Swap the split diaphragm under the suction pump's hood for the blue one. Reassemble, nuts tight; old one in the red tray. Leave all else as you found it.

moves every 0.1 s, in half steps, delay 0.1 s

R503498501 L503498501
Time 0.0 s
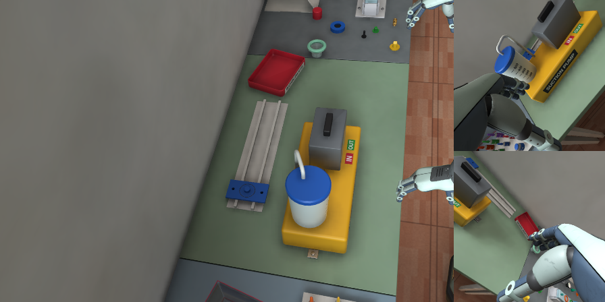C551 R593705491500600500407500536081t513490603i518589604m503590605r489590602e676650512 L570732390500600500593500463081t513510603i518411604m503411605r489410602e620680322

B502502500
B509507500
B518514500
B527521499
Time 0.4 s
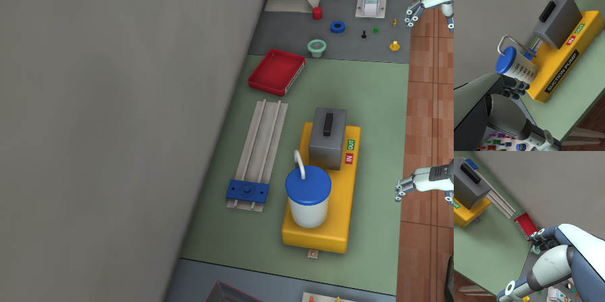C551 R591704491499600500407499536081t513490603i518589604m503590605r489590602e674650511 L568732389500600500593500463081t513510603i518411604m503411605r489410602e618680321

B534526499
R495502496 B540531499
B545535500
B548538499
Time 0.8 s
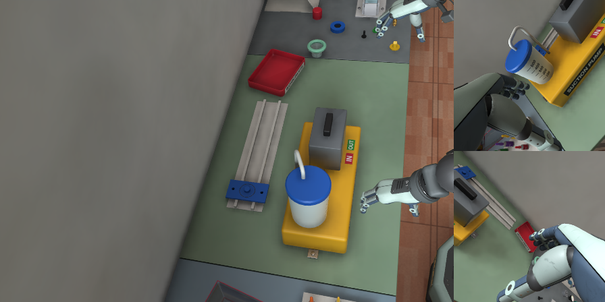C551 R570705485500600500407500536081t513490603i518589604m503590605r489590602e657650506 L547732384500600500593500463081t513510603i518411604m503411605r489410602e601680316

B550539499
B551540499
B549539499
B547537499
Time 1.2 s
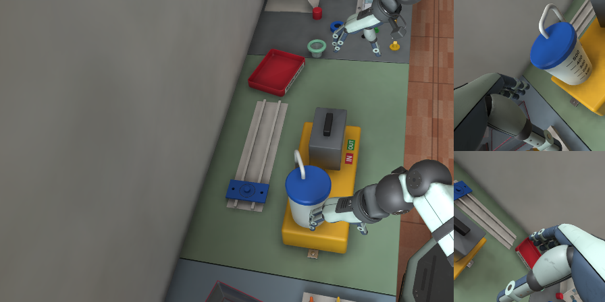C551 R543705477500600500407500536081t513490603i518589604m503590605r489590602e630650498 L520732375500600500593499463081t513510603i518411604m503411605r489410602e573680308

B543533499
B538529500
B531524500
B523518500
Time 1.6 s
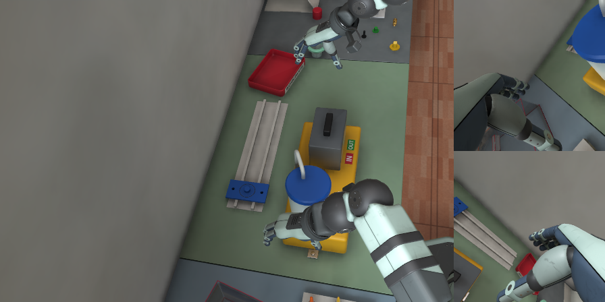C551 R521705470500600500407500536081t513490603i518589604m503590605r489590602e607650491 L497733369501600500593499463081t513510603i518411604m503411605r489410602e550680301

B515512499
hold
hold
hold
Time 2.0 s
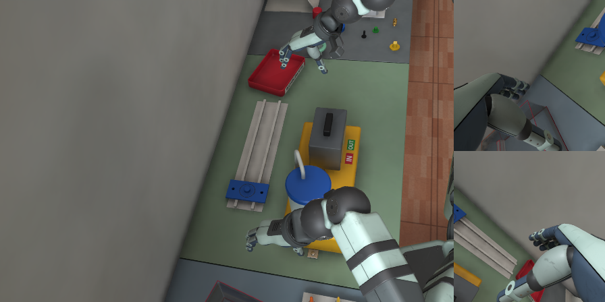C551 R514705468500600500407500536081t513490603i518589604m503590605r489590602e599650489 L490733367501600500593499462081t513510603i518411604m503411605r489410602e541680299

hold
hold
hold
hold
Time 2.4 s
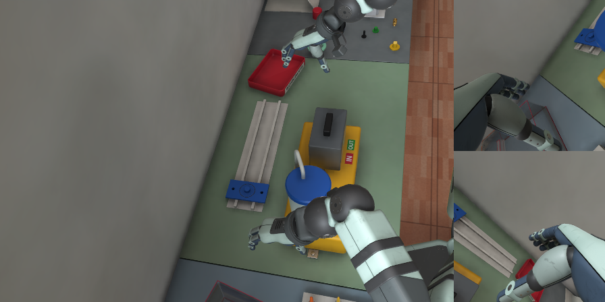C551 R515705469500600500407500536081t513490603i518589604m503590605r489590602e598650488 L491732367500600500593500462081t513510603i518411604m503411605r489410602e541680299

hold
hold
hold
R505506497500498500500t500501500i500499500m500499500r500499500
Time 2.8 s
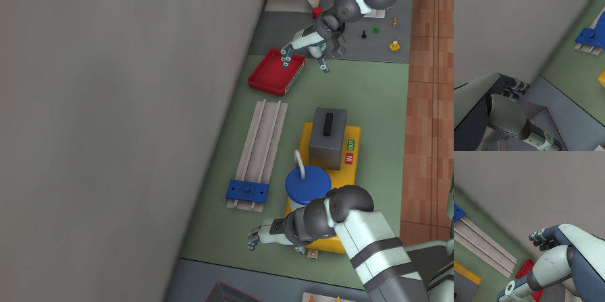C551 R515705469500600500407500536081t513490603i518589604m503590605r489590602e598650488 L491732367500600500593500462081t513510603i518411604m503411605r489410602e541680299

R507516492t500504501i500496501m500495500r500495500
R511524487500496500500t500508501i500492501m500492500r500492500
R514530485500494500500t500510501i500490501m500490500r500490500
R519536480500492500500t500511500i500489500m500489500r500490500
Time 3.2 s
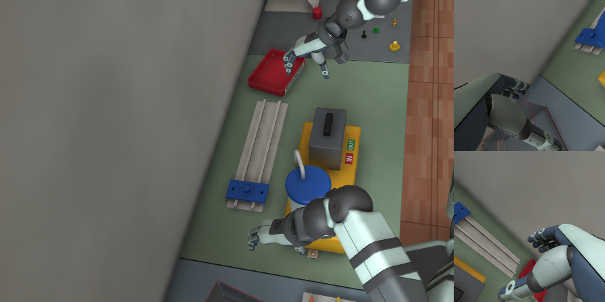C551 R516709466500600500406500534075t513495604i518582605m503583605r490583602e598651489 L491732367500600500593500462081t513510603i518411604m503411605r489410602e541680299

R519542477500492500500t500511500i500490500m500489500r500489500
R520546475498492501500t500511500i500490500m500489500r500489500
R520546475498492501500t500505500i500498500m500498500r500494500
R520546475500492500500t501520498i500490499m500495499r500495500
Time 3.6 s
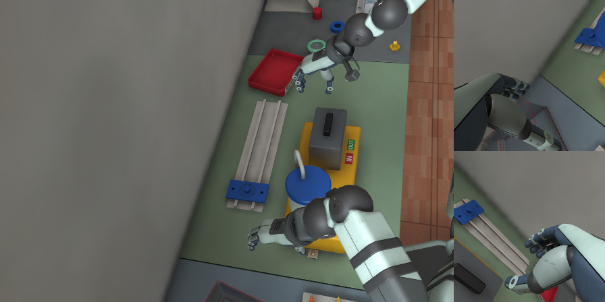C551 R520719461500600500404500528049t513509605i518570606m503570605r490570602e597652491 L491732367500600500593500462081t513510603i518411604m503411605r489410602e541680299

R520544475500490500500t500501500i500498500m500498500r500499500
R518542476500492500500t500503500i500497500r500497500
R518540478500492500500t499495500m500497500
R515534482t500498500
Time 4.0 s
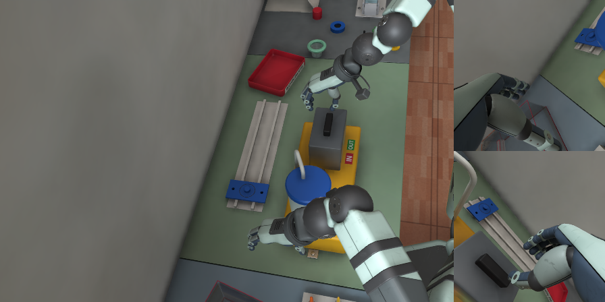C551 R524729455500600500402500522039t513515604i518566605m503568605r490567602e595654492 L491732367500600500593500462081t513510603i518411604m503411605r489410602e541680299

R513528486500496500500m500498500
R510520490500496500500e487510505
R508512493
R505504497500498500500
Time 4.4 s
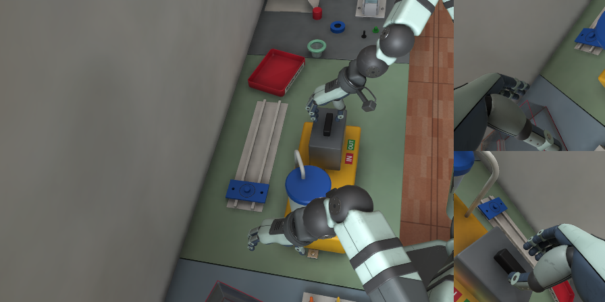C551 R526734452500600500402500519040t513513604i518566605m503566605r490566602e592656492 L491732367500600500593500462081t513510603i518411604m503411605r489410602e541680299

R504500500
hold
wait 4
R504498502
hold
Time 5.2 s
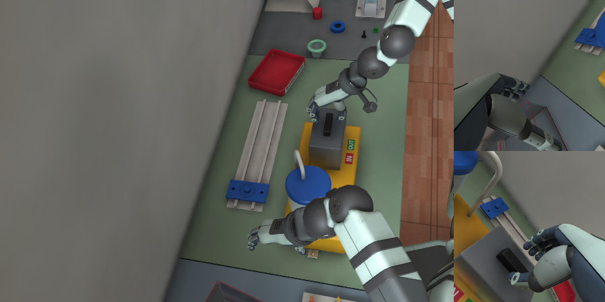C551 R526735452500600500402500518040t513513604i518566605m503566605r490566602e591656492 L491732367500600500593500462081t513510603i518411604m503411605r489410602e541680299

hold
hold
R503506501t500503500i500496500m500497500r500496500
R503512501498500501500t500505500i500495500m500495500r500495500
R503514501i500495500m500495500r500495500
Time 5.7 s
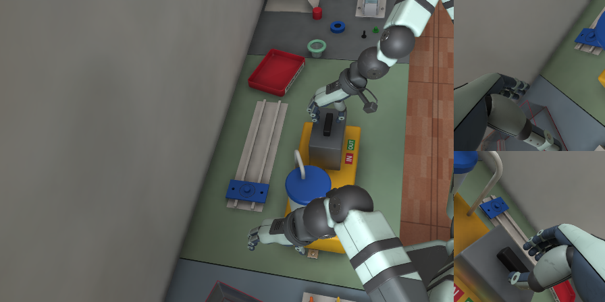C551 R526736452500600500402500518037t513515604i518564605m503564605r490564602e591656492 L491732367500600500593500462081t513510603i518411604m503411605r489410602e541680299

R503516501t500504500i500495500m500495500r500495500
R503516501t500504500i500495500m500495500r500495500
R504514500t500504500i500494500m500495500r500495500
R503510501t500504500i500494500m500495500r500495500
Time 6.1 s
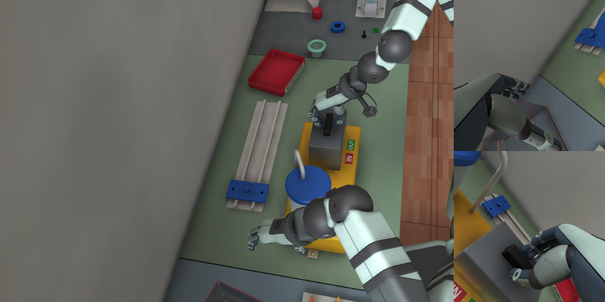C551 R526739452500600499402500518025t513520604i518557605m504558605r490558602e589657492 L491732367500600500593500462081t513510603i518411604m503411605r489410602e541680299

R503506501t500504500i500494500m500495500r500495500
Rt500504500i500494500m500495500r500495500
Rt500504500i500494500m500495500r500494500
Rt500505500i500499499m500495500r500494500
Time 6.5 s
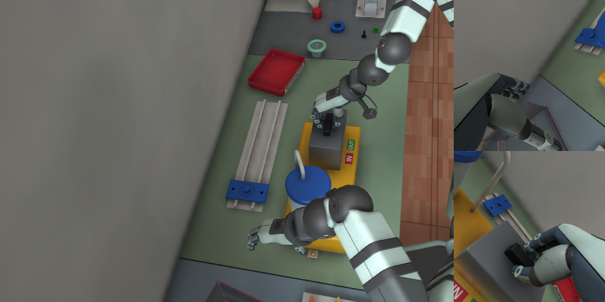C551 R526740452500600500402500518015t513524605i518552606m504552605r490552602e588658492 L491732367500600500593500462081t513510603i518411604m503411605r489410602e541680299

Rt500507498i500493498m500498499r500494500
Rt502524491i499484494m500494497r500496498
Rt505537479i499476489m500489494r501492497
Rt506541475i498474486m501488493r501491496
Ri499472486m501487494r501492497
R504494502
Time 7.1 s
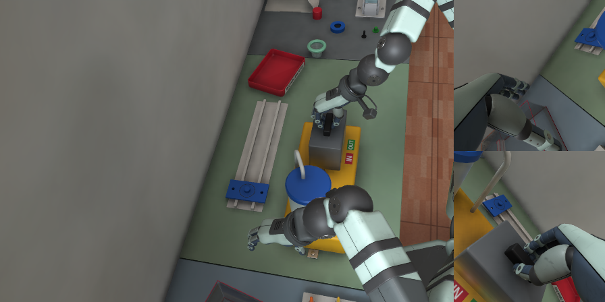C551 R526740452500600500402500518010t513527604i517550606m503550605r489549603e588658492 L491732367500600500593500462081t513510603i518411604m503411605r489410602e541680299

R503490501m500487494
R503484501i499472485r501491496
R505474502
R505458502
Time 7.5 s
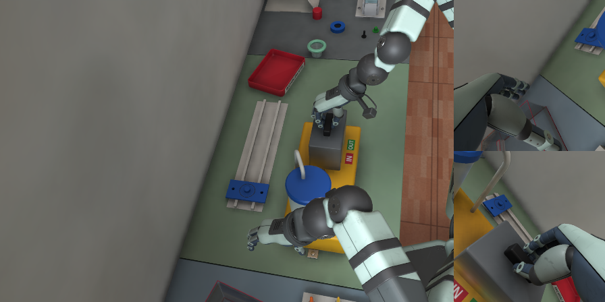C551 R526740452500600499402500518010t514527604i517550606m502549605r489548603e589658492 L491732367501600500593499462081t513510603i518411604m503411605r489410602e541680299

R503446501t503540475r501495498
R500434500
R501422502
R505420504e533484497
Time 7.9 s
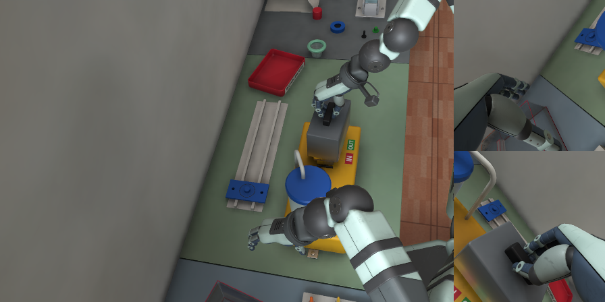C551 R526729452500600500402500518010t515527604i517550606m502548605r489546602e595654492 L491732367500600500593500462081t513510603i518411604m503411605r489410602e541680299

R506426510e529490502
R510442529
R514462549
R521482573
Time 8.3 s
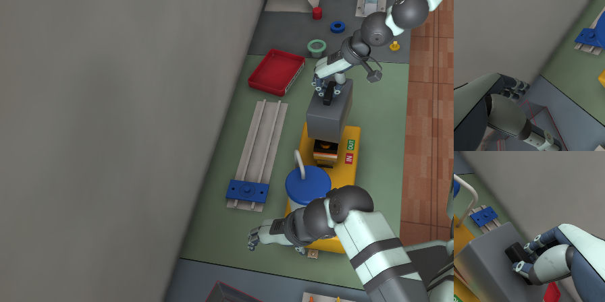C551 R527713455500600500402500518010t515527604i517550606m502548605r489546602e603651493 L491732367500600500593500462081t513510603i518411604m503411605r489410602e541680299

R526500594
R530516601t502540475
R529526599
R527534595
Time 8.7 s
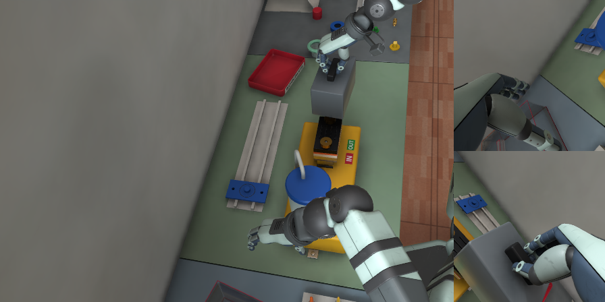C551 R532713474500600499402500518010t515527604i517550606m502548605r489546602e614658504 L491732368500600500593500462081t513510603i518411604m503411605r489410602e541680299

R526540594
R527546593e537568545
R526548591e535572542
R524550587t501540475i499471484
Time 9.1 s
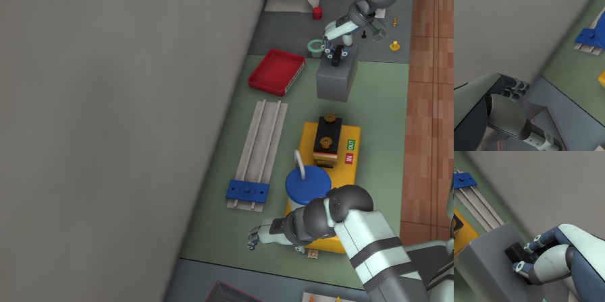C551 R537722495499600499402500518010t515527604i517550606m502548605r489546602e625672515 L491732367500600500593500462081t513510603i518411604m503411605r489410602e541680299

R524554587502500499500
R525558585
R522560579
R523564577500500500500
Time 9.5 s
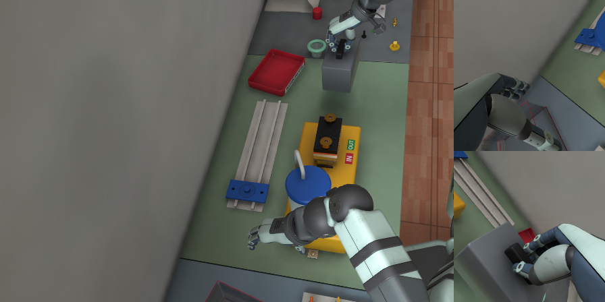C551 R543734515500600500402500518010t514527604i517550606m502548605r489547602e633687521 L491732368500600500593500462081t513510603i518411604m503411605r489410602e541680299

R521568573
R517572559
R514570545
R509556525
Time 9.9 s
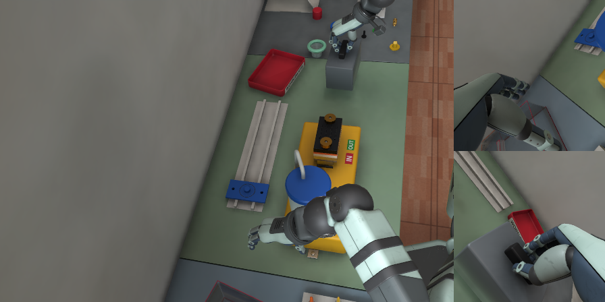C551 R547750531500600499402500518010t514527604i518550606m502548605r489547602e638699523 L491732368500600500593500462081t513510603i518411604m503411605r489410602e541680299

R504540507
R501518497t500540475i498472484
hold
hold
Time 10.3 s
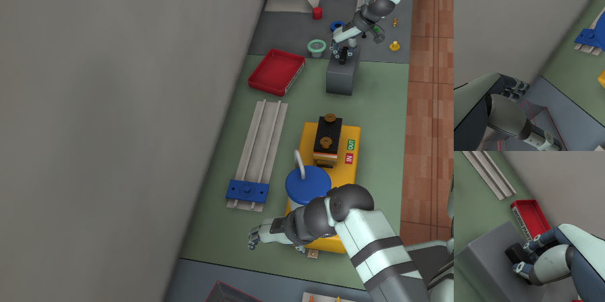C551 R548758535499600500402499518010t513526604i518549606m502548605r489547602e639703523 L491732368500600500593500462081t513510603i518411604m503411605r489410602e541680299

hold
Rt501533484i499479490m501492496r501496498
Rt499512497i500493498m501497499r500499499
R503504498t500499500i501500500m500501500r500501500
Ri501501500
Rm500501500r500501500
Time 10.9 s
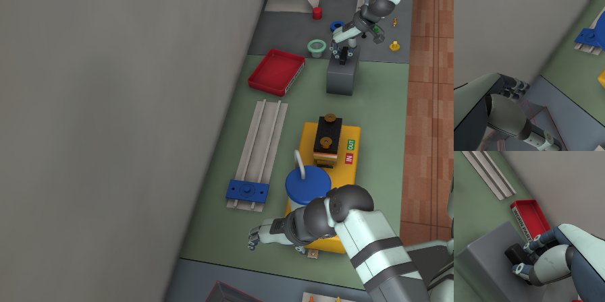C551 R547758535499600500402499518012t513524605i518550606m503549605r489547602e639703523 L491732368500600500593500462081t513510603i518411604m503411605r489410602e541680299

Rt499500500i500501500m500501500r500501500
Rt499498500i500503500m500503500r500503500
R502498496t499495499i500508499m500508500r500509500
R502480496t499493499i500511499m500510500r500512500
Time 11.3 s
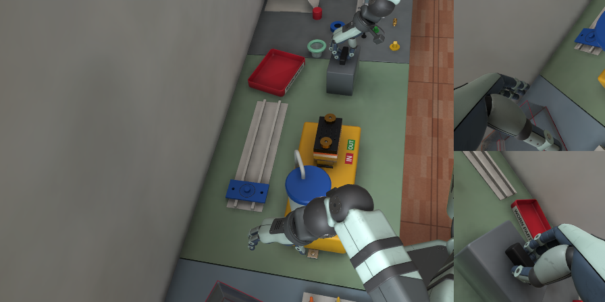C551 R547759535500600500402500518017t513522605i518552606m502551605r489550602e639703523 L491732368500600500593500462081t513510603i518411604m503411605r489410602e541680299

R500462496t500492500i500514499m501511500r500512500
R498456485500504500500t500492500i500510500m501510500r500511500
R494458469500510500500i500505500r500508500
R488462442500516500500t500497500
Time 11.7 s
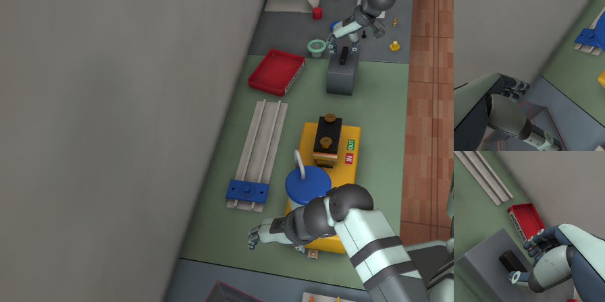C551 R547752533500600500402500521039t513513604i518566605m503564605r489564602e638701523 L491732368500600500593500462081t513510603i518411604m503411605r489410602e541680299

R481464419500520500500
R478470404500522500500
R477476398500522500500
R476480396500522500500e423418475
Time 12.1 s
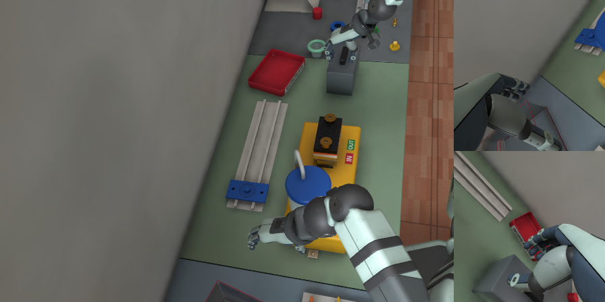C551 R542745515500600500406500535043t513511604i518567605m503566605r489567602e632690522 L491732368500600500593500462081t513510603i518411604m503411605r489410602e541680299

R475482399500522500500e410416464
R475486399498522501500e401416448
R476488396498524501500e396418430
R477490398498524501500
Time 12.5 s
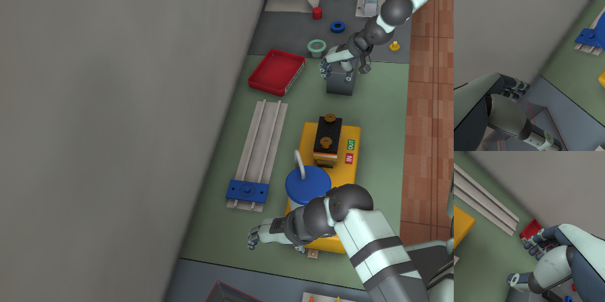C551 R537742492500600500413500550043t513511604i518567605m503566605r489567602e613671514 L491732368500600500593500462081t513510603i518411604m503411605r489410602e541680299

R476492396499522503500
R477496403500520500500e413446391
R481500414500520500500e432458392
R485502437498516501500e452476419
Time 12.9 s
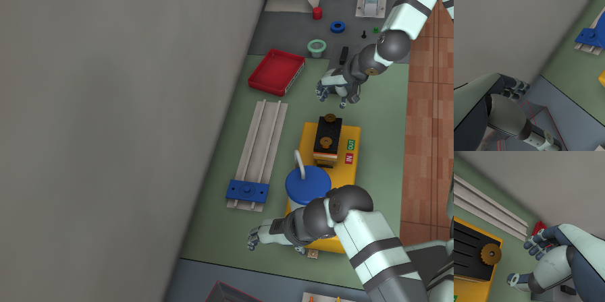C551 R531741470500600500423500564043t513511604i518567605m503566605r489567602e592656493 L491732367500600500593500462081t513510603i518411604m503411605r489410602e541680299

R493506463498508501500e468494456
R498504485498504501500
hold
hold
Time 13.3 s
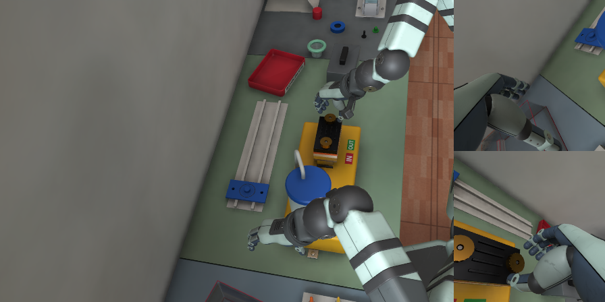C551 R529742463500600500427500568043t513511604i518567605m503566605r489567602e584653480 L491732367500600500593500462081t513510603i518411604m503411605r489410602e541680299

hold
R503504501t500503500i500499500m500499500r500498500
R504512502t500506500i500495500m500496500r500495500
R505514504
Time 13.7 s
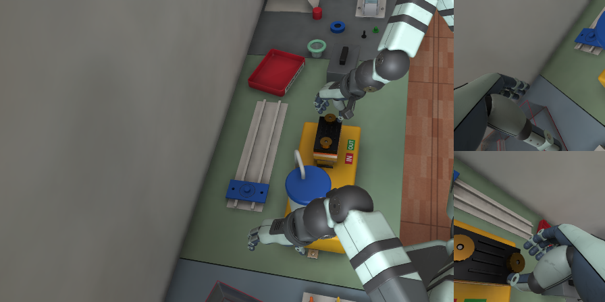C551 R529743463500600500427500568041t513513604i518566605m503566605r489566602e584653480 L491732367500600500593500462081t513510603i518411604m503411605r489410602e541680299

R504512502t500504500i500495500m500496500r500495500
R503510501t500504500i500496500m500496500r500495500
R503508501i500496500m500496500r500495500
Rt500503500i500496500m500496500r500495500
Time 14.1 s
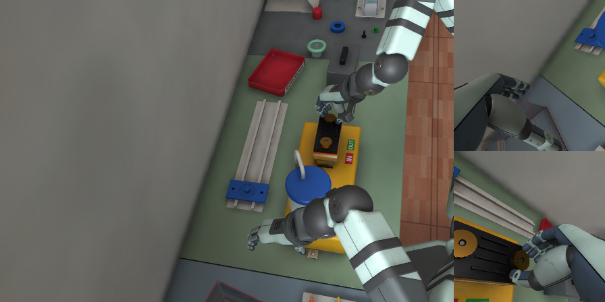C551 R529745463500600499427500568030t513518604i518560605m503561605r489560602e582655480 L491732367500600500593500462081t513510603i518411604m503411605r489410602e541680299

Rt500503500i500496500m500496500r500495500
Rt500504500i500501500m500496500r500495500
Rt500504500m500496500r500495500
Rt499500500i500499500m500501500r500498500
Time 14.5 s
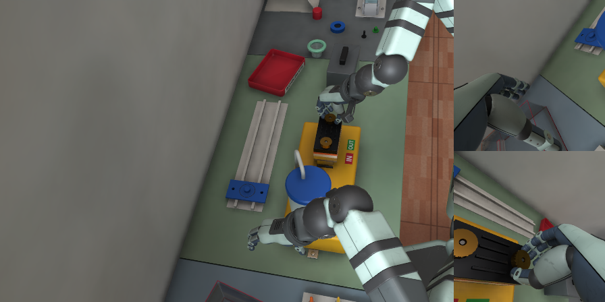C551 R529746463500600500427500568024t513521604i518559605m503556605r489554602e582655480 L491732367500600500593500462081t513510603i518411604m503411605r489410602e541680299

R503500501500494500500t501512497i499492499m500497499
R503500501500460500500t502522493i499486497m500494498
R504500502500424500500t502523492i499487496m500493497
R502500503500410500500t502522492i500485496m501492497r500499500
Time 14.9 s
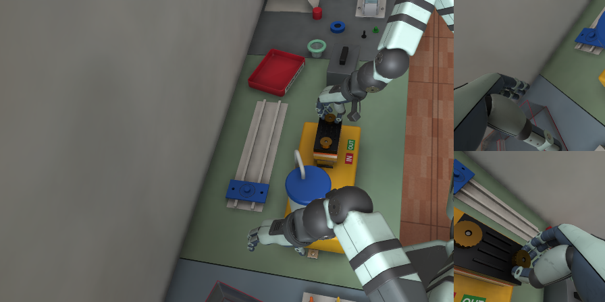C551 R530746463500600500414500552021t513523604i517558605m503556605r489552602e584655485 L491732367500600500593500462081t513510603i518411604m503411605r489410602e541680299

R501502502500406500500r500498500e571568616
R501502502500406500500t502523491i500484495
R502502499500408500500t503526490i499482494m500491497
R502500499500440500500t503529488i499481493m500490497
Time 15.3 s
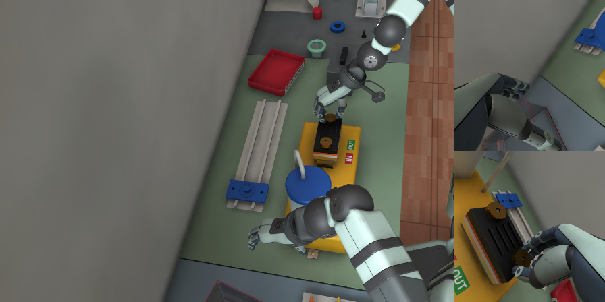C551 R529746463500600500401500483020t513524604i518557605m504555605r489551602e600668508 L491732368500600500593500462081t513510603i518411604m503411605r489410602e541680299

R502500499500478500500t504530487i498480493
hold
hold
Rt503525490i500484495m501493497
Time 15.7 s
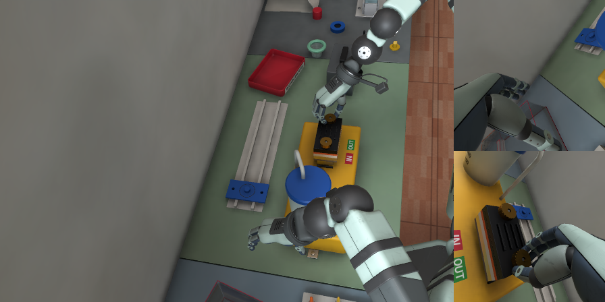C551 R529746463499600500406499466020t512524604i517557605m503555605r489551602e604673513 L491732367500600500593500462081t513510603i518411604m503411605r489410602e541680299

R503498498t501510497i501494498m500497499
Rt500499500i501500500m500501500
Ri499500500r500501500
R501500497t500499500i499500500r500502500
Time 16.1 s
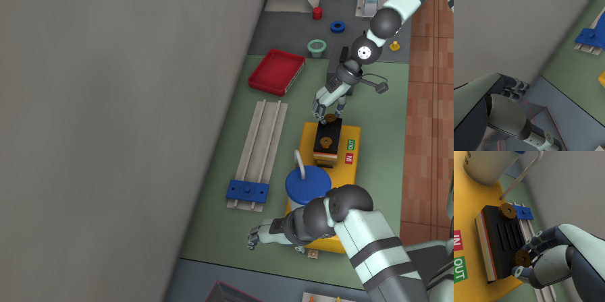C551 R529745463500600500406499466023t512522604i518559605m503556605r489551602e604673513 L491732368500600500593500462081t513510603i518411604m503411605r489410602e541680299

R498500497i500501500m500501500
R496498498t500498500i500503500m500502500r500503500
R494498497t501494500i500506500m500507500r500508500
R491500496t501491500i500508500m501509500r500511500
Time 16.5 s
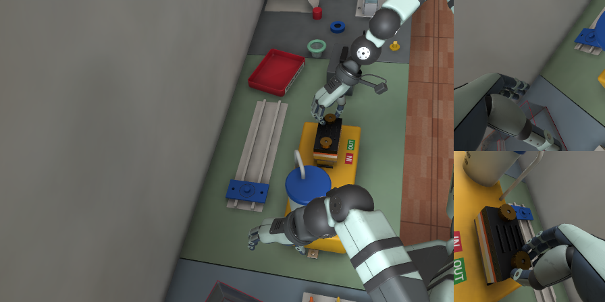C551 R529745463500600500406500466028t512518604i517560605m503558605r489553602e603672512 L491732368500600500593500462081t513510603i518411604m503411605r489410602e541680299

R487500498t501492500i500509500r500511500
R477500508i501511501
R464500518500502500500t501500500i501514501m500501500
R461498504500504500500t499504500i500502500
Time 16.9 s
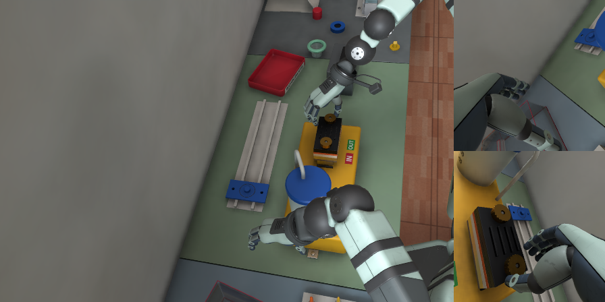C551 R525745464500600500406500466047t513507605i518568606m504566605r489565602e601672511 L491732367500600500593500462081t513510603i518411604m503411605r489410602e541680299

R466496480500504500500t499508500i500497500
R485496462501504502500t502509500
R508494457501504502500t505508500i500497500
R533496470500504500500t508504500e501496497
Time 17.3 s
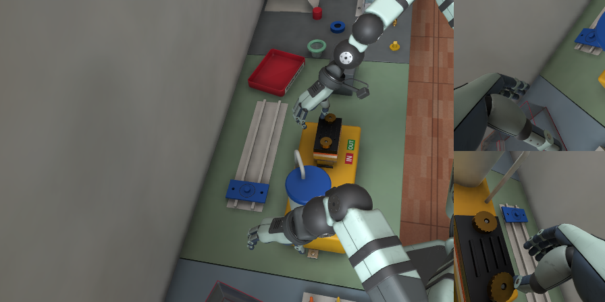C551 R519745460500600500405500469038t507516604i518567606m503566605r489566602e594671507 L491732368500600500593499462081t513510603i518411604m503411605r489410602e541680299

R546498492500504500500t507499501
R540502521500504500500t504495501
R523504540500504500500t501493501
R497504543500504500500t497493501
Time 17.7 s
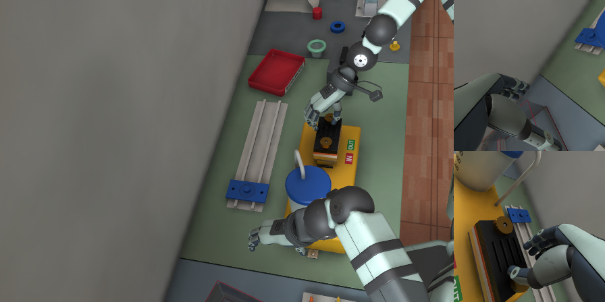C551 R526745459500600500404500471035t519518604i518566605m503566605r489566602e597670509 L491732367500600500593500462081t513510603i518411604m503411605r489410602e541680299

R472502536500504500500t493495500
R460502514500504500500t492501500
R460500486500504500500t493507499
R479496463501504502500t498509500
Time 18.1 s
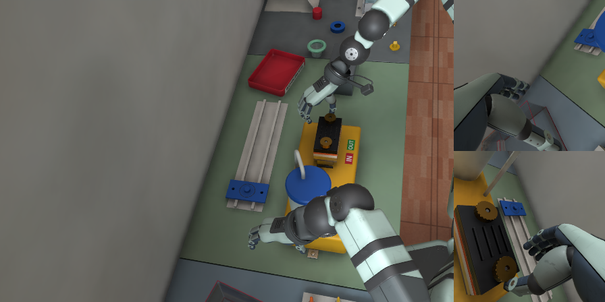C551 R521745465501600500403501474049t510505604i518566605m503566605r489566602e597671510 L491732368500600500593500462081t513510603i518411604m503411605r489410602e541680299

R504496454499504503500t503510500
R531496466t507506501
R546498488500504500500t509500501
R542502517t507494501
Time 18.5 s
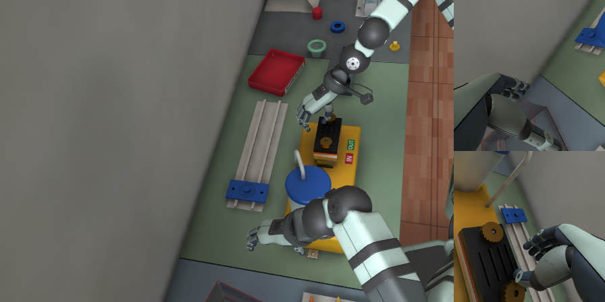C551 R522745457500600500403500476031t511522603i518566605m503566605r489566602e594669506 L491732367500600500593500462081t513510603i518411604m503411605r489410602e541680299

R527504540500504500500t503490501
R502506547500504500500t498489501
R475504542500504500500t493492501
R459502517500504500500t493499500e475508496
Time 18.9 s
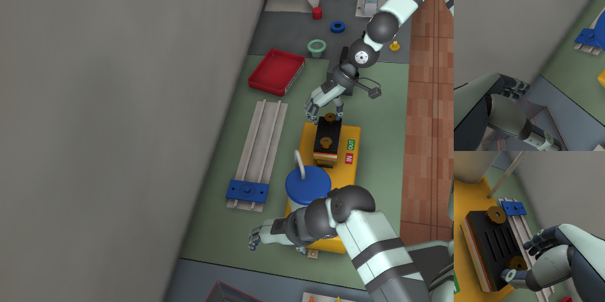C551 R525745464500600500402500479046t520507604i518566605m503566605r489566602e599670509 L492732367500600500593500462081t513510603i518411604m503411605r489410602e541680299

R458502487500504500500t493505500e461500483
R478498464501504502500t497508500e464492477
R502496455501504502500t502510500
R530496464t507507501
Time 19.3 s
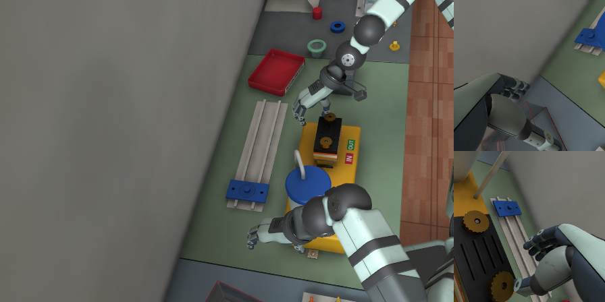C551 R518745462500600500402500482041t503512603i518566605m503566605r489566602e593670507 L491733368501600500593499462081t513510603i518411604m503411605r489410602e541680299

R547498482500504500500t510500501
R546502513500506500500t508493502
R529504539t503490501
R501504546500504500500t500492501
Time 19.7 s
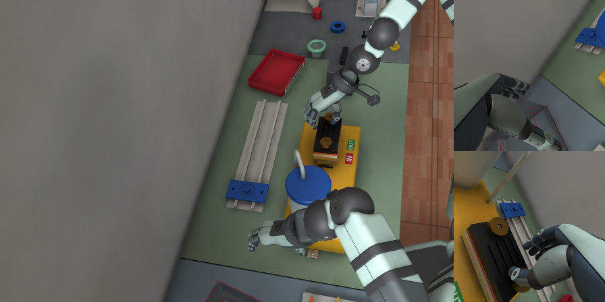C551 R526745459500600500401500484037t518517605i518566605m503566605r489566602e596668506 L491732367500600500593500462081t513510603i518411604m503411605r489410602e541680299

R476502539500504500500t496496500
R461502516500504500500t496501500
R459500489500504500500t497505500
R478496464t500506500
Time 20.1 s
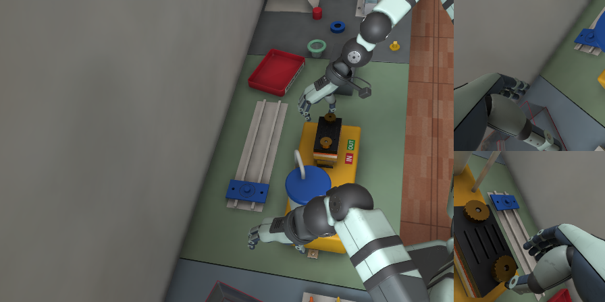C551 R521745466500600500401500488046t511507605i518566605m503566605r489566602e597670508 L491732368500600500593499462081t513510603i518411604m503411605r489410602e541680299

R502496455499504503500t503505500
R529496465t506501500
R543498487500504500500t504497500
R541500516500504500500t501495500
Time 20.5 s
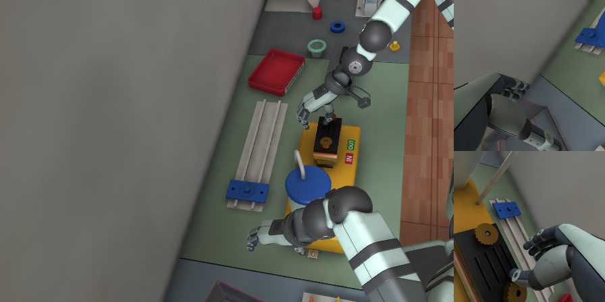C551 R521745458500600500401500489036t515517604i518566605m503566605r489566602e592667504 L491732367500600500593500462081t513510603i518411604m503411605r489410602e541680299

R527502535500504500500t499495500
R501502543500504500500
R478500538500504500500t496500500e502518515
R464500514t497503500
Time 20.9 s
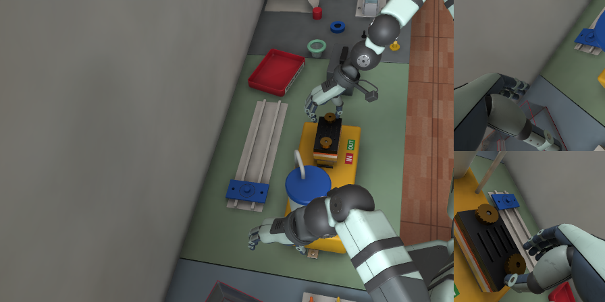C551 R525745465500600500400500493045t514508604i518566605m503566605r489566602e598668507 L491732368500600500593500462081t513510603i518411604m503411605r489410602e541680299

R462500489500504500500t499504500
R478496469t501505500
R499496457500504500500t503504500
R525498463
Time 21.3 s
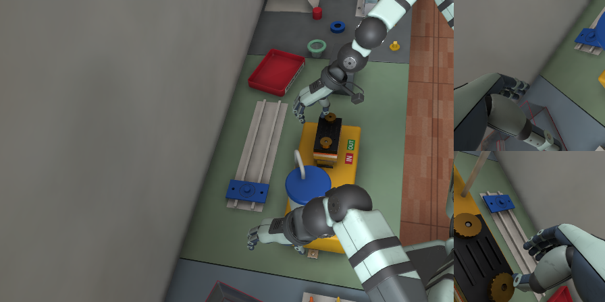C551 R518745463500600500400500495037t509516604i518566605m503566605r489566602e592668505 L491732368501600500593499462081t513510603i518411604m503411605r489410602e541680299

R543498482501504502500t504496501
R544500512t502494501
R531502535500504500500t499494501
R507502544t497496500
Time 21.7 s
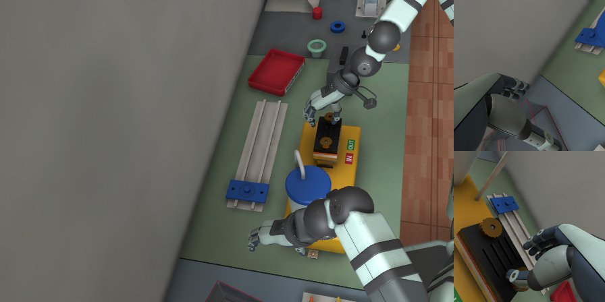C551 R525745460500600500400500498040t517513605i518566605m503566605r489566602e594666504 L491732367500600500593500462081t513510603i518411604m503411605r489410602e541680299

R481502539500504500500t496499500
R463502516500504500500t497503500
R461500492500504500500t499504500
R476496470t501505500
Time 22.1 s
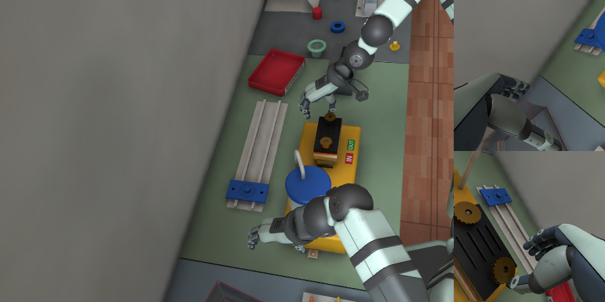C551 R521745467500600500400500501044t510509605i518566605m503566605r489566602e595668506 L491732368500600500593500462081t513510603i518411604m503411605r489410602e541680299

R497496458500504500500
R523498464t505500500e487492485
R541498479501504502500t504497500
R544500509t501494501
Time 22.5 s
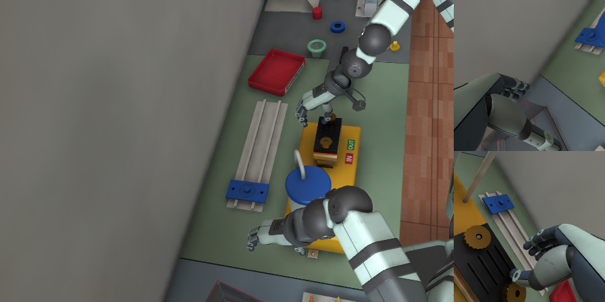C551 R521745459500600500400500503035t514518604i518566605m503566605r489566602e590665501 L491732367500600500593500462081t513510603i518411604m503411605r489410602e541680299

R539500528498504501500t499494501
R532498523t496496500
R523494508500500500500t496499500
R515494498t498500500
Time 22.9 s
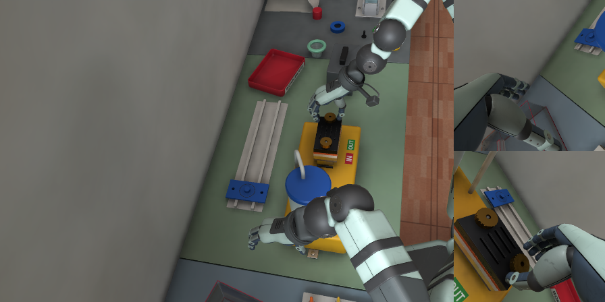C551 R528745463500600499400500505042t514512605i518566605m503566605r489566602e596665505 L491732368500600500593500462081t513510603i518411604m503411605r489410602e541680299

Rt499501500
hold
hold
R503502501t500502500i500498500m500498500r500498500
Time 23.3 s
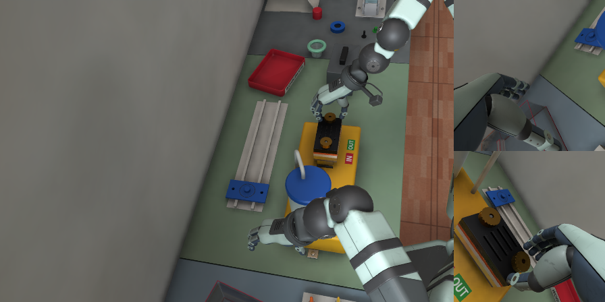C551 R529744462500600500400500505041t513512605i518566605m503566605r489566602e597665505 L491732367500600500593500462081t513510603i518411604m503411605r489410602e541680299

Rt500505500i500495500m500495500r500495500
Rt500505500i500495500m500495500r500495500
Rt500505500i500494500m500495500r500495500
Rt500505500i500494500m500495500r500495500
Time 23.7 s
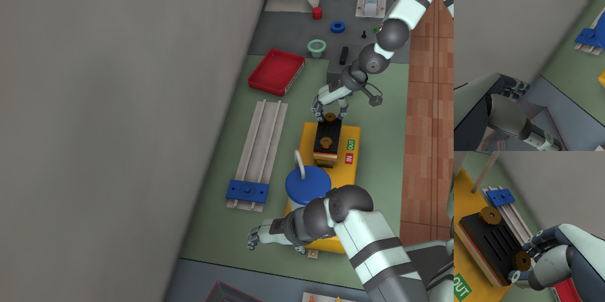C551 R529744462500600500400500505033t513516605i518561605m503561605r489561602e597665505 L491732367500600500593500462081t513510603i518411604m503411605r489410602e541680299

Rt500505500i500494500m500495500r500495500
Rt500505500i500494500m500495500r500495500
Rt500505500i500499500m500499500r500495500
Rt500504499i500497499m500499499r500495500
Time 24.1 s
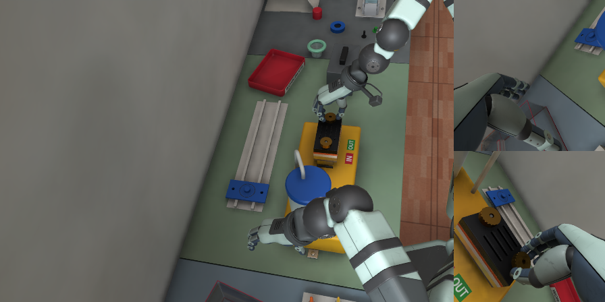C551 R529744462500600500400500505024t513520605i518556606m503557606r489555602e597665505 L491732367500600500593500462081t513510603i518411604m503411605r489410602e541680299

Rt500509498i500494498m500498499
R503500501t501514496i499490497m500495498
R503498501t501514496
R503482501t501514496i499490497m500494498r500498500
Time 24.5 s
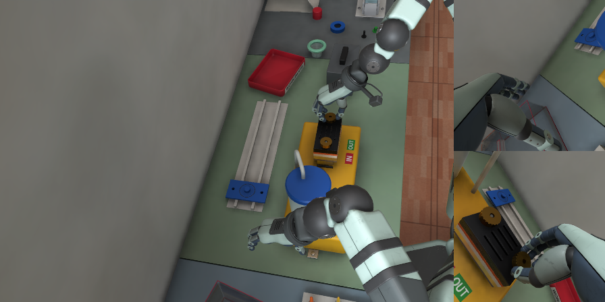C551 R529744462500600500400500505022t513522605i518556605m503557605r489551602e597665505 L491732367500600500593500462081t513510603i518411604m503411605r489410602e541680299

R504466502500502500500i500489497
R504464511
R506474522500504500500
R508498539500506500500
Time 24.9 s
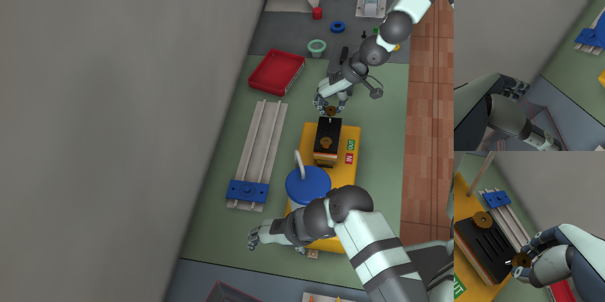C551 R530738464500600500400500506021t513522605i518556605m503557605r489549602e600663504 L491732367500600500593500462081t513510603i518411604m503411605r489410602e541680299

R511524556500506500500
R512548567500508500500
R513568568500510500500e517560546
R513578564500510500500
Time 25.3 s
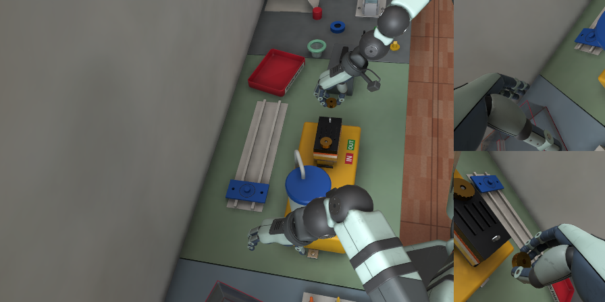C551 R532745477500600500401500512021t513522605i518555605m503557605r489549602e606668511 L491732367500600500593500462081t513510603i518411604m503411605r489410602e541680299

R512584558500510500500
R512588549501510502500
R509590541501510502500
R508588530500510500500
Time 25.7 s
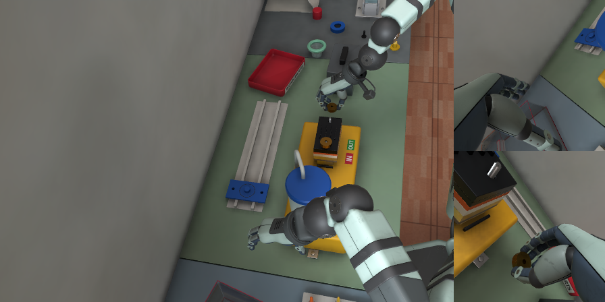C551 R534765489500600500402500520021t512522605i518555605m503557605r489549602e608682519 L491732368500600500593500462081t513510603i518411604m503411605r489410602e541680299

R505576518500508500500
R504554507
R503536501
R502516499
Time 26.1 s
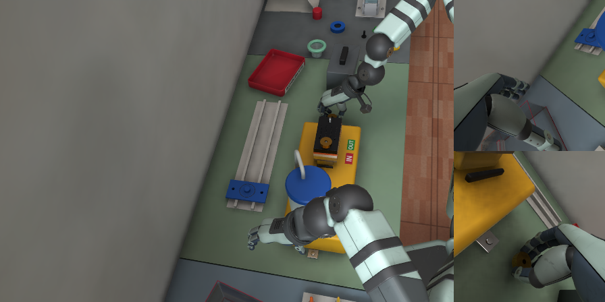C551 R534780492500600500403500524021t512522605i518555605m503557605r489549602e605691521 L491732368500600500593500462081t513510603i518411604m503411605r489410602e541680299

hold
hold
hold
Rt501508498i499496499m500498499
R502500499t500501500i500500501m500499500
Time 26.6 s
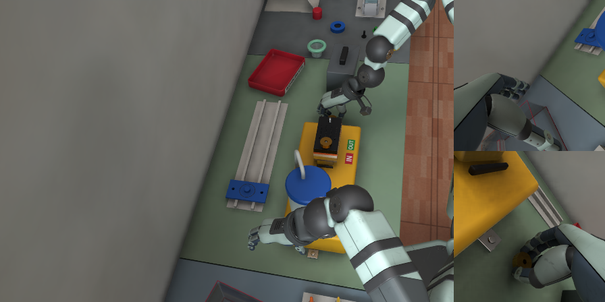C551 R534781492499600500403499524021t512522605i518555605m503556605r489549602e605692521 L491732367500600500593500462081t513510603i518411604m503411605r489410602e541680299

Rt500499500i500501500m500501500r500501500
hold
R503498498t500499500i500501499m500501500r500502500
R503494498m500502500r500502500
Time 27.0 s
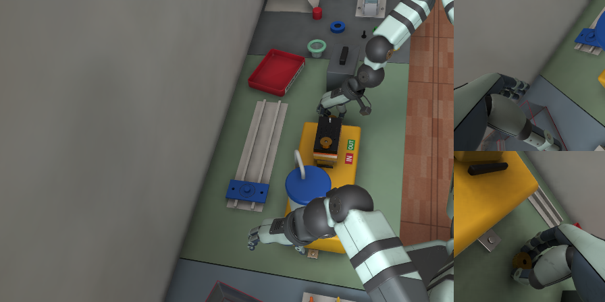C551 R534781492500600500403500524025t512520605i518557605m503557605r489550602e605692521 L491732368500600500593500462081t513510603i518411604m503411605r489410602e541680299

R502476499500504500500t500495500i500506500m500506500r500506500e504492500
R502452499500506500500t501492500i500509500m500508500r500510500
R501424493500512500500i500508500m500507500r500515500
R498406485500518500500r500511500
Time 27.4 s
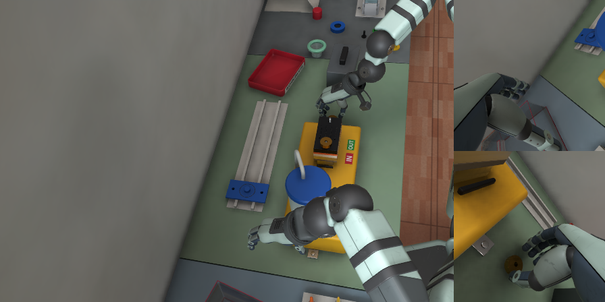C551 R534774492500600499404500528037t512514605i518564605m503564605r489558602e606690521 L491732368500600500593500462081t513510603i518411604m503411605r489410602e541680299

R497402474500520500500
R492402461500520500500
R490412446502520499500
R488420433502520499500
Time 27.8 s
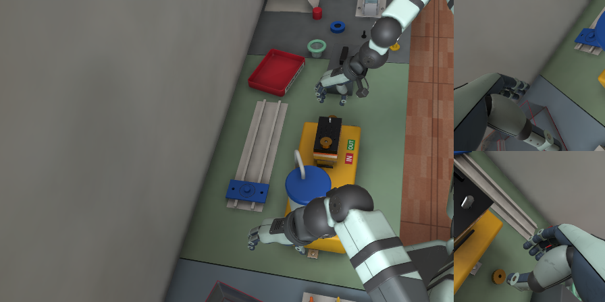C551 R533753485500600500409500542042t513512605i518566605m503567605r489567602e602674513 L491732368500600500593500462081t513510603i518411604m503411605r489410602e541680299

R484436419500520500500e444434414
R483452409498520501500e440446407
R481468402498520501500e436456396
R482482400500520500500e443460380
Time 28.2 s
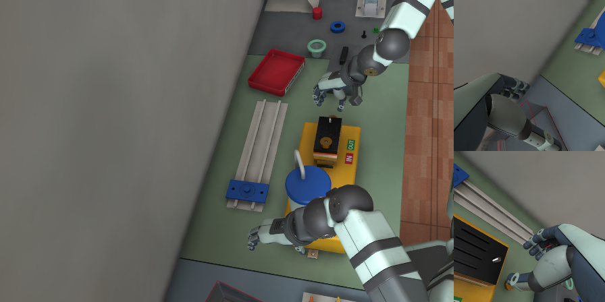C551 R529740467500600500416500555042t513512605i518566605m503567605r489567602e591658494 L491732367500600500593500462081t513510603i518411604m503411605r489410602e541680299

R482496404500520500500e453472377
R484506410499518503500
R489512437498514501500
R494514465500508500500
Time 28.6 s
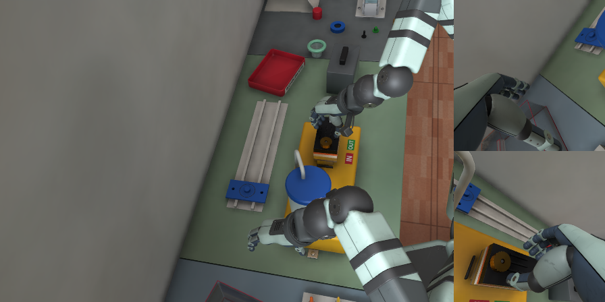C551 R525740446500600500425500566042t513512605i518566605m503567605r489567602e580652469 L491732367500600500593500462081t513510603i518411604m503411605r489410602e541680299

R499510487
hold
R503500501498500501500
hold
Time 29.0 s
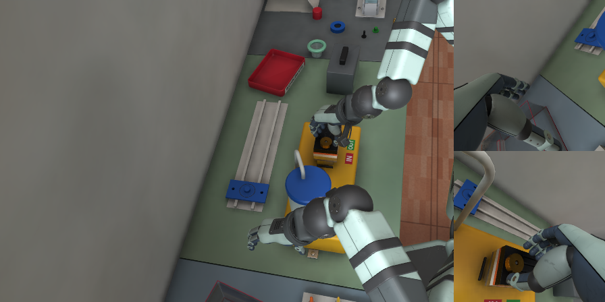C551 R524742443500600500427500568042t513512605i518566605m503567605r489567602e577653463 L491732367500600500593500462081t513510603i518411604m503411605r489410602e541680299

Rt500503500i499498500m501499500r500498500
R504504502t500506500i499495500m501495500r500495500
R506510503r500495500
R505514502t500505500i500495500m500495500r500495500
R503514501t500505500i500496500m500496500r500495500
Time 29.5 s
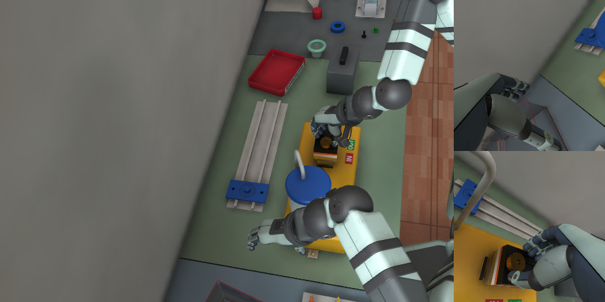C551 R525743443500600500427500568034t513516605i517562605m504563605r489563602e576653463 L491732367500600500593500462081t513510603i518411604m503411605r489410602e541680299

R503512501t500505500i500496500m500496500r500494500
R504508502t500505500i500496500m500496500r500494500
Rt500505500i500501500m500496500r500494500
Rt499500499i500501500m500496500r500494500
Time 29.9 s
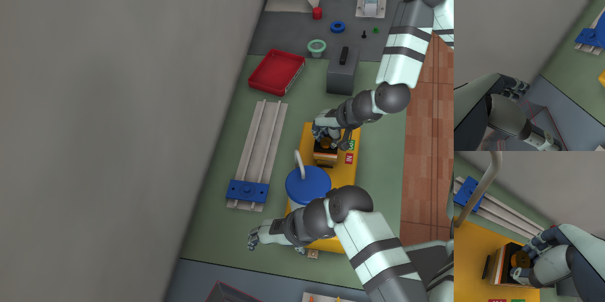C551 R525746443500600500427500568025t513521605i517558605m504558605r489556602e575654462 L491732367500600500593500462081t513510603i518411604m503411605r489410602e541680299

Rt500506498i500496499m500499499r500498500
Rt501519494i500488497m500496498
Rt503530488i500483495m500492497
R503500501500494500500t504532486i499482494m500491497
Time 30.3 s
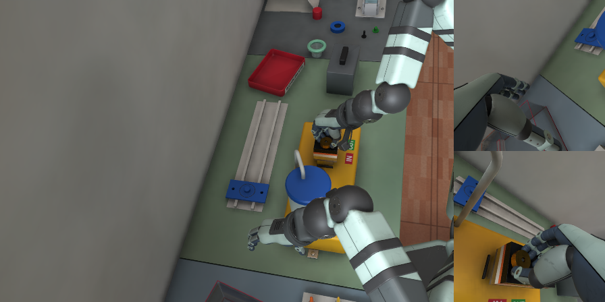C551 R525746443500600500427500568022t513523604i518558605m504557605r489552602e575654463 L491732367500600500593500462081t513510603i518411604m503411605r489410602e541680299

R501500502500460500500m500491497
R499500503500424500500t503524491i499485496m500493498
R501500502500408500500
R501502502499404498500t504528488i500483494m501492497e537538631
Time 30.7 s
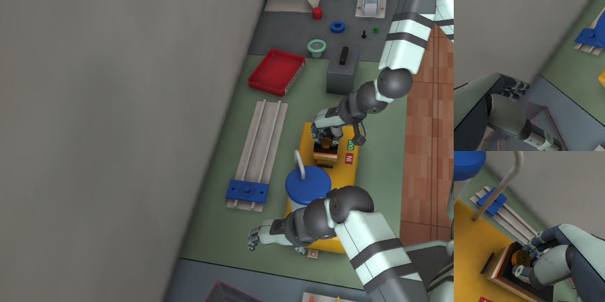C551 R525746443500600500406500535020t513524604i517558605m503556605r489552602e578654472 L491732367500600500593500462081t513510603i518411604m503411605r489410602e541680299

R500502500499404498500t504530486i499481493
R500502500500410500500
R500502500501444502500t504531486m501492497
hold
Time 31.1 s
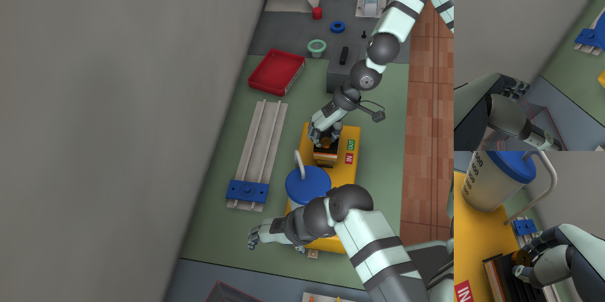C551 R525746444500600500405500470020t513524604i517558605m503556604r489552602e587663497 L491732368500600500593500462081t513510603i518411604m503411605r489410602e541680299

hold
R501502497499500498500
hold
Rt503524491i500486496m500494498
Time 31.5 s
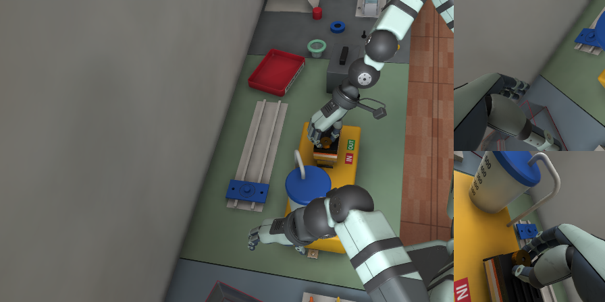C551 R525745444499600500406499466020t513524604i517558605m503556604r489552602e588665500 L491732367500600500593500462081t513510603i518411604m503411605r489410602e541680299

R502498499t501508498i500495499m500498499
R502496499t500499500i500501500m500501500
Rr500501500
Ri500501500m500501500r500502500
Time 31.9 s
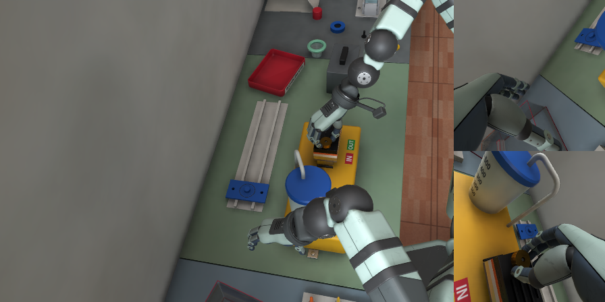C551 R524745444500600500406500466024t513522604i517559605m503557605r489552602e588665500 L491732367500600500593500462081t513510603i518411604m503411605r489410602e541680299

R499498498t500500499r500502500
R496498498t500498500i500503500m500503500r500504500
R496498498t500493500i500507500m500507500r500508500
R496498498t500491500i500508500m500508500r500511500
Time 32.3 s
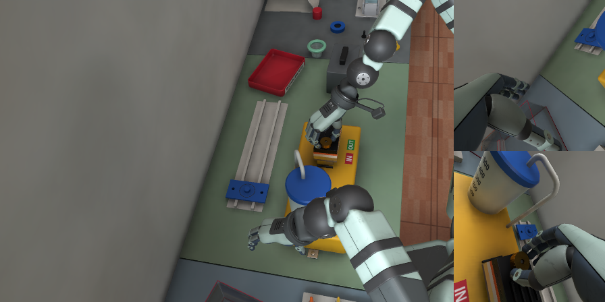C551 R524745443500600500406500466029t512518604i517561605m503559605r489556602e588665499 L491732367500600500593500462081t513510603i518411604m503411605r489410602e541680299

R494498497i500505500r500509500
R490500499t500497500
R481500511500502500500t500501500i500499500
R470500520500504500500
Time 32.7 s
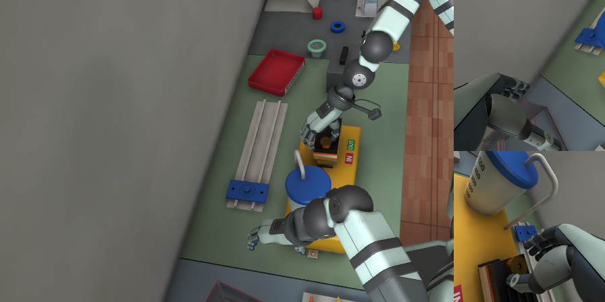C551 R521745443500600500406500466045t513509604i518567605m503566605r489566602e586665498 L491732367500600500593500462081t513510603i518411604m503411605r489410602e541680299

R462500506t500506500
R462500482500504500500t500508500m500500501e467508478
R484502463500504500500t502508500
R509502458501504502500t504506500
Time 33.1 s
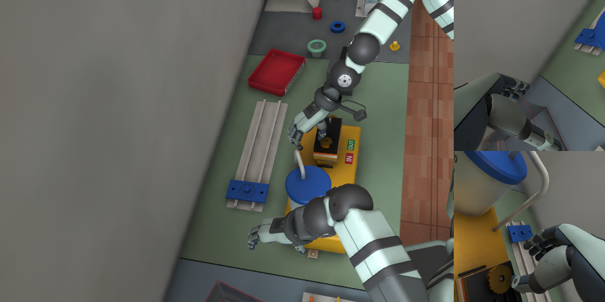C551 R514745443500600500405500469042t509512604i517566605m503566605r489566602e582666496 L491732368500600500593499462081t513510603i518411604m503411605r489410602e541680299

R534500471501504502500
R547498494500506500500t505499500
R540498521t503495500
R523498540500504500500t500493500
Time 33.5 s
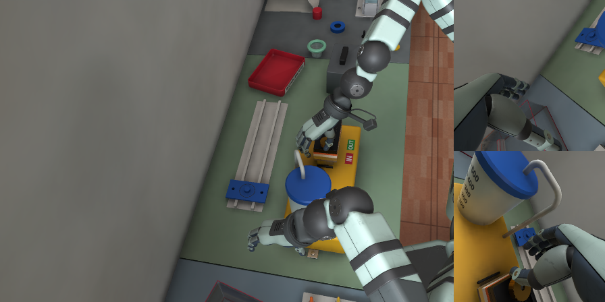C551 R520745438500600500404500472034t516520604i517566605m503566606r489566602e581664493 L491732367500600500593500462081t513510603i518411604m503411605r489410602e541680299

R496498546500506500500t497493501
R473498538t493496500
R460500514500504500500t492502500
R460502486501504502500t495507500
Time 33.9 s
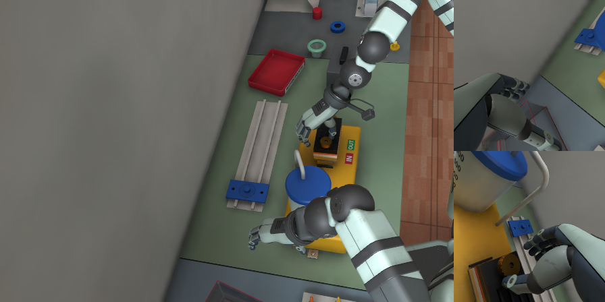C551 R518745446500600500403500475048t514506604i517566605m503566606r489566602e585665497 L491732368500600500593500462081t513510603i518411604m503411605r489410602e541680299

R479500463501504502500t499508500
R505500456500504500500t502508500
R532500468498504501500t506504500
R547500489500506500500t507499501
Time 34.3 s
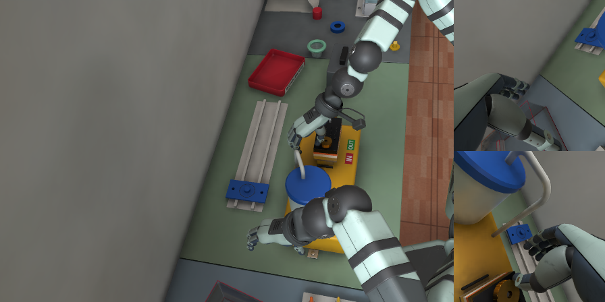C551 R514745439500600500402500478035t508518603i517566605m503566606r489566602e580664491 L491733367501600500593499462081t513510603i518411604m503411605r489410602e541680299

R543500519500506500500t505494501e518500520
R527498540t501491501
R501500546500504500500t497491501
R475500542500506500500t492494501
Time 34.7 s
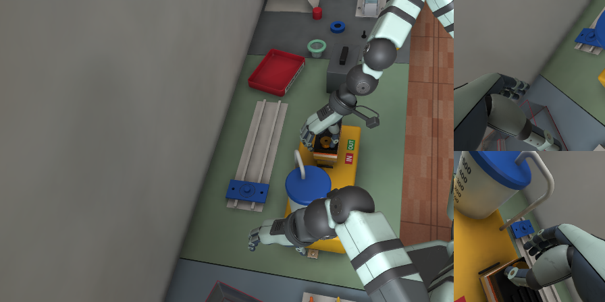C551 R521745442500600500402500481041t520513604i517566605m503566606r489566602e583663494 L492732367500600500593500462081t513510603i518411604m503411605r489410602e541680299

R461500516t492501500
R459500489500504500500t495506500
R477502467501504502500t499508500
R503502457501504502500t503508500
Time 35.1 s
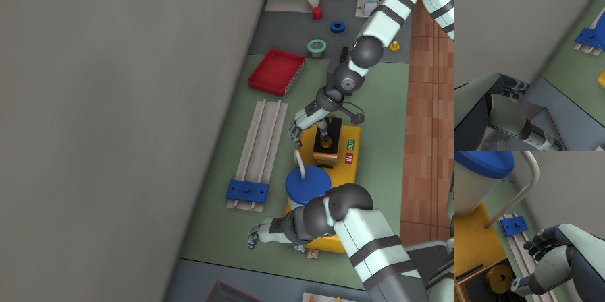C551 R514745445500600500401500485046t507508604i517566605m503566606r489566602e581664493 L491732368500600500593499462081t513510603i518411604m503411605r489410602e541680299

R529500465500504500500t506505500
R545500486500504500500t508499501
R545500514500504500500t506494501
R532500537500506500500t502490501
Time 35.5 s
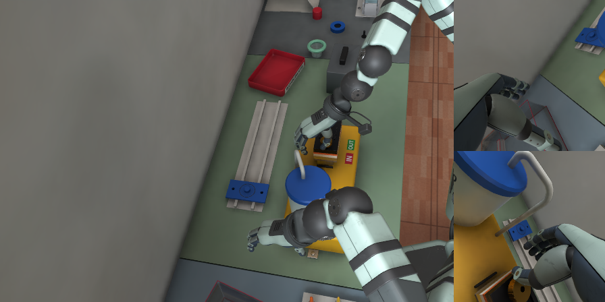C551 R519745439500600500401500487033t515520604i517566605m503566606r489566602e580662489 L491732367500600500593500462081t513510603i518411604m503411605r489410602e541680299

R503500546t498492500
R478500542500504500500t495496500
R462500517500504500500t495502500e485514502
R459500489500504500500t498504500e470510483
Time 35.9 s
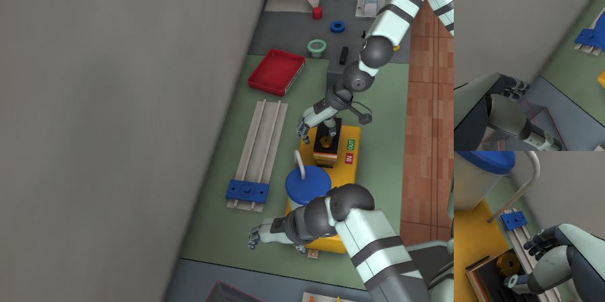C551 R518745447500600500400500491046t513507604i517566605m503566606r489566602e584663494 L491732368500600500593500462081t513510603i518411604m503411605r489410602e541680299

R479500468501504502500t500505500e471500468
R503500457501504502500t502504500e476494465
R527500466500504500500t504500500
R544500484500506500500t504497501
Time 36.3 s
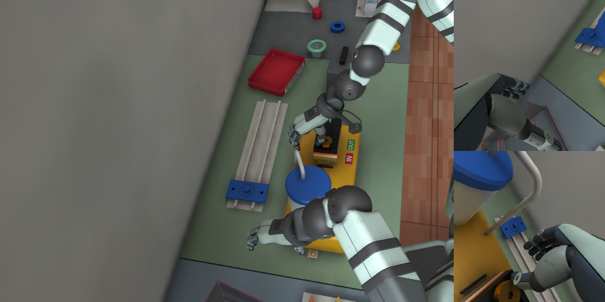C551 R514745440500600500400500494036t511517604i517566605m503566606r489566602e578663488 L491732367500600500593499462081t513510603i518411604m503411605r489410602e541680299

R545500514t502495501
R532500537500504500500t499495501
R505500545500506500500t497496500
R481498539t496500500
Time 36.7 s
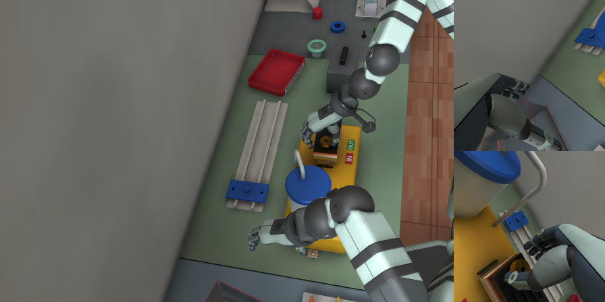C551 R521745444500600500400500497044t516510605i517566605m503566606r489566602e582661490 L492732367500600500593500462081t513510603i518411604m503411605r489410602e541680299

R463498516500504500500
R461500492500504500500t499504499
R476500470500504500500t501504499
R498498460499504503500t503503500
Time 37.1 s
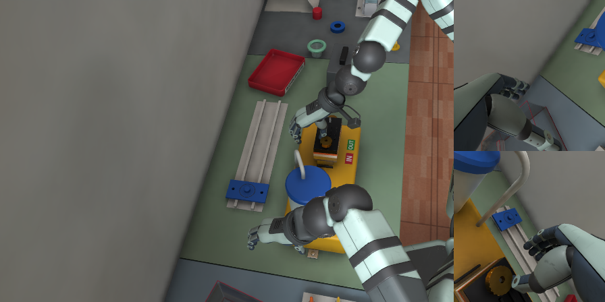C551 R514745446501600500400501500041t509512604i517566605m503566606r489566602e580662490 L491732368500600500593499462081t513510603i518411604m503411605r489410602e541680299

R524498466499504503500t504500500
R542500481500504500500t504497501
R544500509500504500500t502494501
R537500529500504500500t499494501e521500525
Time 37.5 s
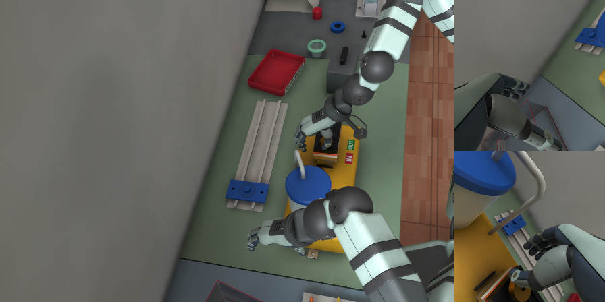C551 R518745440500600500400500503037t515516604i517566605m503566606r489566602e578660484 L491732367500600500593500462081t513510603i518411604m503411605r489410602e541680299

R531496526t497496500e518500520
R526494508500502500500t496499500e511496507
R515496498t498501500
hold
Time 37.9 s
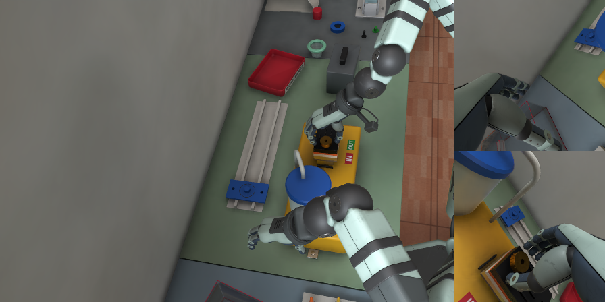C551 R524744444500600500400500506043t513511605i517566605m503566606r489566602e582659488 L491732368500600500593500462081t513510603i518411604m503411605r489410602e541680299

hold
hold
R505500502t500502500i500499501m500497500r500498500
R504502500t500505500i500495501m500494500r500494500
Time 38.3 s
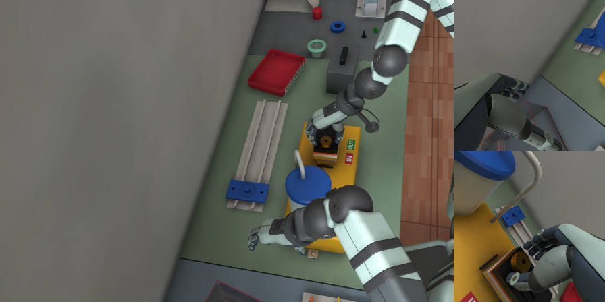C551 R524744443500600500400500505041t513512605i517566605m503566606r489566602e582659488 L491732367500600500593500462081t513510603i518411604m503411605r489410602e541680299

Ri500495500
Rt500505500i500493500m500494500r500494500
Rt500505500i500493500m500494500r500494500
Rt500505500i500493500m500494500r500494500
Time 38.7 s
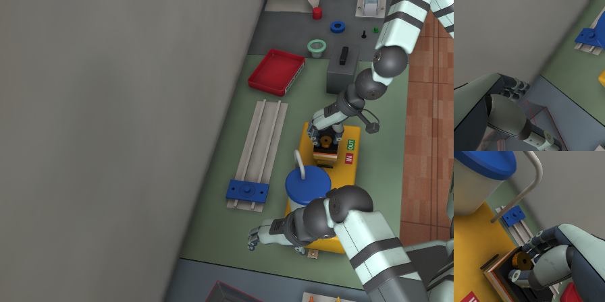C551 R524745443500600500400500506029t513517605i517560606m503559606r489559603e582659488 L491732367500600500593500462081t513510603i518411604m503411605r489410602e541680299

Rt500505500i500493500m500494500r500494500
Rt500505499i500498499m500499499r500494500
Rt500505499i500495499m500498499r500494500
Rt500511497i500493497m501496498
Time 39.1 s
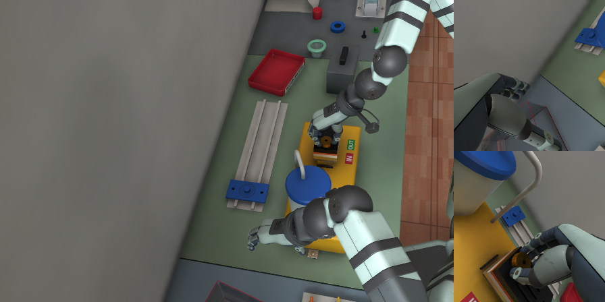C551 R524745443500600500400500505023t513520605i518556606m503556606r489552603e582659488 L491732367500600500593500462081t513510603i518411604m503411605r489410602e541680299

Rt501515496i500489497m501494498
R504496502t501514496
R504482502t501509498i499493498m500495498
R503466505
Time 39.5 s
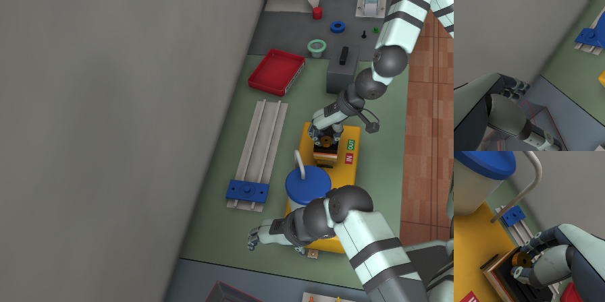C551 R524744443500600500400500505021t513522604i519555606m504556606r489549603e582659488 L491732367500600500593500462081t513510603i518411604m503411605r489410602e541680299

R506460522500502500500
R508464546500504500500m500496499
R509476576500506500500
R510488598500506500500
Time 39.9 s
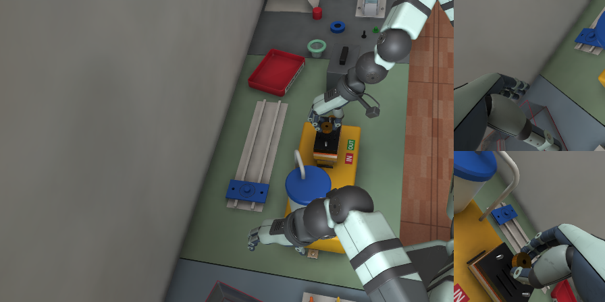C551 R525736450500600500400500507022t513521605i518555605m503556605r489549603e589657492 L491732367500600500593500462081t513510603i518411604m503411605r489410602e541680299

R513502608500506500500
R514512605500506500500e551546565
R513524603500506500500t501512497i500492498m500495498e546554561
R511536600500508500500t501514496e543554551
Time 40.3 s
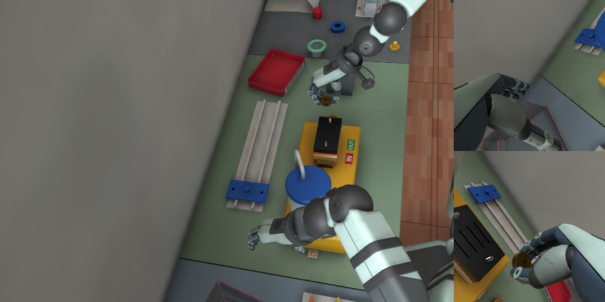C551 R527738473500600499401500512022t513521605i518555605m503556606r489549603e602664506 L491732368500600500593500462081t513510603i518411604m503411605r489410602e541680299

R509548594500508500500i500491497e536556544
R510558586502506499500
R509568577503506501500
R508578567501508502500
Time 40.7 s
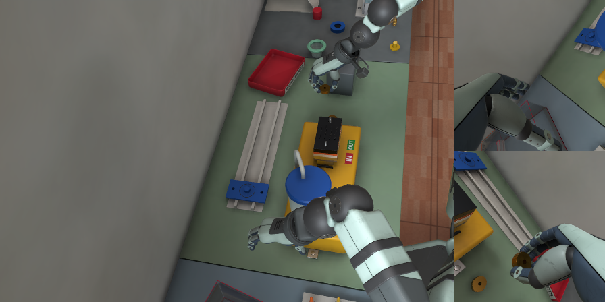C551 R529749494500600500402500517021t513521604i518555605m503556605r489549603e611677517 L491732368500600500593500462081t513510603i518411604m503411605r489410602e541680299

R507588553500506500500
R507594540500506500500
R505592525500506500500
R503582514501506502500
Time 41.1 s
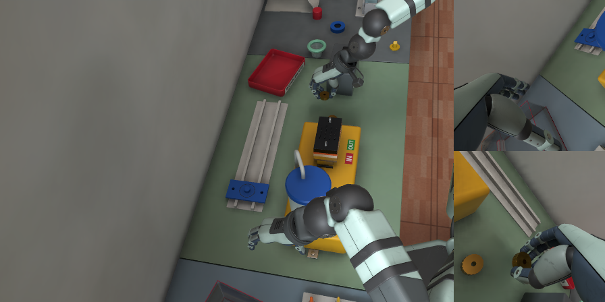C551 R530770505500600500403500522021t513521604i518555605m503555605r489549603e613688521 L491732368500600500593500462081t513510603i518411604m503411605r489410602e541680299

R503560505501504502500
R503538501
R501516497e495516503
Re498506501
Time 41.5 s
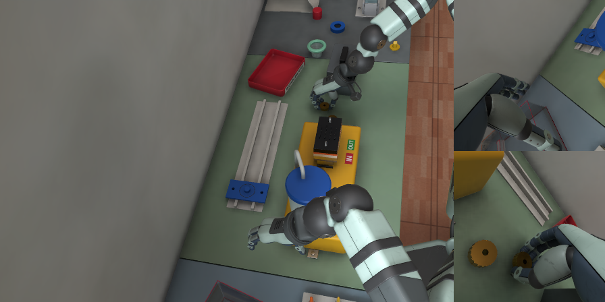C551 R530781506500600500403500525021t513521604i518554605m503555605r489549603e609694523 L491732368500600500593500462081t513510603i518411604m503411605r489410602e541680299

hold
hold
R503502501t501511497i499494498m501497499
R503500501t500504500i500498500m500499500
Rt500499500i500501500m500501500
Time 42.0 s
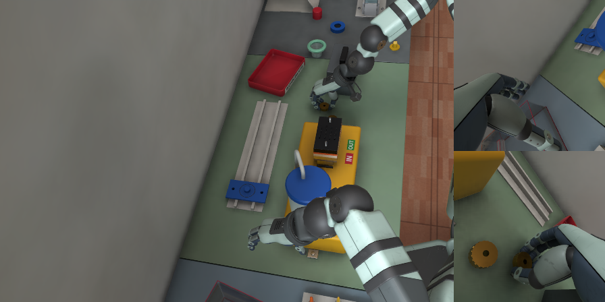C551 R530781506499600500403499524021t513521604i518555605m503556605r489549603e609694523 L491732367500600500593500462081t513510603i518411604m503411605r489410602e541680299

R503500498r500501500
Rt500499500i500501500m500501500r500502500
R502496499i500501500m500501500
R502476499t500497500i500503500m500503500r500504500
R502454496t500494500i500507500m500507500r500508500
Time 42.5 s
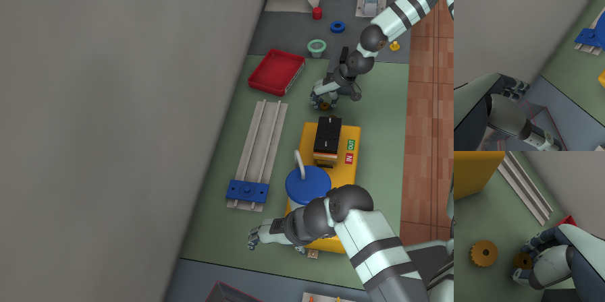C551 R530781506500600500403500525025t513519605i518556605m503557605r489550603e609694523 L491732368500600500593500462081t513510603i518411604m503411605r489410602e541680299

R500430488t500491500i500510500m500510500r500514500
R499412478t500490500i499512500m500511500r500518500
R500408463t500490500i499512500m500511500e501456486
R498414448t500489500i500512500m501511500r500514499e489452481
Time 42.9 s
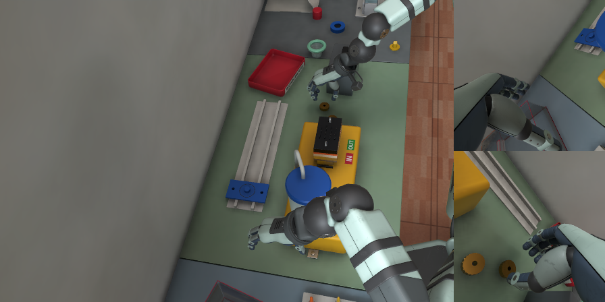C551 R530767504499600500403500524043t513511605i518566605m503567605r489564603e612687521 L491732368500600500593500462081t513510603i518411604m503411605r489410602e541680299

R496422436t500489500i500511500m501511500r500513499e475444473
R496430424t500491500i500509500m500509500r500511500e467440466
R496444417m500506500
R495452411
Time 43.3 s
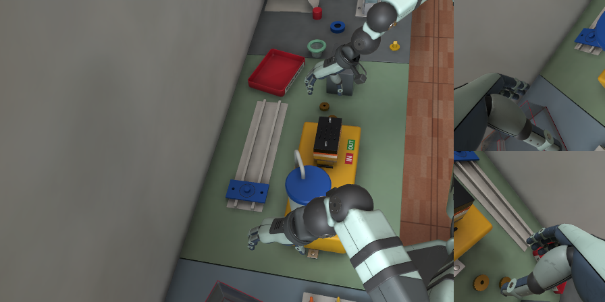C551 R529750490500600500403500524070t513498605i518581606m503580605r489581602e608676516 L491732368500600500593500462081t513510603i518411604m503411605r489410602e541680299

R495464406
R495472402
R495486402
R496500408
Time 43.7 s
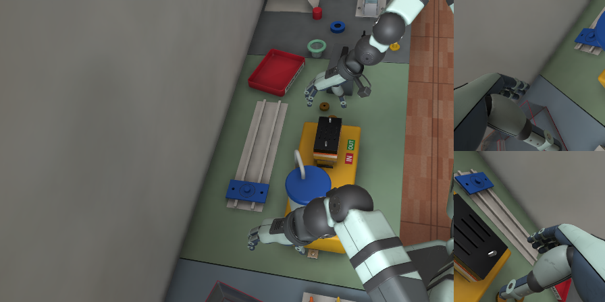C551 R528742470500600500403500524075t513496605i518583605m503583605r489583602e597663503 L491732367500600500593500462081t513510603i518411604m503411605r489410602e541680299

R498516428e444488447
R499528454e453506467
R502540478
R502550495
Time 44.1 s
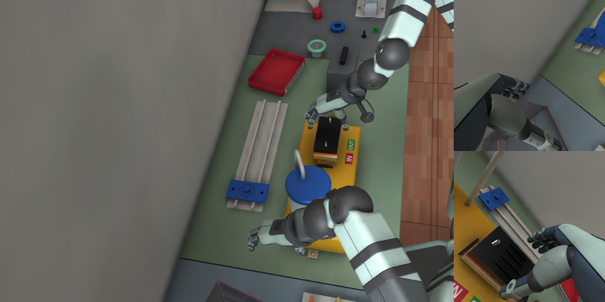C551 R527745453501600500403500524075t513496605i518583605m503583605r489583602e585659491 L491732367500600500593500462081t513510603i518411604m503411605r489410602e541680299

R503548501
R503536501
R503520501
R503506501
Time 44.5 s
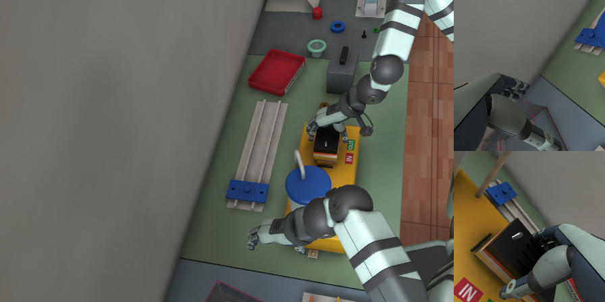C551 R527755452501600500403501524075t513496605i518583605m503583605r489583602e579663489 L491732367500600500593500462081t513510603i518411604m503411605r489410602e541680299

hold
hold
R502502503t500501500i500499500m500498500r501499500
R502508503t500504500i500496500m500495500r501496500
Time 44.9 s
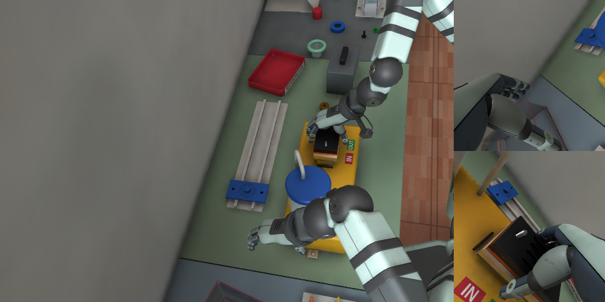C551 R527756452500600500403500524075t513496605i518583605m503583605r489583602e578664489 L491732367500600500593500462081t513510603i518411604m503411605r489410602e541680299

R501508502t500504500i500496500r500496500
R503506501t500504500i500496500m500495500r500496500
R503504501501502502500t500504500i500496500m500495500r500496500
Rt500504500i500496500m500495500r500496500
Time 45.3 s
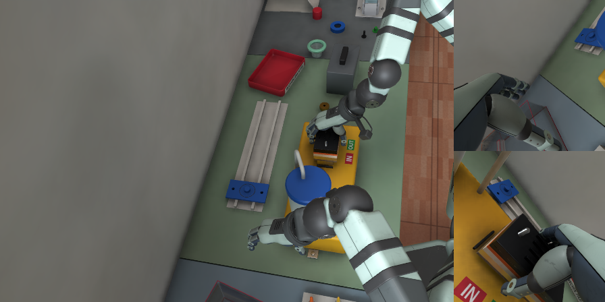C551 R526757453500600500403500524066t513500605i518579606m503578605r490579602e577665489 L491732367500600500593500462081t513510603i518411604m503411605r489410602e541680299

Rt500504500i500496500m500495500r500496500
Rt500504500i500496500m500495500r500496500
Rt500504500i500496500m500500499r500496500
Rt500499500i500496500m500501500r500496500
Rt500504500i500499500m500498500r500500499
Rt500512500i500495500m500495500r500499500
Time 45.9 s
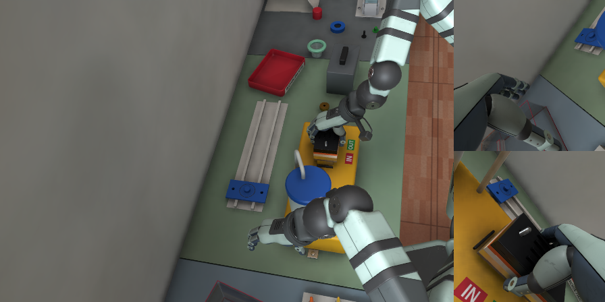C551 R526758453500600500403500525056t513504605i518573605m503573605r490573602e576665488 L491732367500600500593500462081t513510603i518411604m503411605r489410602e541680299

Rt501521498i500490499m500493499r500498500
R503496501r500497500
R503480501t501521498i500488499m500492499
R503464501
R503452501r500496500
R503448501
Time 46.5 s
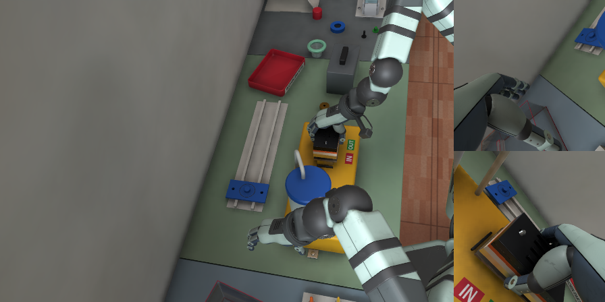C551 R526754453500600500403500525054t513506605i518572605m503573605r490573602e579663488 L491732367500600500593499462081t513510603i518411604m503411605r489410602e541680299

R503448501
R503450501e527488510
R504450502498496501500e529492515
R508448509500492500500
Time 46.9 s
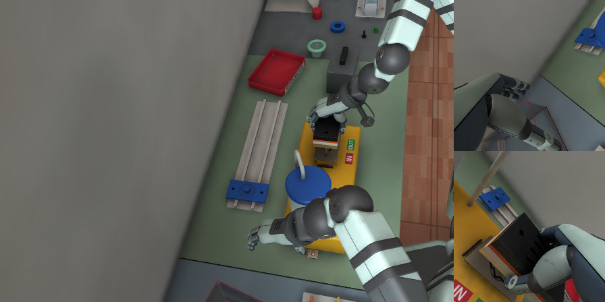C551 R527744453500600500403500525054t514506605i518572605m503572605r489573602e585658490 L491732367500600500593500462081t513510603i518411604m503411605r489410602e541680299

R518452527500488500500
R526460545500482500500
R534476564500478500500t499521498
R537492573500478500500
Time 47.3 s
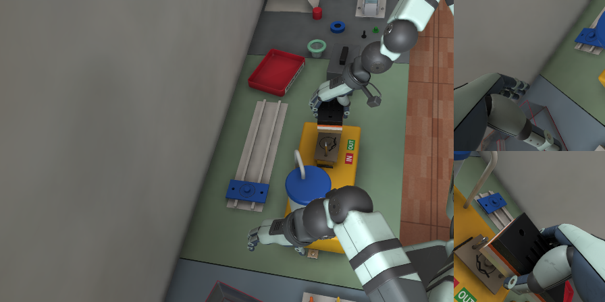C551 R529734458500600500401500516054t514506605i518572605m503572605r489572602e597658498 L491732367500600500593500462081t513510603i518411604m503411605r489410602e541680299

R539506572500478500500
R542518566500478500500
R546528561499476498500
R547536554500476500500
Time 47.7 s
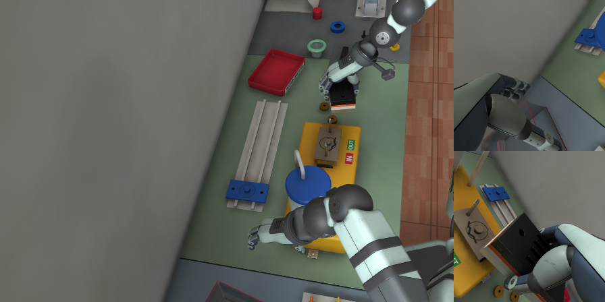C551 R538736474500600500400500499054t513506605i518572605m503572605r489572602e616671514 L491732368500600500593500462081t513510603i518411604m503411605r489410602e541680299

R549544546500476500500
R551550538502476499500
R549556530502478499500
R545562523500478500500
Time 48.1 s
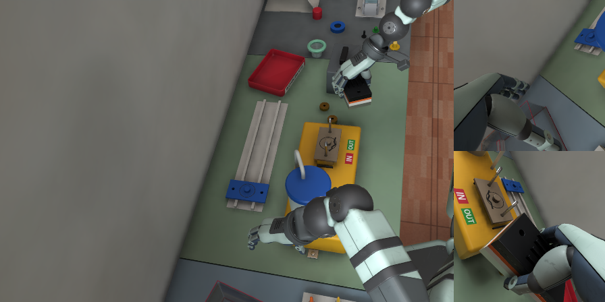C551 R548747485500600500402500480054t513506605i518572605m503572605r489572602e632690522 L491732368500600500593500462081t513510603i518411604m503411605r489410602e541680299

R538566518500478500500
R533568513502478499500
R528572509502476499500
R522572506501476502500
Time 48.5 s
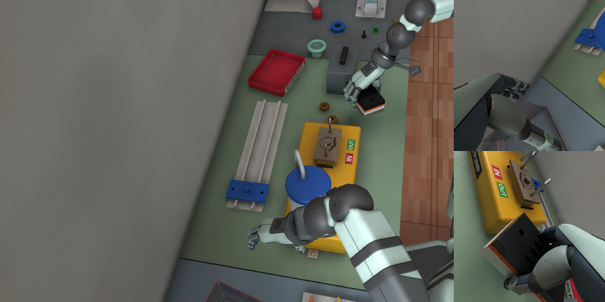C551 R557762490500600500407500464054t513506605i518572605m503572605r489572602e642707523 L491732368500600500593500462081t513510603i518411604m503411605r489410602e541680299

R515570503501478502500
R509562500500482500500
R504544500500488500500t498521498r501497500
R503526498
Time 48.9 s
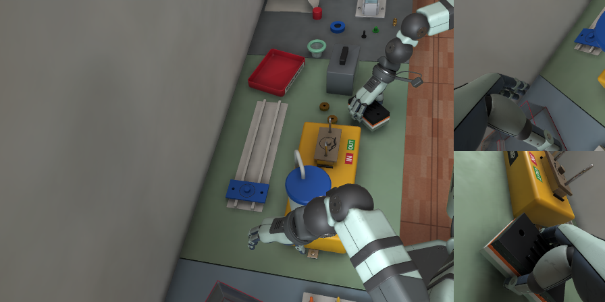C551 R560779491500600500414500450054t513506605i518572605m503572605r489572602e643711522 L491732368500600500593500462081t513510603i518411604m503411605r489410602e541680299

R502510496
R503502498
hold
hold
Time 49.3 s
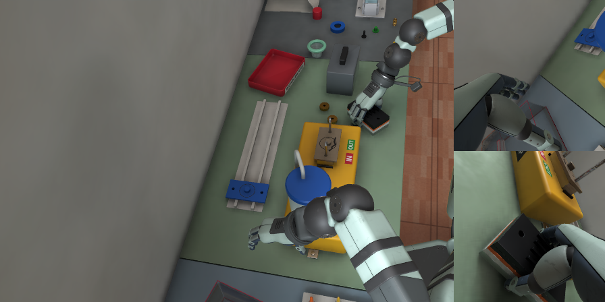C551 R560782491499600500415499448054t512505605i518571605m503572605r490572602e642711523 L491732368500600500593500462081t513510603i518411604m503411605r489410602e541680299

R503504498t500511500i500495500m500497500r500499500
Rt500501500i499500500m500500501r500500501
R503502498t500499500i500501500m500501500r500501500
Ri500501500
Rt499500500i500501500m500502500r500502499
R504498500t499500500i500502500m500502500r500502500
R504480500t500496500i500506500m500507500r500506500
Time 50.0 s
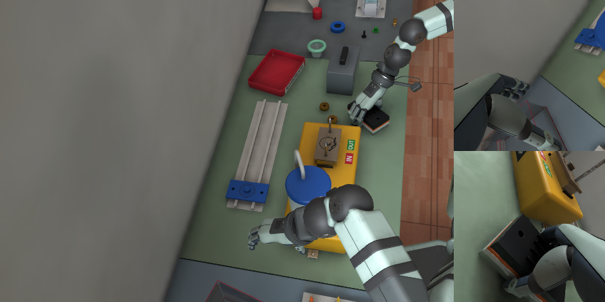C551 R560782491499600500415499448057t512502605i518572605m503572605r490574602e642711523 L491732368500600500593500462081t513510603i518411604m503411605r489410602e541680299

R502458499t501494500i500509500m500509500r500506500
R502446499t501496500i500506500m500507500
R498444497500504500500t501499500m500502500
R482446489500510500500
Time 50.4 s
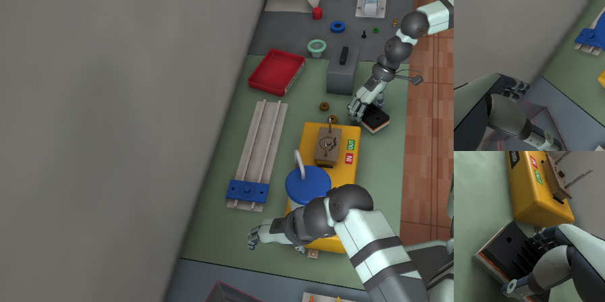C551 R560775491499600500415499448071t512497605i518581605m503581605r490580602e644712522 L491732368500600500593500462081t513510603i518411604m503411605r489410602e541680299

R464446481502518499500
R447448472502524499500
R440450467500524500500e429420504
R452464472498520501500
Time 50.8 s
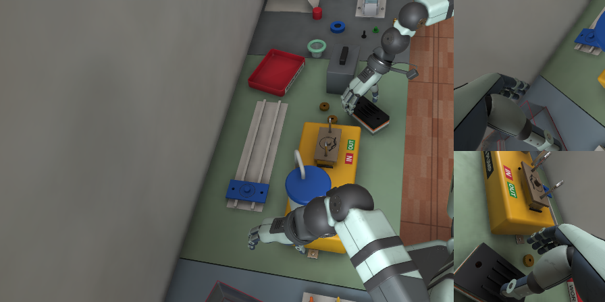C551 R552763487500600500409500459070t513498605i518581605m503581605r490580602e636700524 L491732368500600500593500462081t513510603i518411604m503411605r489410602e541680299

R467478482498514501500
R484488493
R498494497
hold
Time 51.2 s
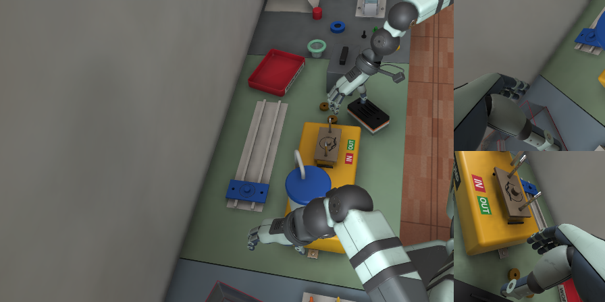C551 R544757483500600500405500469070t513498605i518581605m503581605r490580602e626691523 L491732367500600500593500462081t513510603i518411604m503411605r489410602e541680299

hold
R502486499501504502500t500501500i500498500m500498500r500498500
R499472498501506502500t500504500i500495500m500494500r500495500
R499456494500508500500i500495500
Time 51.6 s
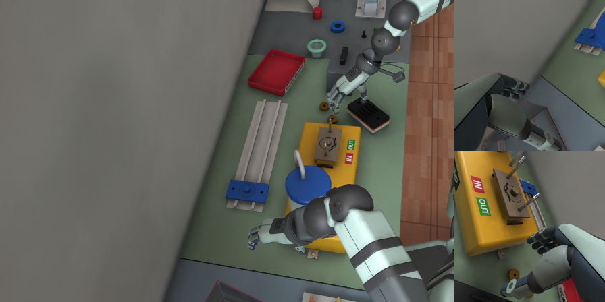C551 R544756483500600500405499470069t513498605i518580605m503580605r490580602e626691523 L491732368500600500593500462081t513510603i518411604m503411605r489410602e541680299

R496444489500510500500t500504500i500495500m500495500r500495500
R490444478502512499500t500504500i500495500m500495500r500495500
R483448470502512499500t500504500i500495500m500495500r500495500
R478458462500512500500t500504500i500495500m500495500r500495500
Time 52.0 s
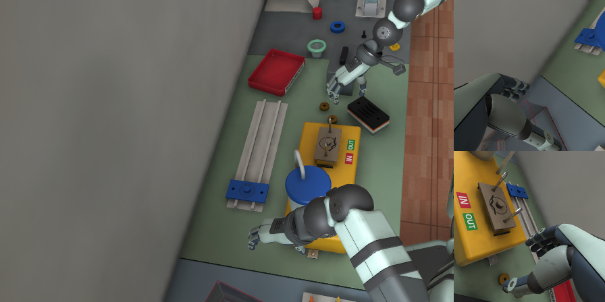C551 R543745480500600500403500477058t513503605i518574605m503574605r490574602e624683520 L491732368500600500593500462081t513510603i518411604m503411605r489410602e541680299

R474470455498512501500t500504500i500495500m500495500r500495500
R470484448500512500500t500504500i500495500m500495500r499495500
R467496443500514500500t500504500i500495500m500495500r499495500
R466512441500514500500t500504500i500495500m500495500r500495500
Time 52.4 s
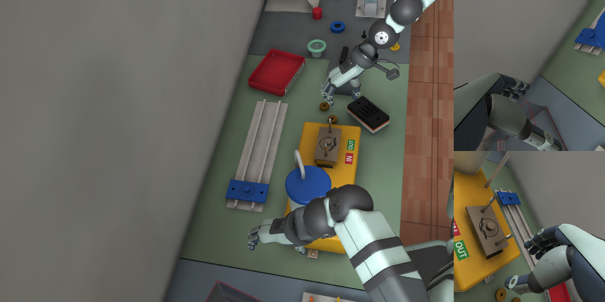C551 R537739470500600500401500487047t513508605i517568605m503567605r490567602e614670514 L491732368500600500593500462081t513510603i518411604m503411605r489410602e541680299

R469524442499514503500t500504500i500495500m500495500r500495500
R473536449499514503500t500504500i500495500m500496500r500495500
R477544456500514500500t500504500i500495500m500496500r500495500e420498456
R483546470500512500500t500505500i500495500m500496500r500495500
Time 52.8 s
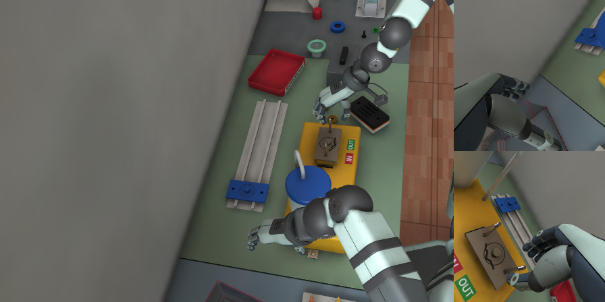C551 R529744458500600500400500498036t513512605i517562605m503561605r489561602e596663502 L491732367500600500593500462081t513510603i518411604m503411605r489410602e541680299

R491546484498510501500t500505500i500495500m500496500r500495500
R499540494t500505500i500495500m500496500r500495500
R503532501501502502500t500505500i500495500m500496500r500495500
R504524502t500506500i500495500m500496500r500495500
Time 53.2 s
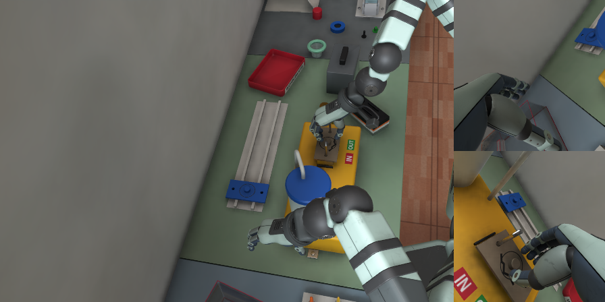C551 R526754453500600500400500505026t513518605i517555605m503557605r489555602e584666497 L491732367500600500593500462081t513510603i518411604m503411605r489410602e541680299

R503518501t500506500i500495500m500496500r500495500
Rt500506500i500495500m500496500r500495500
Rt500507500i500494500m500495501r500495500
R503506501t500507499i500499499m500495500r500495500
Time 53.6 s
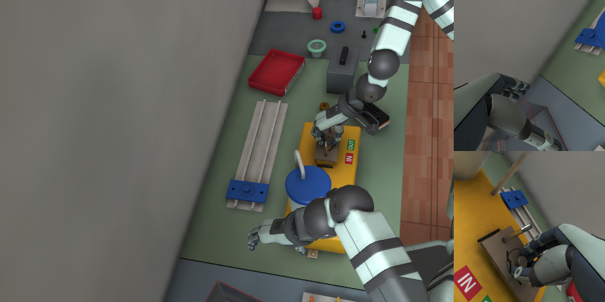C551 R527757453499600500400499505016t512522605i517551606m503552605r489549602e582667496 L491732367500600500593500462081t513510603i518411604m503411605r489410602e541680299

Rt500508499i500500499m500495500r500495500
Rt501505499i500497499m500499499r500496500
R504506502t501508498i500493499m500498499
Rt501512497i500490498m500497498
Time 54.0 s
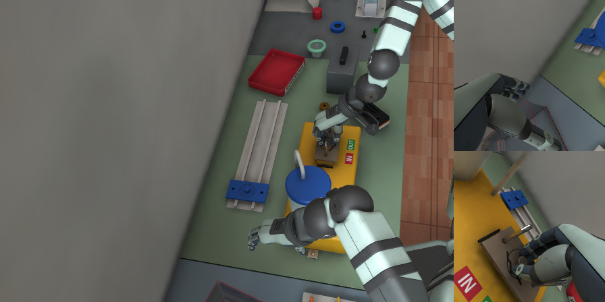C551 R526757453499600500400499505011t512525605i518550606m503549606r489543602e582667496 L491732367500600500593500462081t513510603i518411604m503411605r489410602e541680299

R504502502t501514496i499490497m500496498
R504488502
R504470502t502514496i499490497m501496499r500499500
R504456502t501510497i500492497
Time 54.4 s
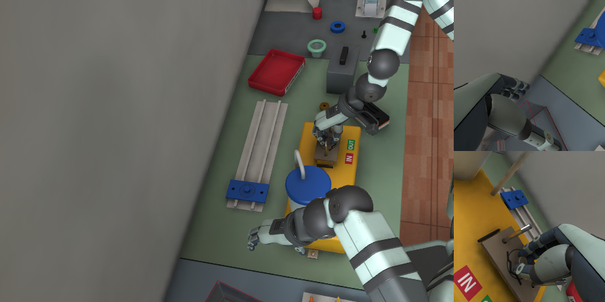C551 R526756453500600500400500505009t512526605i518549606m503548605r489542602e582667496 L491732367500600500593499462081t513510603i518411604m503411605r489410602e541680299

R505450502500500500500
R503450501i499492497
R501450502t501511497i499491497m500496498
R502450503t501513497
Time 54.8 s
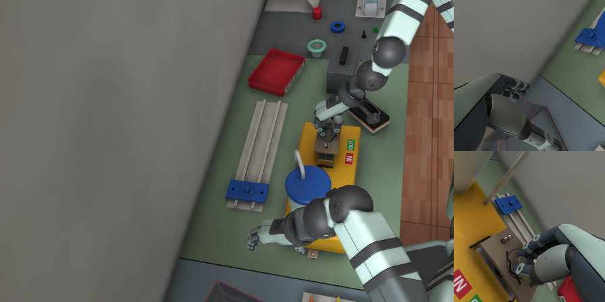C551 R527747453500600500400500505010t512526605i519549606m504548606r489541602e588661496 L491732367500600500593500462081t513510603i518411604m503411605r489410602e541680299

R500454509500502500500t502514496i499490497m500495498e523492508
R493468529500504500500e520504519
R485480550500504500500
R475496574500506500500i498490496
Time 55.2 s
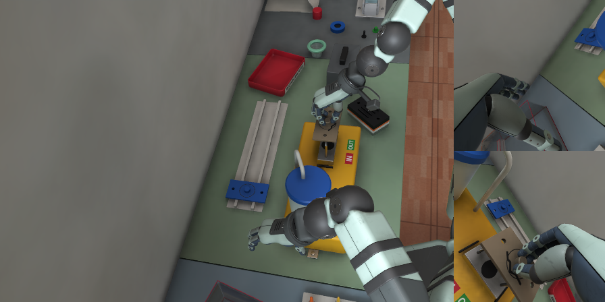C551 R526737456500600500400500507009t513527605i519548606m503548606r489541602e594659498 L491732367500600500593500462081t513510603i518411604m503411605r489410602e541680299

R471504590500508500500t501510497i498492497m500497498
R469512598500508500500
R468518597500508500500
R468522594500508500500t501512497
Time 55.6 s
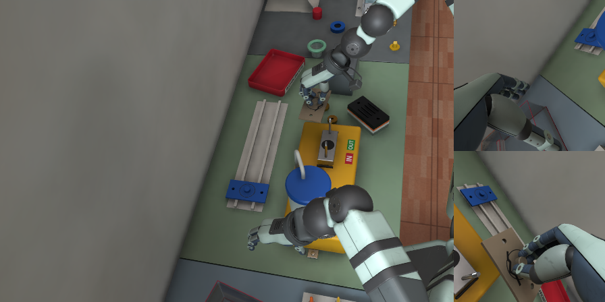C551 R519738474500600500401500512009t513526605i517548606m503548605r489541602e598665505 L491732367500600500593500462081t513510603i518411604m503411605r489410602e541680299

R470524593500508500500t501511497
R470526593501508502500
R469526591501508502500
R470530593500508500500
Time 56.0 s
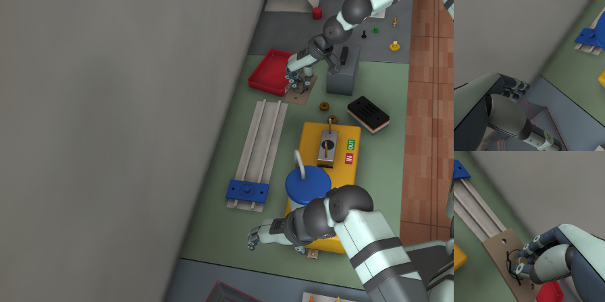C551 R511743495500600500402500518009t513526605i517548606m503548605r489541602e598672510 L491732368500600500593500462081t513510603i518411604m503411605r489410602e541680299

R470534593500508500500e479538512
R469534591501508502500
R470536588501508502500t501512496i500491497
R471538586501508502500t501514496m501496499
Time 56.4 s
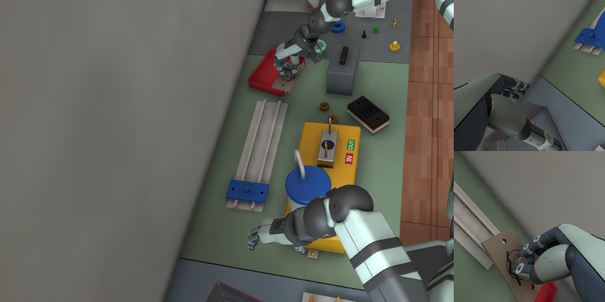C551 R504751516500600500403500524009t513526605i517548606m503548605r489541602e594679513 L491732368500600500593500462081t513510603i518411604m503411605r489410602e541680299

R471542586500508500500
R471546586500508500500i499490496
R472550580501508502500
R477554568501506502500
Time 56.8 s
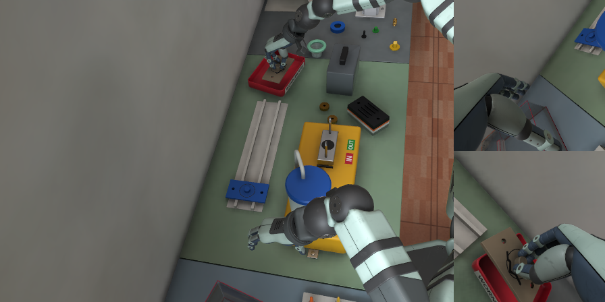C551 R497761536500600499404501529009t513526605i518548606m504548606r489541602e585689512 L491732368500600500593500462081t513510603i518411604m503411605r489410602e541680299

R482556557501506502500
R490554535501506502500
R498548513
R501538502t501512496i499492497m500496498
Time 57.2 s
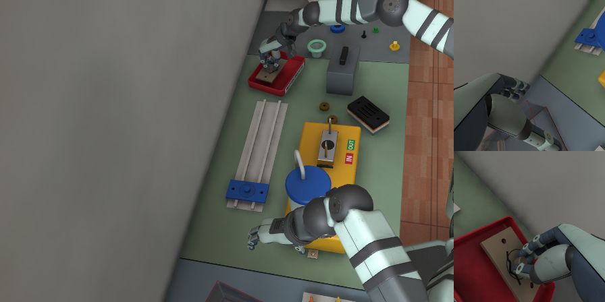C551 R493773548500600499406500534009t513526605i518548606m504548606r489541602e576702508 L491732368500600500593500462081t513510603i518411604m503411605r489410602e541680299

R502526499t501510497i499493497m500497498
R502514499
Rt501512497
Rt501513497i499492498
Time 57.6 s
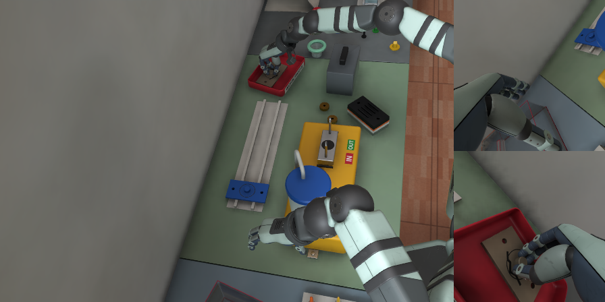C551 R492779548499600500406499534009t512526605i518548606m504548605r489541602e574707508 L491732367500600500593500462081t513510603i518411604m503411605r489410602e541680299

Rt502514496i499491497m500496499
Rt501511497i499493498m500497499 L499500503500502500500t500499501i500502501m500502500r500502500
R504504500t500504499i500498499m500499500 L498502513500508500500t500495501i500505501m500505500r500505500
Rt500499500i500501500m500501500 L494506526500516500500t500492501i500508501m500508500r500508500
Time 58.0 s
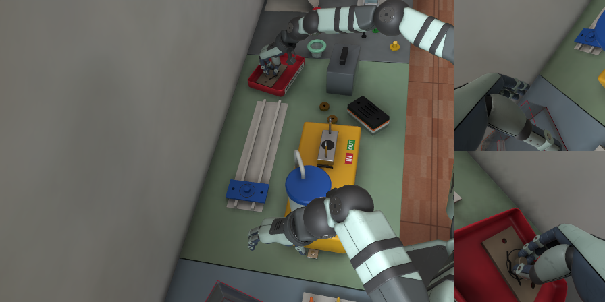C551 R492779548499600500406499534009t512526605i518548606m503548605r489541602e574707507 L491732368500600500592500462081t513510603i518411604m503411605r489410602e541680299

Rr500501500 L490510543500526500500t500490501i500509500m500510500r500510500
R504502500t500499500i500501500m500501500r500502500 L487514554500532500500t500489500i500510500m500511500r500511500
Rt500499500i500502500m500502500 L484516557501536502500t500489500i500510500m500511500r500511500
Rt500497500i500504500m500504500r500504500 L484516557501536502500t500489500i500511500m500511500r500511500
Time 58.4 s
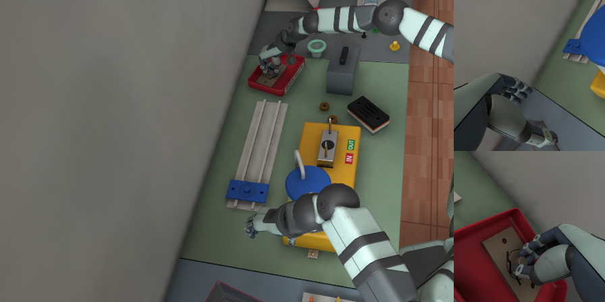C551 R492779548499600500406499534012t512524605i518549606m503549605r489542602e574707508 L489735376501600500584499446064t513499605i518423605m503422605r490422602e537679303

Rt500494499i500509499m500508499r500508500 L484518557500536500500t500489500i500511500m500511500r500511500
R506498499t500490499i499513499m500510500r500515500 L484518557500536500500t500494500i500502500m500501500r500505500
R506482499t501488499i499516498m500510500r500516500 L486518556501536502500t501480497i500509499m500505499r500505500
R503464498i499509499 L486518556501536502500t500501500i500502500m500503500r500502500
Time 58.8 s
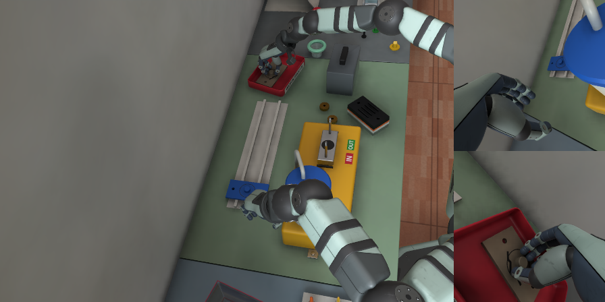C551 R492779548500600500406500534024t512520604i518557605m503556605r489550602e574707508 L485739389500600499566499425040t513487605i518434605m503434605r490434602e531678311

R502458499t500499500i500501500r500507500 L486518556502536499500t500501500i500503500m500504500r500502500
R503466498t500503500i500497501 L486520556502536499500i500499500
R503480498t500504501 L485522555500536500500m500501500
L486522556500536500500
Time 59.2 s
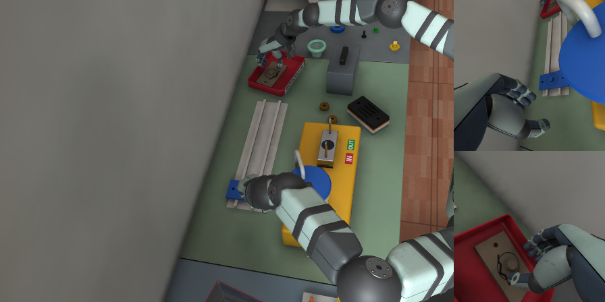C551 R492772548500600500406500534037t513514604i517564605m503563605r489563602e576702508 L481744402500600500542500409034t513484604i518438605m503437605r490436602e524678321

L486524556501536502500
L487524554501538502500
L487526551502536499500
L487528551502534499500
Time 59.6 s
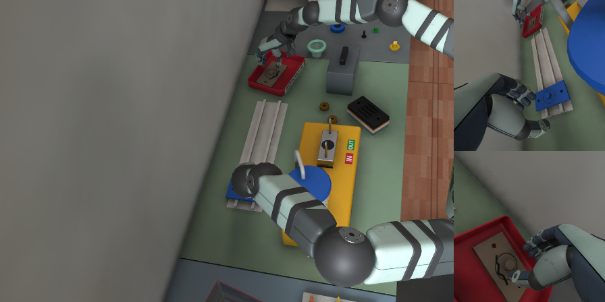C551 R492771549500600500406500534034t513516605i517563605m503563605r489563602e576701508 L477749414500600499515499401034t513484604i518437605m504437605r490436602e518680335

L486530549500536500500
L486532549501536502500
L488534548501536502500
L490538543500536500500
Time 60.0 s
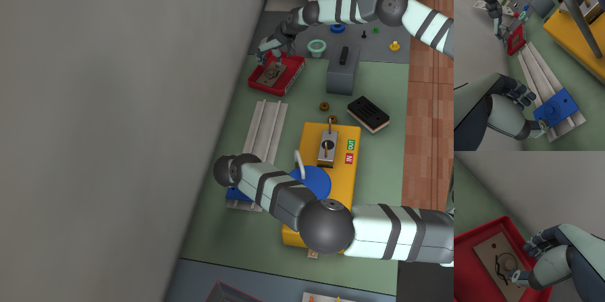C551 R492771549500600500406500534034t513516605i517563605m503563605r489563602e576701508 L474756426500600500487500401034t513484604i518437605m504437605r490437602e513685351

L492544534500534500500
L493546525501530502500
L498540513501520502500
L501532502500510500500
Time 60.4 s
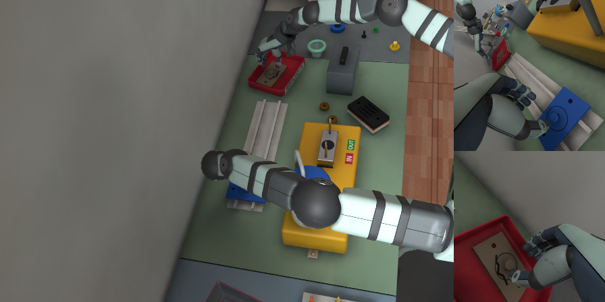C551 R492771549500600500406500534034t513516605i517563605m503563605r489563602e576701508 L471766434500600500461500408034t513484604i518437605m504437605r490437602e512695368

L502518496
L502504496
hold
hold
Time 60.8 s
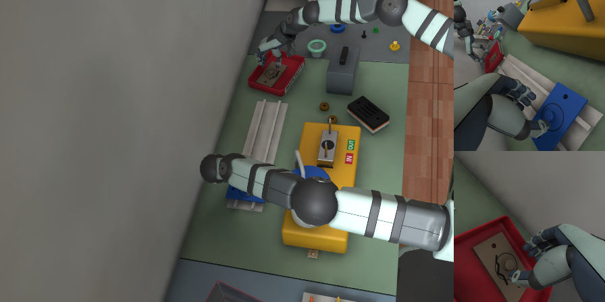C551 R492771549500600500406500534034t513516605i517563605m503563605r489563602e576701508 L471770435500600500457500410034t513484604i518437605m504437605r490437602e512699371

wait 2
R503498494 L504498495
R502496492
L504496495
hold
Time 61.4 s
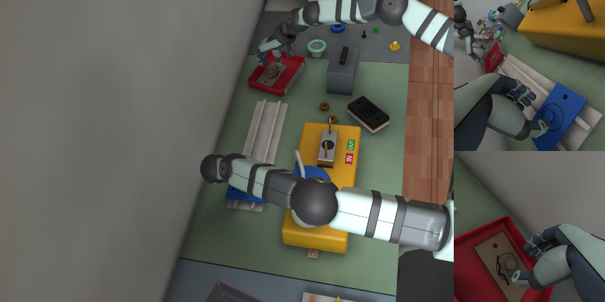C551 R492771548500600500406500534034t513516605i517563605m503563605r489563602e576700509 L471770435500600499457500410034t513484604i518437605m504437605r490437602e512699371

hold
hold
L500512496t500497500i500502500m500503500r500503500
L499524494t500495500i500504500m500505500r500505500
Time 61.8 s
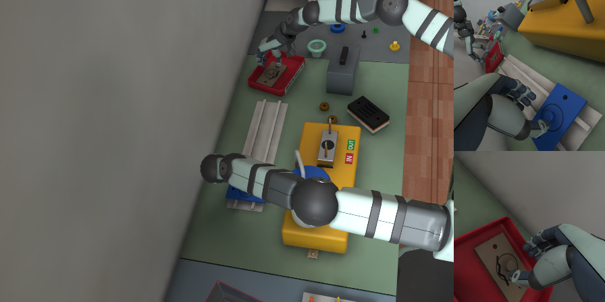C551 R492771548500600500406500534034t513516605i517563605m503563605r489563602e576700509 L471770434500600500457500410034t513484604i518437605m504437605r490437602e512698370

L500528496502502499500i500504500r500505500
L501528497t500496500i500504500m500505500r500505500
L502524496t500496500i500504500m500505500r500505500
L502514496t500496500i500504500m500505500r500505500
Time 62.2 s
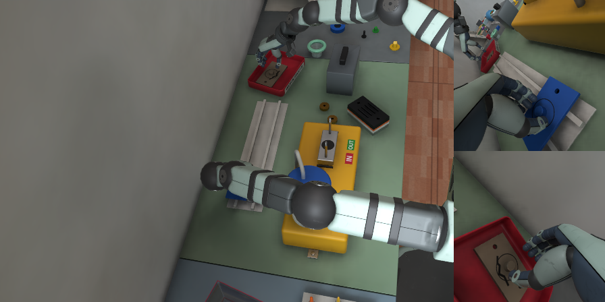C551 R492771548500600500406500534034t513516605i517563605m503563605r489563602e576700508 L471777434501600500456500410024t513479604i518442605m504443605r490443602e512703372

L502506496t500496500i500504500m500505500r500505500
Lt500496500i500504500m500505500r500505500
Lt500496500i500504500m500505500r500505500
Lt500496500i500504500m500505500r500505500
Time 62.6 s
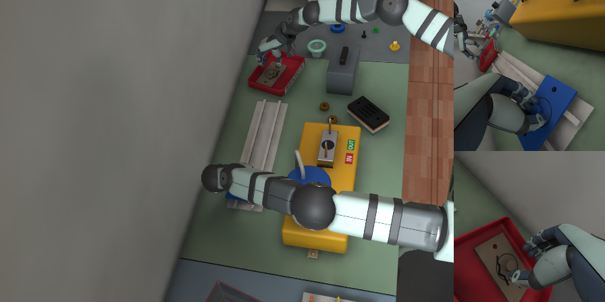C551 R492771548500600500406500534034t513516605i517563605m503563605r489563602e576700509 L471778434500600500456500410014t513475605i518447605m504449605r490449602e512705372

Lt500501500i500505500m500505500r500505500
Li500505500m500500499r500505500
Lt500495499i500501500m500501500r500503500
R502498496 L502498496t500488497i500501499m500501499
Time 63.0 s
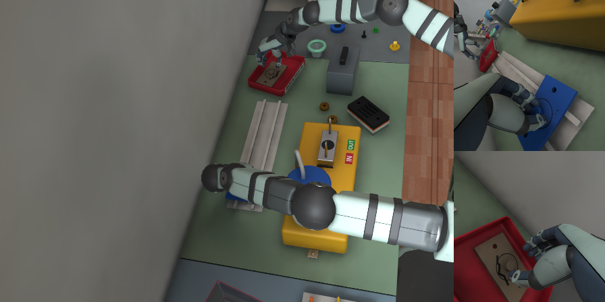C551 R492771548500600500406500534034t513516605i517563605m503563605r489563602e576700508 L471778434500600500456500410013t513476605i518451606m503451605r490455602e512705372

L502484496500498500500t501484496i500503498m500503499
L503466498501492502500t501486496i500505498m500504498
L504448500501482502500t501489497i499507498m500506498
L508438502500474500500
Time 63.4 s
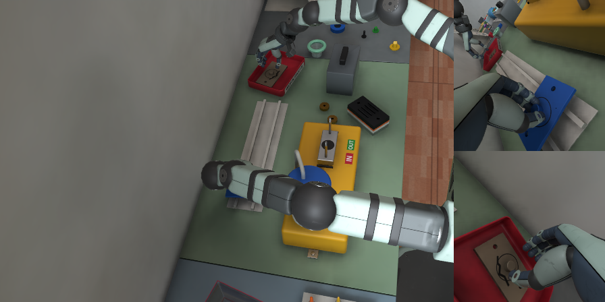C551 R492771548500600500406500534034t513516605i517563605m503563605r489563602e576700509 L471773434500600500461500408010t513472604i518449605m503450606r490456602e511701370

L510434506500468500500e502460471
L513432511500464500500t499493498i500506498m501504498
L518432515500464500500t499492498
L522436518500464500500t499491497
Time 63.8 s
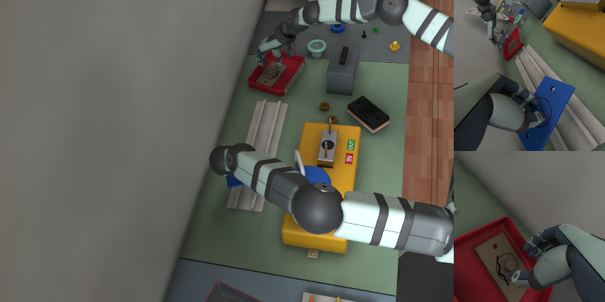C551 R492771548500600500406500534034t513516605i517563605m503563605r489563602e576700509 L473759436500600500485500401010t514473605i518449605m503451606r490456602e512691362

L528440521499464498500t499489497i500506498m500504498
L534440524499464498500t500488496
L541446527500466500500m500505498
L545452530500466500500i499507498
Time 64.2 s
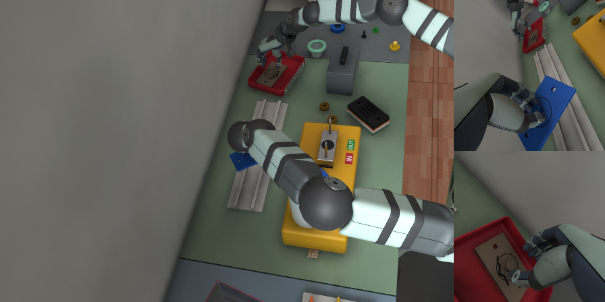C551 R492771548500600500406500534034t513516605i517563605m503563605r489563602e576700509 L479746442500600500513500401009t513472605i518450605m503451605r490456602e515681358

L550458527500466500500
L553462525500464500500e513476515
L558468522500464500500t500490497i499506498
L562474520500464500500t500489497i499507498
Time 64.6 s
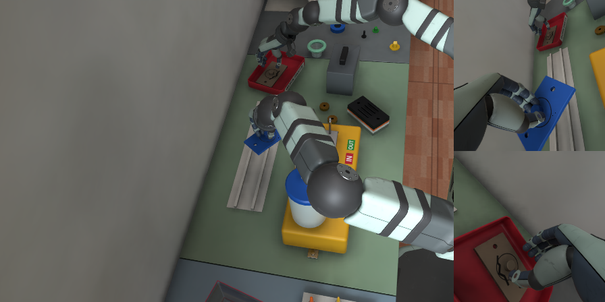C551 R492771548500600500406500534034t513516605i517563605m503563605r489563602e576700508 L490737448500600500539500408009t513472604i518450606m503451606r490456602e518674360

L566478515500464500500
L569484509500464500500i500507497
L572492505500464500500t500490497
L573496502500464500500t499492498i500505498m501504498
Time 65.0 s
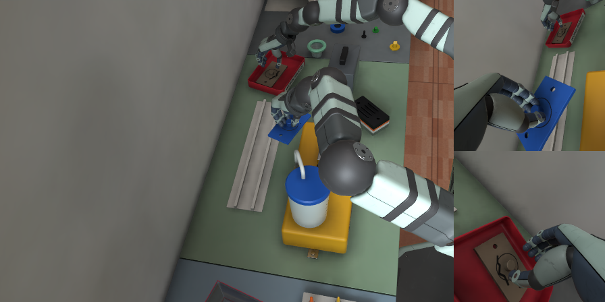C551 R492771548500600500406500534034t513516605i517563605m503563605r489563602e576700508 L505733452500600500563500422009t513472605i518450605m503451606r490456602e524667366

L572502501500464500500
L573510502502464499500
L566520504502466499500
L557526502499468498500e545490559
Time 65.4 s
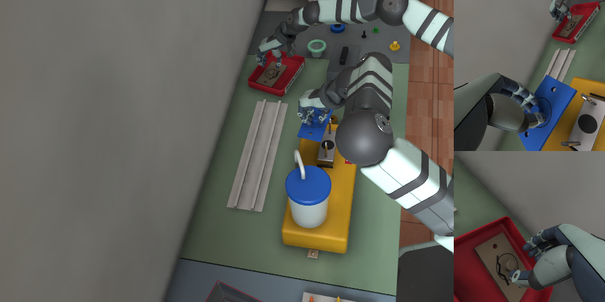C551 R492771548500600500406500534034t513516605i517563605m503563605r489563602e576700508 L520734453499600500581501441010t513473605i518450605m504451605r490456602e532662376

L535526501499474498500e541490548
L516522500500484500500e524498530
L505512497500492500500e509502516
Lt500490497e501502506
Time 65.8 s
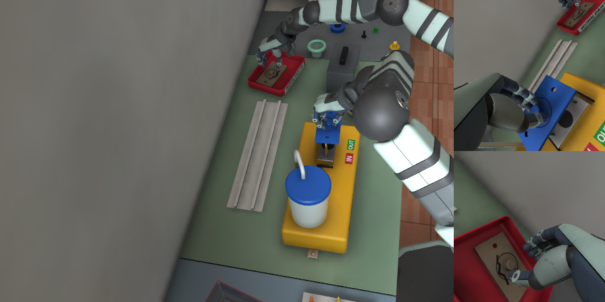C551 R493771548500600500406500534034t513516605i517563605m503563605r489563602e576700508 L527740453500600500590500456010t513473605i518450605m504451605r490456602e540660386

L501500497
hold
R503498498
Lt500490497m500505498
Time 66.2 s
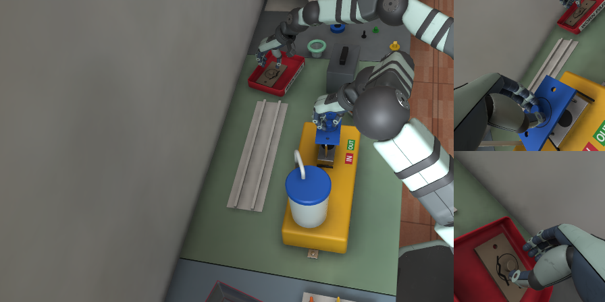C551 R492771548500600500406500534034t513516605i517563605m503563605r489563602e576700508 L527740453500600499590500456010t513473605i518450605m504451605r490456602e540660387

L501500497501502502500
L498504497501508502500
L498506497500508500500
L501508497
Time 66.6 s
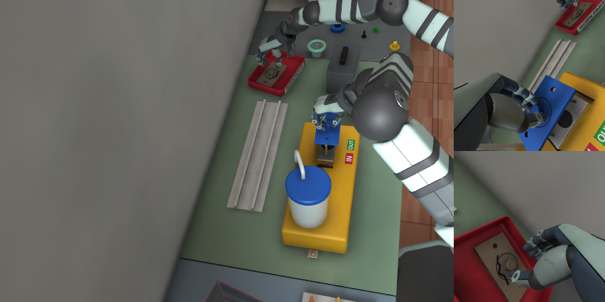C551 R492771548500600500406500534034t513516605i517563605m503563605r489563602e576700508 L527741453499600499588500453010t513473605i518450605m503451605r490456602e540660386

L502510499
L503516498
L502520496
L501522497
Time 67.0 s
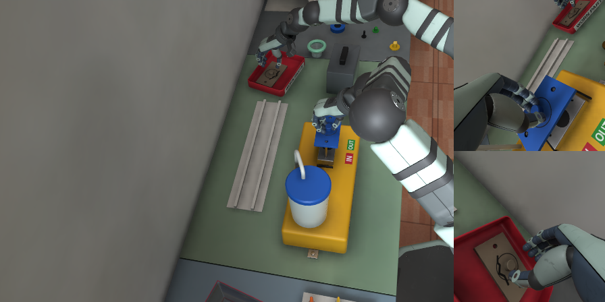C551 R492771548500600500406500534034t513516605i517563605m503563605r489563602e576700508 L527744453500600499588500452010t513473605i518450605m503451605r490456602e539661387

L501518497
hold
hold
hold
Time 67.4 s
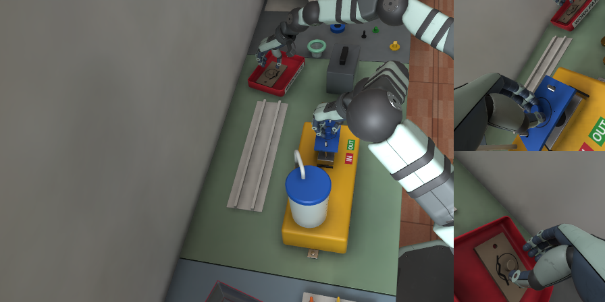C551 R492771548500600500406500534034t513516605i517563605m503563605r489563602e576700508 L527747453500600499588500452010t513473605i518450605m503451605r490456602e538663388

L501510497
L501520497
L501524497
L501522497
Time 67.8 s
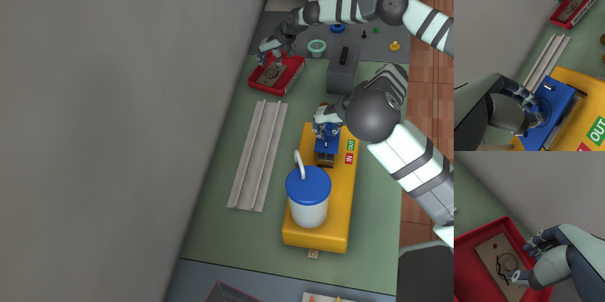C551 R492771548500600500406500534034t513516605i517563605m503563605r489563602e576700508 L527750453500600499588500453010t513473605i518450605m503451605r490456602e538664389

L502514496
hold
hold
hold
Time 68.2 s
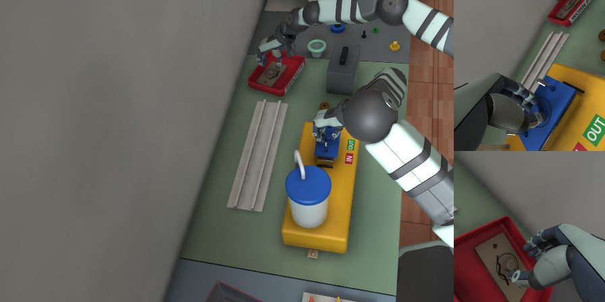C551 R492771548500600500406500534034t513516605i517563605m503563605r489563602e576700508 L527753453500600499588500452010t513473605i518450605m503451605r490456602e537666390

L502506499
L502514499
L501518497
L501518497
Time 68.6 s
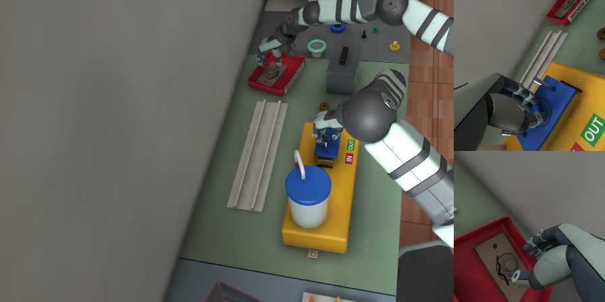C551 R492771548500600500406500534034t513516605i517563605m503563605r489563602e576700508 L527755453500600499588500452010t513473605i518450605m503451605r490456602e537666391

L501514497
L501510497
L501506497
hold
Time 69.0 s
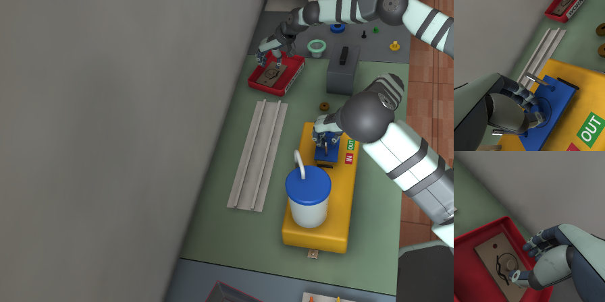C551 R492771548500600500406500534034t513516605i517563605m503563605r489563602e576700508 L527758453500600499588500453010t513473605i518450605m503451605r490456602e536668393

hold
R517496481500494500500t500496500i500503500m500503500r500503500 Lt500495499i500503499m500503499
R534492462500486500500t500493500i500507500m500507500r500507500 L501498497502500499500t500501500i500501500m500501500
R549488445500480500500t500490500i500510500m500510500r500510500e560464533 Li500499500m500499500r500499500
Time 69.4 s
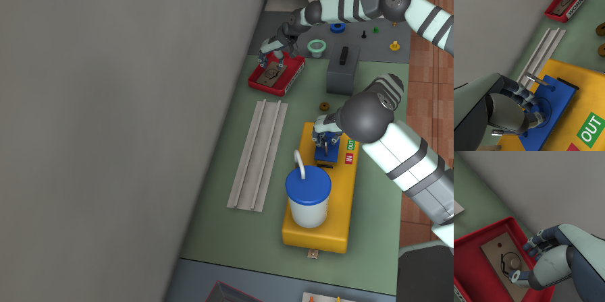C551 R495771545500600500405500531037t513514605i517564605m503564605r489565602e578699510 L527758453500600500588500452010t513473605i518450605m503451606r490456602e536668393

R559488425500474500500t500489500i500511500m500511500r500511500e570468534 Li500499500m500499500
R563486416500470500500t500488500i500511500m500511500r500511500e572472530 Lt500501500i500499500m500498500r500498500
R563486413500470500500t500491500i500509500m500509500r500509500e566476522 L502496499i500498500m500498500r500498500
R565488417499470498500e561482518 Lt500505500i500495500m500494500r500494500
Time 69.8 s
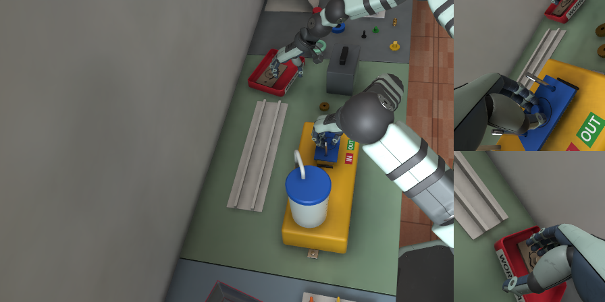C551 R507768530499600500401499511064t513501605i517578605m503578605r489578603e594691517 L527758453500600500588500452014t513475605i518448605m503449606r490454602e536668392

R571490418499468498500i500502500e563490517 L501494497t500507500i500492500m500491500r500489500
R576490423499468498500e566496515 L501476497t500509500i500490500m500490500r500486500
R580490429499470498500 L502454496i500494500r500488500
R585490435499470498500 L502434495t500503500
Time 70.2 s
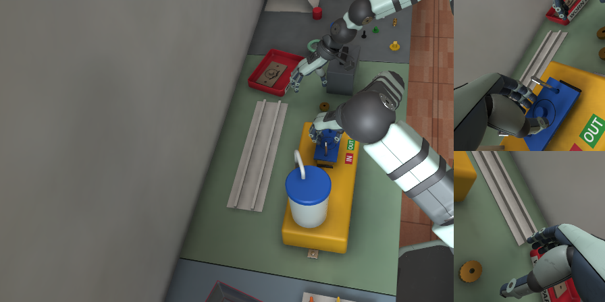C551 R523766513499600500401499488071t513498605i518581605m503581605r489582602e609688521 L527754454500600500588500452030t513482605i518439605m503440606r490442602e536667391

R588490441500470500500 L500418491
R591492446500470500500 L494410478500498500500e508462454
R593496449499470498500 L489410460e503464441
R591500450499470498500 L479418443500498500500e498464428
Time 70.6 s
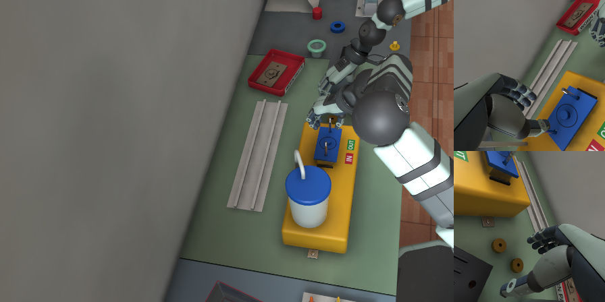C551 R543765501499600500406499465071t513498605i518581605m503581605r489582602e627692523 L526736450500600500588500453034t513484605i518438605m503438606r490437602e539659383

R583502453499472498500 L474430430500496500500e507462420
R563506462499478498500 L471442420500496500500e514464411
R542512474499486498500 L469450414
R522518485501492497500 L467460410500498500500
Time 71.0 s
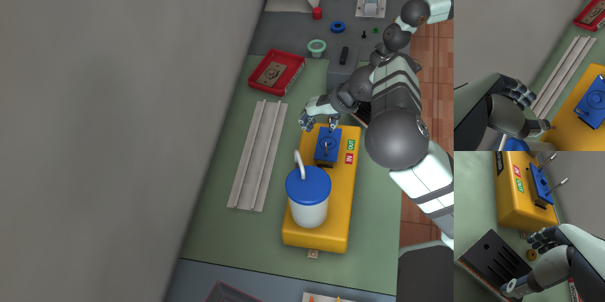C551 R558766492499600500414499448071t513498605i518581605m503581605r489582602e642708523 L520722435500600500589500455034t513484605i518438605m503438606r490437602e540650364

R507522496 L464466408500496500500
R502514499 L465470407500496500500
R502504499 L466474404500496500500
L466478404
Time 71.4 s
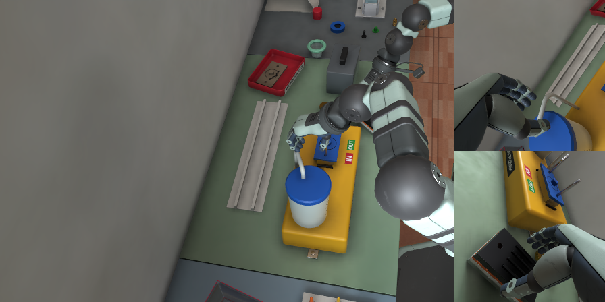C551 R560770491500600500416500446071t513498605i518581605m503581605r489582602e644711522 L512715415500600501590500457034t513484605i518438605m503438606r490437602e540650343

L466482404498496501500e502530414
L465486402
L465490402500498500500
L464494401500496500500
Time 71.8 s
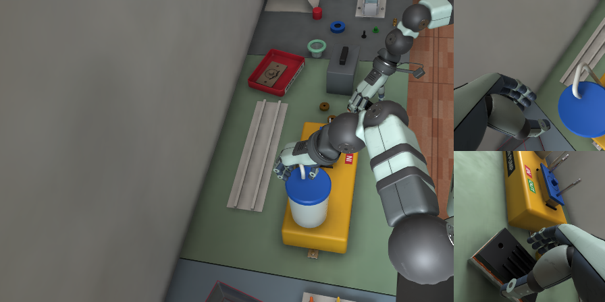C551 R560770491500600500416500446071t513498605i518581605m503581605r489582602e644712522 L504711394500600500591500459034t513484605i518438605m503438606r490437602e541656323

L465496402
L465500402500496500500
L466508404
L468514412498496501500
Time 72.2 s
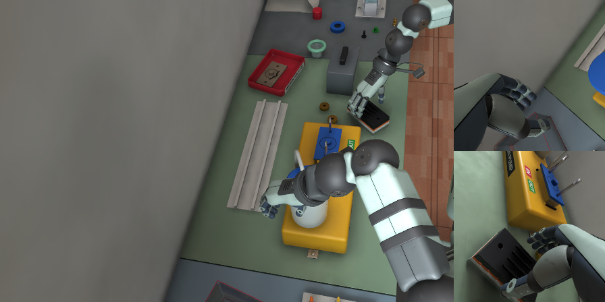C551 R560770491500600500416500447071t513498605i518581605m503581605r489582602e644712522 L496711373500600501592500461034t513484605i518438605m503438606r490437602e545667306

L472520422
L482522448
L491522473
L499514489
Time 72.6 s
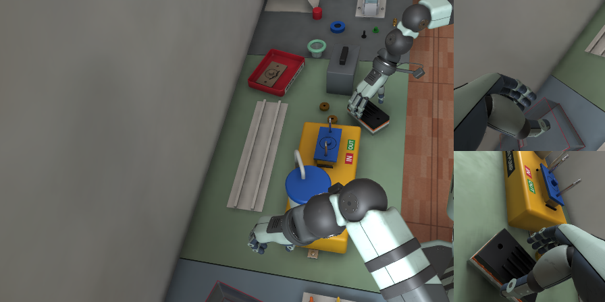C551 R560770490500600500416500447071t513498605i518581605m503581605r489582602e644712522 L490716358500600500593500463034t513484605i518438605m503438606r490437602e546678296

L501504497500498500500
hold
hold
hold
hold
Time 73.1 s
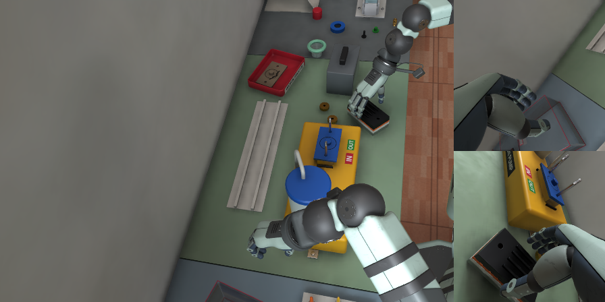C551 R560770490500600500416500447071t513498605i518581605m503581605r489582602e644712522 L490717358500600500593500463034t513484605i518438605m503438606r490437602e546680295

R500498500 L503500501
hold
R501500502
hold
hold
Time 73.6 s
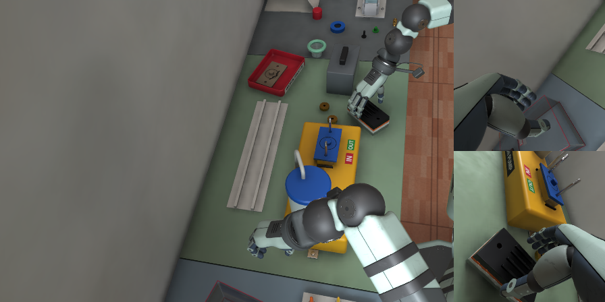C551 R560770491500600500415500447071t513498605i518581605m503581605r489582602e643711522 L490717358500600500593500463034t513484605i518438605m503438606r490437602e546680296

hold
R503516498
R503534498
R503542498
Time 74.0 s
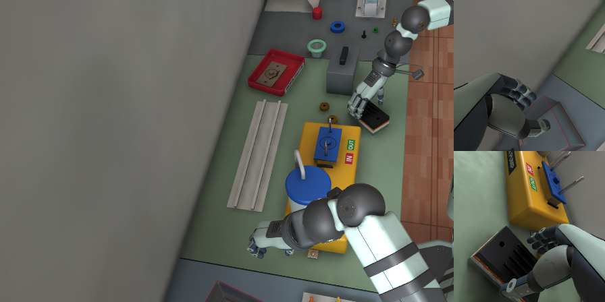C551 R560773491500600500416500447071t513498605i518581605m503581605r489582602e643711522 L490717358500600500593500463034t513484605i518438605m503438606r490437602e546680296

R502542499
R503534501
R502524499
R502512499
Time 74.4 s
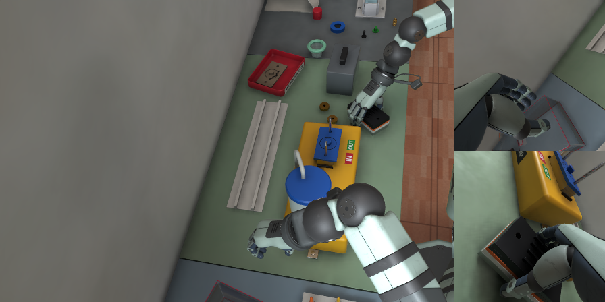C551 R560781491500600500415500447071t513498605i518581605m503581605r489582602e642710523 L490717358500600500593500463034t513484605i518438605m503438606r490437602e546680296

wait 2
Ri500498500m500498500r500499500
Rt500503499i500495500m500495500r500496500
Ri500495500
Rt500503499i500495500m500495500r500496500
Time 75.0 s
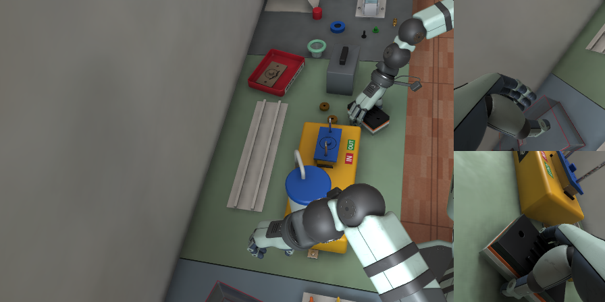C551 R560782491500600500416500446067t513499605i517578605m503580605r489580602e641709523 L490717358500600500593500463034t513484605i518438605m503438606r490437602e546680296

Rt500505500i500495500m500495500r500496500
Rt500507500i500495500m500495500r500496500 L503498501
Ri500495500m500495500r500496500
Rt500501500i500495500m500495500r500495500
Ri500499500m500495500
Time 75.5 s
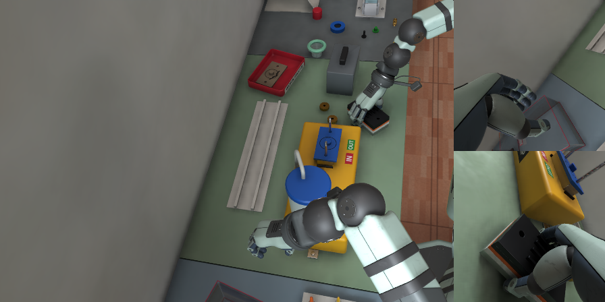C551 R560782491500600500415500447057t513504604i517573605m503574605r489574602e641709523 L490717358500600500593500463034t513484605i518438605m503438606r490437602e546680296

Rt500502500m500500501r500501500
Rt500512500i500496500m500499500r500500499
Rt501520499i500491500m500497500r500499500
Rt501525497i500487499m500495499r500497500
Rm500494499r500496500
Ri500485499m500493499
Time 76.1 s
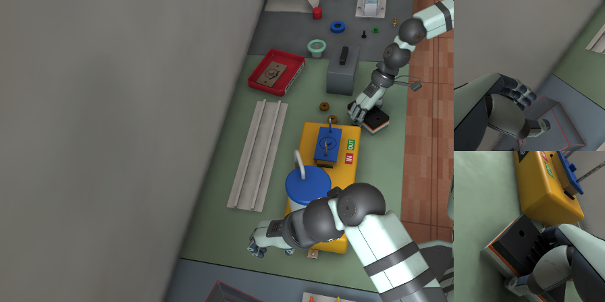C551 R560782491500600500415500447054t513506604i518572605m503573605r489573602e641709523 L490717358500600500593500463034t513484605i518438605m503438606r490437602e546680296

Rt501523497
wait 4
R502482499500502500500
R502462499500506500500
R495436498499512503500
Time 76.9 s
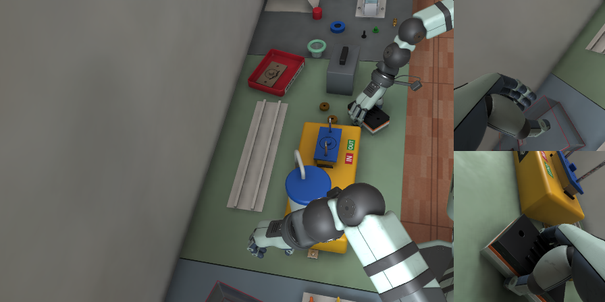C551 R560781491501600500415501447054t513506604i518572605m503572605r489572602e642710523 L490717358500600500593500463034t513484605i518438605m503438606r490437602e546680296

R494420497501518502500
R487414494501522502500
R481416490500524500500
R474422487500522500500e471430505
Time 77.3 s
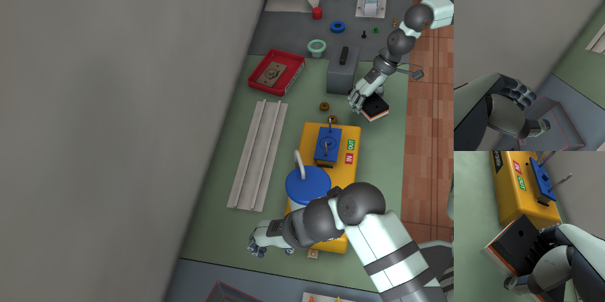C551 R558766490499600500409499458054t513506604i518572605m503572605r489572602e644711522 L490717358500600500593500463034t513484605i518438605m503438606r490437602e546680296

R469424486500522500500e464424502
R463428480500522500500e451424498
R459432473500524500500e445416492
R457440465500524500500e442408482
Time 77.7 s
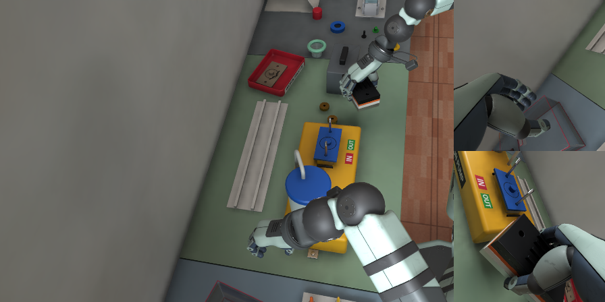C551 R551750487500600500403500474054t513506604i518572605m503572605r489572602e636695523 L490717358500600500593500463034t513484605i518438605m503438606r490437602e546679296

R455444461501522502500t499524497
R455450454501522502500
R455456445499524503500
R460468438498524501500
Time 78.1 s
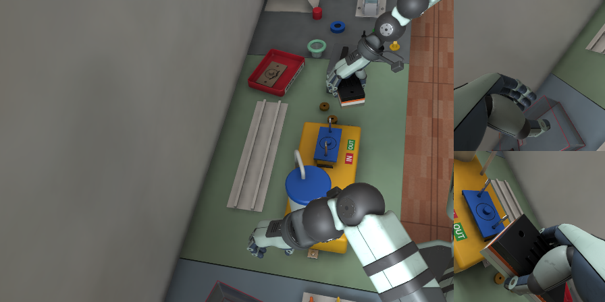C551 R541738478500600500400500492054t513506604i518572605m503572605r489572602e622675517 L490717358500600500593500463034t513484605i518438605m503438606r490437602e546680296

R462476434500524500500
R465486430501524502500
R469498430501522502500
R473512437498522501500
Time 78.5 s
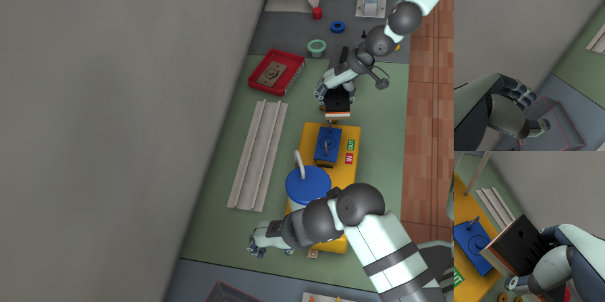C551 R532734464500600500400500510054t512506604i518572605m503572605r489572602e604659502 L490717358500600500593500463034t513484605i518438605m503438606r490437602e546680296

R476522449498520501500
R487526473500514500500
R497524490
R503514501499502503500
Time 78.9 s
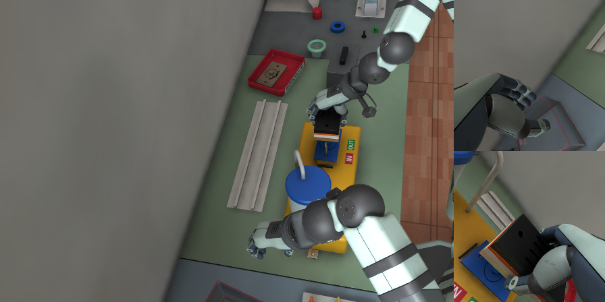C551 R526739452500600500403500524054t512506604i518572605m503572605r489572602e590654488 L490718358500600500593500463034t513484605i518438605m503438606r490437602e546680296

hold
Rt501524497i499486499r501496500
hold
hold
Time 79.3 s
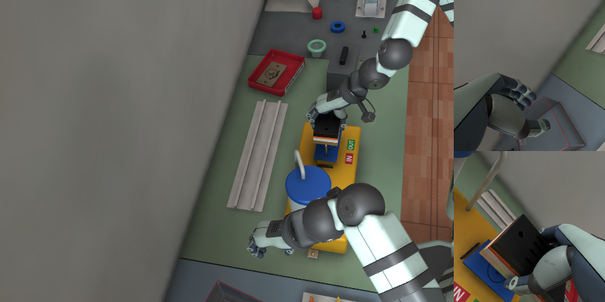C551 R527742452499600500403499525054t512506604i518572605m503572605r489572602e588655487 L490717358500600500593500463034t513484605i518438605m503438606r490437602e546680296

hold
hold
R504494502
Re496506505
R504496502 Le494504501
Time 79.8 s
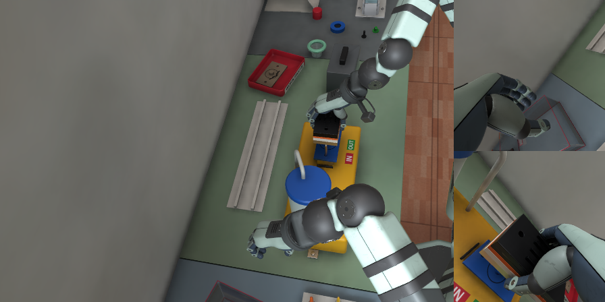C551 R526741453499600500403499524054t513506604i517572605m503572605r490572602e588655488 L490717358500600500593500463034t513484605i518438605m503438606r490437602e546680296

hold
hold
R502498499
R502500499
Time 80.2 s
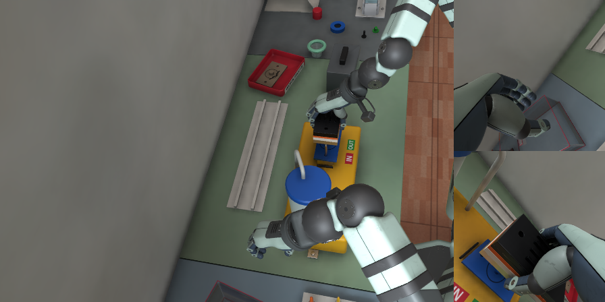C551 R526742453499600500403499524054t513506604i517572605m503572605r490572602e588656489 L490718358500600500593500463034t513484605i518438605m503438606r490437602e546680296

R503500501
R503502501
R503504501
R503504501
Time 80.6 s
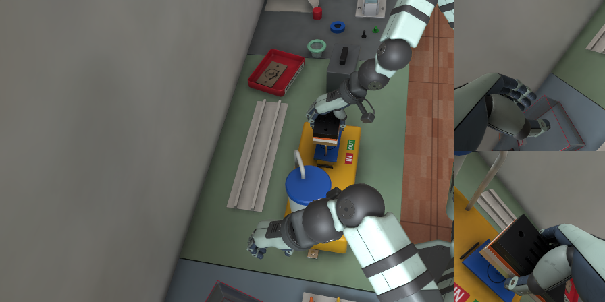C551 R526743453499600500403499524054t513506604i517572605m503572605r490572602e587656488 L490717358500600500593500463034t513484605i518438605m503438606r490437602e546680296

R503502501
R503502501
hold
hold
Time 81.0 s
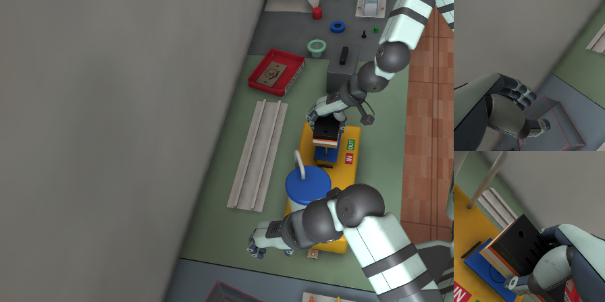C551 R526744453499600500403499524054t513506604i517572605m503572605r490572602e586657488 L490717358500600500593500463034t513484605i518438605m503438606r490437602e546680296

hold
R503506501
R504518500
R503524501t502524497m501494500r500497500
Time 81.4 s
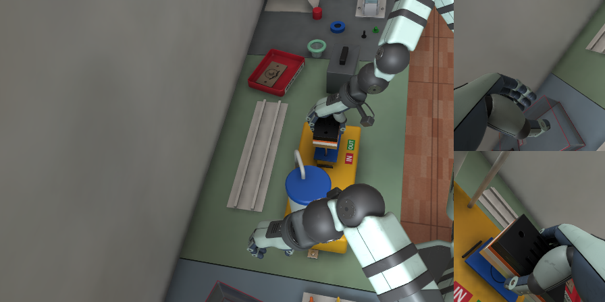C551 R526746453499600500403499524054t513506604i517572605m503572605r490572602e585657488 L490717358500600500593500463034t513484605i518438605m503438606r490437602e546680296

R503522501
R503512501
hold
hold
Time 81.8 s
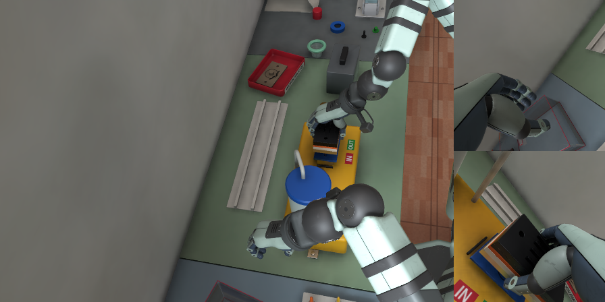C551 R526751453499600500403499524054t513506604i517572605m504572605r489572602e582659488 L490718358500600500593500463034t513484605i518438605m503438606r490437602e546680296

hold
R503508501
R503520501
R503524501
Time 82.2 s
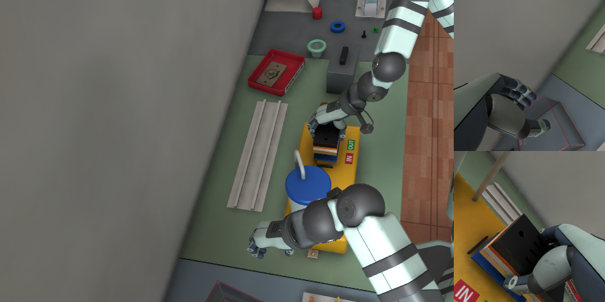C551 R526752453499600500403499524054t513506604i517572605m504572605r489572602e581660488 L490717358500600500593500463034t513484605i518438605m503438606r490437602e546680296

R503522501
R503516501
R503508501
hold
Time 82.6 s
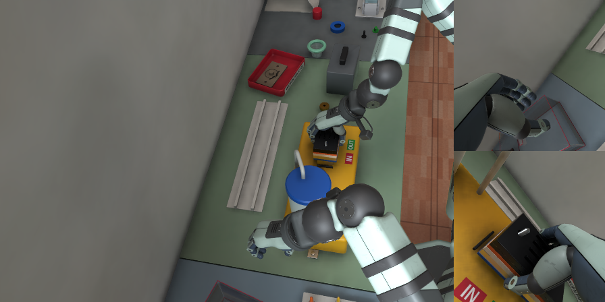C551 R526757453499600500403499524054t513506604i517572605m504572605r489572602e578663487 L490717358500600500593500463034t513484605i518438605m503438606r490437602e546680296

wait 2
R503500501t500512500i500493500m500497500r500499500 L503498501
R503500501500500500500t500501500i500500501m500499500r500500501
Rt500499500i500501500m500501500r500501500
R503498501
Rt500499500i500501500m500501500r500501500
R503494501i500501500m500502500r500502500
R503476501t500495500i500505500m500505500r500505500
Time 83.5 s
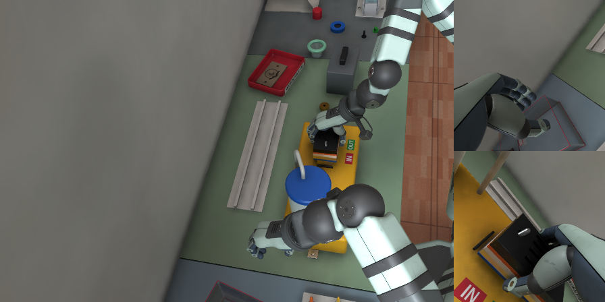C551 R526757453500600500403500524058t513503604i517574606m504574605r489574603e577663487 L490717358500600500593500463034t513484605i518438605m503438606r490437602e546680296

R503456501t500494500i500506500m500507500r500507500
R504440502t500496500m500505500
R505434504e543476510
R504444516r500501499
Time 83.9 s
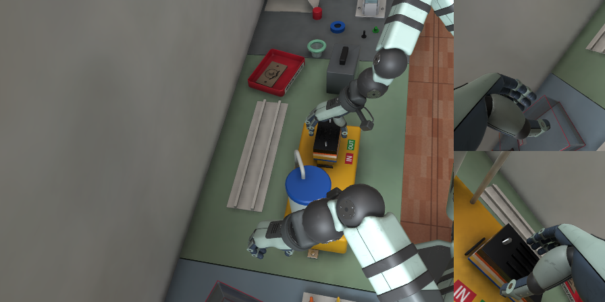C551 R526747453499600500403499524070t513498604i517580606m504580606r489580603e583658488 L490717358500600500593500463034t513484605i518438605m503438606r490437602e546680296

R504464535t499500500
R506482563
R507498586
R510514598499500498500
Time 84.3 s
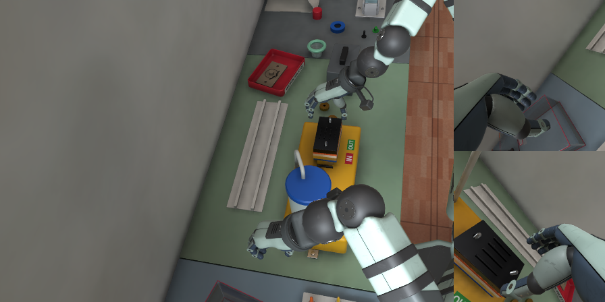C551 R527740463499600500403499524070t513498604i517580606m504580606r489581602e593657495 L490717358500600500593500463034t513484605i518438605m503438606r490437602e546680296

R511526600
R510536595e543558563
R509542594e542562557
R509548594e541562548
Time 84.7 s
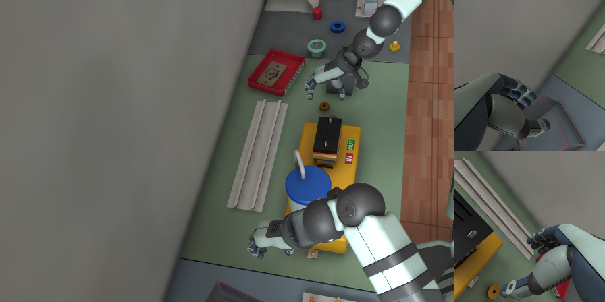C551 R529747484500600499403500524070t512498604i517580606m504580606r489581602e604668510 L490717358500600500593500463034t513484605i518438605m503438606r490437602e546680296

R510552586e535558538
R509560576e527554531
R507562561e516548523
R506554538e503536514
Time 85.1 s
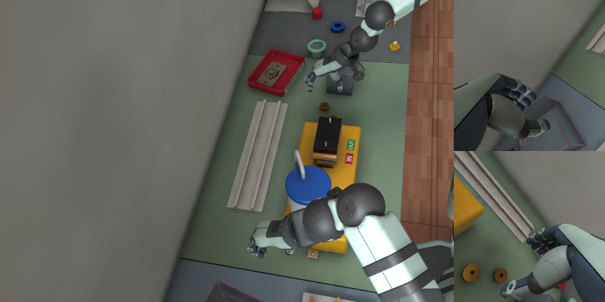C551 R530759503500600499403500524070t512498604i517580606m504580606r489581602e613681519 L490717358500600500593500463034t513484605i518438605m503438606r490437602e546680296

R504540516e494520506
R502520503e492512502
Re496504500
hold
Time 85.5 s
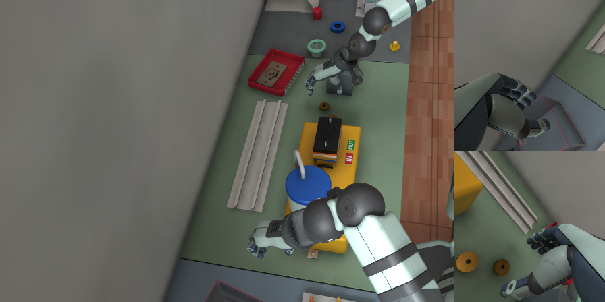C551 R530767506500600500403500524070t512498604i517580606m504580606r489581602e613686521 L490717358500600500593500463034t513484605i518438605m503438606r490437602e546680296

hold
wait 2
R501498497
hold
hold
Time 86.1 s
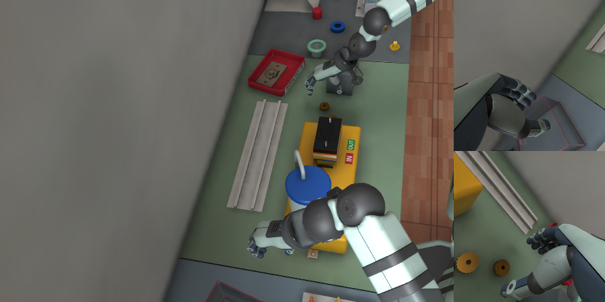C551 R530766506500600500403500524070t512498604i517580606m504580606r489581602e613686521 L490717358500600500593500463034t513484605i518438605m503438606r490437602e546680296

hold
R502508499t500504500i500498500m500497500r500496500
R502516499502500499500t500505500i500497500m500495500r500494500
R503520501t500505500r500494500
R503522501t500505500i500497500m500495500r500494500
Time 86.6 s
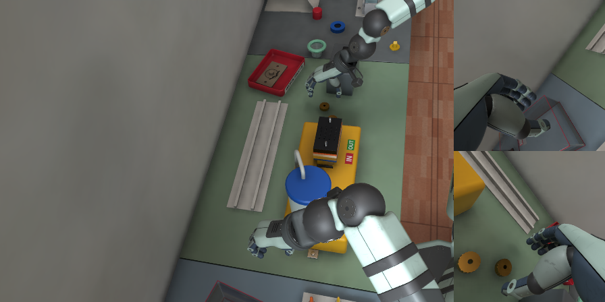C551 R530768506500600500403500524065t512501604i517578606m504578606r489578602e612687521 L490717358500600500593500463034t513484605i518438605m503438606r490437602e546680296

R501522502t500505500i500497500m500495500r500494500
R501524502t500505500i500497500m500495500r500495500
R503524501t500505500i500497500m500495500r500495500
R503524501t500505500i500497500m500495500r500495500
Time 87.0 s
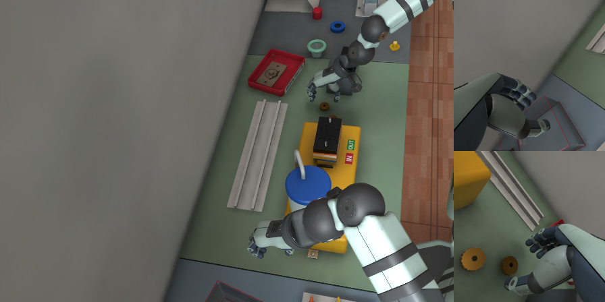C551 R530774506500600500403500524054t513506604i517575606m504572606r489570602e610689521 L490717358500600500593500463034t513484605i518438605m503438606r490437602e546680296

R502522499t500504500i500497500m500495500r500495500
R502520499t500504500i500497500m500495500r500495500
R502516499t500504500i500497500m500495500r500495500
R502514499t500504500i500496500m499494500r500495500
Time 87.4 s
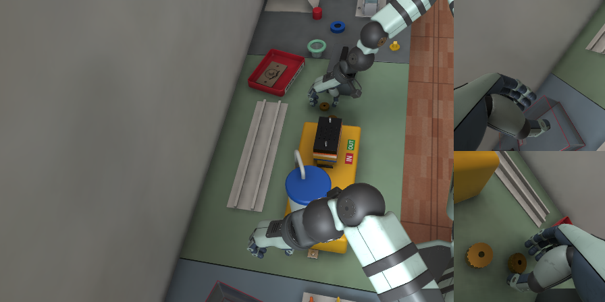C551 R530779506500600500403500525044t513511604i517571606m504566606r489565602e609691522 L490717358500600500593500463034t513484605i518438605m503438606r490437602e546680296

R502510499t500504500i500496500m499494500r500495500
Rt500504500i500496500m500494500r500496500
R502502499t500504500i500495500m500494500r500496500
Rt500504500i500495500m500494500r500496500
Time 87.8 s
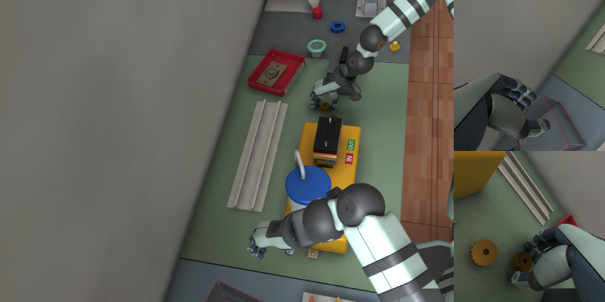C551 R530781506500600500403500524034t513516604i517567606m503559606r489559602e608692522 L490717358500600500593500463034t513484605i518438605m503438606r490437602e546680296

Rt500504500i500494500m500494500r500496500
Rt500502500i500494500m500496500r500496500
Rt500499500i500493500m500500499r500496500
Ri500493500r500496500
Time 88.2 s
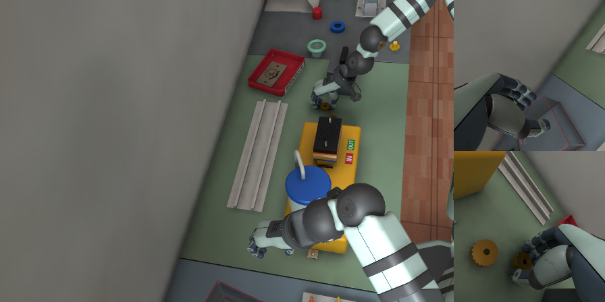C551 R530782506500600500403500524026t513518605i517560606m503554606r489554602e608692522 L490717358500600500593500463034t513484605i518438605m503438606r490437602e546680296

Ri500493500r500496500
R500494500i500493500r500495500
R502476499t500506499i500497499m500499500r500498500
R502452499500496500500t501512498i500496498m500498499e519488501
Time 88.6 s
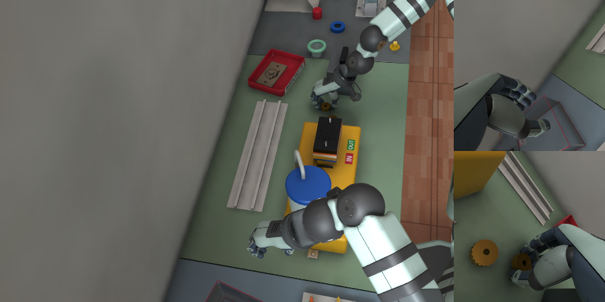C551 R530781506500600500403500524025t512516605i517553606m503554605r489549602e608692522 L490717358500600500593500463034t513484605i518438605m503438606r490437602e546680296

R501424493500490500500t501517496i500494497m500496499
R501406481500488500500i500492497
R500400468500486500500t501511498r500499500
R497402454500484500500
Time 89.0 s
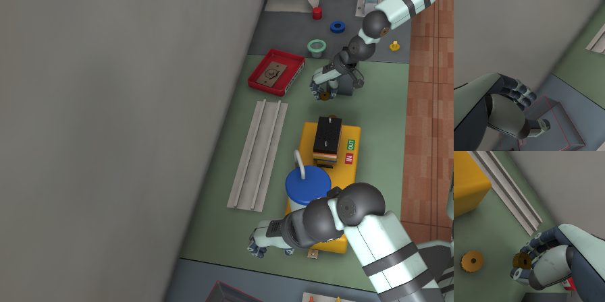C551 R530766505500600500402500519021t513520604i518554606m503554605r489548602e613686521 L490717358500600500593500463034t513484605i518438605m503438606r490437602e546680296

R495412438500484500500
R493424428500486500500
R494434416500486500500
R493446407500484500500
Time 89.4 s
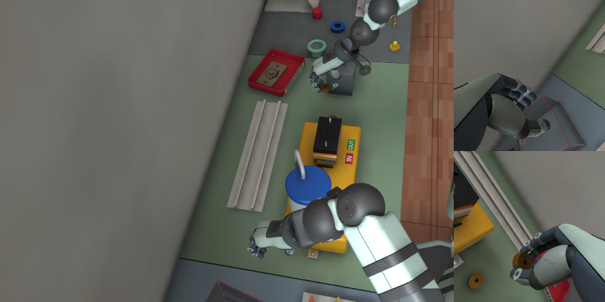C551 R529747492500600500400500507022t512519604i518554605m503553605r489547602e613675516 L490717358500600500593500463034t513484605i518438605m503438606r490437602e546680296

R492460401500484500500e459460464
R493470398500484500500
R492480397498484501500
R491490395498486501500
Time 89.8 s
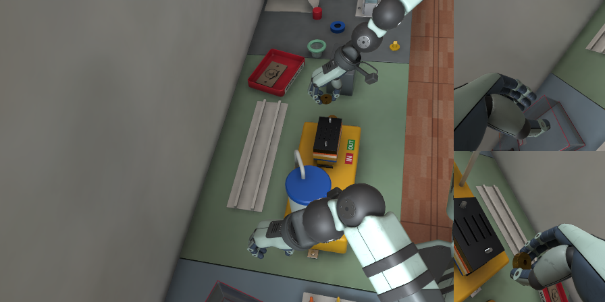C551 R527737470500600501400500495022t512519604i518554605m503553605r489547602e605665508 L490717358500600500593500463034t513484605i518438605m503438606r490437602e546680296

R494502400500486500500
R494512409500486500500
R496518436498490501500
R498520464498494501500
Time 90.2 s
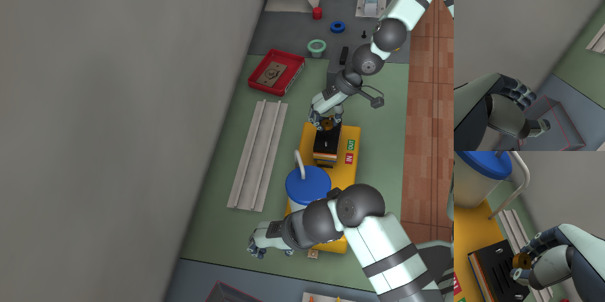C551 R525738448500600501401500484022t512519604i518554605m503553605r489547602e593658496 L490717358500600500593500463034t513484605i518438605m503438606r490437602e546680296

R502512487
hold
hold
hold
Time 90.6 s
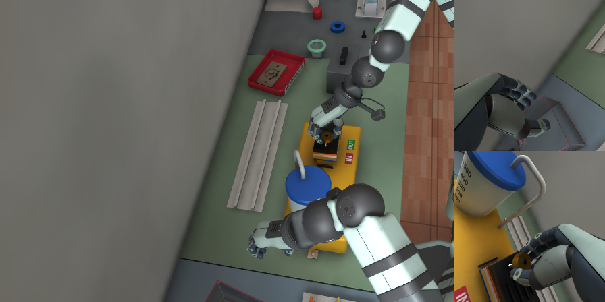C551 R524741443500600500402500481022t512519604i518554605m503553605r489547602e589659493 L490717358500600500593500463034t513484605i518438605m503438606r490437602e546680296

hold
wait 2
R502500503
hold
R504498502
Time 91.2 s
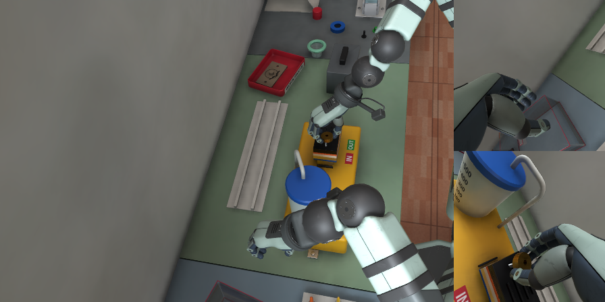C551 R524741443500600500402500481022t512519604i518554605m503553605r489547602e589659493 L490717358500600500593500463034t513484605i518438605m503438606r490437602e546680296

hold
hold
R502502499501500502500
R502504499
R502504499501500502500
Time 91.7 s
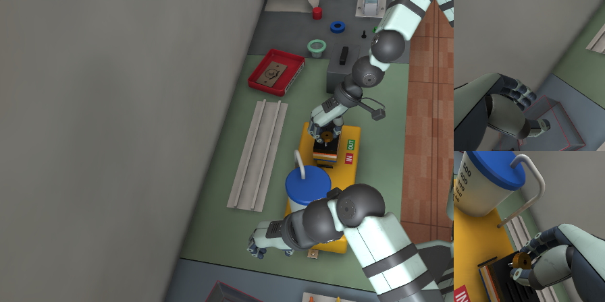C551 R524741443499600500402499481022t512519604i518554605m503553605r489547602e589659493 L490717358500600500593500463034t513484605i518438605m503438606r490437602e546680296

R502504499
R503506501t502511498i499493498m501496498
R503504501
R504502500
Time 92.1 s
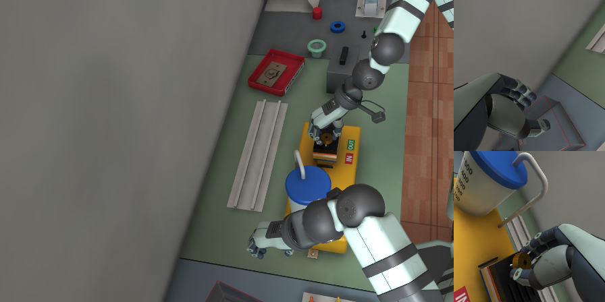C551 R524742443499600501402499481022t513519604i518554605m503553605r489547602e588659493 L490717358500600500593500463034t513484605i518438605m503438606r490437602e546680296

R504502500
R504504502
R502504503
R501508502
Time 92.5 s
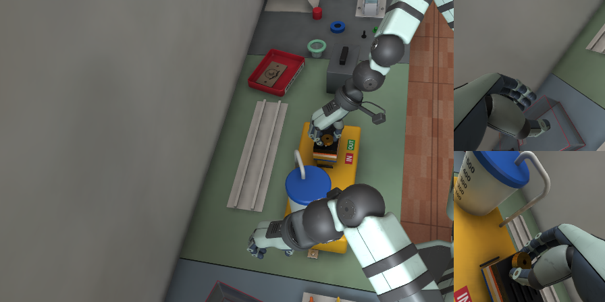C551 R524743443499600501402499481022t514519605i517554605m504553604r489547602e587659493 L490717358500600500593500463034t513484605i518438605m503438606r490437602e546680296

R503512501t501513497i500492498
R503512501t501514497i500491498
Rt501515496i500490497m500495499
Rt501513497i499491497
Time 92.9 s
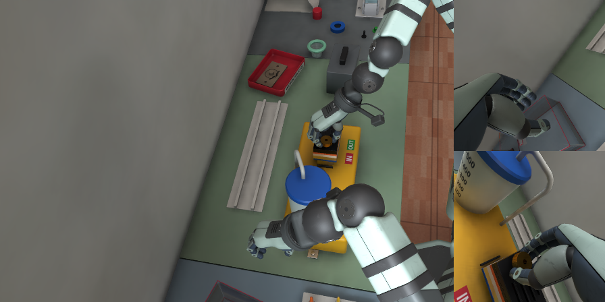C551 R524745443499600501402499481021t513520605i518554606m504554605r489547602e586660493 L490718358500600500593500463034t513484605i518438605m503438606r490437602e546680296

Rt501511498i499492498
R506498499t501509498i499493498m500496498
R506498503499500498500t501503499i500497499m500498499
R506498506498500497500t500499500i501500500m501500500e501510513
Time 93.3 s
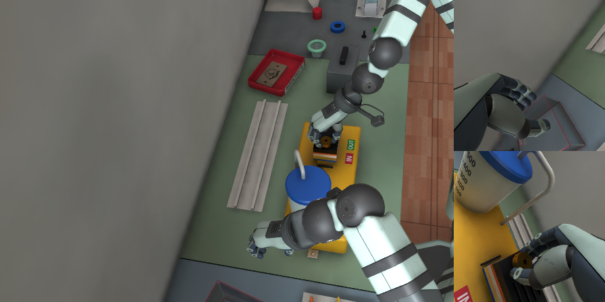C551 R524745443499600501402499481022t513520604i517555606m503554605r489547602e586660493 L490717358500600500593500463034t513484605i518438605m503438606r490437602e546680296

R503498505r500501500
R500500504t500499500i500499500m500501500r500502500
R498500501t500499500i500500499
R496498500t500497500i500502500m500503500r500504500
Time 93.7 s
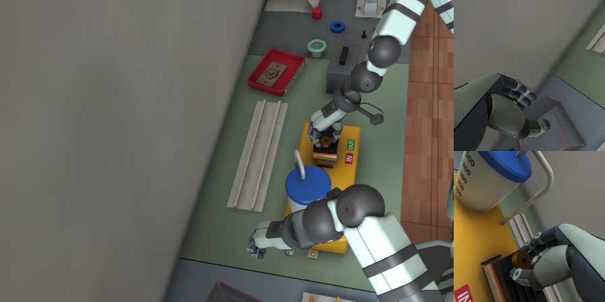C551 R524745443500600500402500481025t513519605i518556606m504555605r489548602e586662495 L490717358500600500593500463034t513484605i518438605m503438606r490437602e546680295

R491498500t500493500i500509499m500507500r500509500
R489500497t499491500i500510500m500509500r500515500
R487500482r500511500
R482500469500498500500t499496499m500504500r500509500
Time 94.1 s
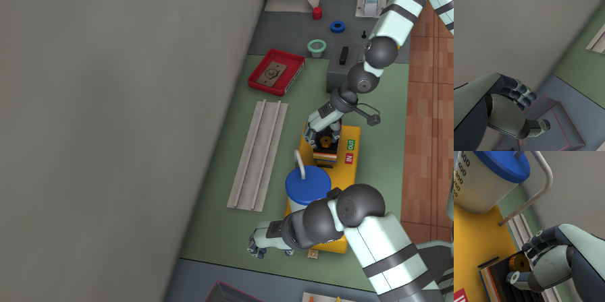C551 R522745443500600500402500481039t513511605i518563606m503562605r489557602e585662494 L490717358500600500593500463034t513484605i518438605m503438606r490437602e546680296

R471500477
R461498497t501504500r500503500
R468498525499498503500t498506500
R486500545t495507500
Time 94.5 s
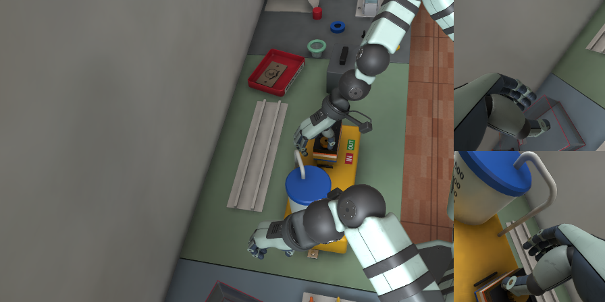C551 R516745438501600500402501481049t517504604i518566606m503566605r489566602e580662489 L490717357500600501593500463034t513484605i518438605m503438606r490437602e546680296

R513500550500498500500t491505500
R538502538t489498500
R550502506t491492501
R544500477500496500500t496490501
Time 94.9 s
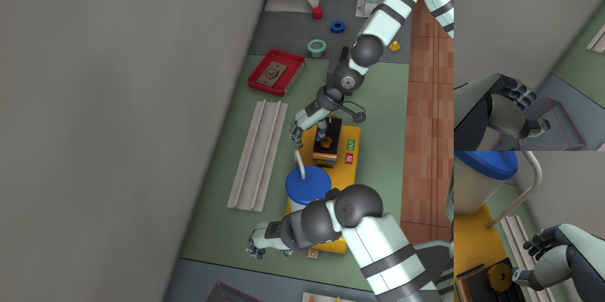C551 R516745446500600500402500479034t512519603i518566606m503566605r489566602e584663495 L489718358500600500593500463034t513484605i518438605m503438606r490437602e546680296

R518500460t499492501
R491502457t503495500
R469502474500498500500t505499500
R458500499t505505501
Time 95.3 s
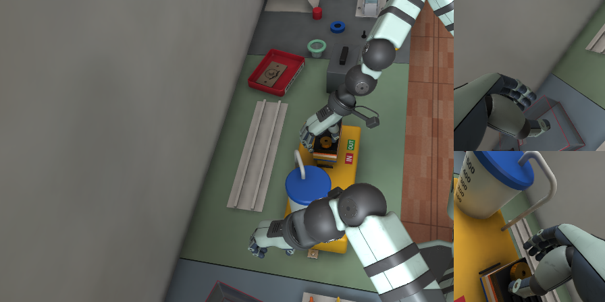C551 R521745439500600500403500478050t506504604i518566606m503566605r489566602e583661491 L490717358500600500593500463034t513484605i518438605m503438606r490437602e546680296

R466500526t502509500e494518513
R485500546501498502500t497510500e511518531
R513500550t491508500e524510535
R536500539
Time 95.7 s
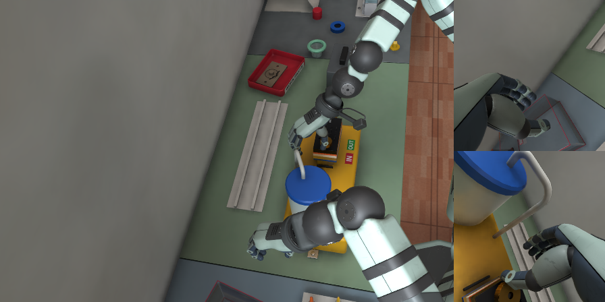C551 R513745441500600500403500476040t522514604i518566606m503566605r489566602e581664492 L490718357500600501593500464034t513484605i518438605m503438606r490437602e546680296

R548502512t491493501
R545502482500496500500t496490501
R519500461t500491500
R493502456t504493500
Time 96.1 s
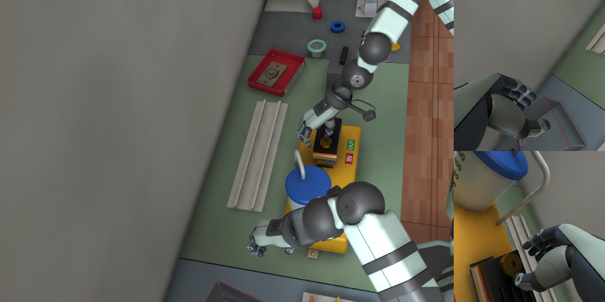C551 R521745444500600500403500475039t506515604i518566606m503566605r489566602e586663495 L490717358500600500593500463034t513484605i518438605m503438606r490437602e546680296

R471502473500498500500t507498500
R459500496t507505501
R465500524t502508500
R482500545500500500500t497509500
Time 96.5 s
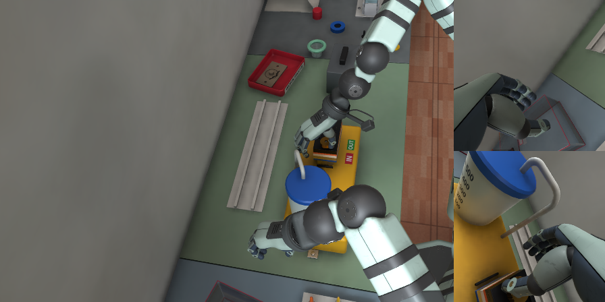C551 R516745437500600500404500474050t516503604i518566606m503566605r489566602e580663490 L490717357500600501593500463034t513484605i518438605m503438606r490437602e546680296

R510500550500498500500t492507500
R534500540
R548500512t491493501
R547500482500496500500t495488501
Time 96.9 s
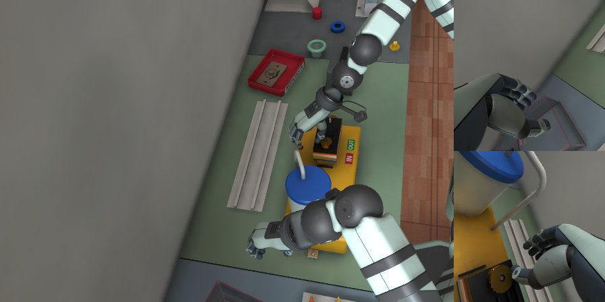C551 R516745445500600500404500473031t513522603i518566606m503566605r489566602e585664496 L489718358500600500593500463034t513484605i518438605m503438606r490437602e546680296

R527502462t499485502e485498486
R504504454t506481502e469500474
R483506466501498497500t511481503e466506473
R472508486499498498500t519485503
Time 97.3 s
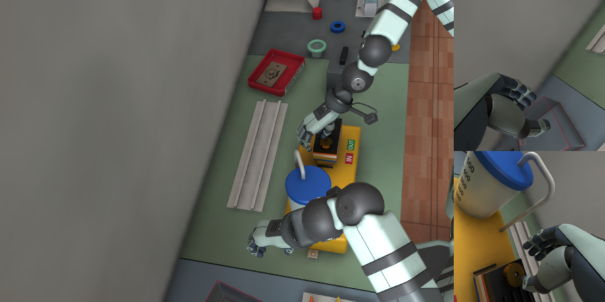C551 R519745441499600500404499472036t493517601i518566606m503566605r489566602e583662493 L490717358500600500593500463034t513484605i518438605m503438606r490437602e546680296

R475506509t525492504
R489504529498500501500t527500503
R510506534498500501500t529504502
R531506526t524506500
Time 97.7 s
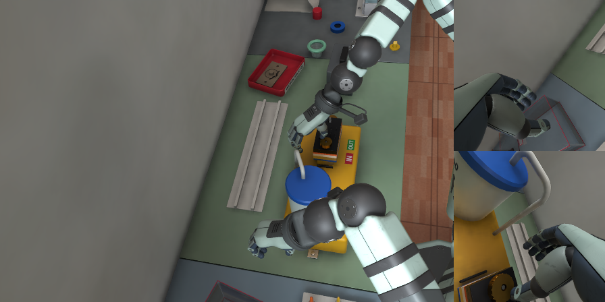C551 R514744442500600501405500470052t504501603i518566606m503566605r489566602e582664493 L490717358500600500593500463034t513484605i518438605m503438606r490437602e546680296

R545504502497498499500t519505500
R547506478t515501500
R531510457
R511512446499498498500t519491501
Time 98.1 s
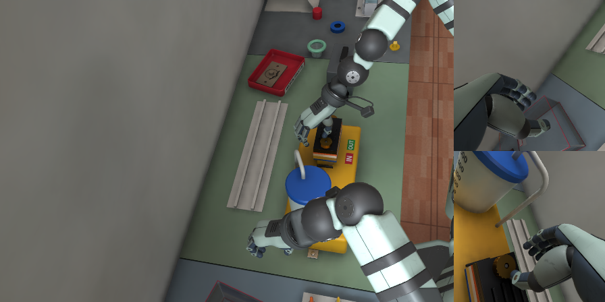C551 R519744445500600500405500469036t510518603i518566606m503566605r489566602e587663497 L490717358500600500593500463034t513484605i518438605m503438606r490437602e546680296

R487514457t524492501
R468514477t528498500
R469512506498500501500t527506500
R483508526t526516500
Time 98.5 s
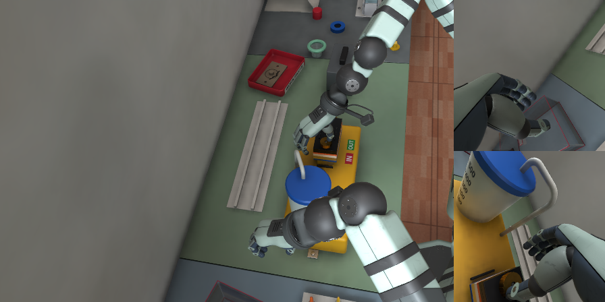C551 R516744439501600501406501467057t507496603i518566606m503566605r489566602e581663491 L491717358500600500593500463034t513484605i518438605m503438606r490437602e546680296

R503508530t520521499
R525508523497500502500t515524498
R539508503t509524497
R544508484t505520497e511502512
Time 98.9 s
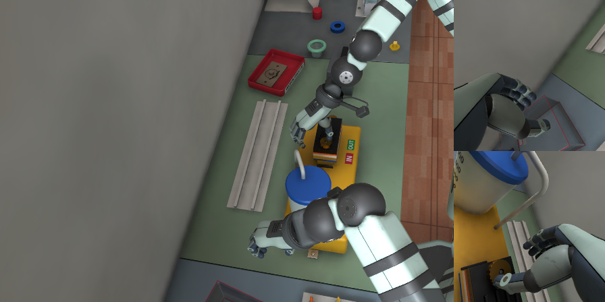C551 R517744445501600501406501465050t526503604i518566606m503566605r489566602e585664496 L490717358500600500593500463034t513484605i518438605m503438606r490437602e546680296

R540508482t504514498
R532508491t504508499
R516502500t495499502
Rt489492503
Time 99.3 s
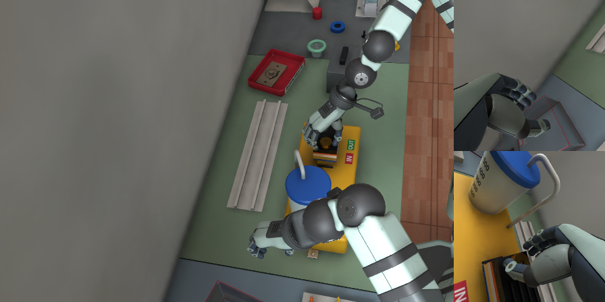C551 R524745443501600500406501465031t529522602i518566606m503566605r489566602e588664498 L490717358500600500593500463034t513484605i518438605m503438606r490437602e546680296

Rt488491503
Rt489494501
Rt493501500i499497500m500498500r500498500
R503500501t496505500i499494500m500495500r500495500
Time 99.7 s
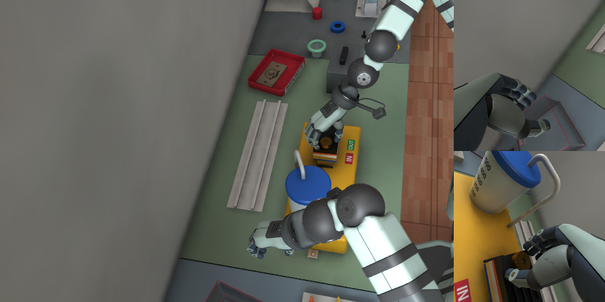C551 R524745443501600500406501466039t516514605i518566606m503566605r489566602e588664498 L490717358500600500593500463034t513484605i518438605m503438606r490437602e546680296

Rt499505500m500495500
Rt500505500i500494500m500495500r500495500
Rt500505500i500494500m500495500r500495500
Ri500493500m500495500r500495500
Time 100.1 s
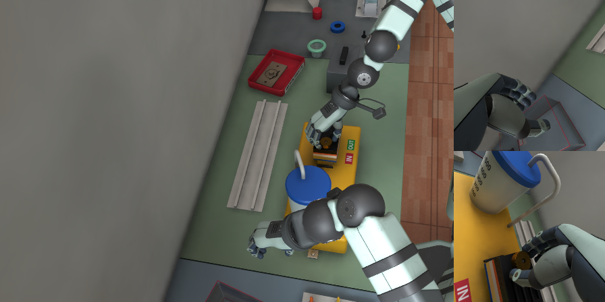C551 R525745443501600500406501466029t513519605i517560606m503560605r489561602e588664498 L490717358500600500593500463034t513484605i518438605m503438606r490437602e546680296

Rt500505500i500498500m500495500r500495500
R503500501t500501499i500497499m500499499r500495500
Rt501512496i500491497m500497498r500494500
Rt502524492i500484495m500494497
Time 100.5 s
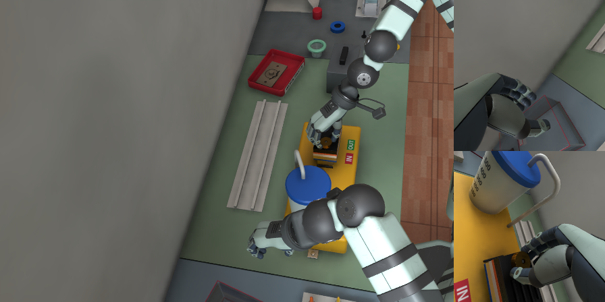C551 R524745443501600500406500466024t513521605i517558606m503557606r489555602e588664498 L490717358500600500593500463034t513484605i518438605m503438606r490437602e546680296

Rt503531487i499480493m500491497
R503500501
Rt504529488i499480493
hold
R501502502
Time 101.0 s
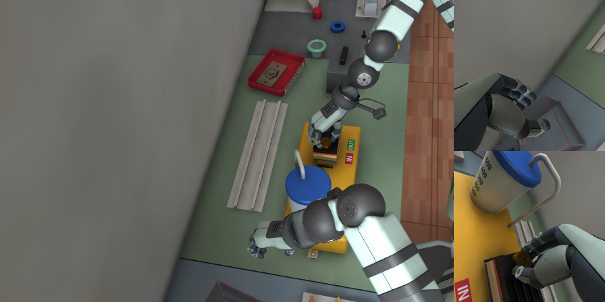C551 R525745443500600500406500466020t512523604i518557606m503556605r489550602e588664498 L490717358500600500593500463034t513484605i518438605m503438606r490437602e546680296

hold
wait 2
R503502501500506500500
R502500499500540500500
R500500500500576500500
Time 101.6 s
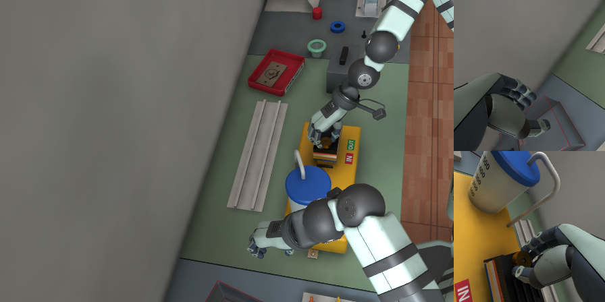C551 R525745443501600499404500472020t512523604i518557606m503556605r489550602e588664498 L490717358500600500593500463034t513484605i518438605m503438606r490437602e546680296

R500500500503594501500
R499500503503598501500
R499500507501598502500t512528488m501489496e457482380
R500498509501592502500
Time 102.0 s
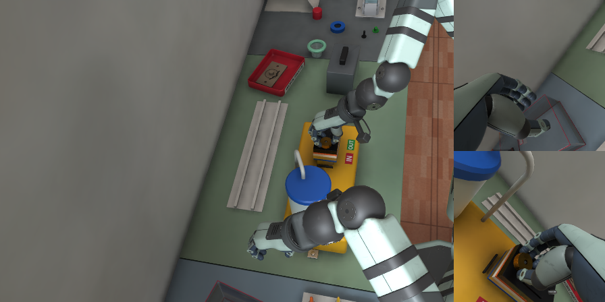C551 R524746442501600500408501539018t503524603i519553605m503558605r489550602e580654475 L490718357500600501593500463034t513484605i518438605m503438606r490437602e546680296

R502498508501558502500t517529488i498485494
hold
R507498508500506500500t519530487
hold
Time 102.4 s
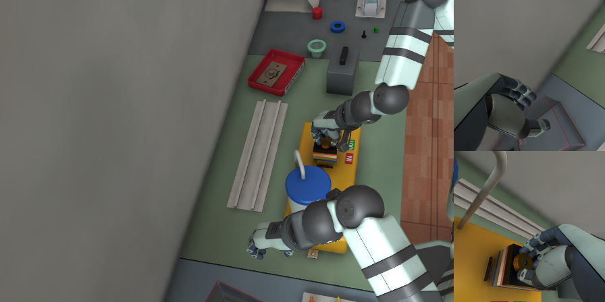C551 R524746443500600499426500567018t503524603i519553605m504557605r489550602e575653461 L490718358500600500593500463034t513484605i518438605m503438606r490437602e546680296

Rt520530487i498485494
Rt515523492i498488496m499491497
Rt505508499i499496499m500497499
R504496507t499500500i499500500m500501500
Rt500499500i500501500r500501500
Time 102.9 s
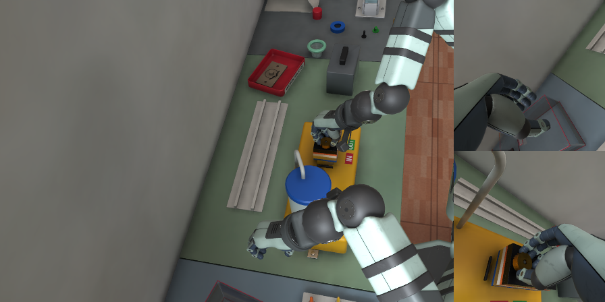C551 R524746443500600500426500568019t505523603i520553605m504557605r489550602e575653461 L490717358500600500593500463034t513484605i518438605m503438606r490437602e546680296

Rm500501500r500502500
Rt501500500i499501500m500501500
R505496504t501498500i499503500m500503500r500504500
Rt504493500i499508500m500506500r500509500
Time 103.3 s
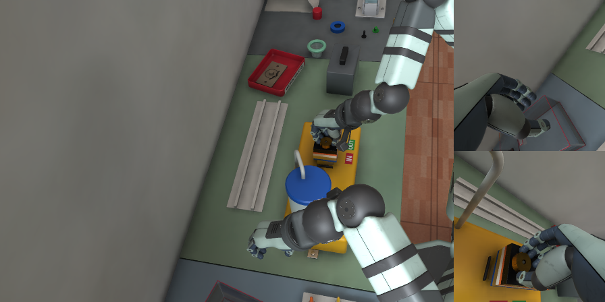C551 R524745443500600500427500568023t503521603i520555605m504559605r489552602e575653461 L490717358500600500593500463034t513484605i518438605m503438606r490437602e546680296

R504494502t507490500i499512499m500509500r500511500
R504480502500498500500t507492501i498510500m500508500r500511500
R503464505500496500500i499505500m499504500r500508500
R507460521500492500500t503499501m499500500
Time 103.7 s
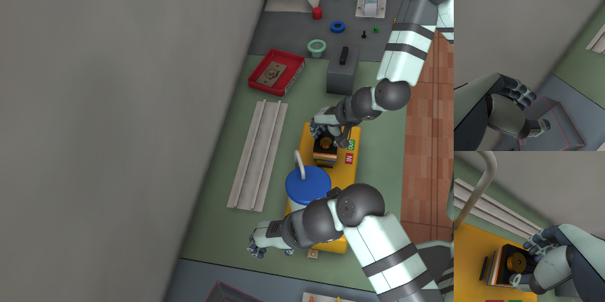C551 R524742444500600500427500568043t510512604i518567605m504568606r489564602e577652461 L490717358500600500593500463034t513484605i518438605m503438606r490437602e546680296

R511466540500488500500
R517482566500486500500
R519496586500484500500m500499500e540508590
R521512594500482500500e539522602
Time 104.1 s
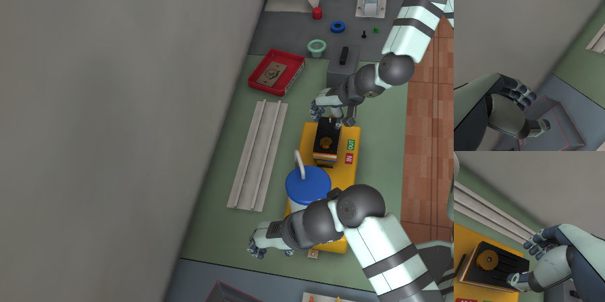C551 R526737455500600500421500561043t512512605i518567605m503568606r489567602e585649472 L490717358500600500593500463034t513484605i518438605m503438606r490437602e546680296

R522528591500482500500
R521540585500482500500
R519548581500480500500
R518560577500480500500
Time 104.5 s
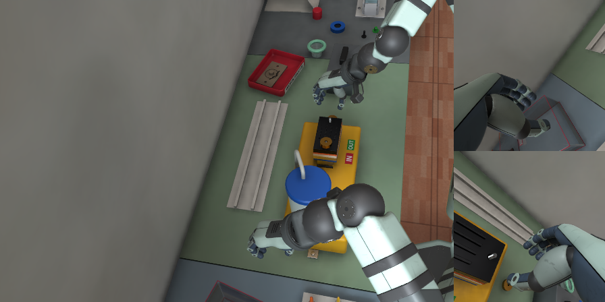C551 R530743474500600500413500549043t512512605i518567605m503567606r489567602e594655493 L490717358500600500593500463034t513484605i518438605m503438606r490437602e546680296

R519570570502482499500
R516578557502482499500
R512584546500480500500e526582561
R509586532500482500500e520580551
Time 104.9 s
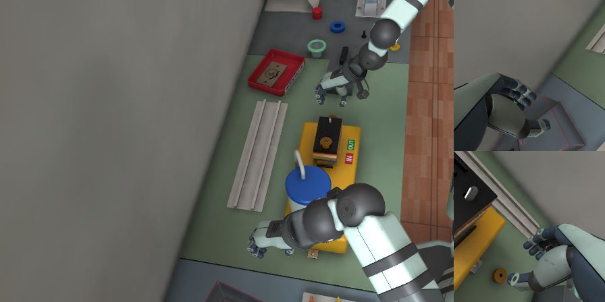C551 R534760488500600500407500536043t512512605i518567605m503567606r489567602e602670511 L490717358500600500593500463034t513484605i518438605m503438606r490437602e546680296

R507582521500484500500
R503562510500488500500
R503540501501492502500
R503518498
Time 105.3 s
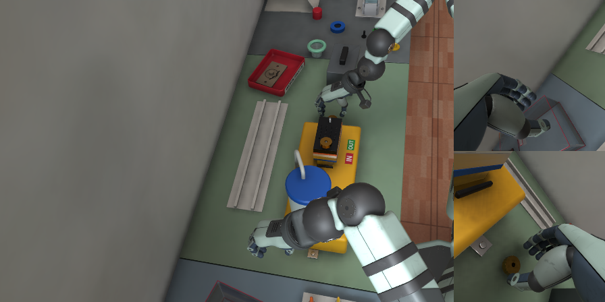C551 R534775493500600500403500526043t512512605i518567605m503567606r489567602e604684519 L490717358500600500593500463034t513484605i518438605m503438606r490437602e546680296

R502504499
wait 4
R502498499
R501498497
hold
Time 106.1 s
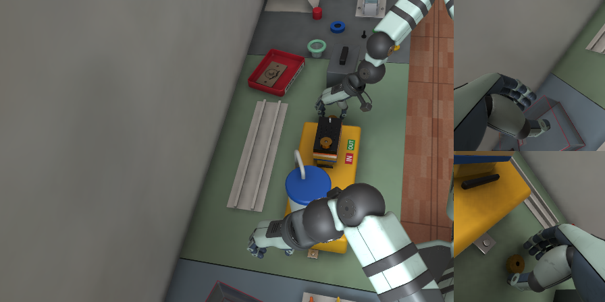C551 R534777492500600500403500525043t512512605i518567605m503567606r489567602e604686519 L490717358500600500593500463034t513484605i518438605m503438606r490437602e546680296

hold
hold
R504504500t500504500i500496500m500496500r500497500
R505510502t500505500i500495500m500495500r500495500
R504514502t500505500i500495500m500494500r500495500
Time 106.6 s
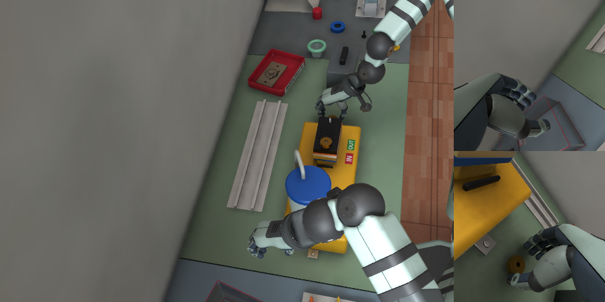C551 R534777492500600500403500525041t512512605i518566605m503566606r489567602e604686519 L490717358500600500593500463034t513484605i518438605m503438606r490437602e546680296

R504514502t500505500i500495500m500494500r500495500
R503512501500500500500t500505500i500495500m500494500r500495500
R500508500t500505500i500495500m500494500r500495500
Rt500505500i500495500m500494500r500495500
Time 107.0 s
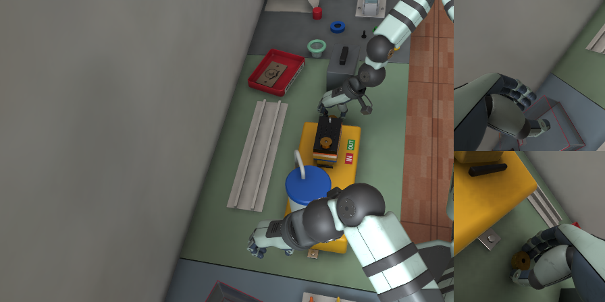C551 R535781492500600500403500525028t512519605i518560605m503559606r489560602e603688520 L490717358500600500593500463034t513484605i518438605m503438606r490437602e546680296

R503500501t500501500i500495500m500499500r500495500
Rr500495500
Rt501508498i499498499m500497499r500494500
R502500499t501514496i499496498m500495498
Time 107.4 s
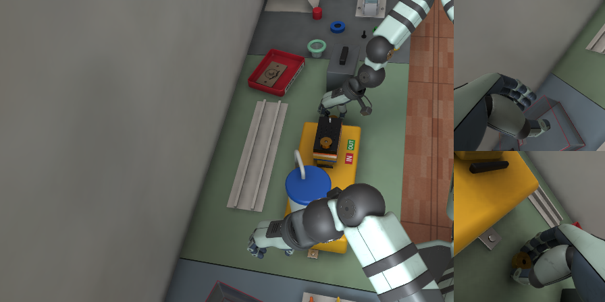C551 R535781493500600500403500525024t512519605i518555606m503556606r489554602e603689520 L490717358500600500593500463034t513484605i518438605m503438606r490437602e546680296

R502496499t501513497
R502478499500498500500i500494498
R501454497500494500500t500510498
R499428489500486500500
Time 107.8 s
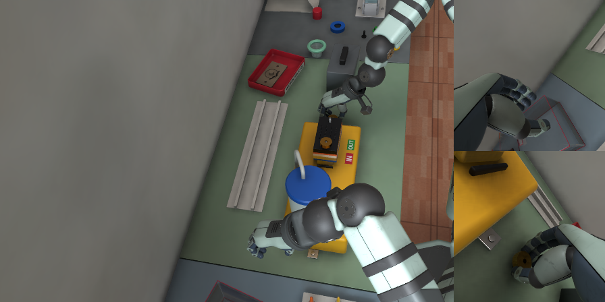C551 R535779492500600500403500524022t513522604i518556605m503556606r489550602e604688520 L490717358500600500593500463034t513484605i518438605m503438606r490437602e546680296

R498408480500480500500t500511498
R496402468500478500500t501512497e529460490
R494404457500478500500e516458484
R491410448500478500500t501513496i499493498m501495498
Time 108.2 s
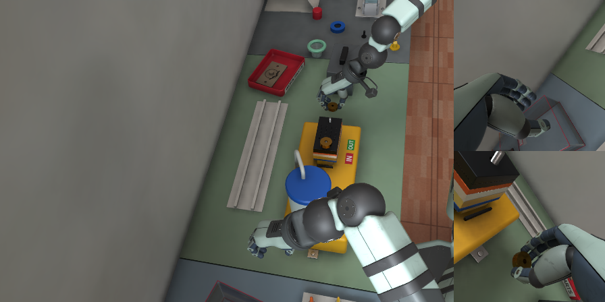C551 R534761488500600500401500511022t512522605i518556605m503556605r489550602e610679518 L490717358500600500593500463034t513484605i518438605m503438606r490437602e546680296

R490416439500476500500t501515496i499492498m501494498
R490428430499478498500
R490438425500478500500t501514496
R492460433498482501500
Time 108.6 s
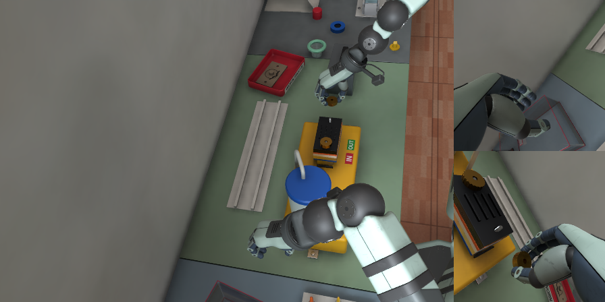C551 R532743475500600500400500493021t513522604i518556605m503556605r489550602e610668512 L490717358500600500593500463034t513484605i518438605m503438606r490437602e546680296

R494486448498486501500
R496508468500490500500
R497518483500492500500
R501514493
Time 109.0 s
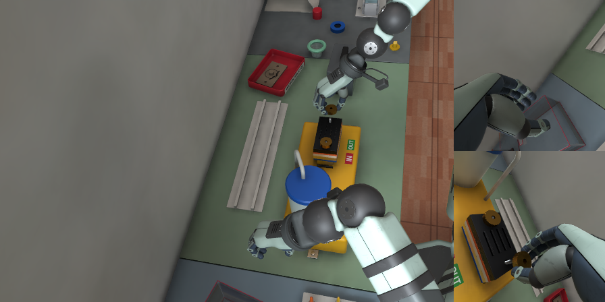C551 R530739463500600500402500482021t513522604i518556605m503556605r489550602e605663506 L490717358500600500593500463034t513484605i518438605m503438606r490437602e546680296

hold
hold
hold
hold
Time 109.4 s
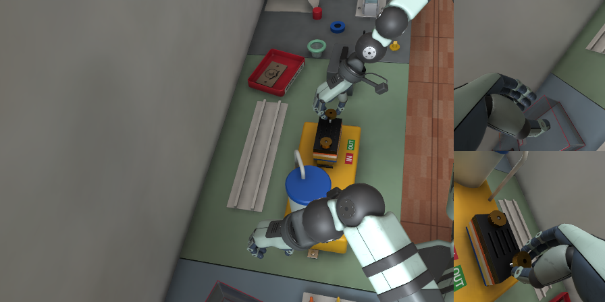C551 R530741462500600500402500480021t513522604i518556605m503556605r489550602e604664507 L490717358500600500593500463034t513484605i518438605m503438606r490437602e546680296

hold
R502498503
hold
hold
R503500501
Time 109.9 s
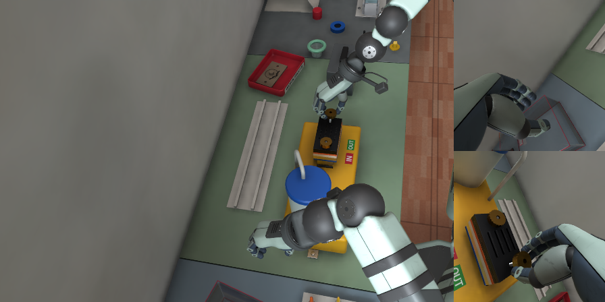C551 R530741463500600500402500480021t513522604i518556605m503556605r489550602e604664507 L490717358500600500593500463034t513484605i518438605m503438606r490437602e546680296

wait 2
R502500499501500502500
R502502499
R502504499503500501500
R502504499
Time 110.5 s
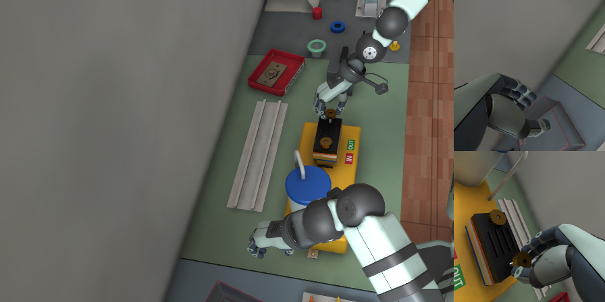C551 R529741462499600501402500480021t513522604i518556605m503556606r489550602e604664507 L490717358500600500593500463034t513484605i518438605m503438606r490437602e546680296

R500504500
R500504500
R503504501
R505502502
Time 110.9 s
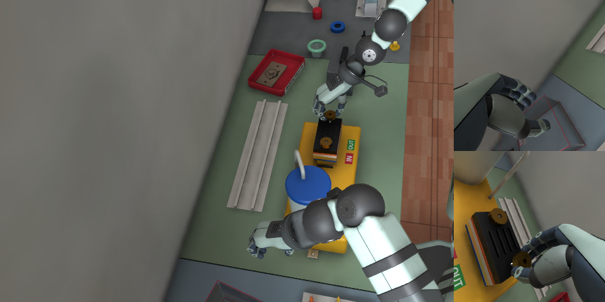C551 R529742462500600502402500480021t513522604i518556605m503556605r489550602e603664506 L490717358500600500593500463034t513484605i518438605m503438606r490437602e546680296

R505502502
R501504502
R500510500
R502510499
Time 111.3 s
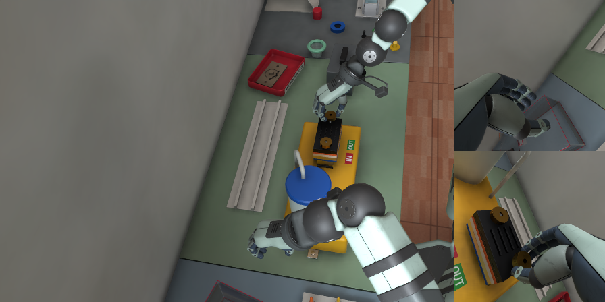C551 R529743463499600502402500480021t513522604i518556605m503556606r489550602e602664507 L490717358500600500593500463034t513484605i518438605m503438606r490437602e546680296

R504506500
hold
hold
R503500501497500499500t500507498i500496499m500497499
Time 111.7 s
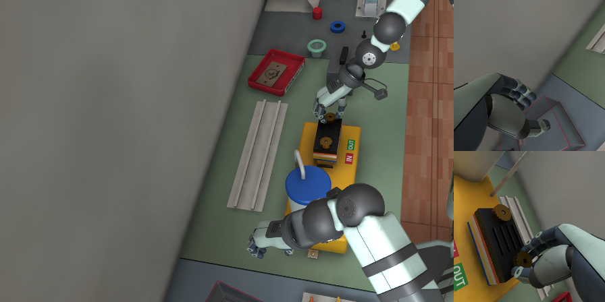C551 R529745462499600502402500480021t512522604i518556605m503556606r489550602e602665507 L490717358500600500593500463034t513484605i518438605m503438606r490437602e546680296

R502502503t500499500i500499500m500499500
R499502503497500499500i500501500m500501500r500501500
R497502502
R496502500t500500499i500501500m500502500r500502500
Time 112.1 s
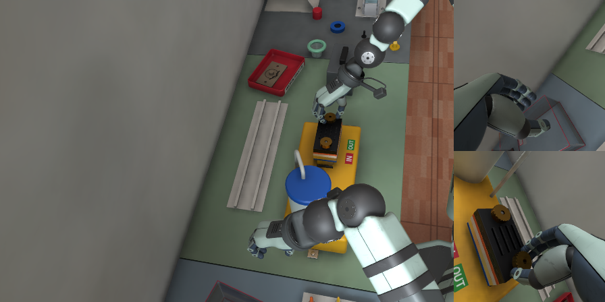C551 R529745463500600500402500480024t513520605i518557605m503557606r489550602e602666507 L490717358500600500593500463034t513484605i518438605m503438606r490437602e546680296

R493502499t500500499i500502500m500502500r500502500
R490500499t500497500i500505500m500505500r500506500
R488500495t500494500i500509500m500508500r500510500
R485498481i500507500r500511500
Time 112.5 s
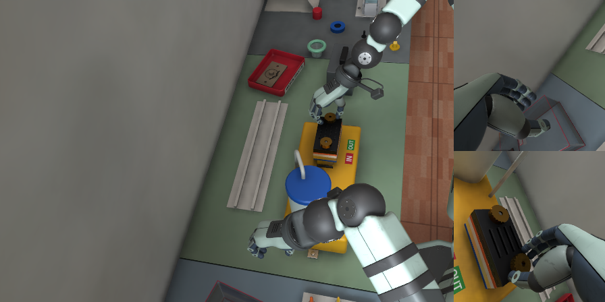C551 R527745462500600500402500480034t513514604i518560605m503560606r489555602e600666507 L490717358500600500593500463034t513484605i518438605m503438606r490437602e546680296

R479498468500498500500r500510500
R467498475i500501500e462502482
R460500495501498502500t500507500
R467500523t497508500
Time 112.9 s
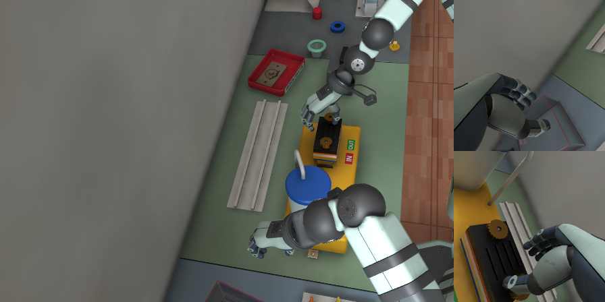C551 R522745457501600500402501479047t516506604i518566605m503566606r489566602e594665503 L490717358500600500593500463034t513484605i518438605m503438606r490437602e546680296

R485500543t495508500
R514502545500498500500t492504500
R538502531t493499500
R548500503t496495500
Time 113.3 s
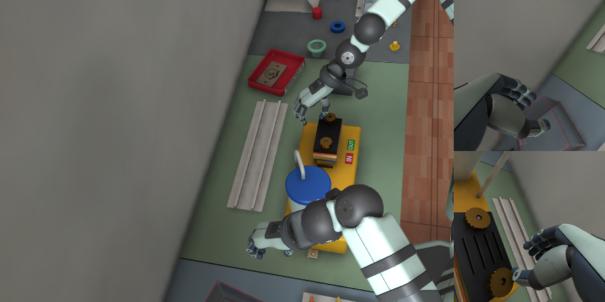C551 R520745465501600500402501479033t511520604i518566605m503566606r489566602e595667506 L490718358500600500593500463034t513484605i518438605m503438606r490437602e546680296

R540498477501498502500t499493500
R517498461t503493501
R490496455498498501500t506496501
R469496469498498501500t508501501
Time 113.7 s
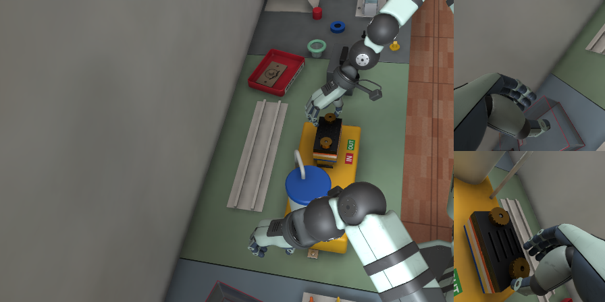C551 R526745460500600500403500477046t506507604i518566605m503566606r489566602e598666506 L490717358500600500593500463034t513484605i518438605m503438606r490437602e546680296

R458498494500498500500t507507501
R463500521t502510500
R483500542t497509500
R512502546501498502500t493506499
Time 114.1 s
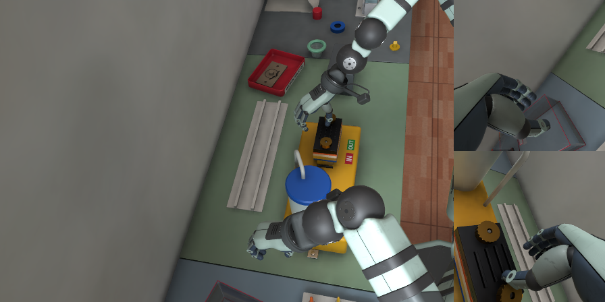C551 R518745459501600500403501476040t520513605i518566605m503566606r489566602e593666503 L490718357500600501593500463034t513484605i518438605m503438606r490437602e546680296

R537502532t492500500
R547502506500498500500t494494500
R544502480t497490501
R520498459500496500500t502489501e489496493
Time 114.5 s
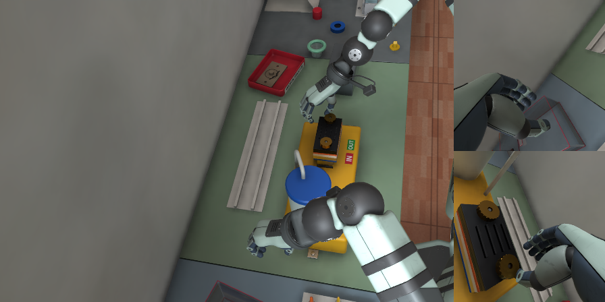C551 R524746465500600500403500475034t506519603i518566605m503566606r489566602e599667507 L490717358500600500593500463034t513484605i518438605m503438606r490437602e546680296

R494496453t507494501
R471498468t509500501
R457498492t507506501
R462500519498498501500t502509500
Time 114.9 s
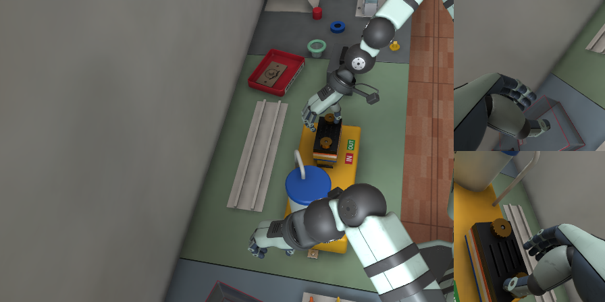C551 R523745457500600500404500474049t515504604i518566605m503566606r489566602e595666504 L490717358500600500593500463034t513484605i518438605m503438606r490437602e546680296

R482500540t497509500
R511502547t494507500
R535504533500498500500t492500500
R546504508t493494501
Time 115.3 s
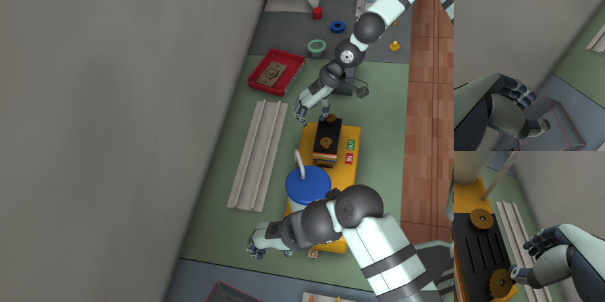C551 R520745464500600499404500473031t516523603i518566605m503566606r489566602e596668506 L490718358500600500593500463034t513484605i518438605m503438606r490437602e546680296

R545502482t496488501
R524500461500498500500t502488502
R498496453500496500500t508491501
R475498464t513496502
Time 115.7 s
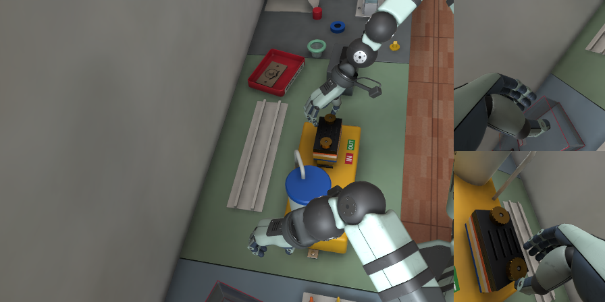C551 R526745461500600500404500472044t499510603i518566605m503566606r489566602e599667507 L490717359500600500593500463034t513484605i518438605m503438606r490437602e546680296

R461498481t518503502
R466496501t522511503
R476498518499498503500t523520502
R495500524t520525501
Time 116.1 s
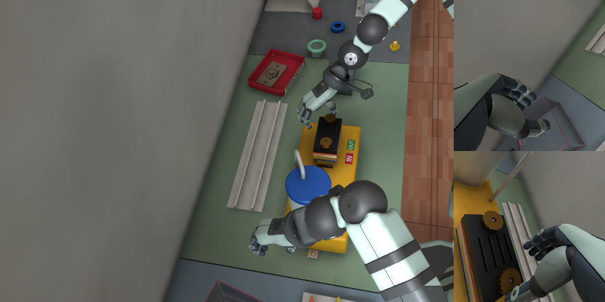C551 R521745462501600501405501470060t507493603i518566605m503566606r489566602e594666504 L491717359500600500593500463034t513484605i518438605m503438606r490437602e546680296

R517500518t514529499
R531500498498500501500t510528497
R535498476t507525496e514504508
R516494456499498503500t506521496e492496493
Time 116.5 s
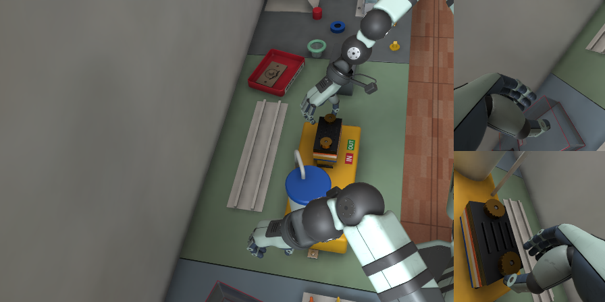C551 R525746465501600500405501469042t515511604i518566605m503566606r489566602e600668508 L490717358500600500593500463034t513484605i518438605m503438606r490437602e546680296

R494494446t509517497
R471492452t513516498
R454492471t516521498
R454494496498500504500t518528497
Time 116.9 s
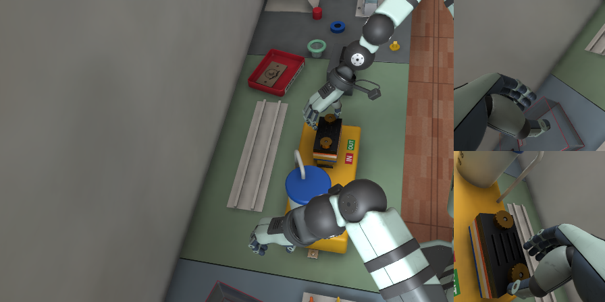C551 R524746460502600501405502468053t507501604i518566605m503566606r489566602e596666506 L491717359500600500593500463034t513484605i518438605m503438606r490437602e546680296

R463496516498498504500t517535496
R485496522t513541494
R505498518t506544493
R521498500t503542492
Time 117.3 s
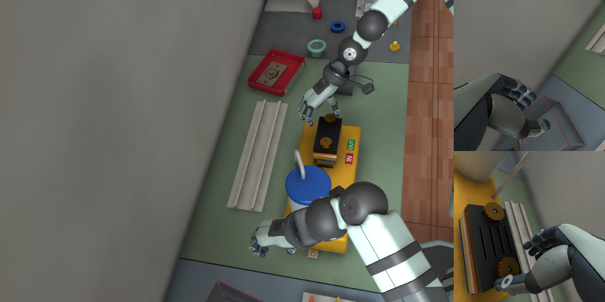C551 R523746464502600500406502466052t524501604i518566605m503566606r489566602e597668507 L491717358500600500593500463034t513484605i518438605m503438606r490437602e546680296

R527496482499500503500t501537492
R524494482t500531492
R518490487t500525493
R509490488t500520494
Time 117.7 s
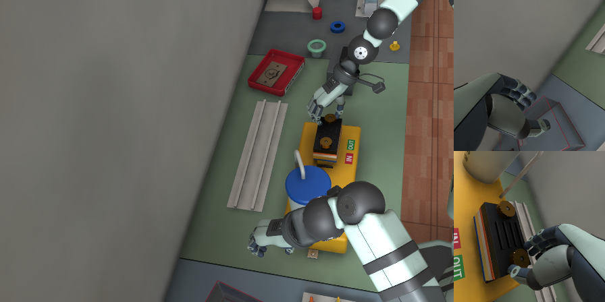C551 R529746464501600500406501466031t518522603i518566605m503566606r489566602e602668509 L490717359500600500593500463034t513484605i518438605m503438606r490437602e546680296

Rt501514496
R499492489499500503500t502511497
R499492489t502508498i501499500
Rt502506499
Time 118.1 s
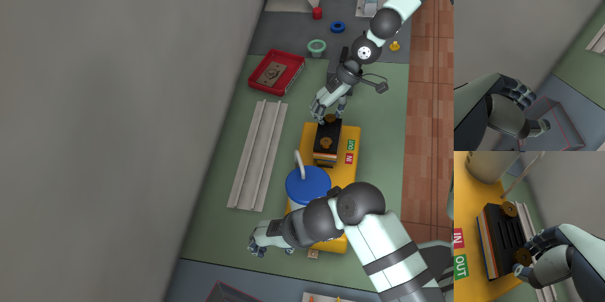C551 R530746464501600500406501466028t514525603i517566605m503566606r489566602e604668510 L490717358500600500593500463034t513484605i518438605m503438606r490437602e546680296

Rt502503499
Rt502502500
R500490496t503501500i500500501m501499500r500499500
R503480501t503497500i500503500m501502499r500502500
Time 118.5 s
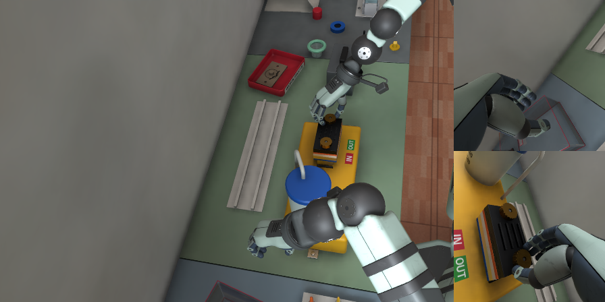C551 R530746463500600500406500466030t513523604i518565605m503566606r489566602e604668510 L490717358500600500593500463034t513484605i518438605m503438606r490437602e546680296

R504476502t502495500
R501482497t500492501m500502500
R497490495t498491501
R498500497
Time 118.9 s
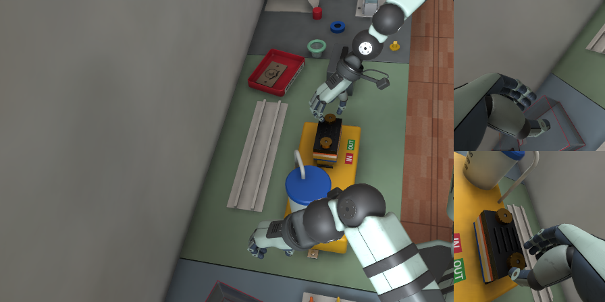C551 R530742463500600500406500466038t515517604i518567605m504568605r489568602e605667509 L490717358500600500593500463034t513484605i518438605m503438606r490437602e546680296

R502510499t498495500
R503518501
R504518502
R503510501
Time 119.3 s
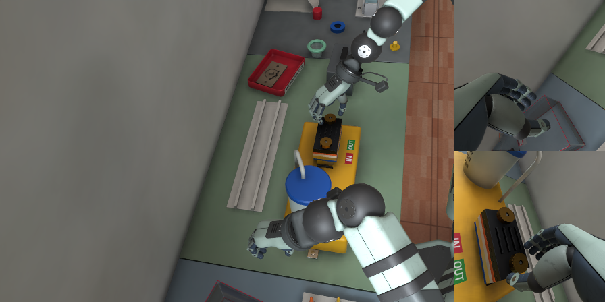C551 R529744463500600500406500466044t513511605i518568605m504568605r489568602e604667509 L490717358500600500593500463034t513484605i518438605m503438606r490437602e546680296

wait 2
Rt500502500i500499500m500498500r500499500
R503500501t500505500i500495500m500495500r500495500
Rt500505500m500495500
Rt500505500i500495500m500495500r500495500
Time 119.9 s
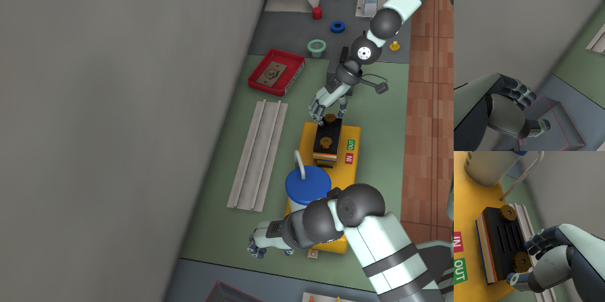C551 R529745463500600500406500466041t513512605i518566605m504566605r489567602e604668509 L490717358500600500593500463034t513484605i518438605m503438606r490437602e546680296

Rt500504500i500495500m500495500r500495500
Rt500504500i500496500m500495500r500495500
Rt499504500i500496500m500495500r500495500
Rt499504500i500496500m500495500r500495500
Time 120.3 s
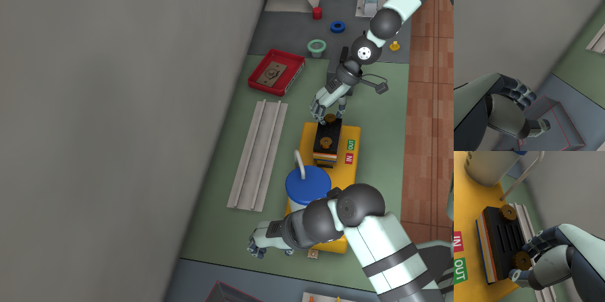C551 R529745463500600500406500466029t513518605i518560605m504559605r489560602e604668509 L490717358500600500593500463034t513484605i518438605m503438606r490437602e546680296

Rt500504500i500496500m500495500r500495500
Rt500502500i500501500m500499500r500495500
Rt501510498i500495499m500497499
Rt502522493i499489497m500494497
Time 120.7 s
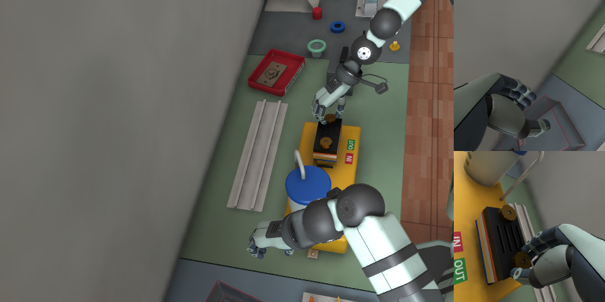C551 R529745463500600500406500466024t512520605i518558605m504556606r489554602e604668509 L490717358500600500593500463034t513484605i518438605m503438606r490437602e546680296

Rt503530487i499483494m500490495
R502500499t503529488m500490496
R500500500t504529488i499482494m501489496r500498500
R500500500
hold
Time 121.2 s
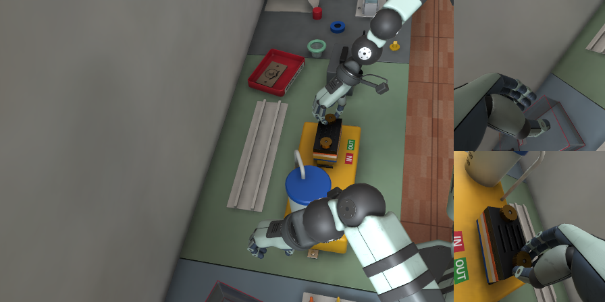C551 R529745462500600500406500466020t512523604i517556605m503556605r489551602e603668509 L490717358500600500593500463034t513484605i518438605m503438606r490437602e546680296

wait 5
R501502502500504500500
R501500502500538500500e483484482
R500500500500576500500
R500500500500590500500
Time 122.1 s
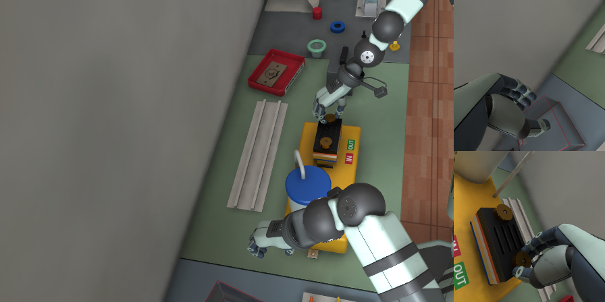C551 R529745462500600499401500485021t510523604i517556605m504556605r489550602e602666508 L490717358500600500593500463034t513484605i518438605m503438606r490437602e546680296

R499500503503592501500
R500500504503596501500t512529488i500484494m499487495
R501498506500594500500
R502498508498564501500t516529488i499487496e460490430
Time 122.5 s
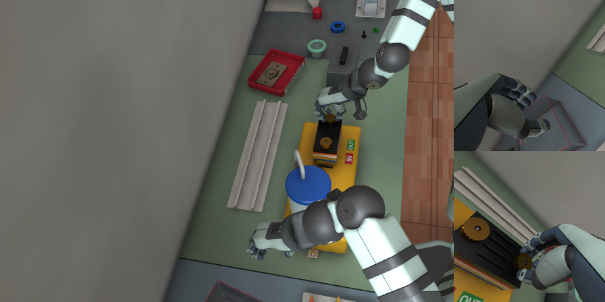C551 R529746462501600500415500552019t504524603i519553604m504557606r489550602e588653485 L490718357500600500593500463034t513484605i518438605m503438606r490437602e546680296

R504498507501528502500t518529488m500486495e481500474
hold
Rt520530487i497488495
Rt516526490i497489496m500489496
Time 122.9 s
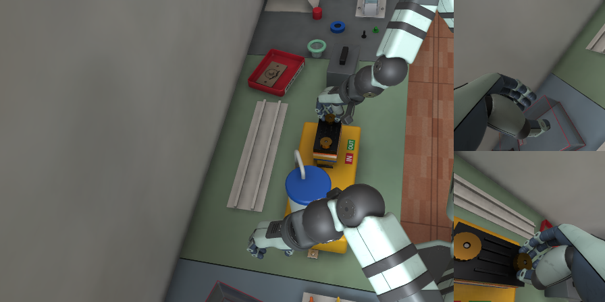C551 R529746462500600500426500568018t504524603i520552605m503557606r489550602e583652476 L490717358500600500593500463034t513484605i518438605m503438606r490437602e546680296

Rt507511498i499495499m500495499
R505496504t499500500i501500500m500501500
Rt499500500r500501500
Rt500500499i500501500r500502500
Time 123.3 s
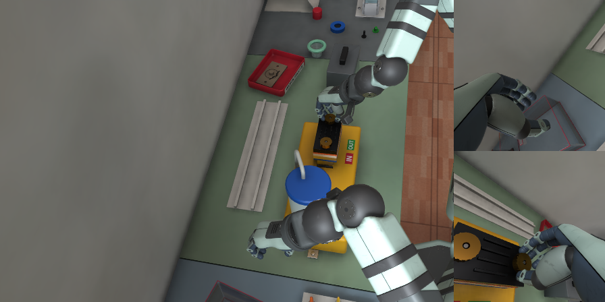C551 R529745462500600500427500568021t503522604i520553605m503558606r489550602e583652476 L490717358500600500593500463034t513484605i518438605m503438606r490437602e546680296

Rt501500500m500501500
Rt501498500i499502500m500502500r500503500
R504496502t503494500i499507499m500506499r500507500
R504496502t506492500i499512499m500508499r500512500
R504488502t507492501i498514500m500508500r500513500
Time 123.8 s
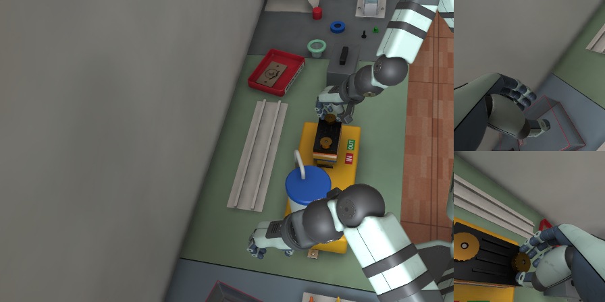C551 R529745462500600501427500568027t504519604i520557605m503561606r489554602e583652476 L490717358500600500593500463034t513484605i518438605m503438606r490437602e546680296

R503476505t506495501i498507501m500504500
R507474521500494500500m500501500
R513480543498490501500i499498500
R520486571497488499500t501500500
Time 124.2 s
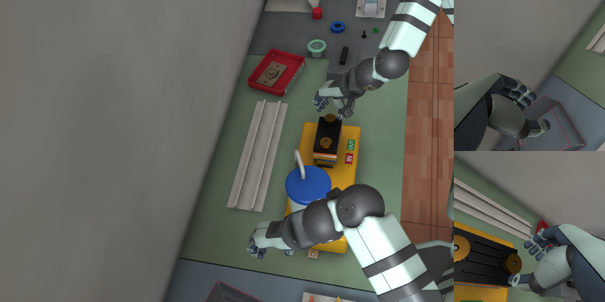C551 R529741465500600501426500567044t511512604i518568605m503567605r489567602e587650478 L490717358500600500593500463034t513484605i518438605m503438606r490437602e546680296

R526490594499484498500
R531498602500482500500
R530502605500480500500t501500500e588554597
R529504603500480500500e588566590
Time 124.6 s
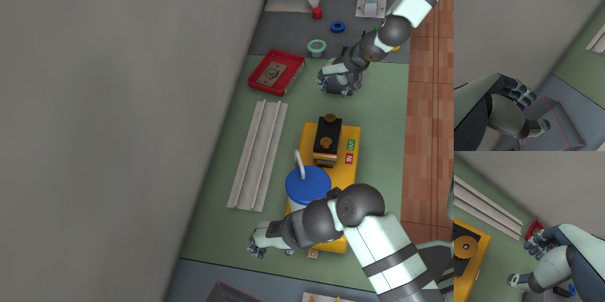C551 R534739483500600499419501558043t512512604i517567605m503567605r489567602e603655497 L490717358500600500593500463034t513484605i518438605m503438606r490437602e546680296

R528508602500482500500e586572575
R529512603502482499500e581586566
R530514601502480499500e576606560
R529518599500480500500e565616550
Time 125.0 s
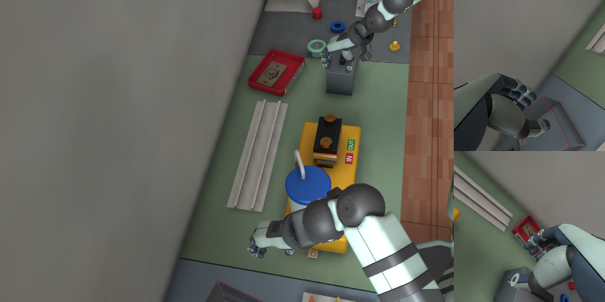C551 R540741506500600499411500546043t513511604i517567605m503567605r489567602e623671515 L490717358500600500593500463034t513484605i518438605m503438606r490437602e546680296

R529524599500482500500e551606533
R526528591502482499500e538580518
R522530575502484499500e527550508
R514530545503490501500e515528503
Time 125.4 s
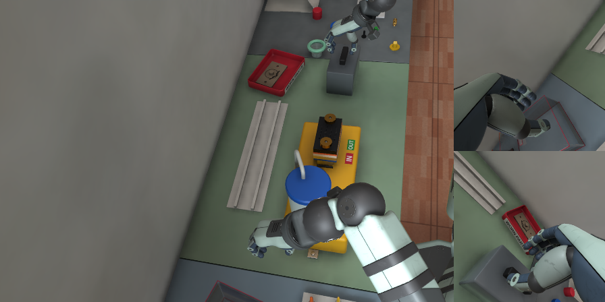C551 R546746528500600499406501533043t513511604i517567605m503567605r489567602e635694523 L490717358500600500593500463034t513484605i518438605m503438606r490437602e546680296

R506526519503494501500e505516502
R503516505e498506501
Re498502501
hold
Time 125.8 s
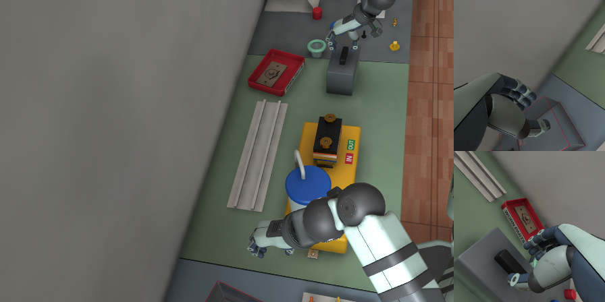C551 R547752535500600500404500528043t513511604i517567605m503567605r489567602e638699523 L490717358500600500593500463034t513484605i518438605m503438606r490437602e546680296

hold
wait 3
R501496497
hold
hold
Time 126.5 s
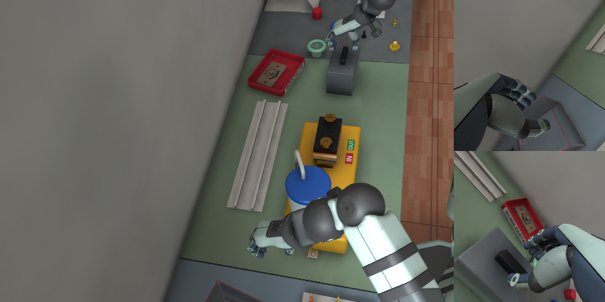C551 R547752535500600500404500528043t513511604i517567605m503567605r489567602e638699523 L490717358500600500593500463034t513484605i518438605m503438606r490437602e546680296

hold
R503506498500498500500t500503500i500497500m500497500r500497500
R504514500t500505500i500495500m500495500r500495500
R504520500t500505500i500495500m500495500r500495500
R503520501500498500500t500505500i500495500m500495500r500495500
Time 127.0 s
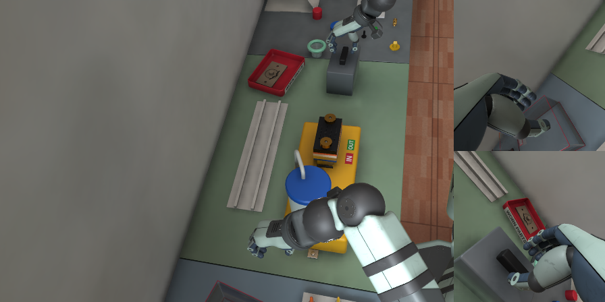C551 R547753535500600500404500527038t513514604i517564605m503565605r489565602e638700523 L490717358500600500593500463034t513484605i518438605m503438606r490437602e546680296

R502518499t500504500i500495500m500495500r500495500
R503518498500498500500t500504500i500495500m500495500r500495500
R502512499t500504500i500495500m500495500r500495500
R502506499500498500500t500504500i500495500m500495500r500495500
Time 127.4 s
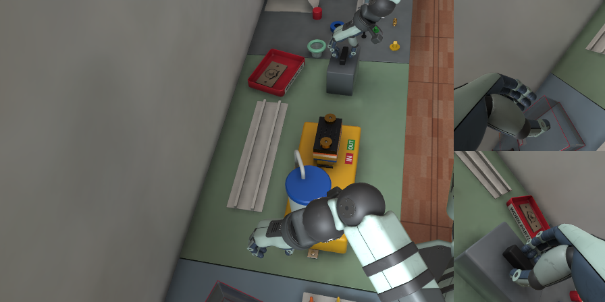C551 R548758535500600500403500526027t513519605i517558605m503559605r489559602e638701523 L490717358500600500593500463034t513484605i518438605m503438606r490437602e546680296

R502502499t500504500i500495500m500495500r500495500
R502500499t500505500i500495500m500495500r500495500
Rt500505500i500495500m500495500r500495500
Rt500505500i500498500m500495500r500495500
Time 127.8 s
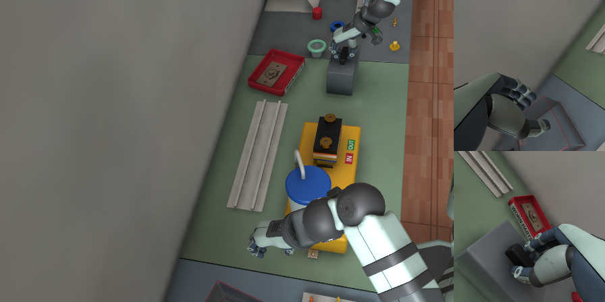C551 R548759535500600500403500525016t513523605i517552605m504552605r489553602e638701523 L490717358500600500593500463034t513484605i518438605m503438606r490437602e546680296

Rt500501500m500499500r500494500
Rt500509497i500495498m500498498r500498499
Rt501517494i500491496m500496497r501497499
R502496499t502522492i500489496m500495497r501497499
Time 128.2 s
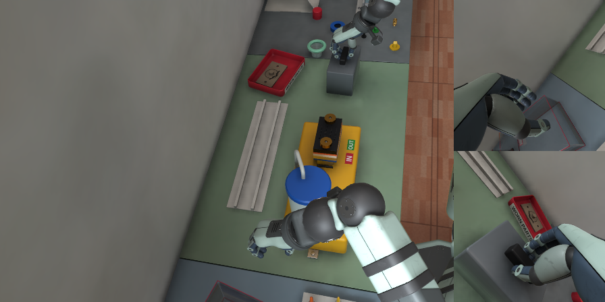C551 R548759535500600500403500525014t513524605i517551606m503550606r489548603e638701523 L490717358500600500593500463034t513484605i518438605m503438606r490437602e546680296

R502476499t502520493
R500452496i499488496
R497428486501498502500t501519493
R496410472t500519493r500497499e489468497
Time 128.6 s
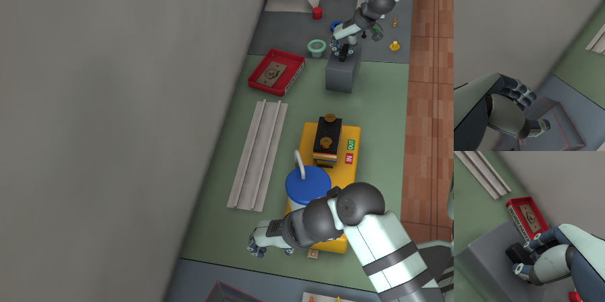C551 R548754535500600500403500525012t514526604i518551605m503550605r490548603e638700523 L490717358500600500593500463034t513484605i518438605m503438606r490437602e546680296

R490408455500498500500e481456495
R487416441e477446492
R483424429500498500500
R481434421
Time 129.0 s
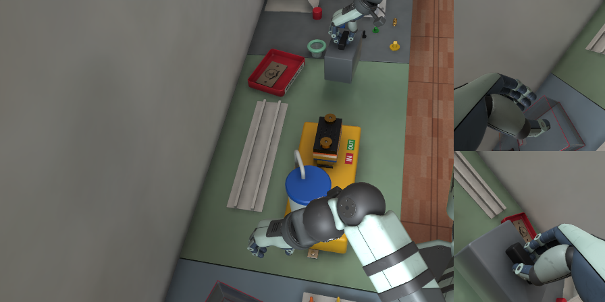C551 R545735526500600500403500523012t514526604i517551605m503550605r489548603e635691522 L490717358500600500593500463034t513484605i518438605m503438606r490437602e546680296

R479442415
R479450411500498500500
R478456409
R477460407498498501500r501496498
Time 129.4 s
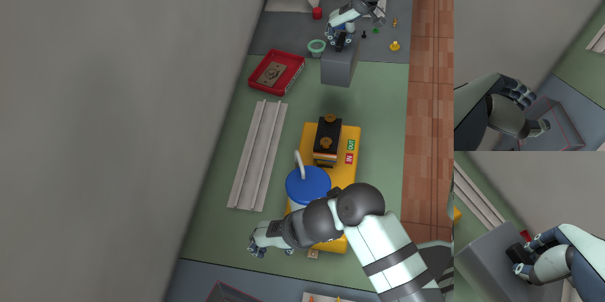C551 R541723507500600500402500522012t514526604i517551605m503550605r489548603e629677518 L490717358500600500593500463034t513484605i518438605m503438606r490437602e546680296

R478466404498498501500
R478470404500498500500
R477474403500498500500e450450457
R477480403
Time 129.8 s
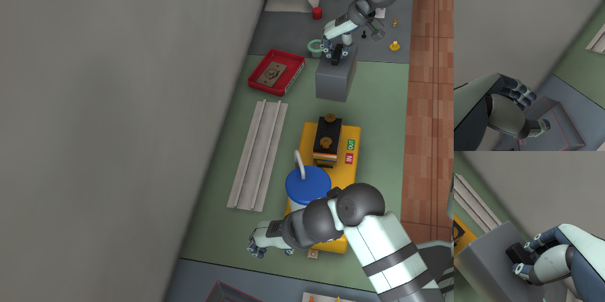C551 R535715486500600500402500521012t514526604i517551605m503550605r490547602e620664510 L490717358500600500593500463034t513484605i518438605m503438606r490437602e546680296

R477486403498498501500t499519493m501496499r500498499
R478492404
R480502412501498502500
R482510423
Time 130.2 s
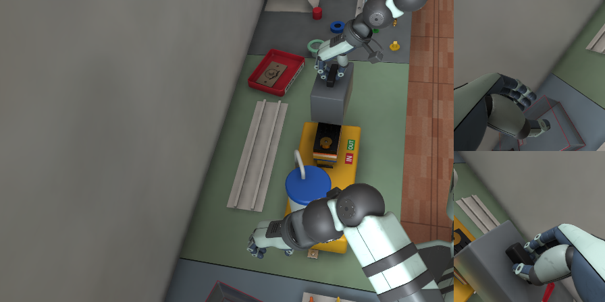C551 R529713464501600500402501519012t513526604i517551605m504550605r489548602e608654498 L490717358500600500593500463034t513484605i518438605m503438606r490437602e546680296

R489516449498498501500
R497520474
R501512493
R503502501
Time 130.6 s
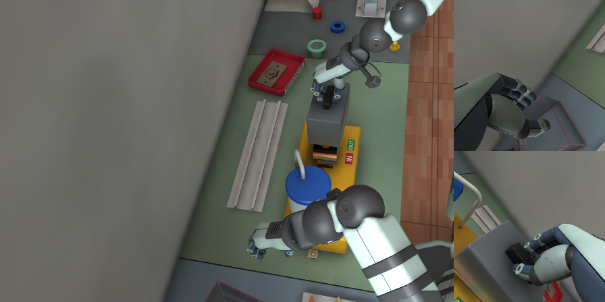C551 R526717452500600500402500518012t513526604i517551605m504550605r489548602e600651490 L490717358500600500593500463034t513484605i518438605m503438606r490437602e546680296

hold
hold
hold
hold
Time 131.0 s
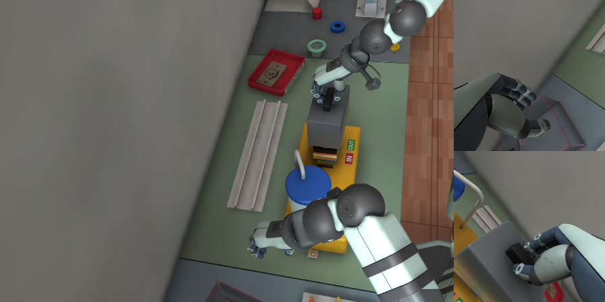C551 R526717452500600499402500518012t513526604i517551605m504550605r489548602e600651490 L490717358500600500593500463034t513484605i518438605m503438606r490437602e546680296

R505498504
hold
R505498504
hold
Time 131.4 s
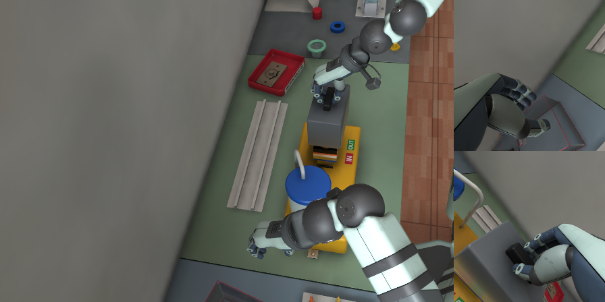C551 R526717452500600499402500518012t513526604i517551605m504550605r489548602e600651491 L490717358500600500593500463034t513484605i518438605m503438606r490437602e546680296

hold
hold
R500504500500494500500
R498510501500490500500e490514515
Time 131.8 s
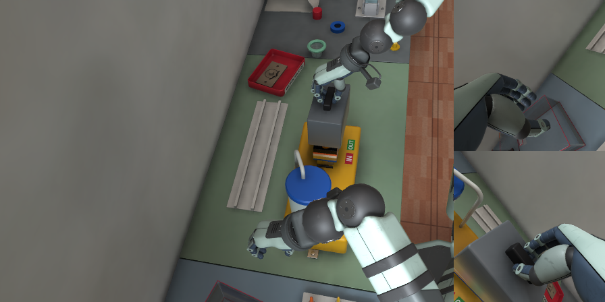C551 R526717452500600500402500518012t513526604i517551605m504550605r489548602e600651491 L490717358500600500593500463034t513484605i518438605m503438606r490437602e546680296

R501518502500492500500
R504528502
R503544501
R503554501
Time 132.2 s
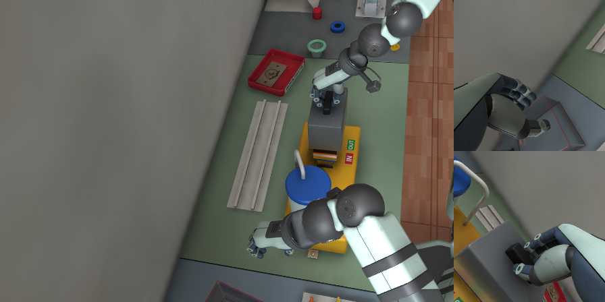C551 R526722453500600500401500513012t513526604i517551605m504550605r489548602e598654493 L490717358500600500593500463034t513484605i518438605m503438606r490437602e546680296

R504556500
R503550501
R503540501
R503532501
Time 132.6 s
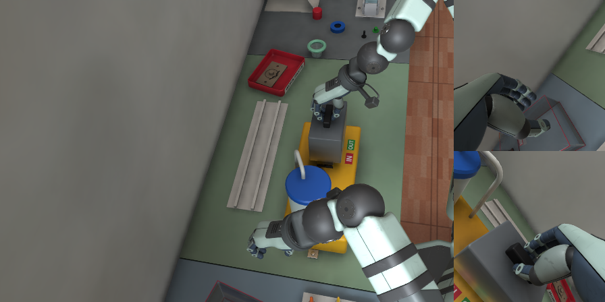C551 R526734452500600500401500513012t513526604i517551605m504550605r489548602e593657494 L490717358500600500593500463034t513484605i518438605m503438606r490437602e546680296

R503518501
R503506501
R503500501
hold
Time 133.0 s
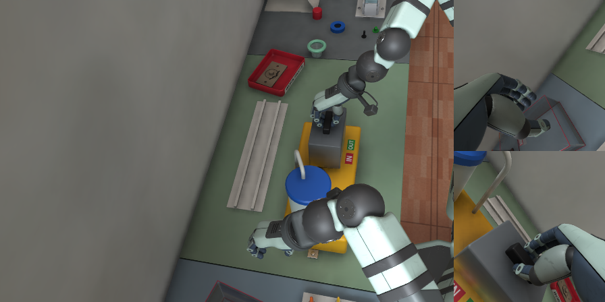C551 R526739452500600500401500513012t513526604i517551605m504550605r489548602e590659494 L490717358500600500593500463034t513484605i518438605m503438606r490437602e546680296

hold
R503500501
R504502500
R504502500
R503504501
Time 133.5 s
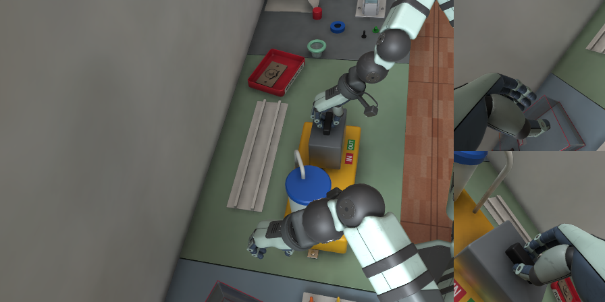C551 R526740452500600500401500513012t513526604i517551605m504550605r489548602e590659494 L490717358500600500593500463034t513484605i518438605m503438606r490437602e546680296

R504506502
R504508502
R504512502
R504518502
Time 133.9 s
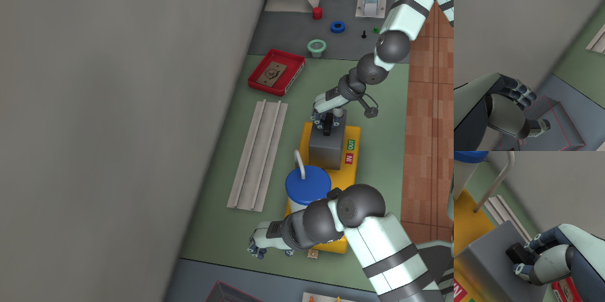C551 R526741452500600500401500513011t513526604i517551605m504550605r489548602e589659494 L490717358500600500593500463034t513484605i518438605m503438606r490437602e546680296

R504524502
R504528502t502519493m500495498
hold
hold
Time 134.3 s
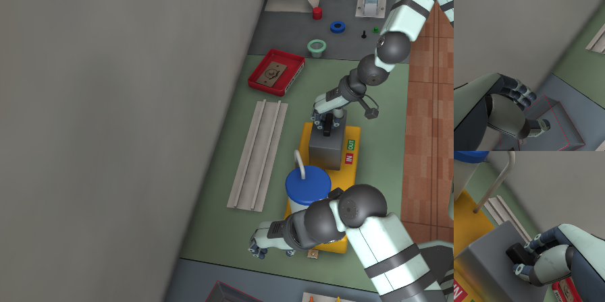C551 R526741452499600499401499513011t513526604i517550605m504549605r489548602e588659494 L490717358500600501593500463034t513484605i518438605m503438606r490437602e546680296

R504518502e490512506
R504510502e496508505
R504500502
R504492502
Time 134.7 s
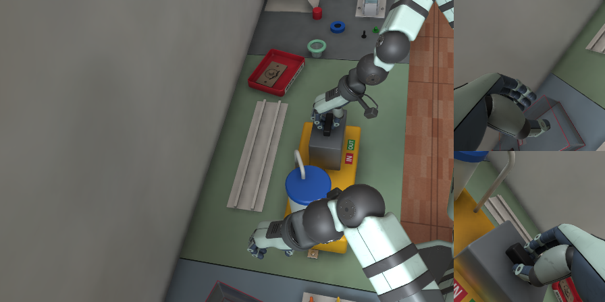C551 R526741452500600499401500513011t514525604i517550605m504549605r489548602e588660495 L490718358500600500593500463034t513484605i518438605m503438606r490437602e546680296

R505490502
hold
hold
Rt500515495i500491497m500496498
R503492501t500505499i500497499m500499499r500499500
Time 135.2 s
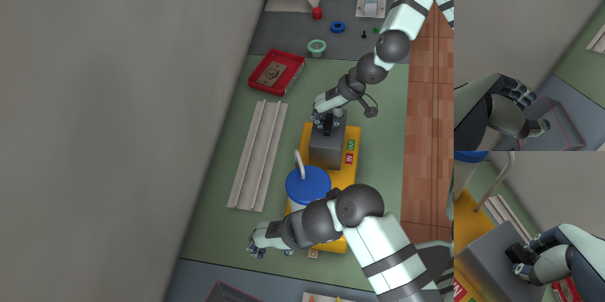C551 R526741452500600500401500513012t514526604i518551605m504550605r489548602e589660495 L490717358500600500593500463034t513484605i518438605m503438606r490437602e546680296

Rt500499500i499500500m500501500r500501500
R503492501i500501500
Rt500500499m500501500r500501500
R503494501t500500499i500501500r500501500
R503480501t500497500i500503500m500503500r500503500
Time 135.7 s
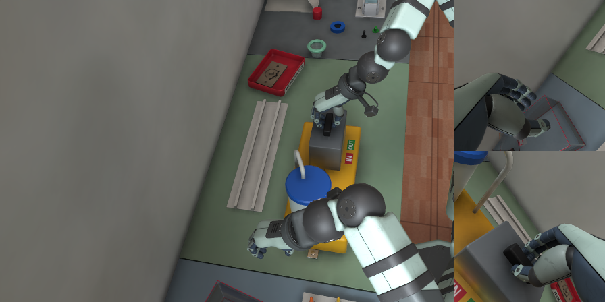C551 R526740452500600500401500513016t514524604i518552606m504551605r489549602e590659494 L490717358500600500593500463034t513484605i518438605m503438606r490437602e546680296

R503464501t500493500i500507499m500507500r500508500
R509458504t499491501i500509500m500511500r500512500
R517456509t499490500i500511500m500512500r500513500
R535452517t499492500i500509500m500510500r500511500
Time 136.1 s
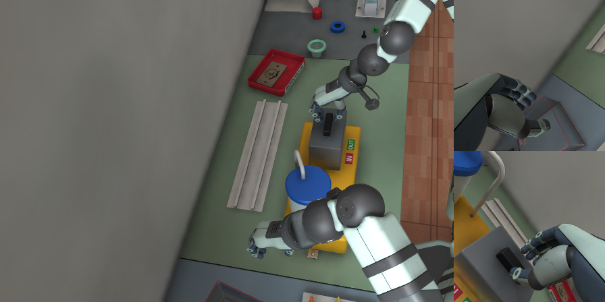C551 R527733452500600500401500513028t514518604i518559605m504558605r489557602e594657494 L490717358500600500593500463034t513484605i518438605m503438606r490437602e546680296

R552450523i500506500r500508500
R562450529r500504500
R563456531e564512535
R550470522e538522534
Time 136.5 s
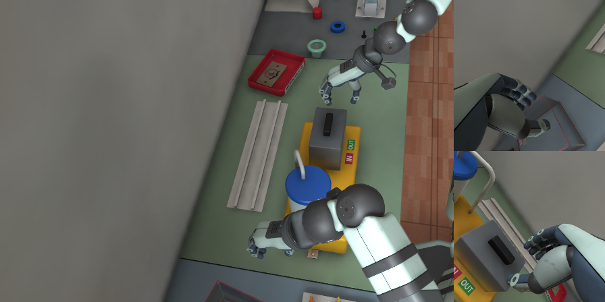C551 R536722457500600500401500513044t513511604i518568606m504568605r489568602e608655499 L490717358500600500593500463034t513484605i518438605m503438606r490437602e546680296

R529482515e524516521
R514492508e511506507
R505496502e503500501
Re499500498
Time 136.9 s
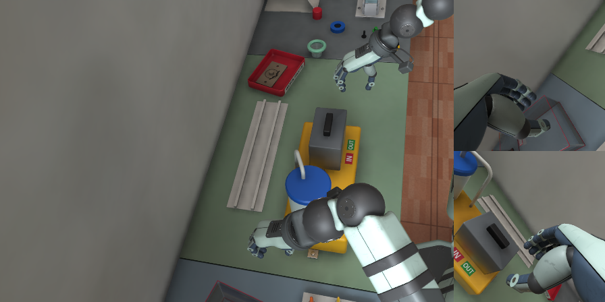C551 R544718461500600500401500513045t513510604i518568606m504568605r489568602e615658504 L490717358500600500593500463034t513484605i518438605m503438606r490437602e546680296

hold
R503498501
hold
hold
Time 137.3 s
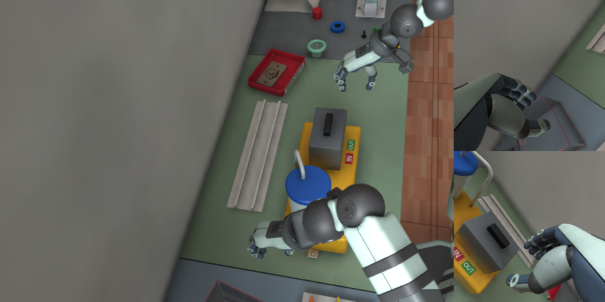C551 R544717461500600500401500513045t513510604i518568606m504568605r489568602e615658504 L490717358500600500593500463034t513484605i518438605m503438606r490437602e546680296

hold
hold
hold
hold
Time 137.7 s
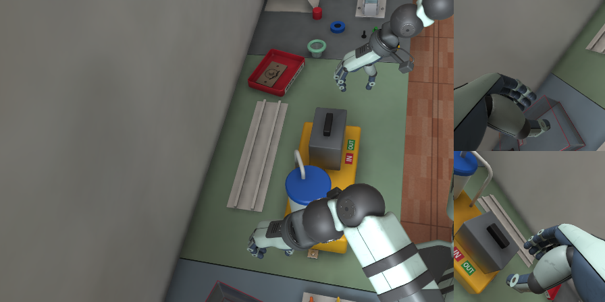C551 R544717461500600500401500513045t513510604i518568606m504568605r489568602e615658504 L490717358500600500593500463034t513484605i518438605m503438606r490437602e546680296

hold
hold
hold
hold
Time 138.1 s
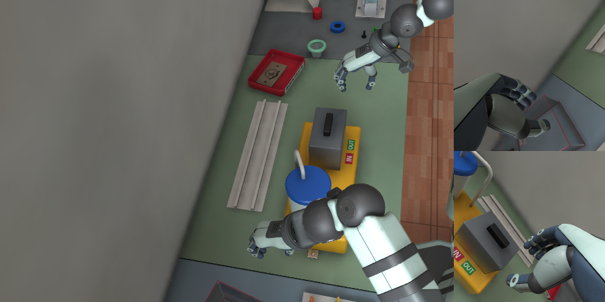C551 R544717461500600500401500513045t513510604i518568606m504568605r489568602e615658504 L490717358500600500593500463034t513484605i518438605m503438606r490437602e546680296

done
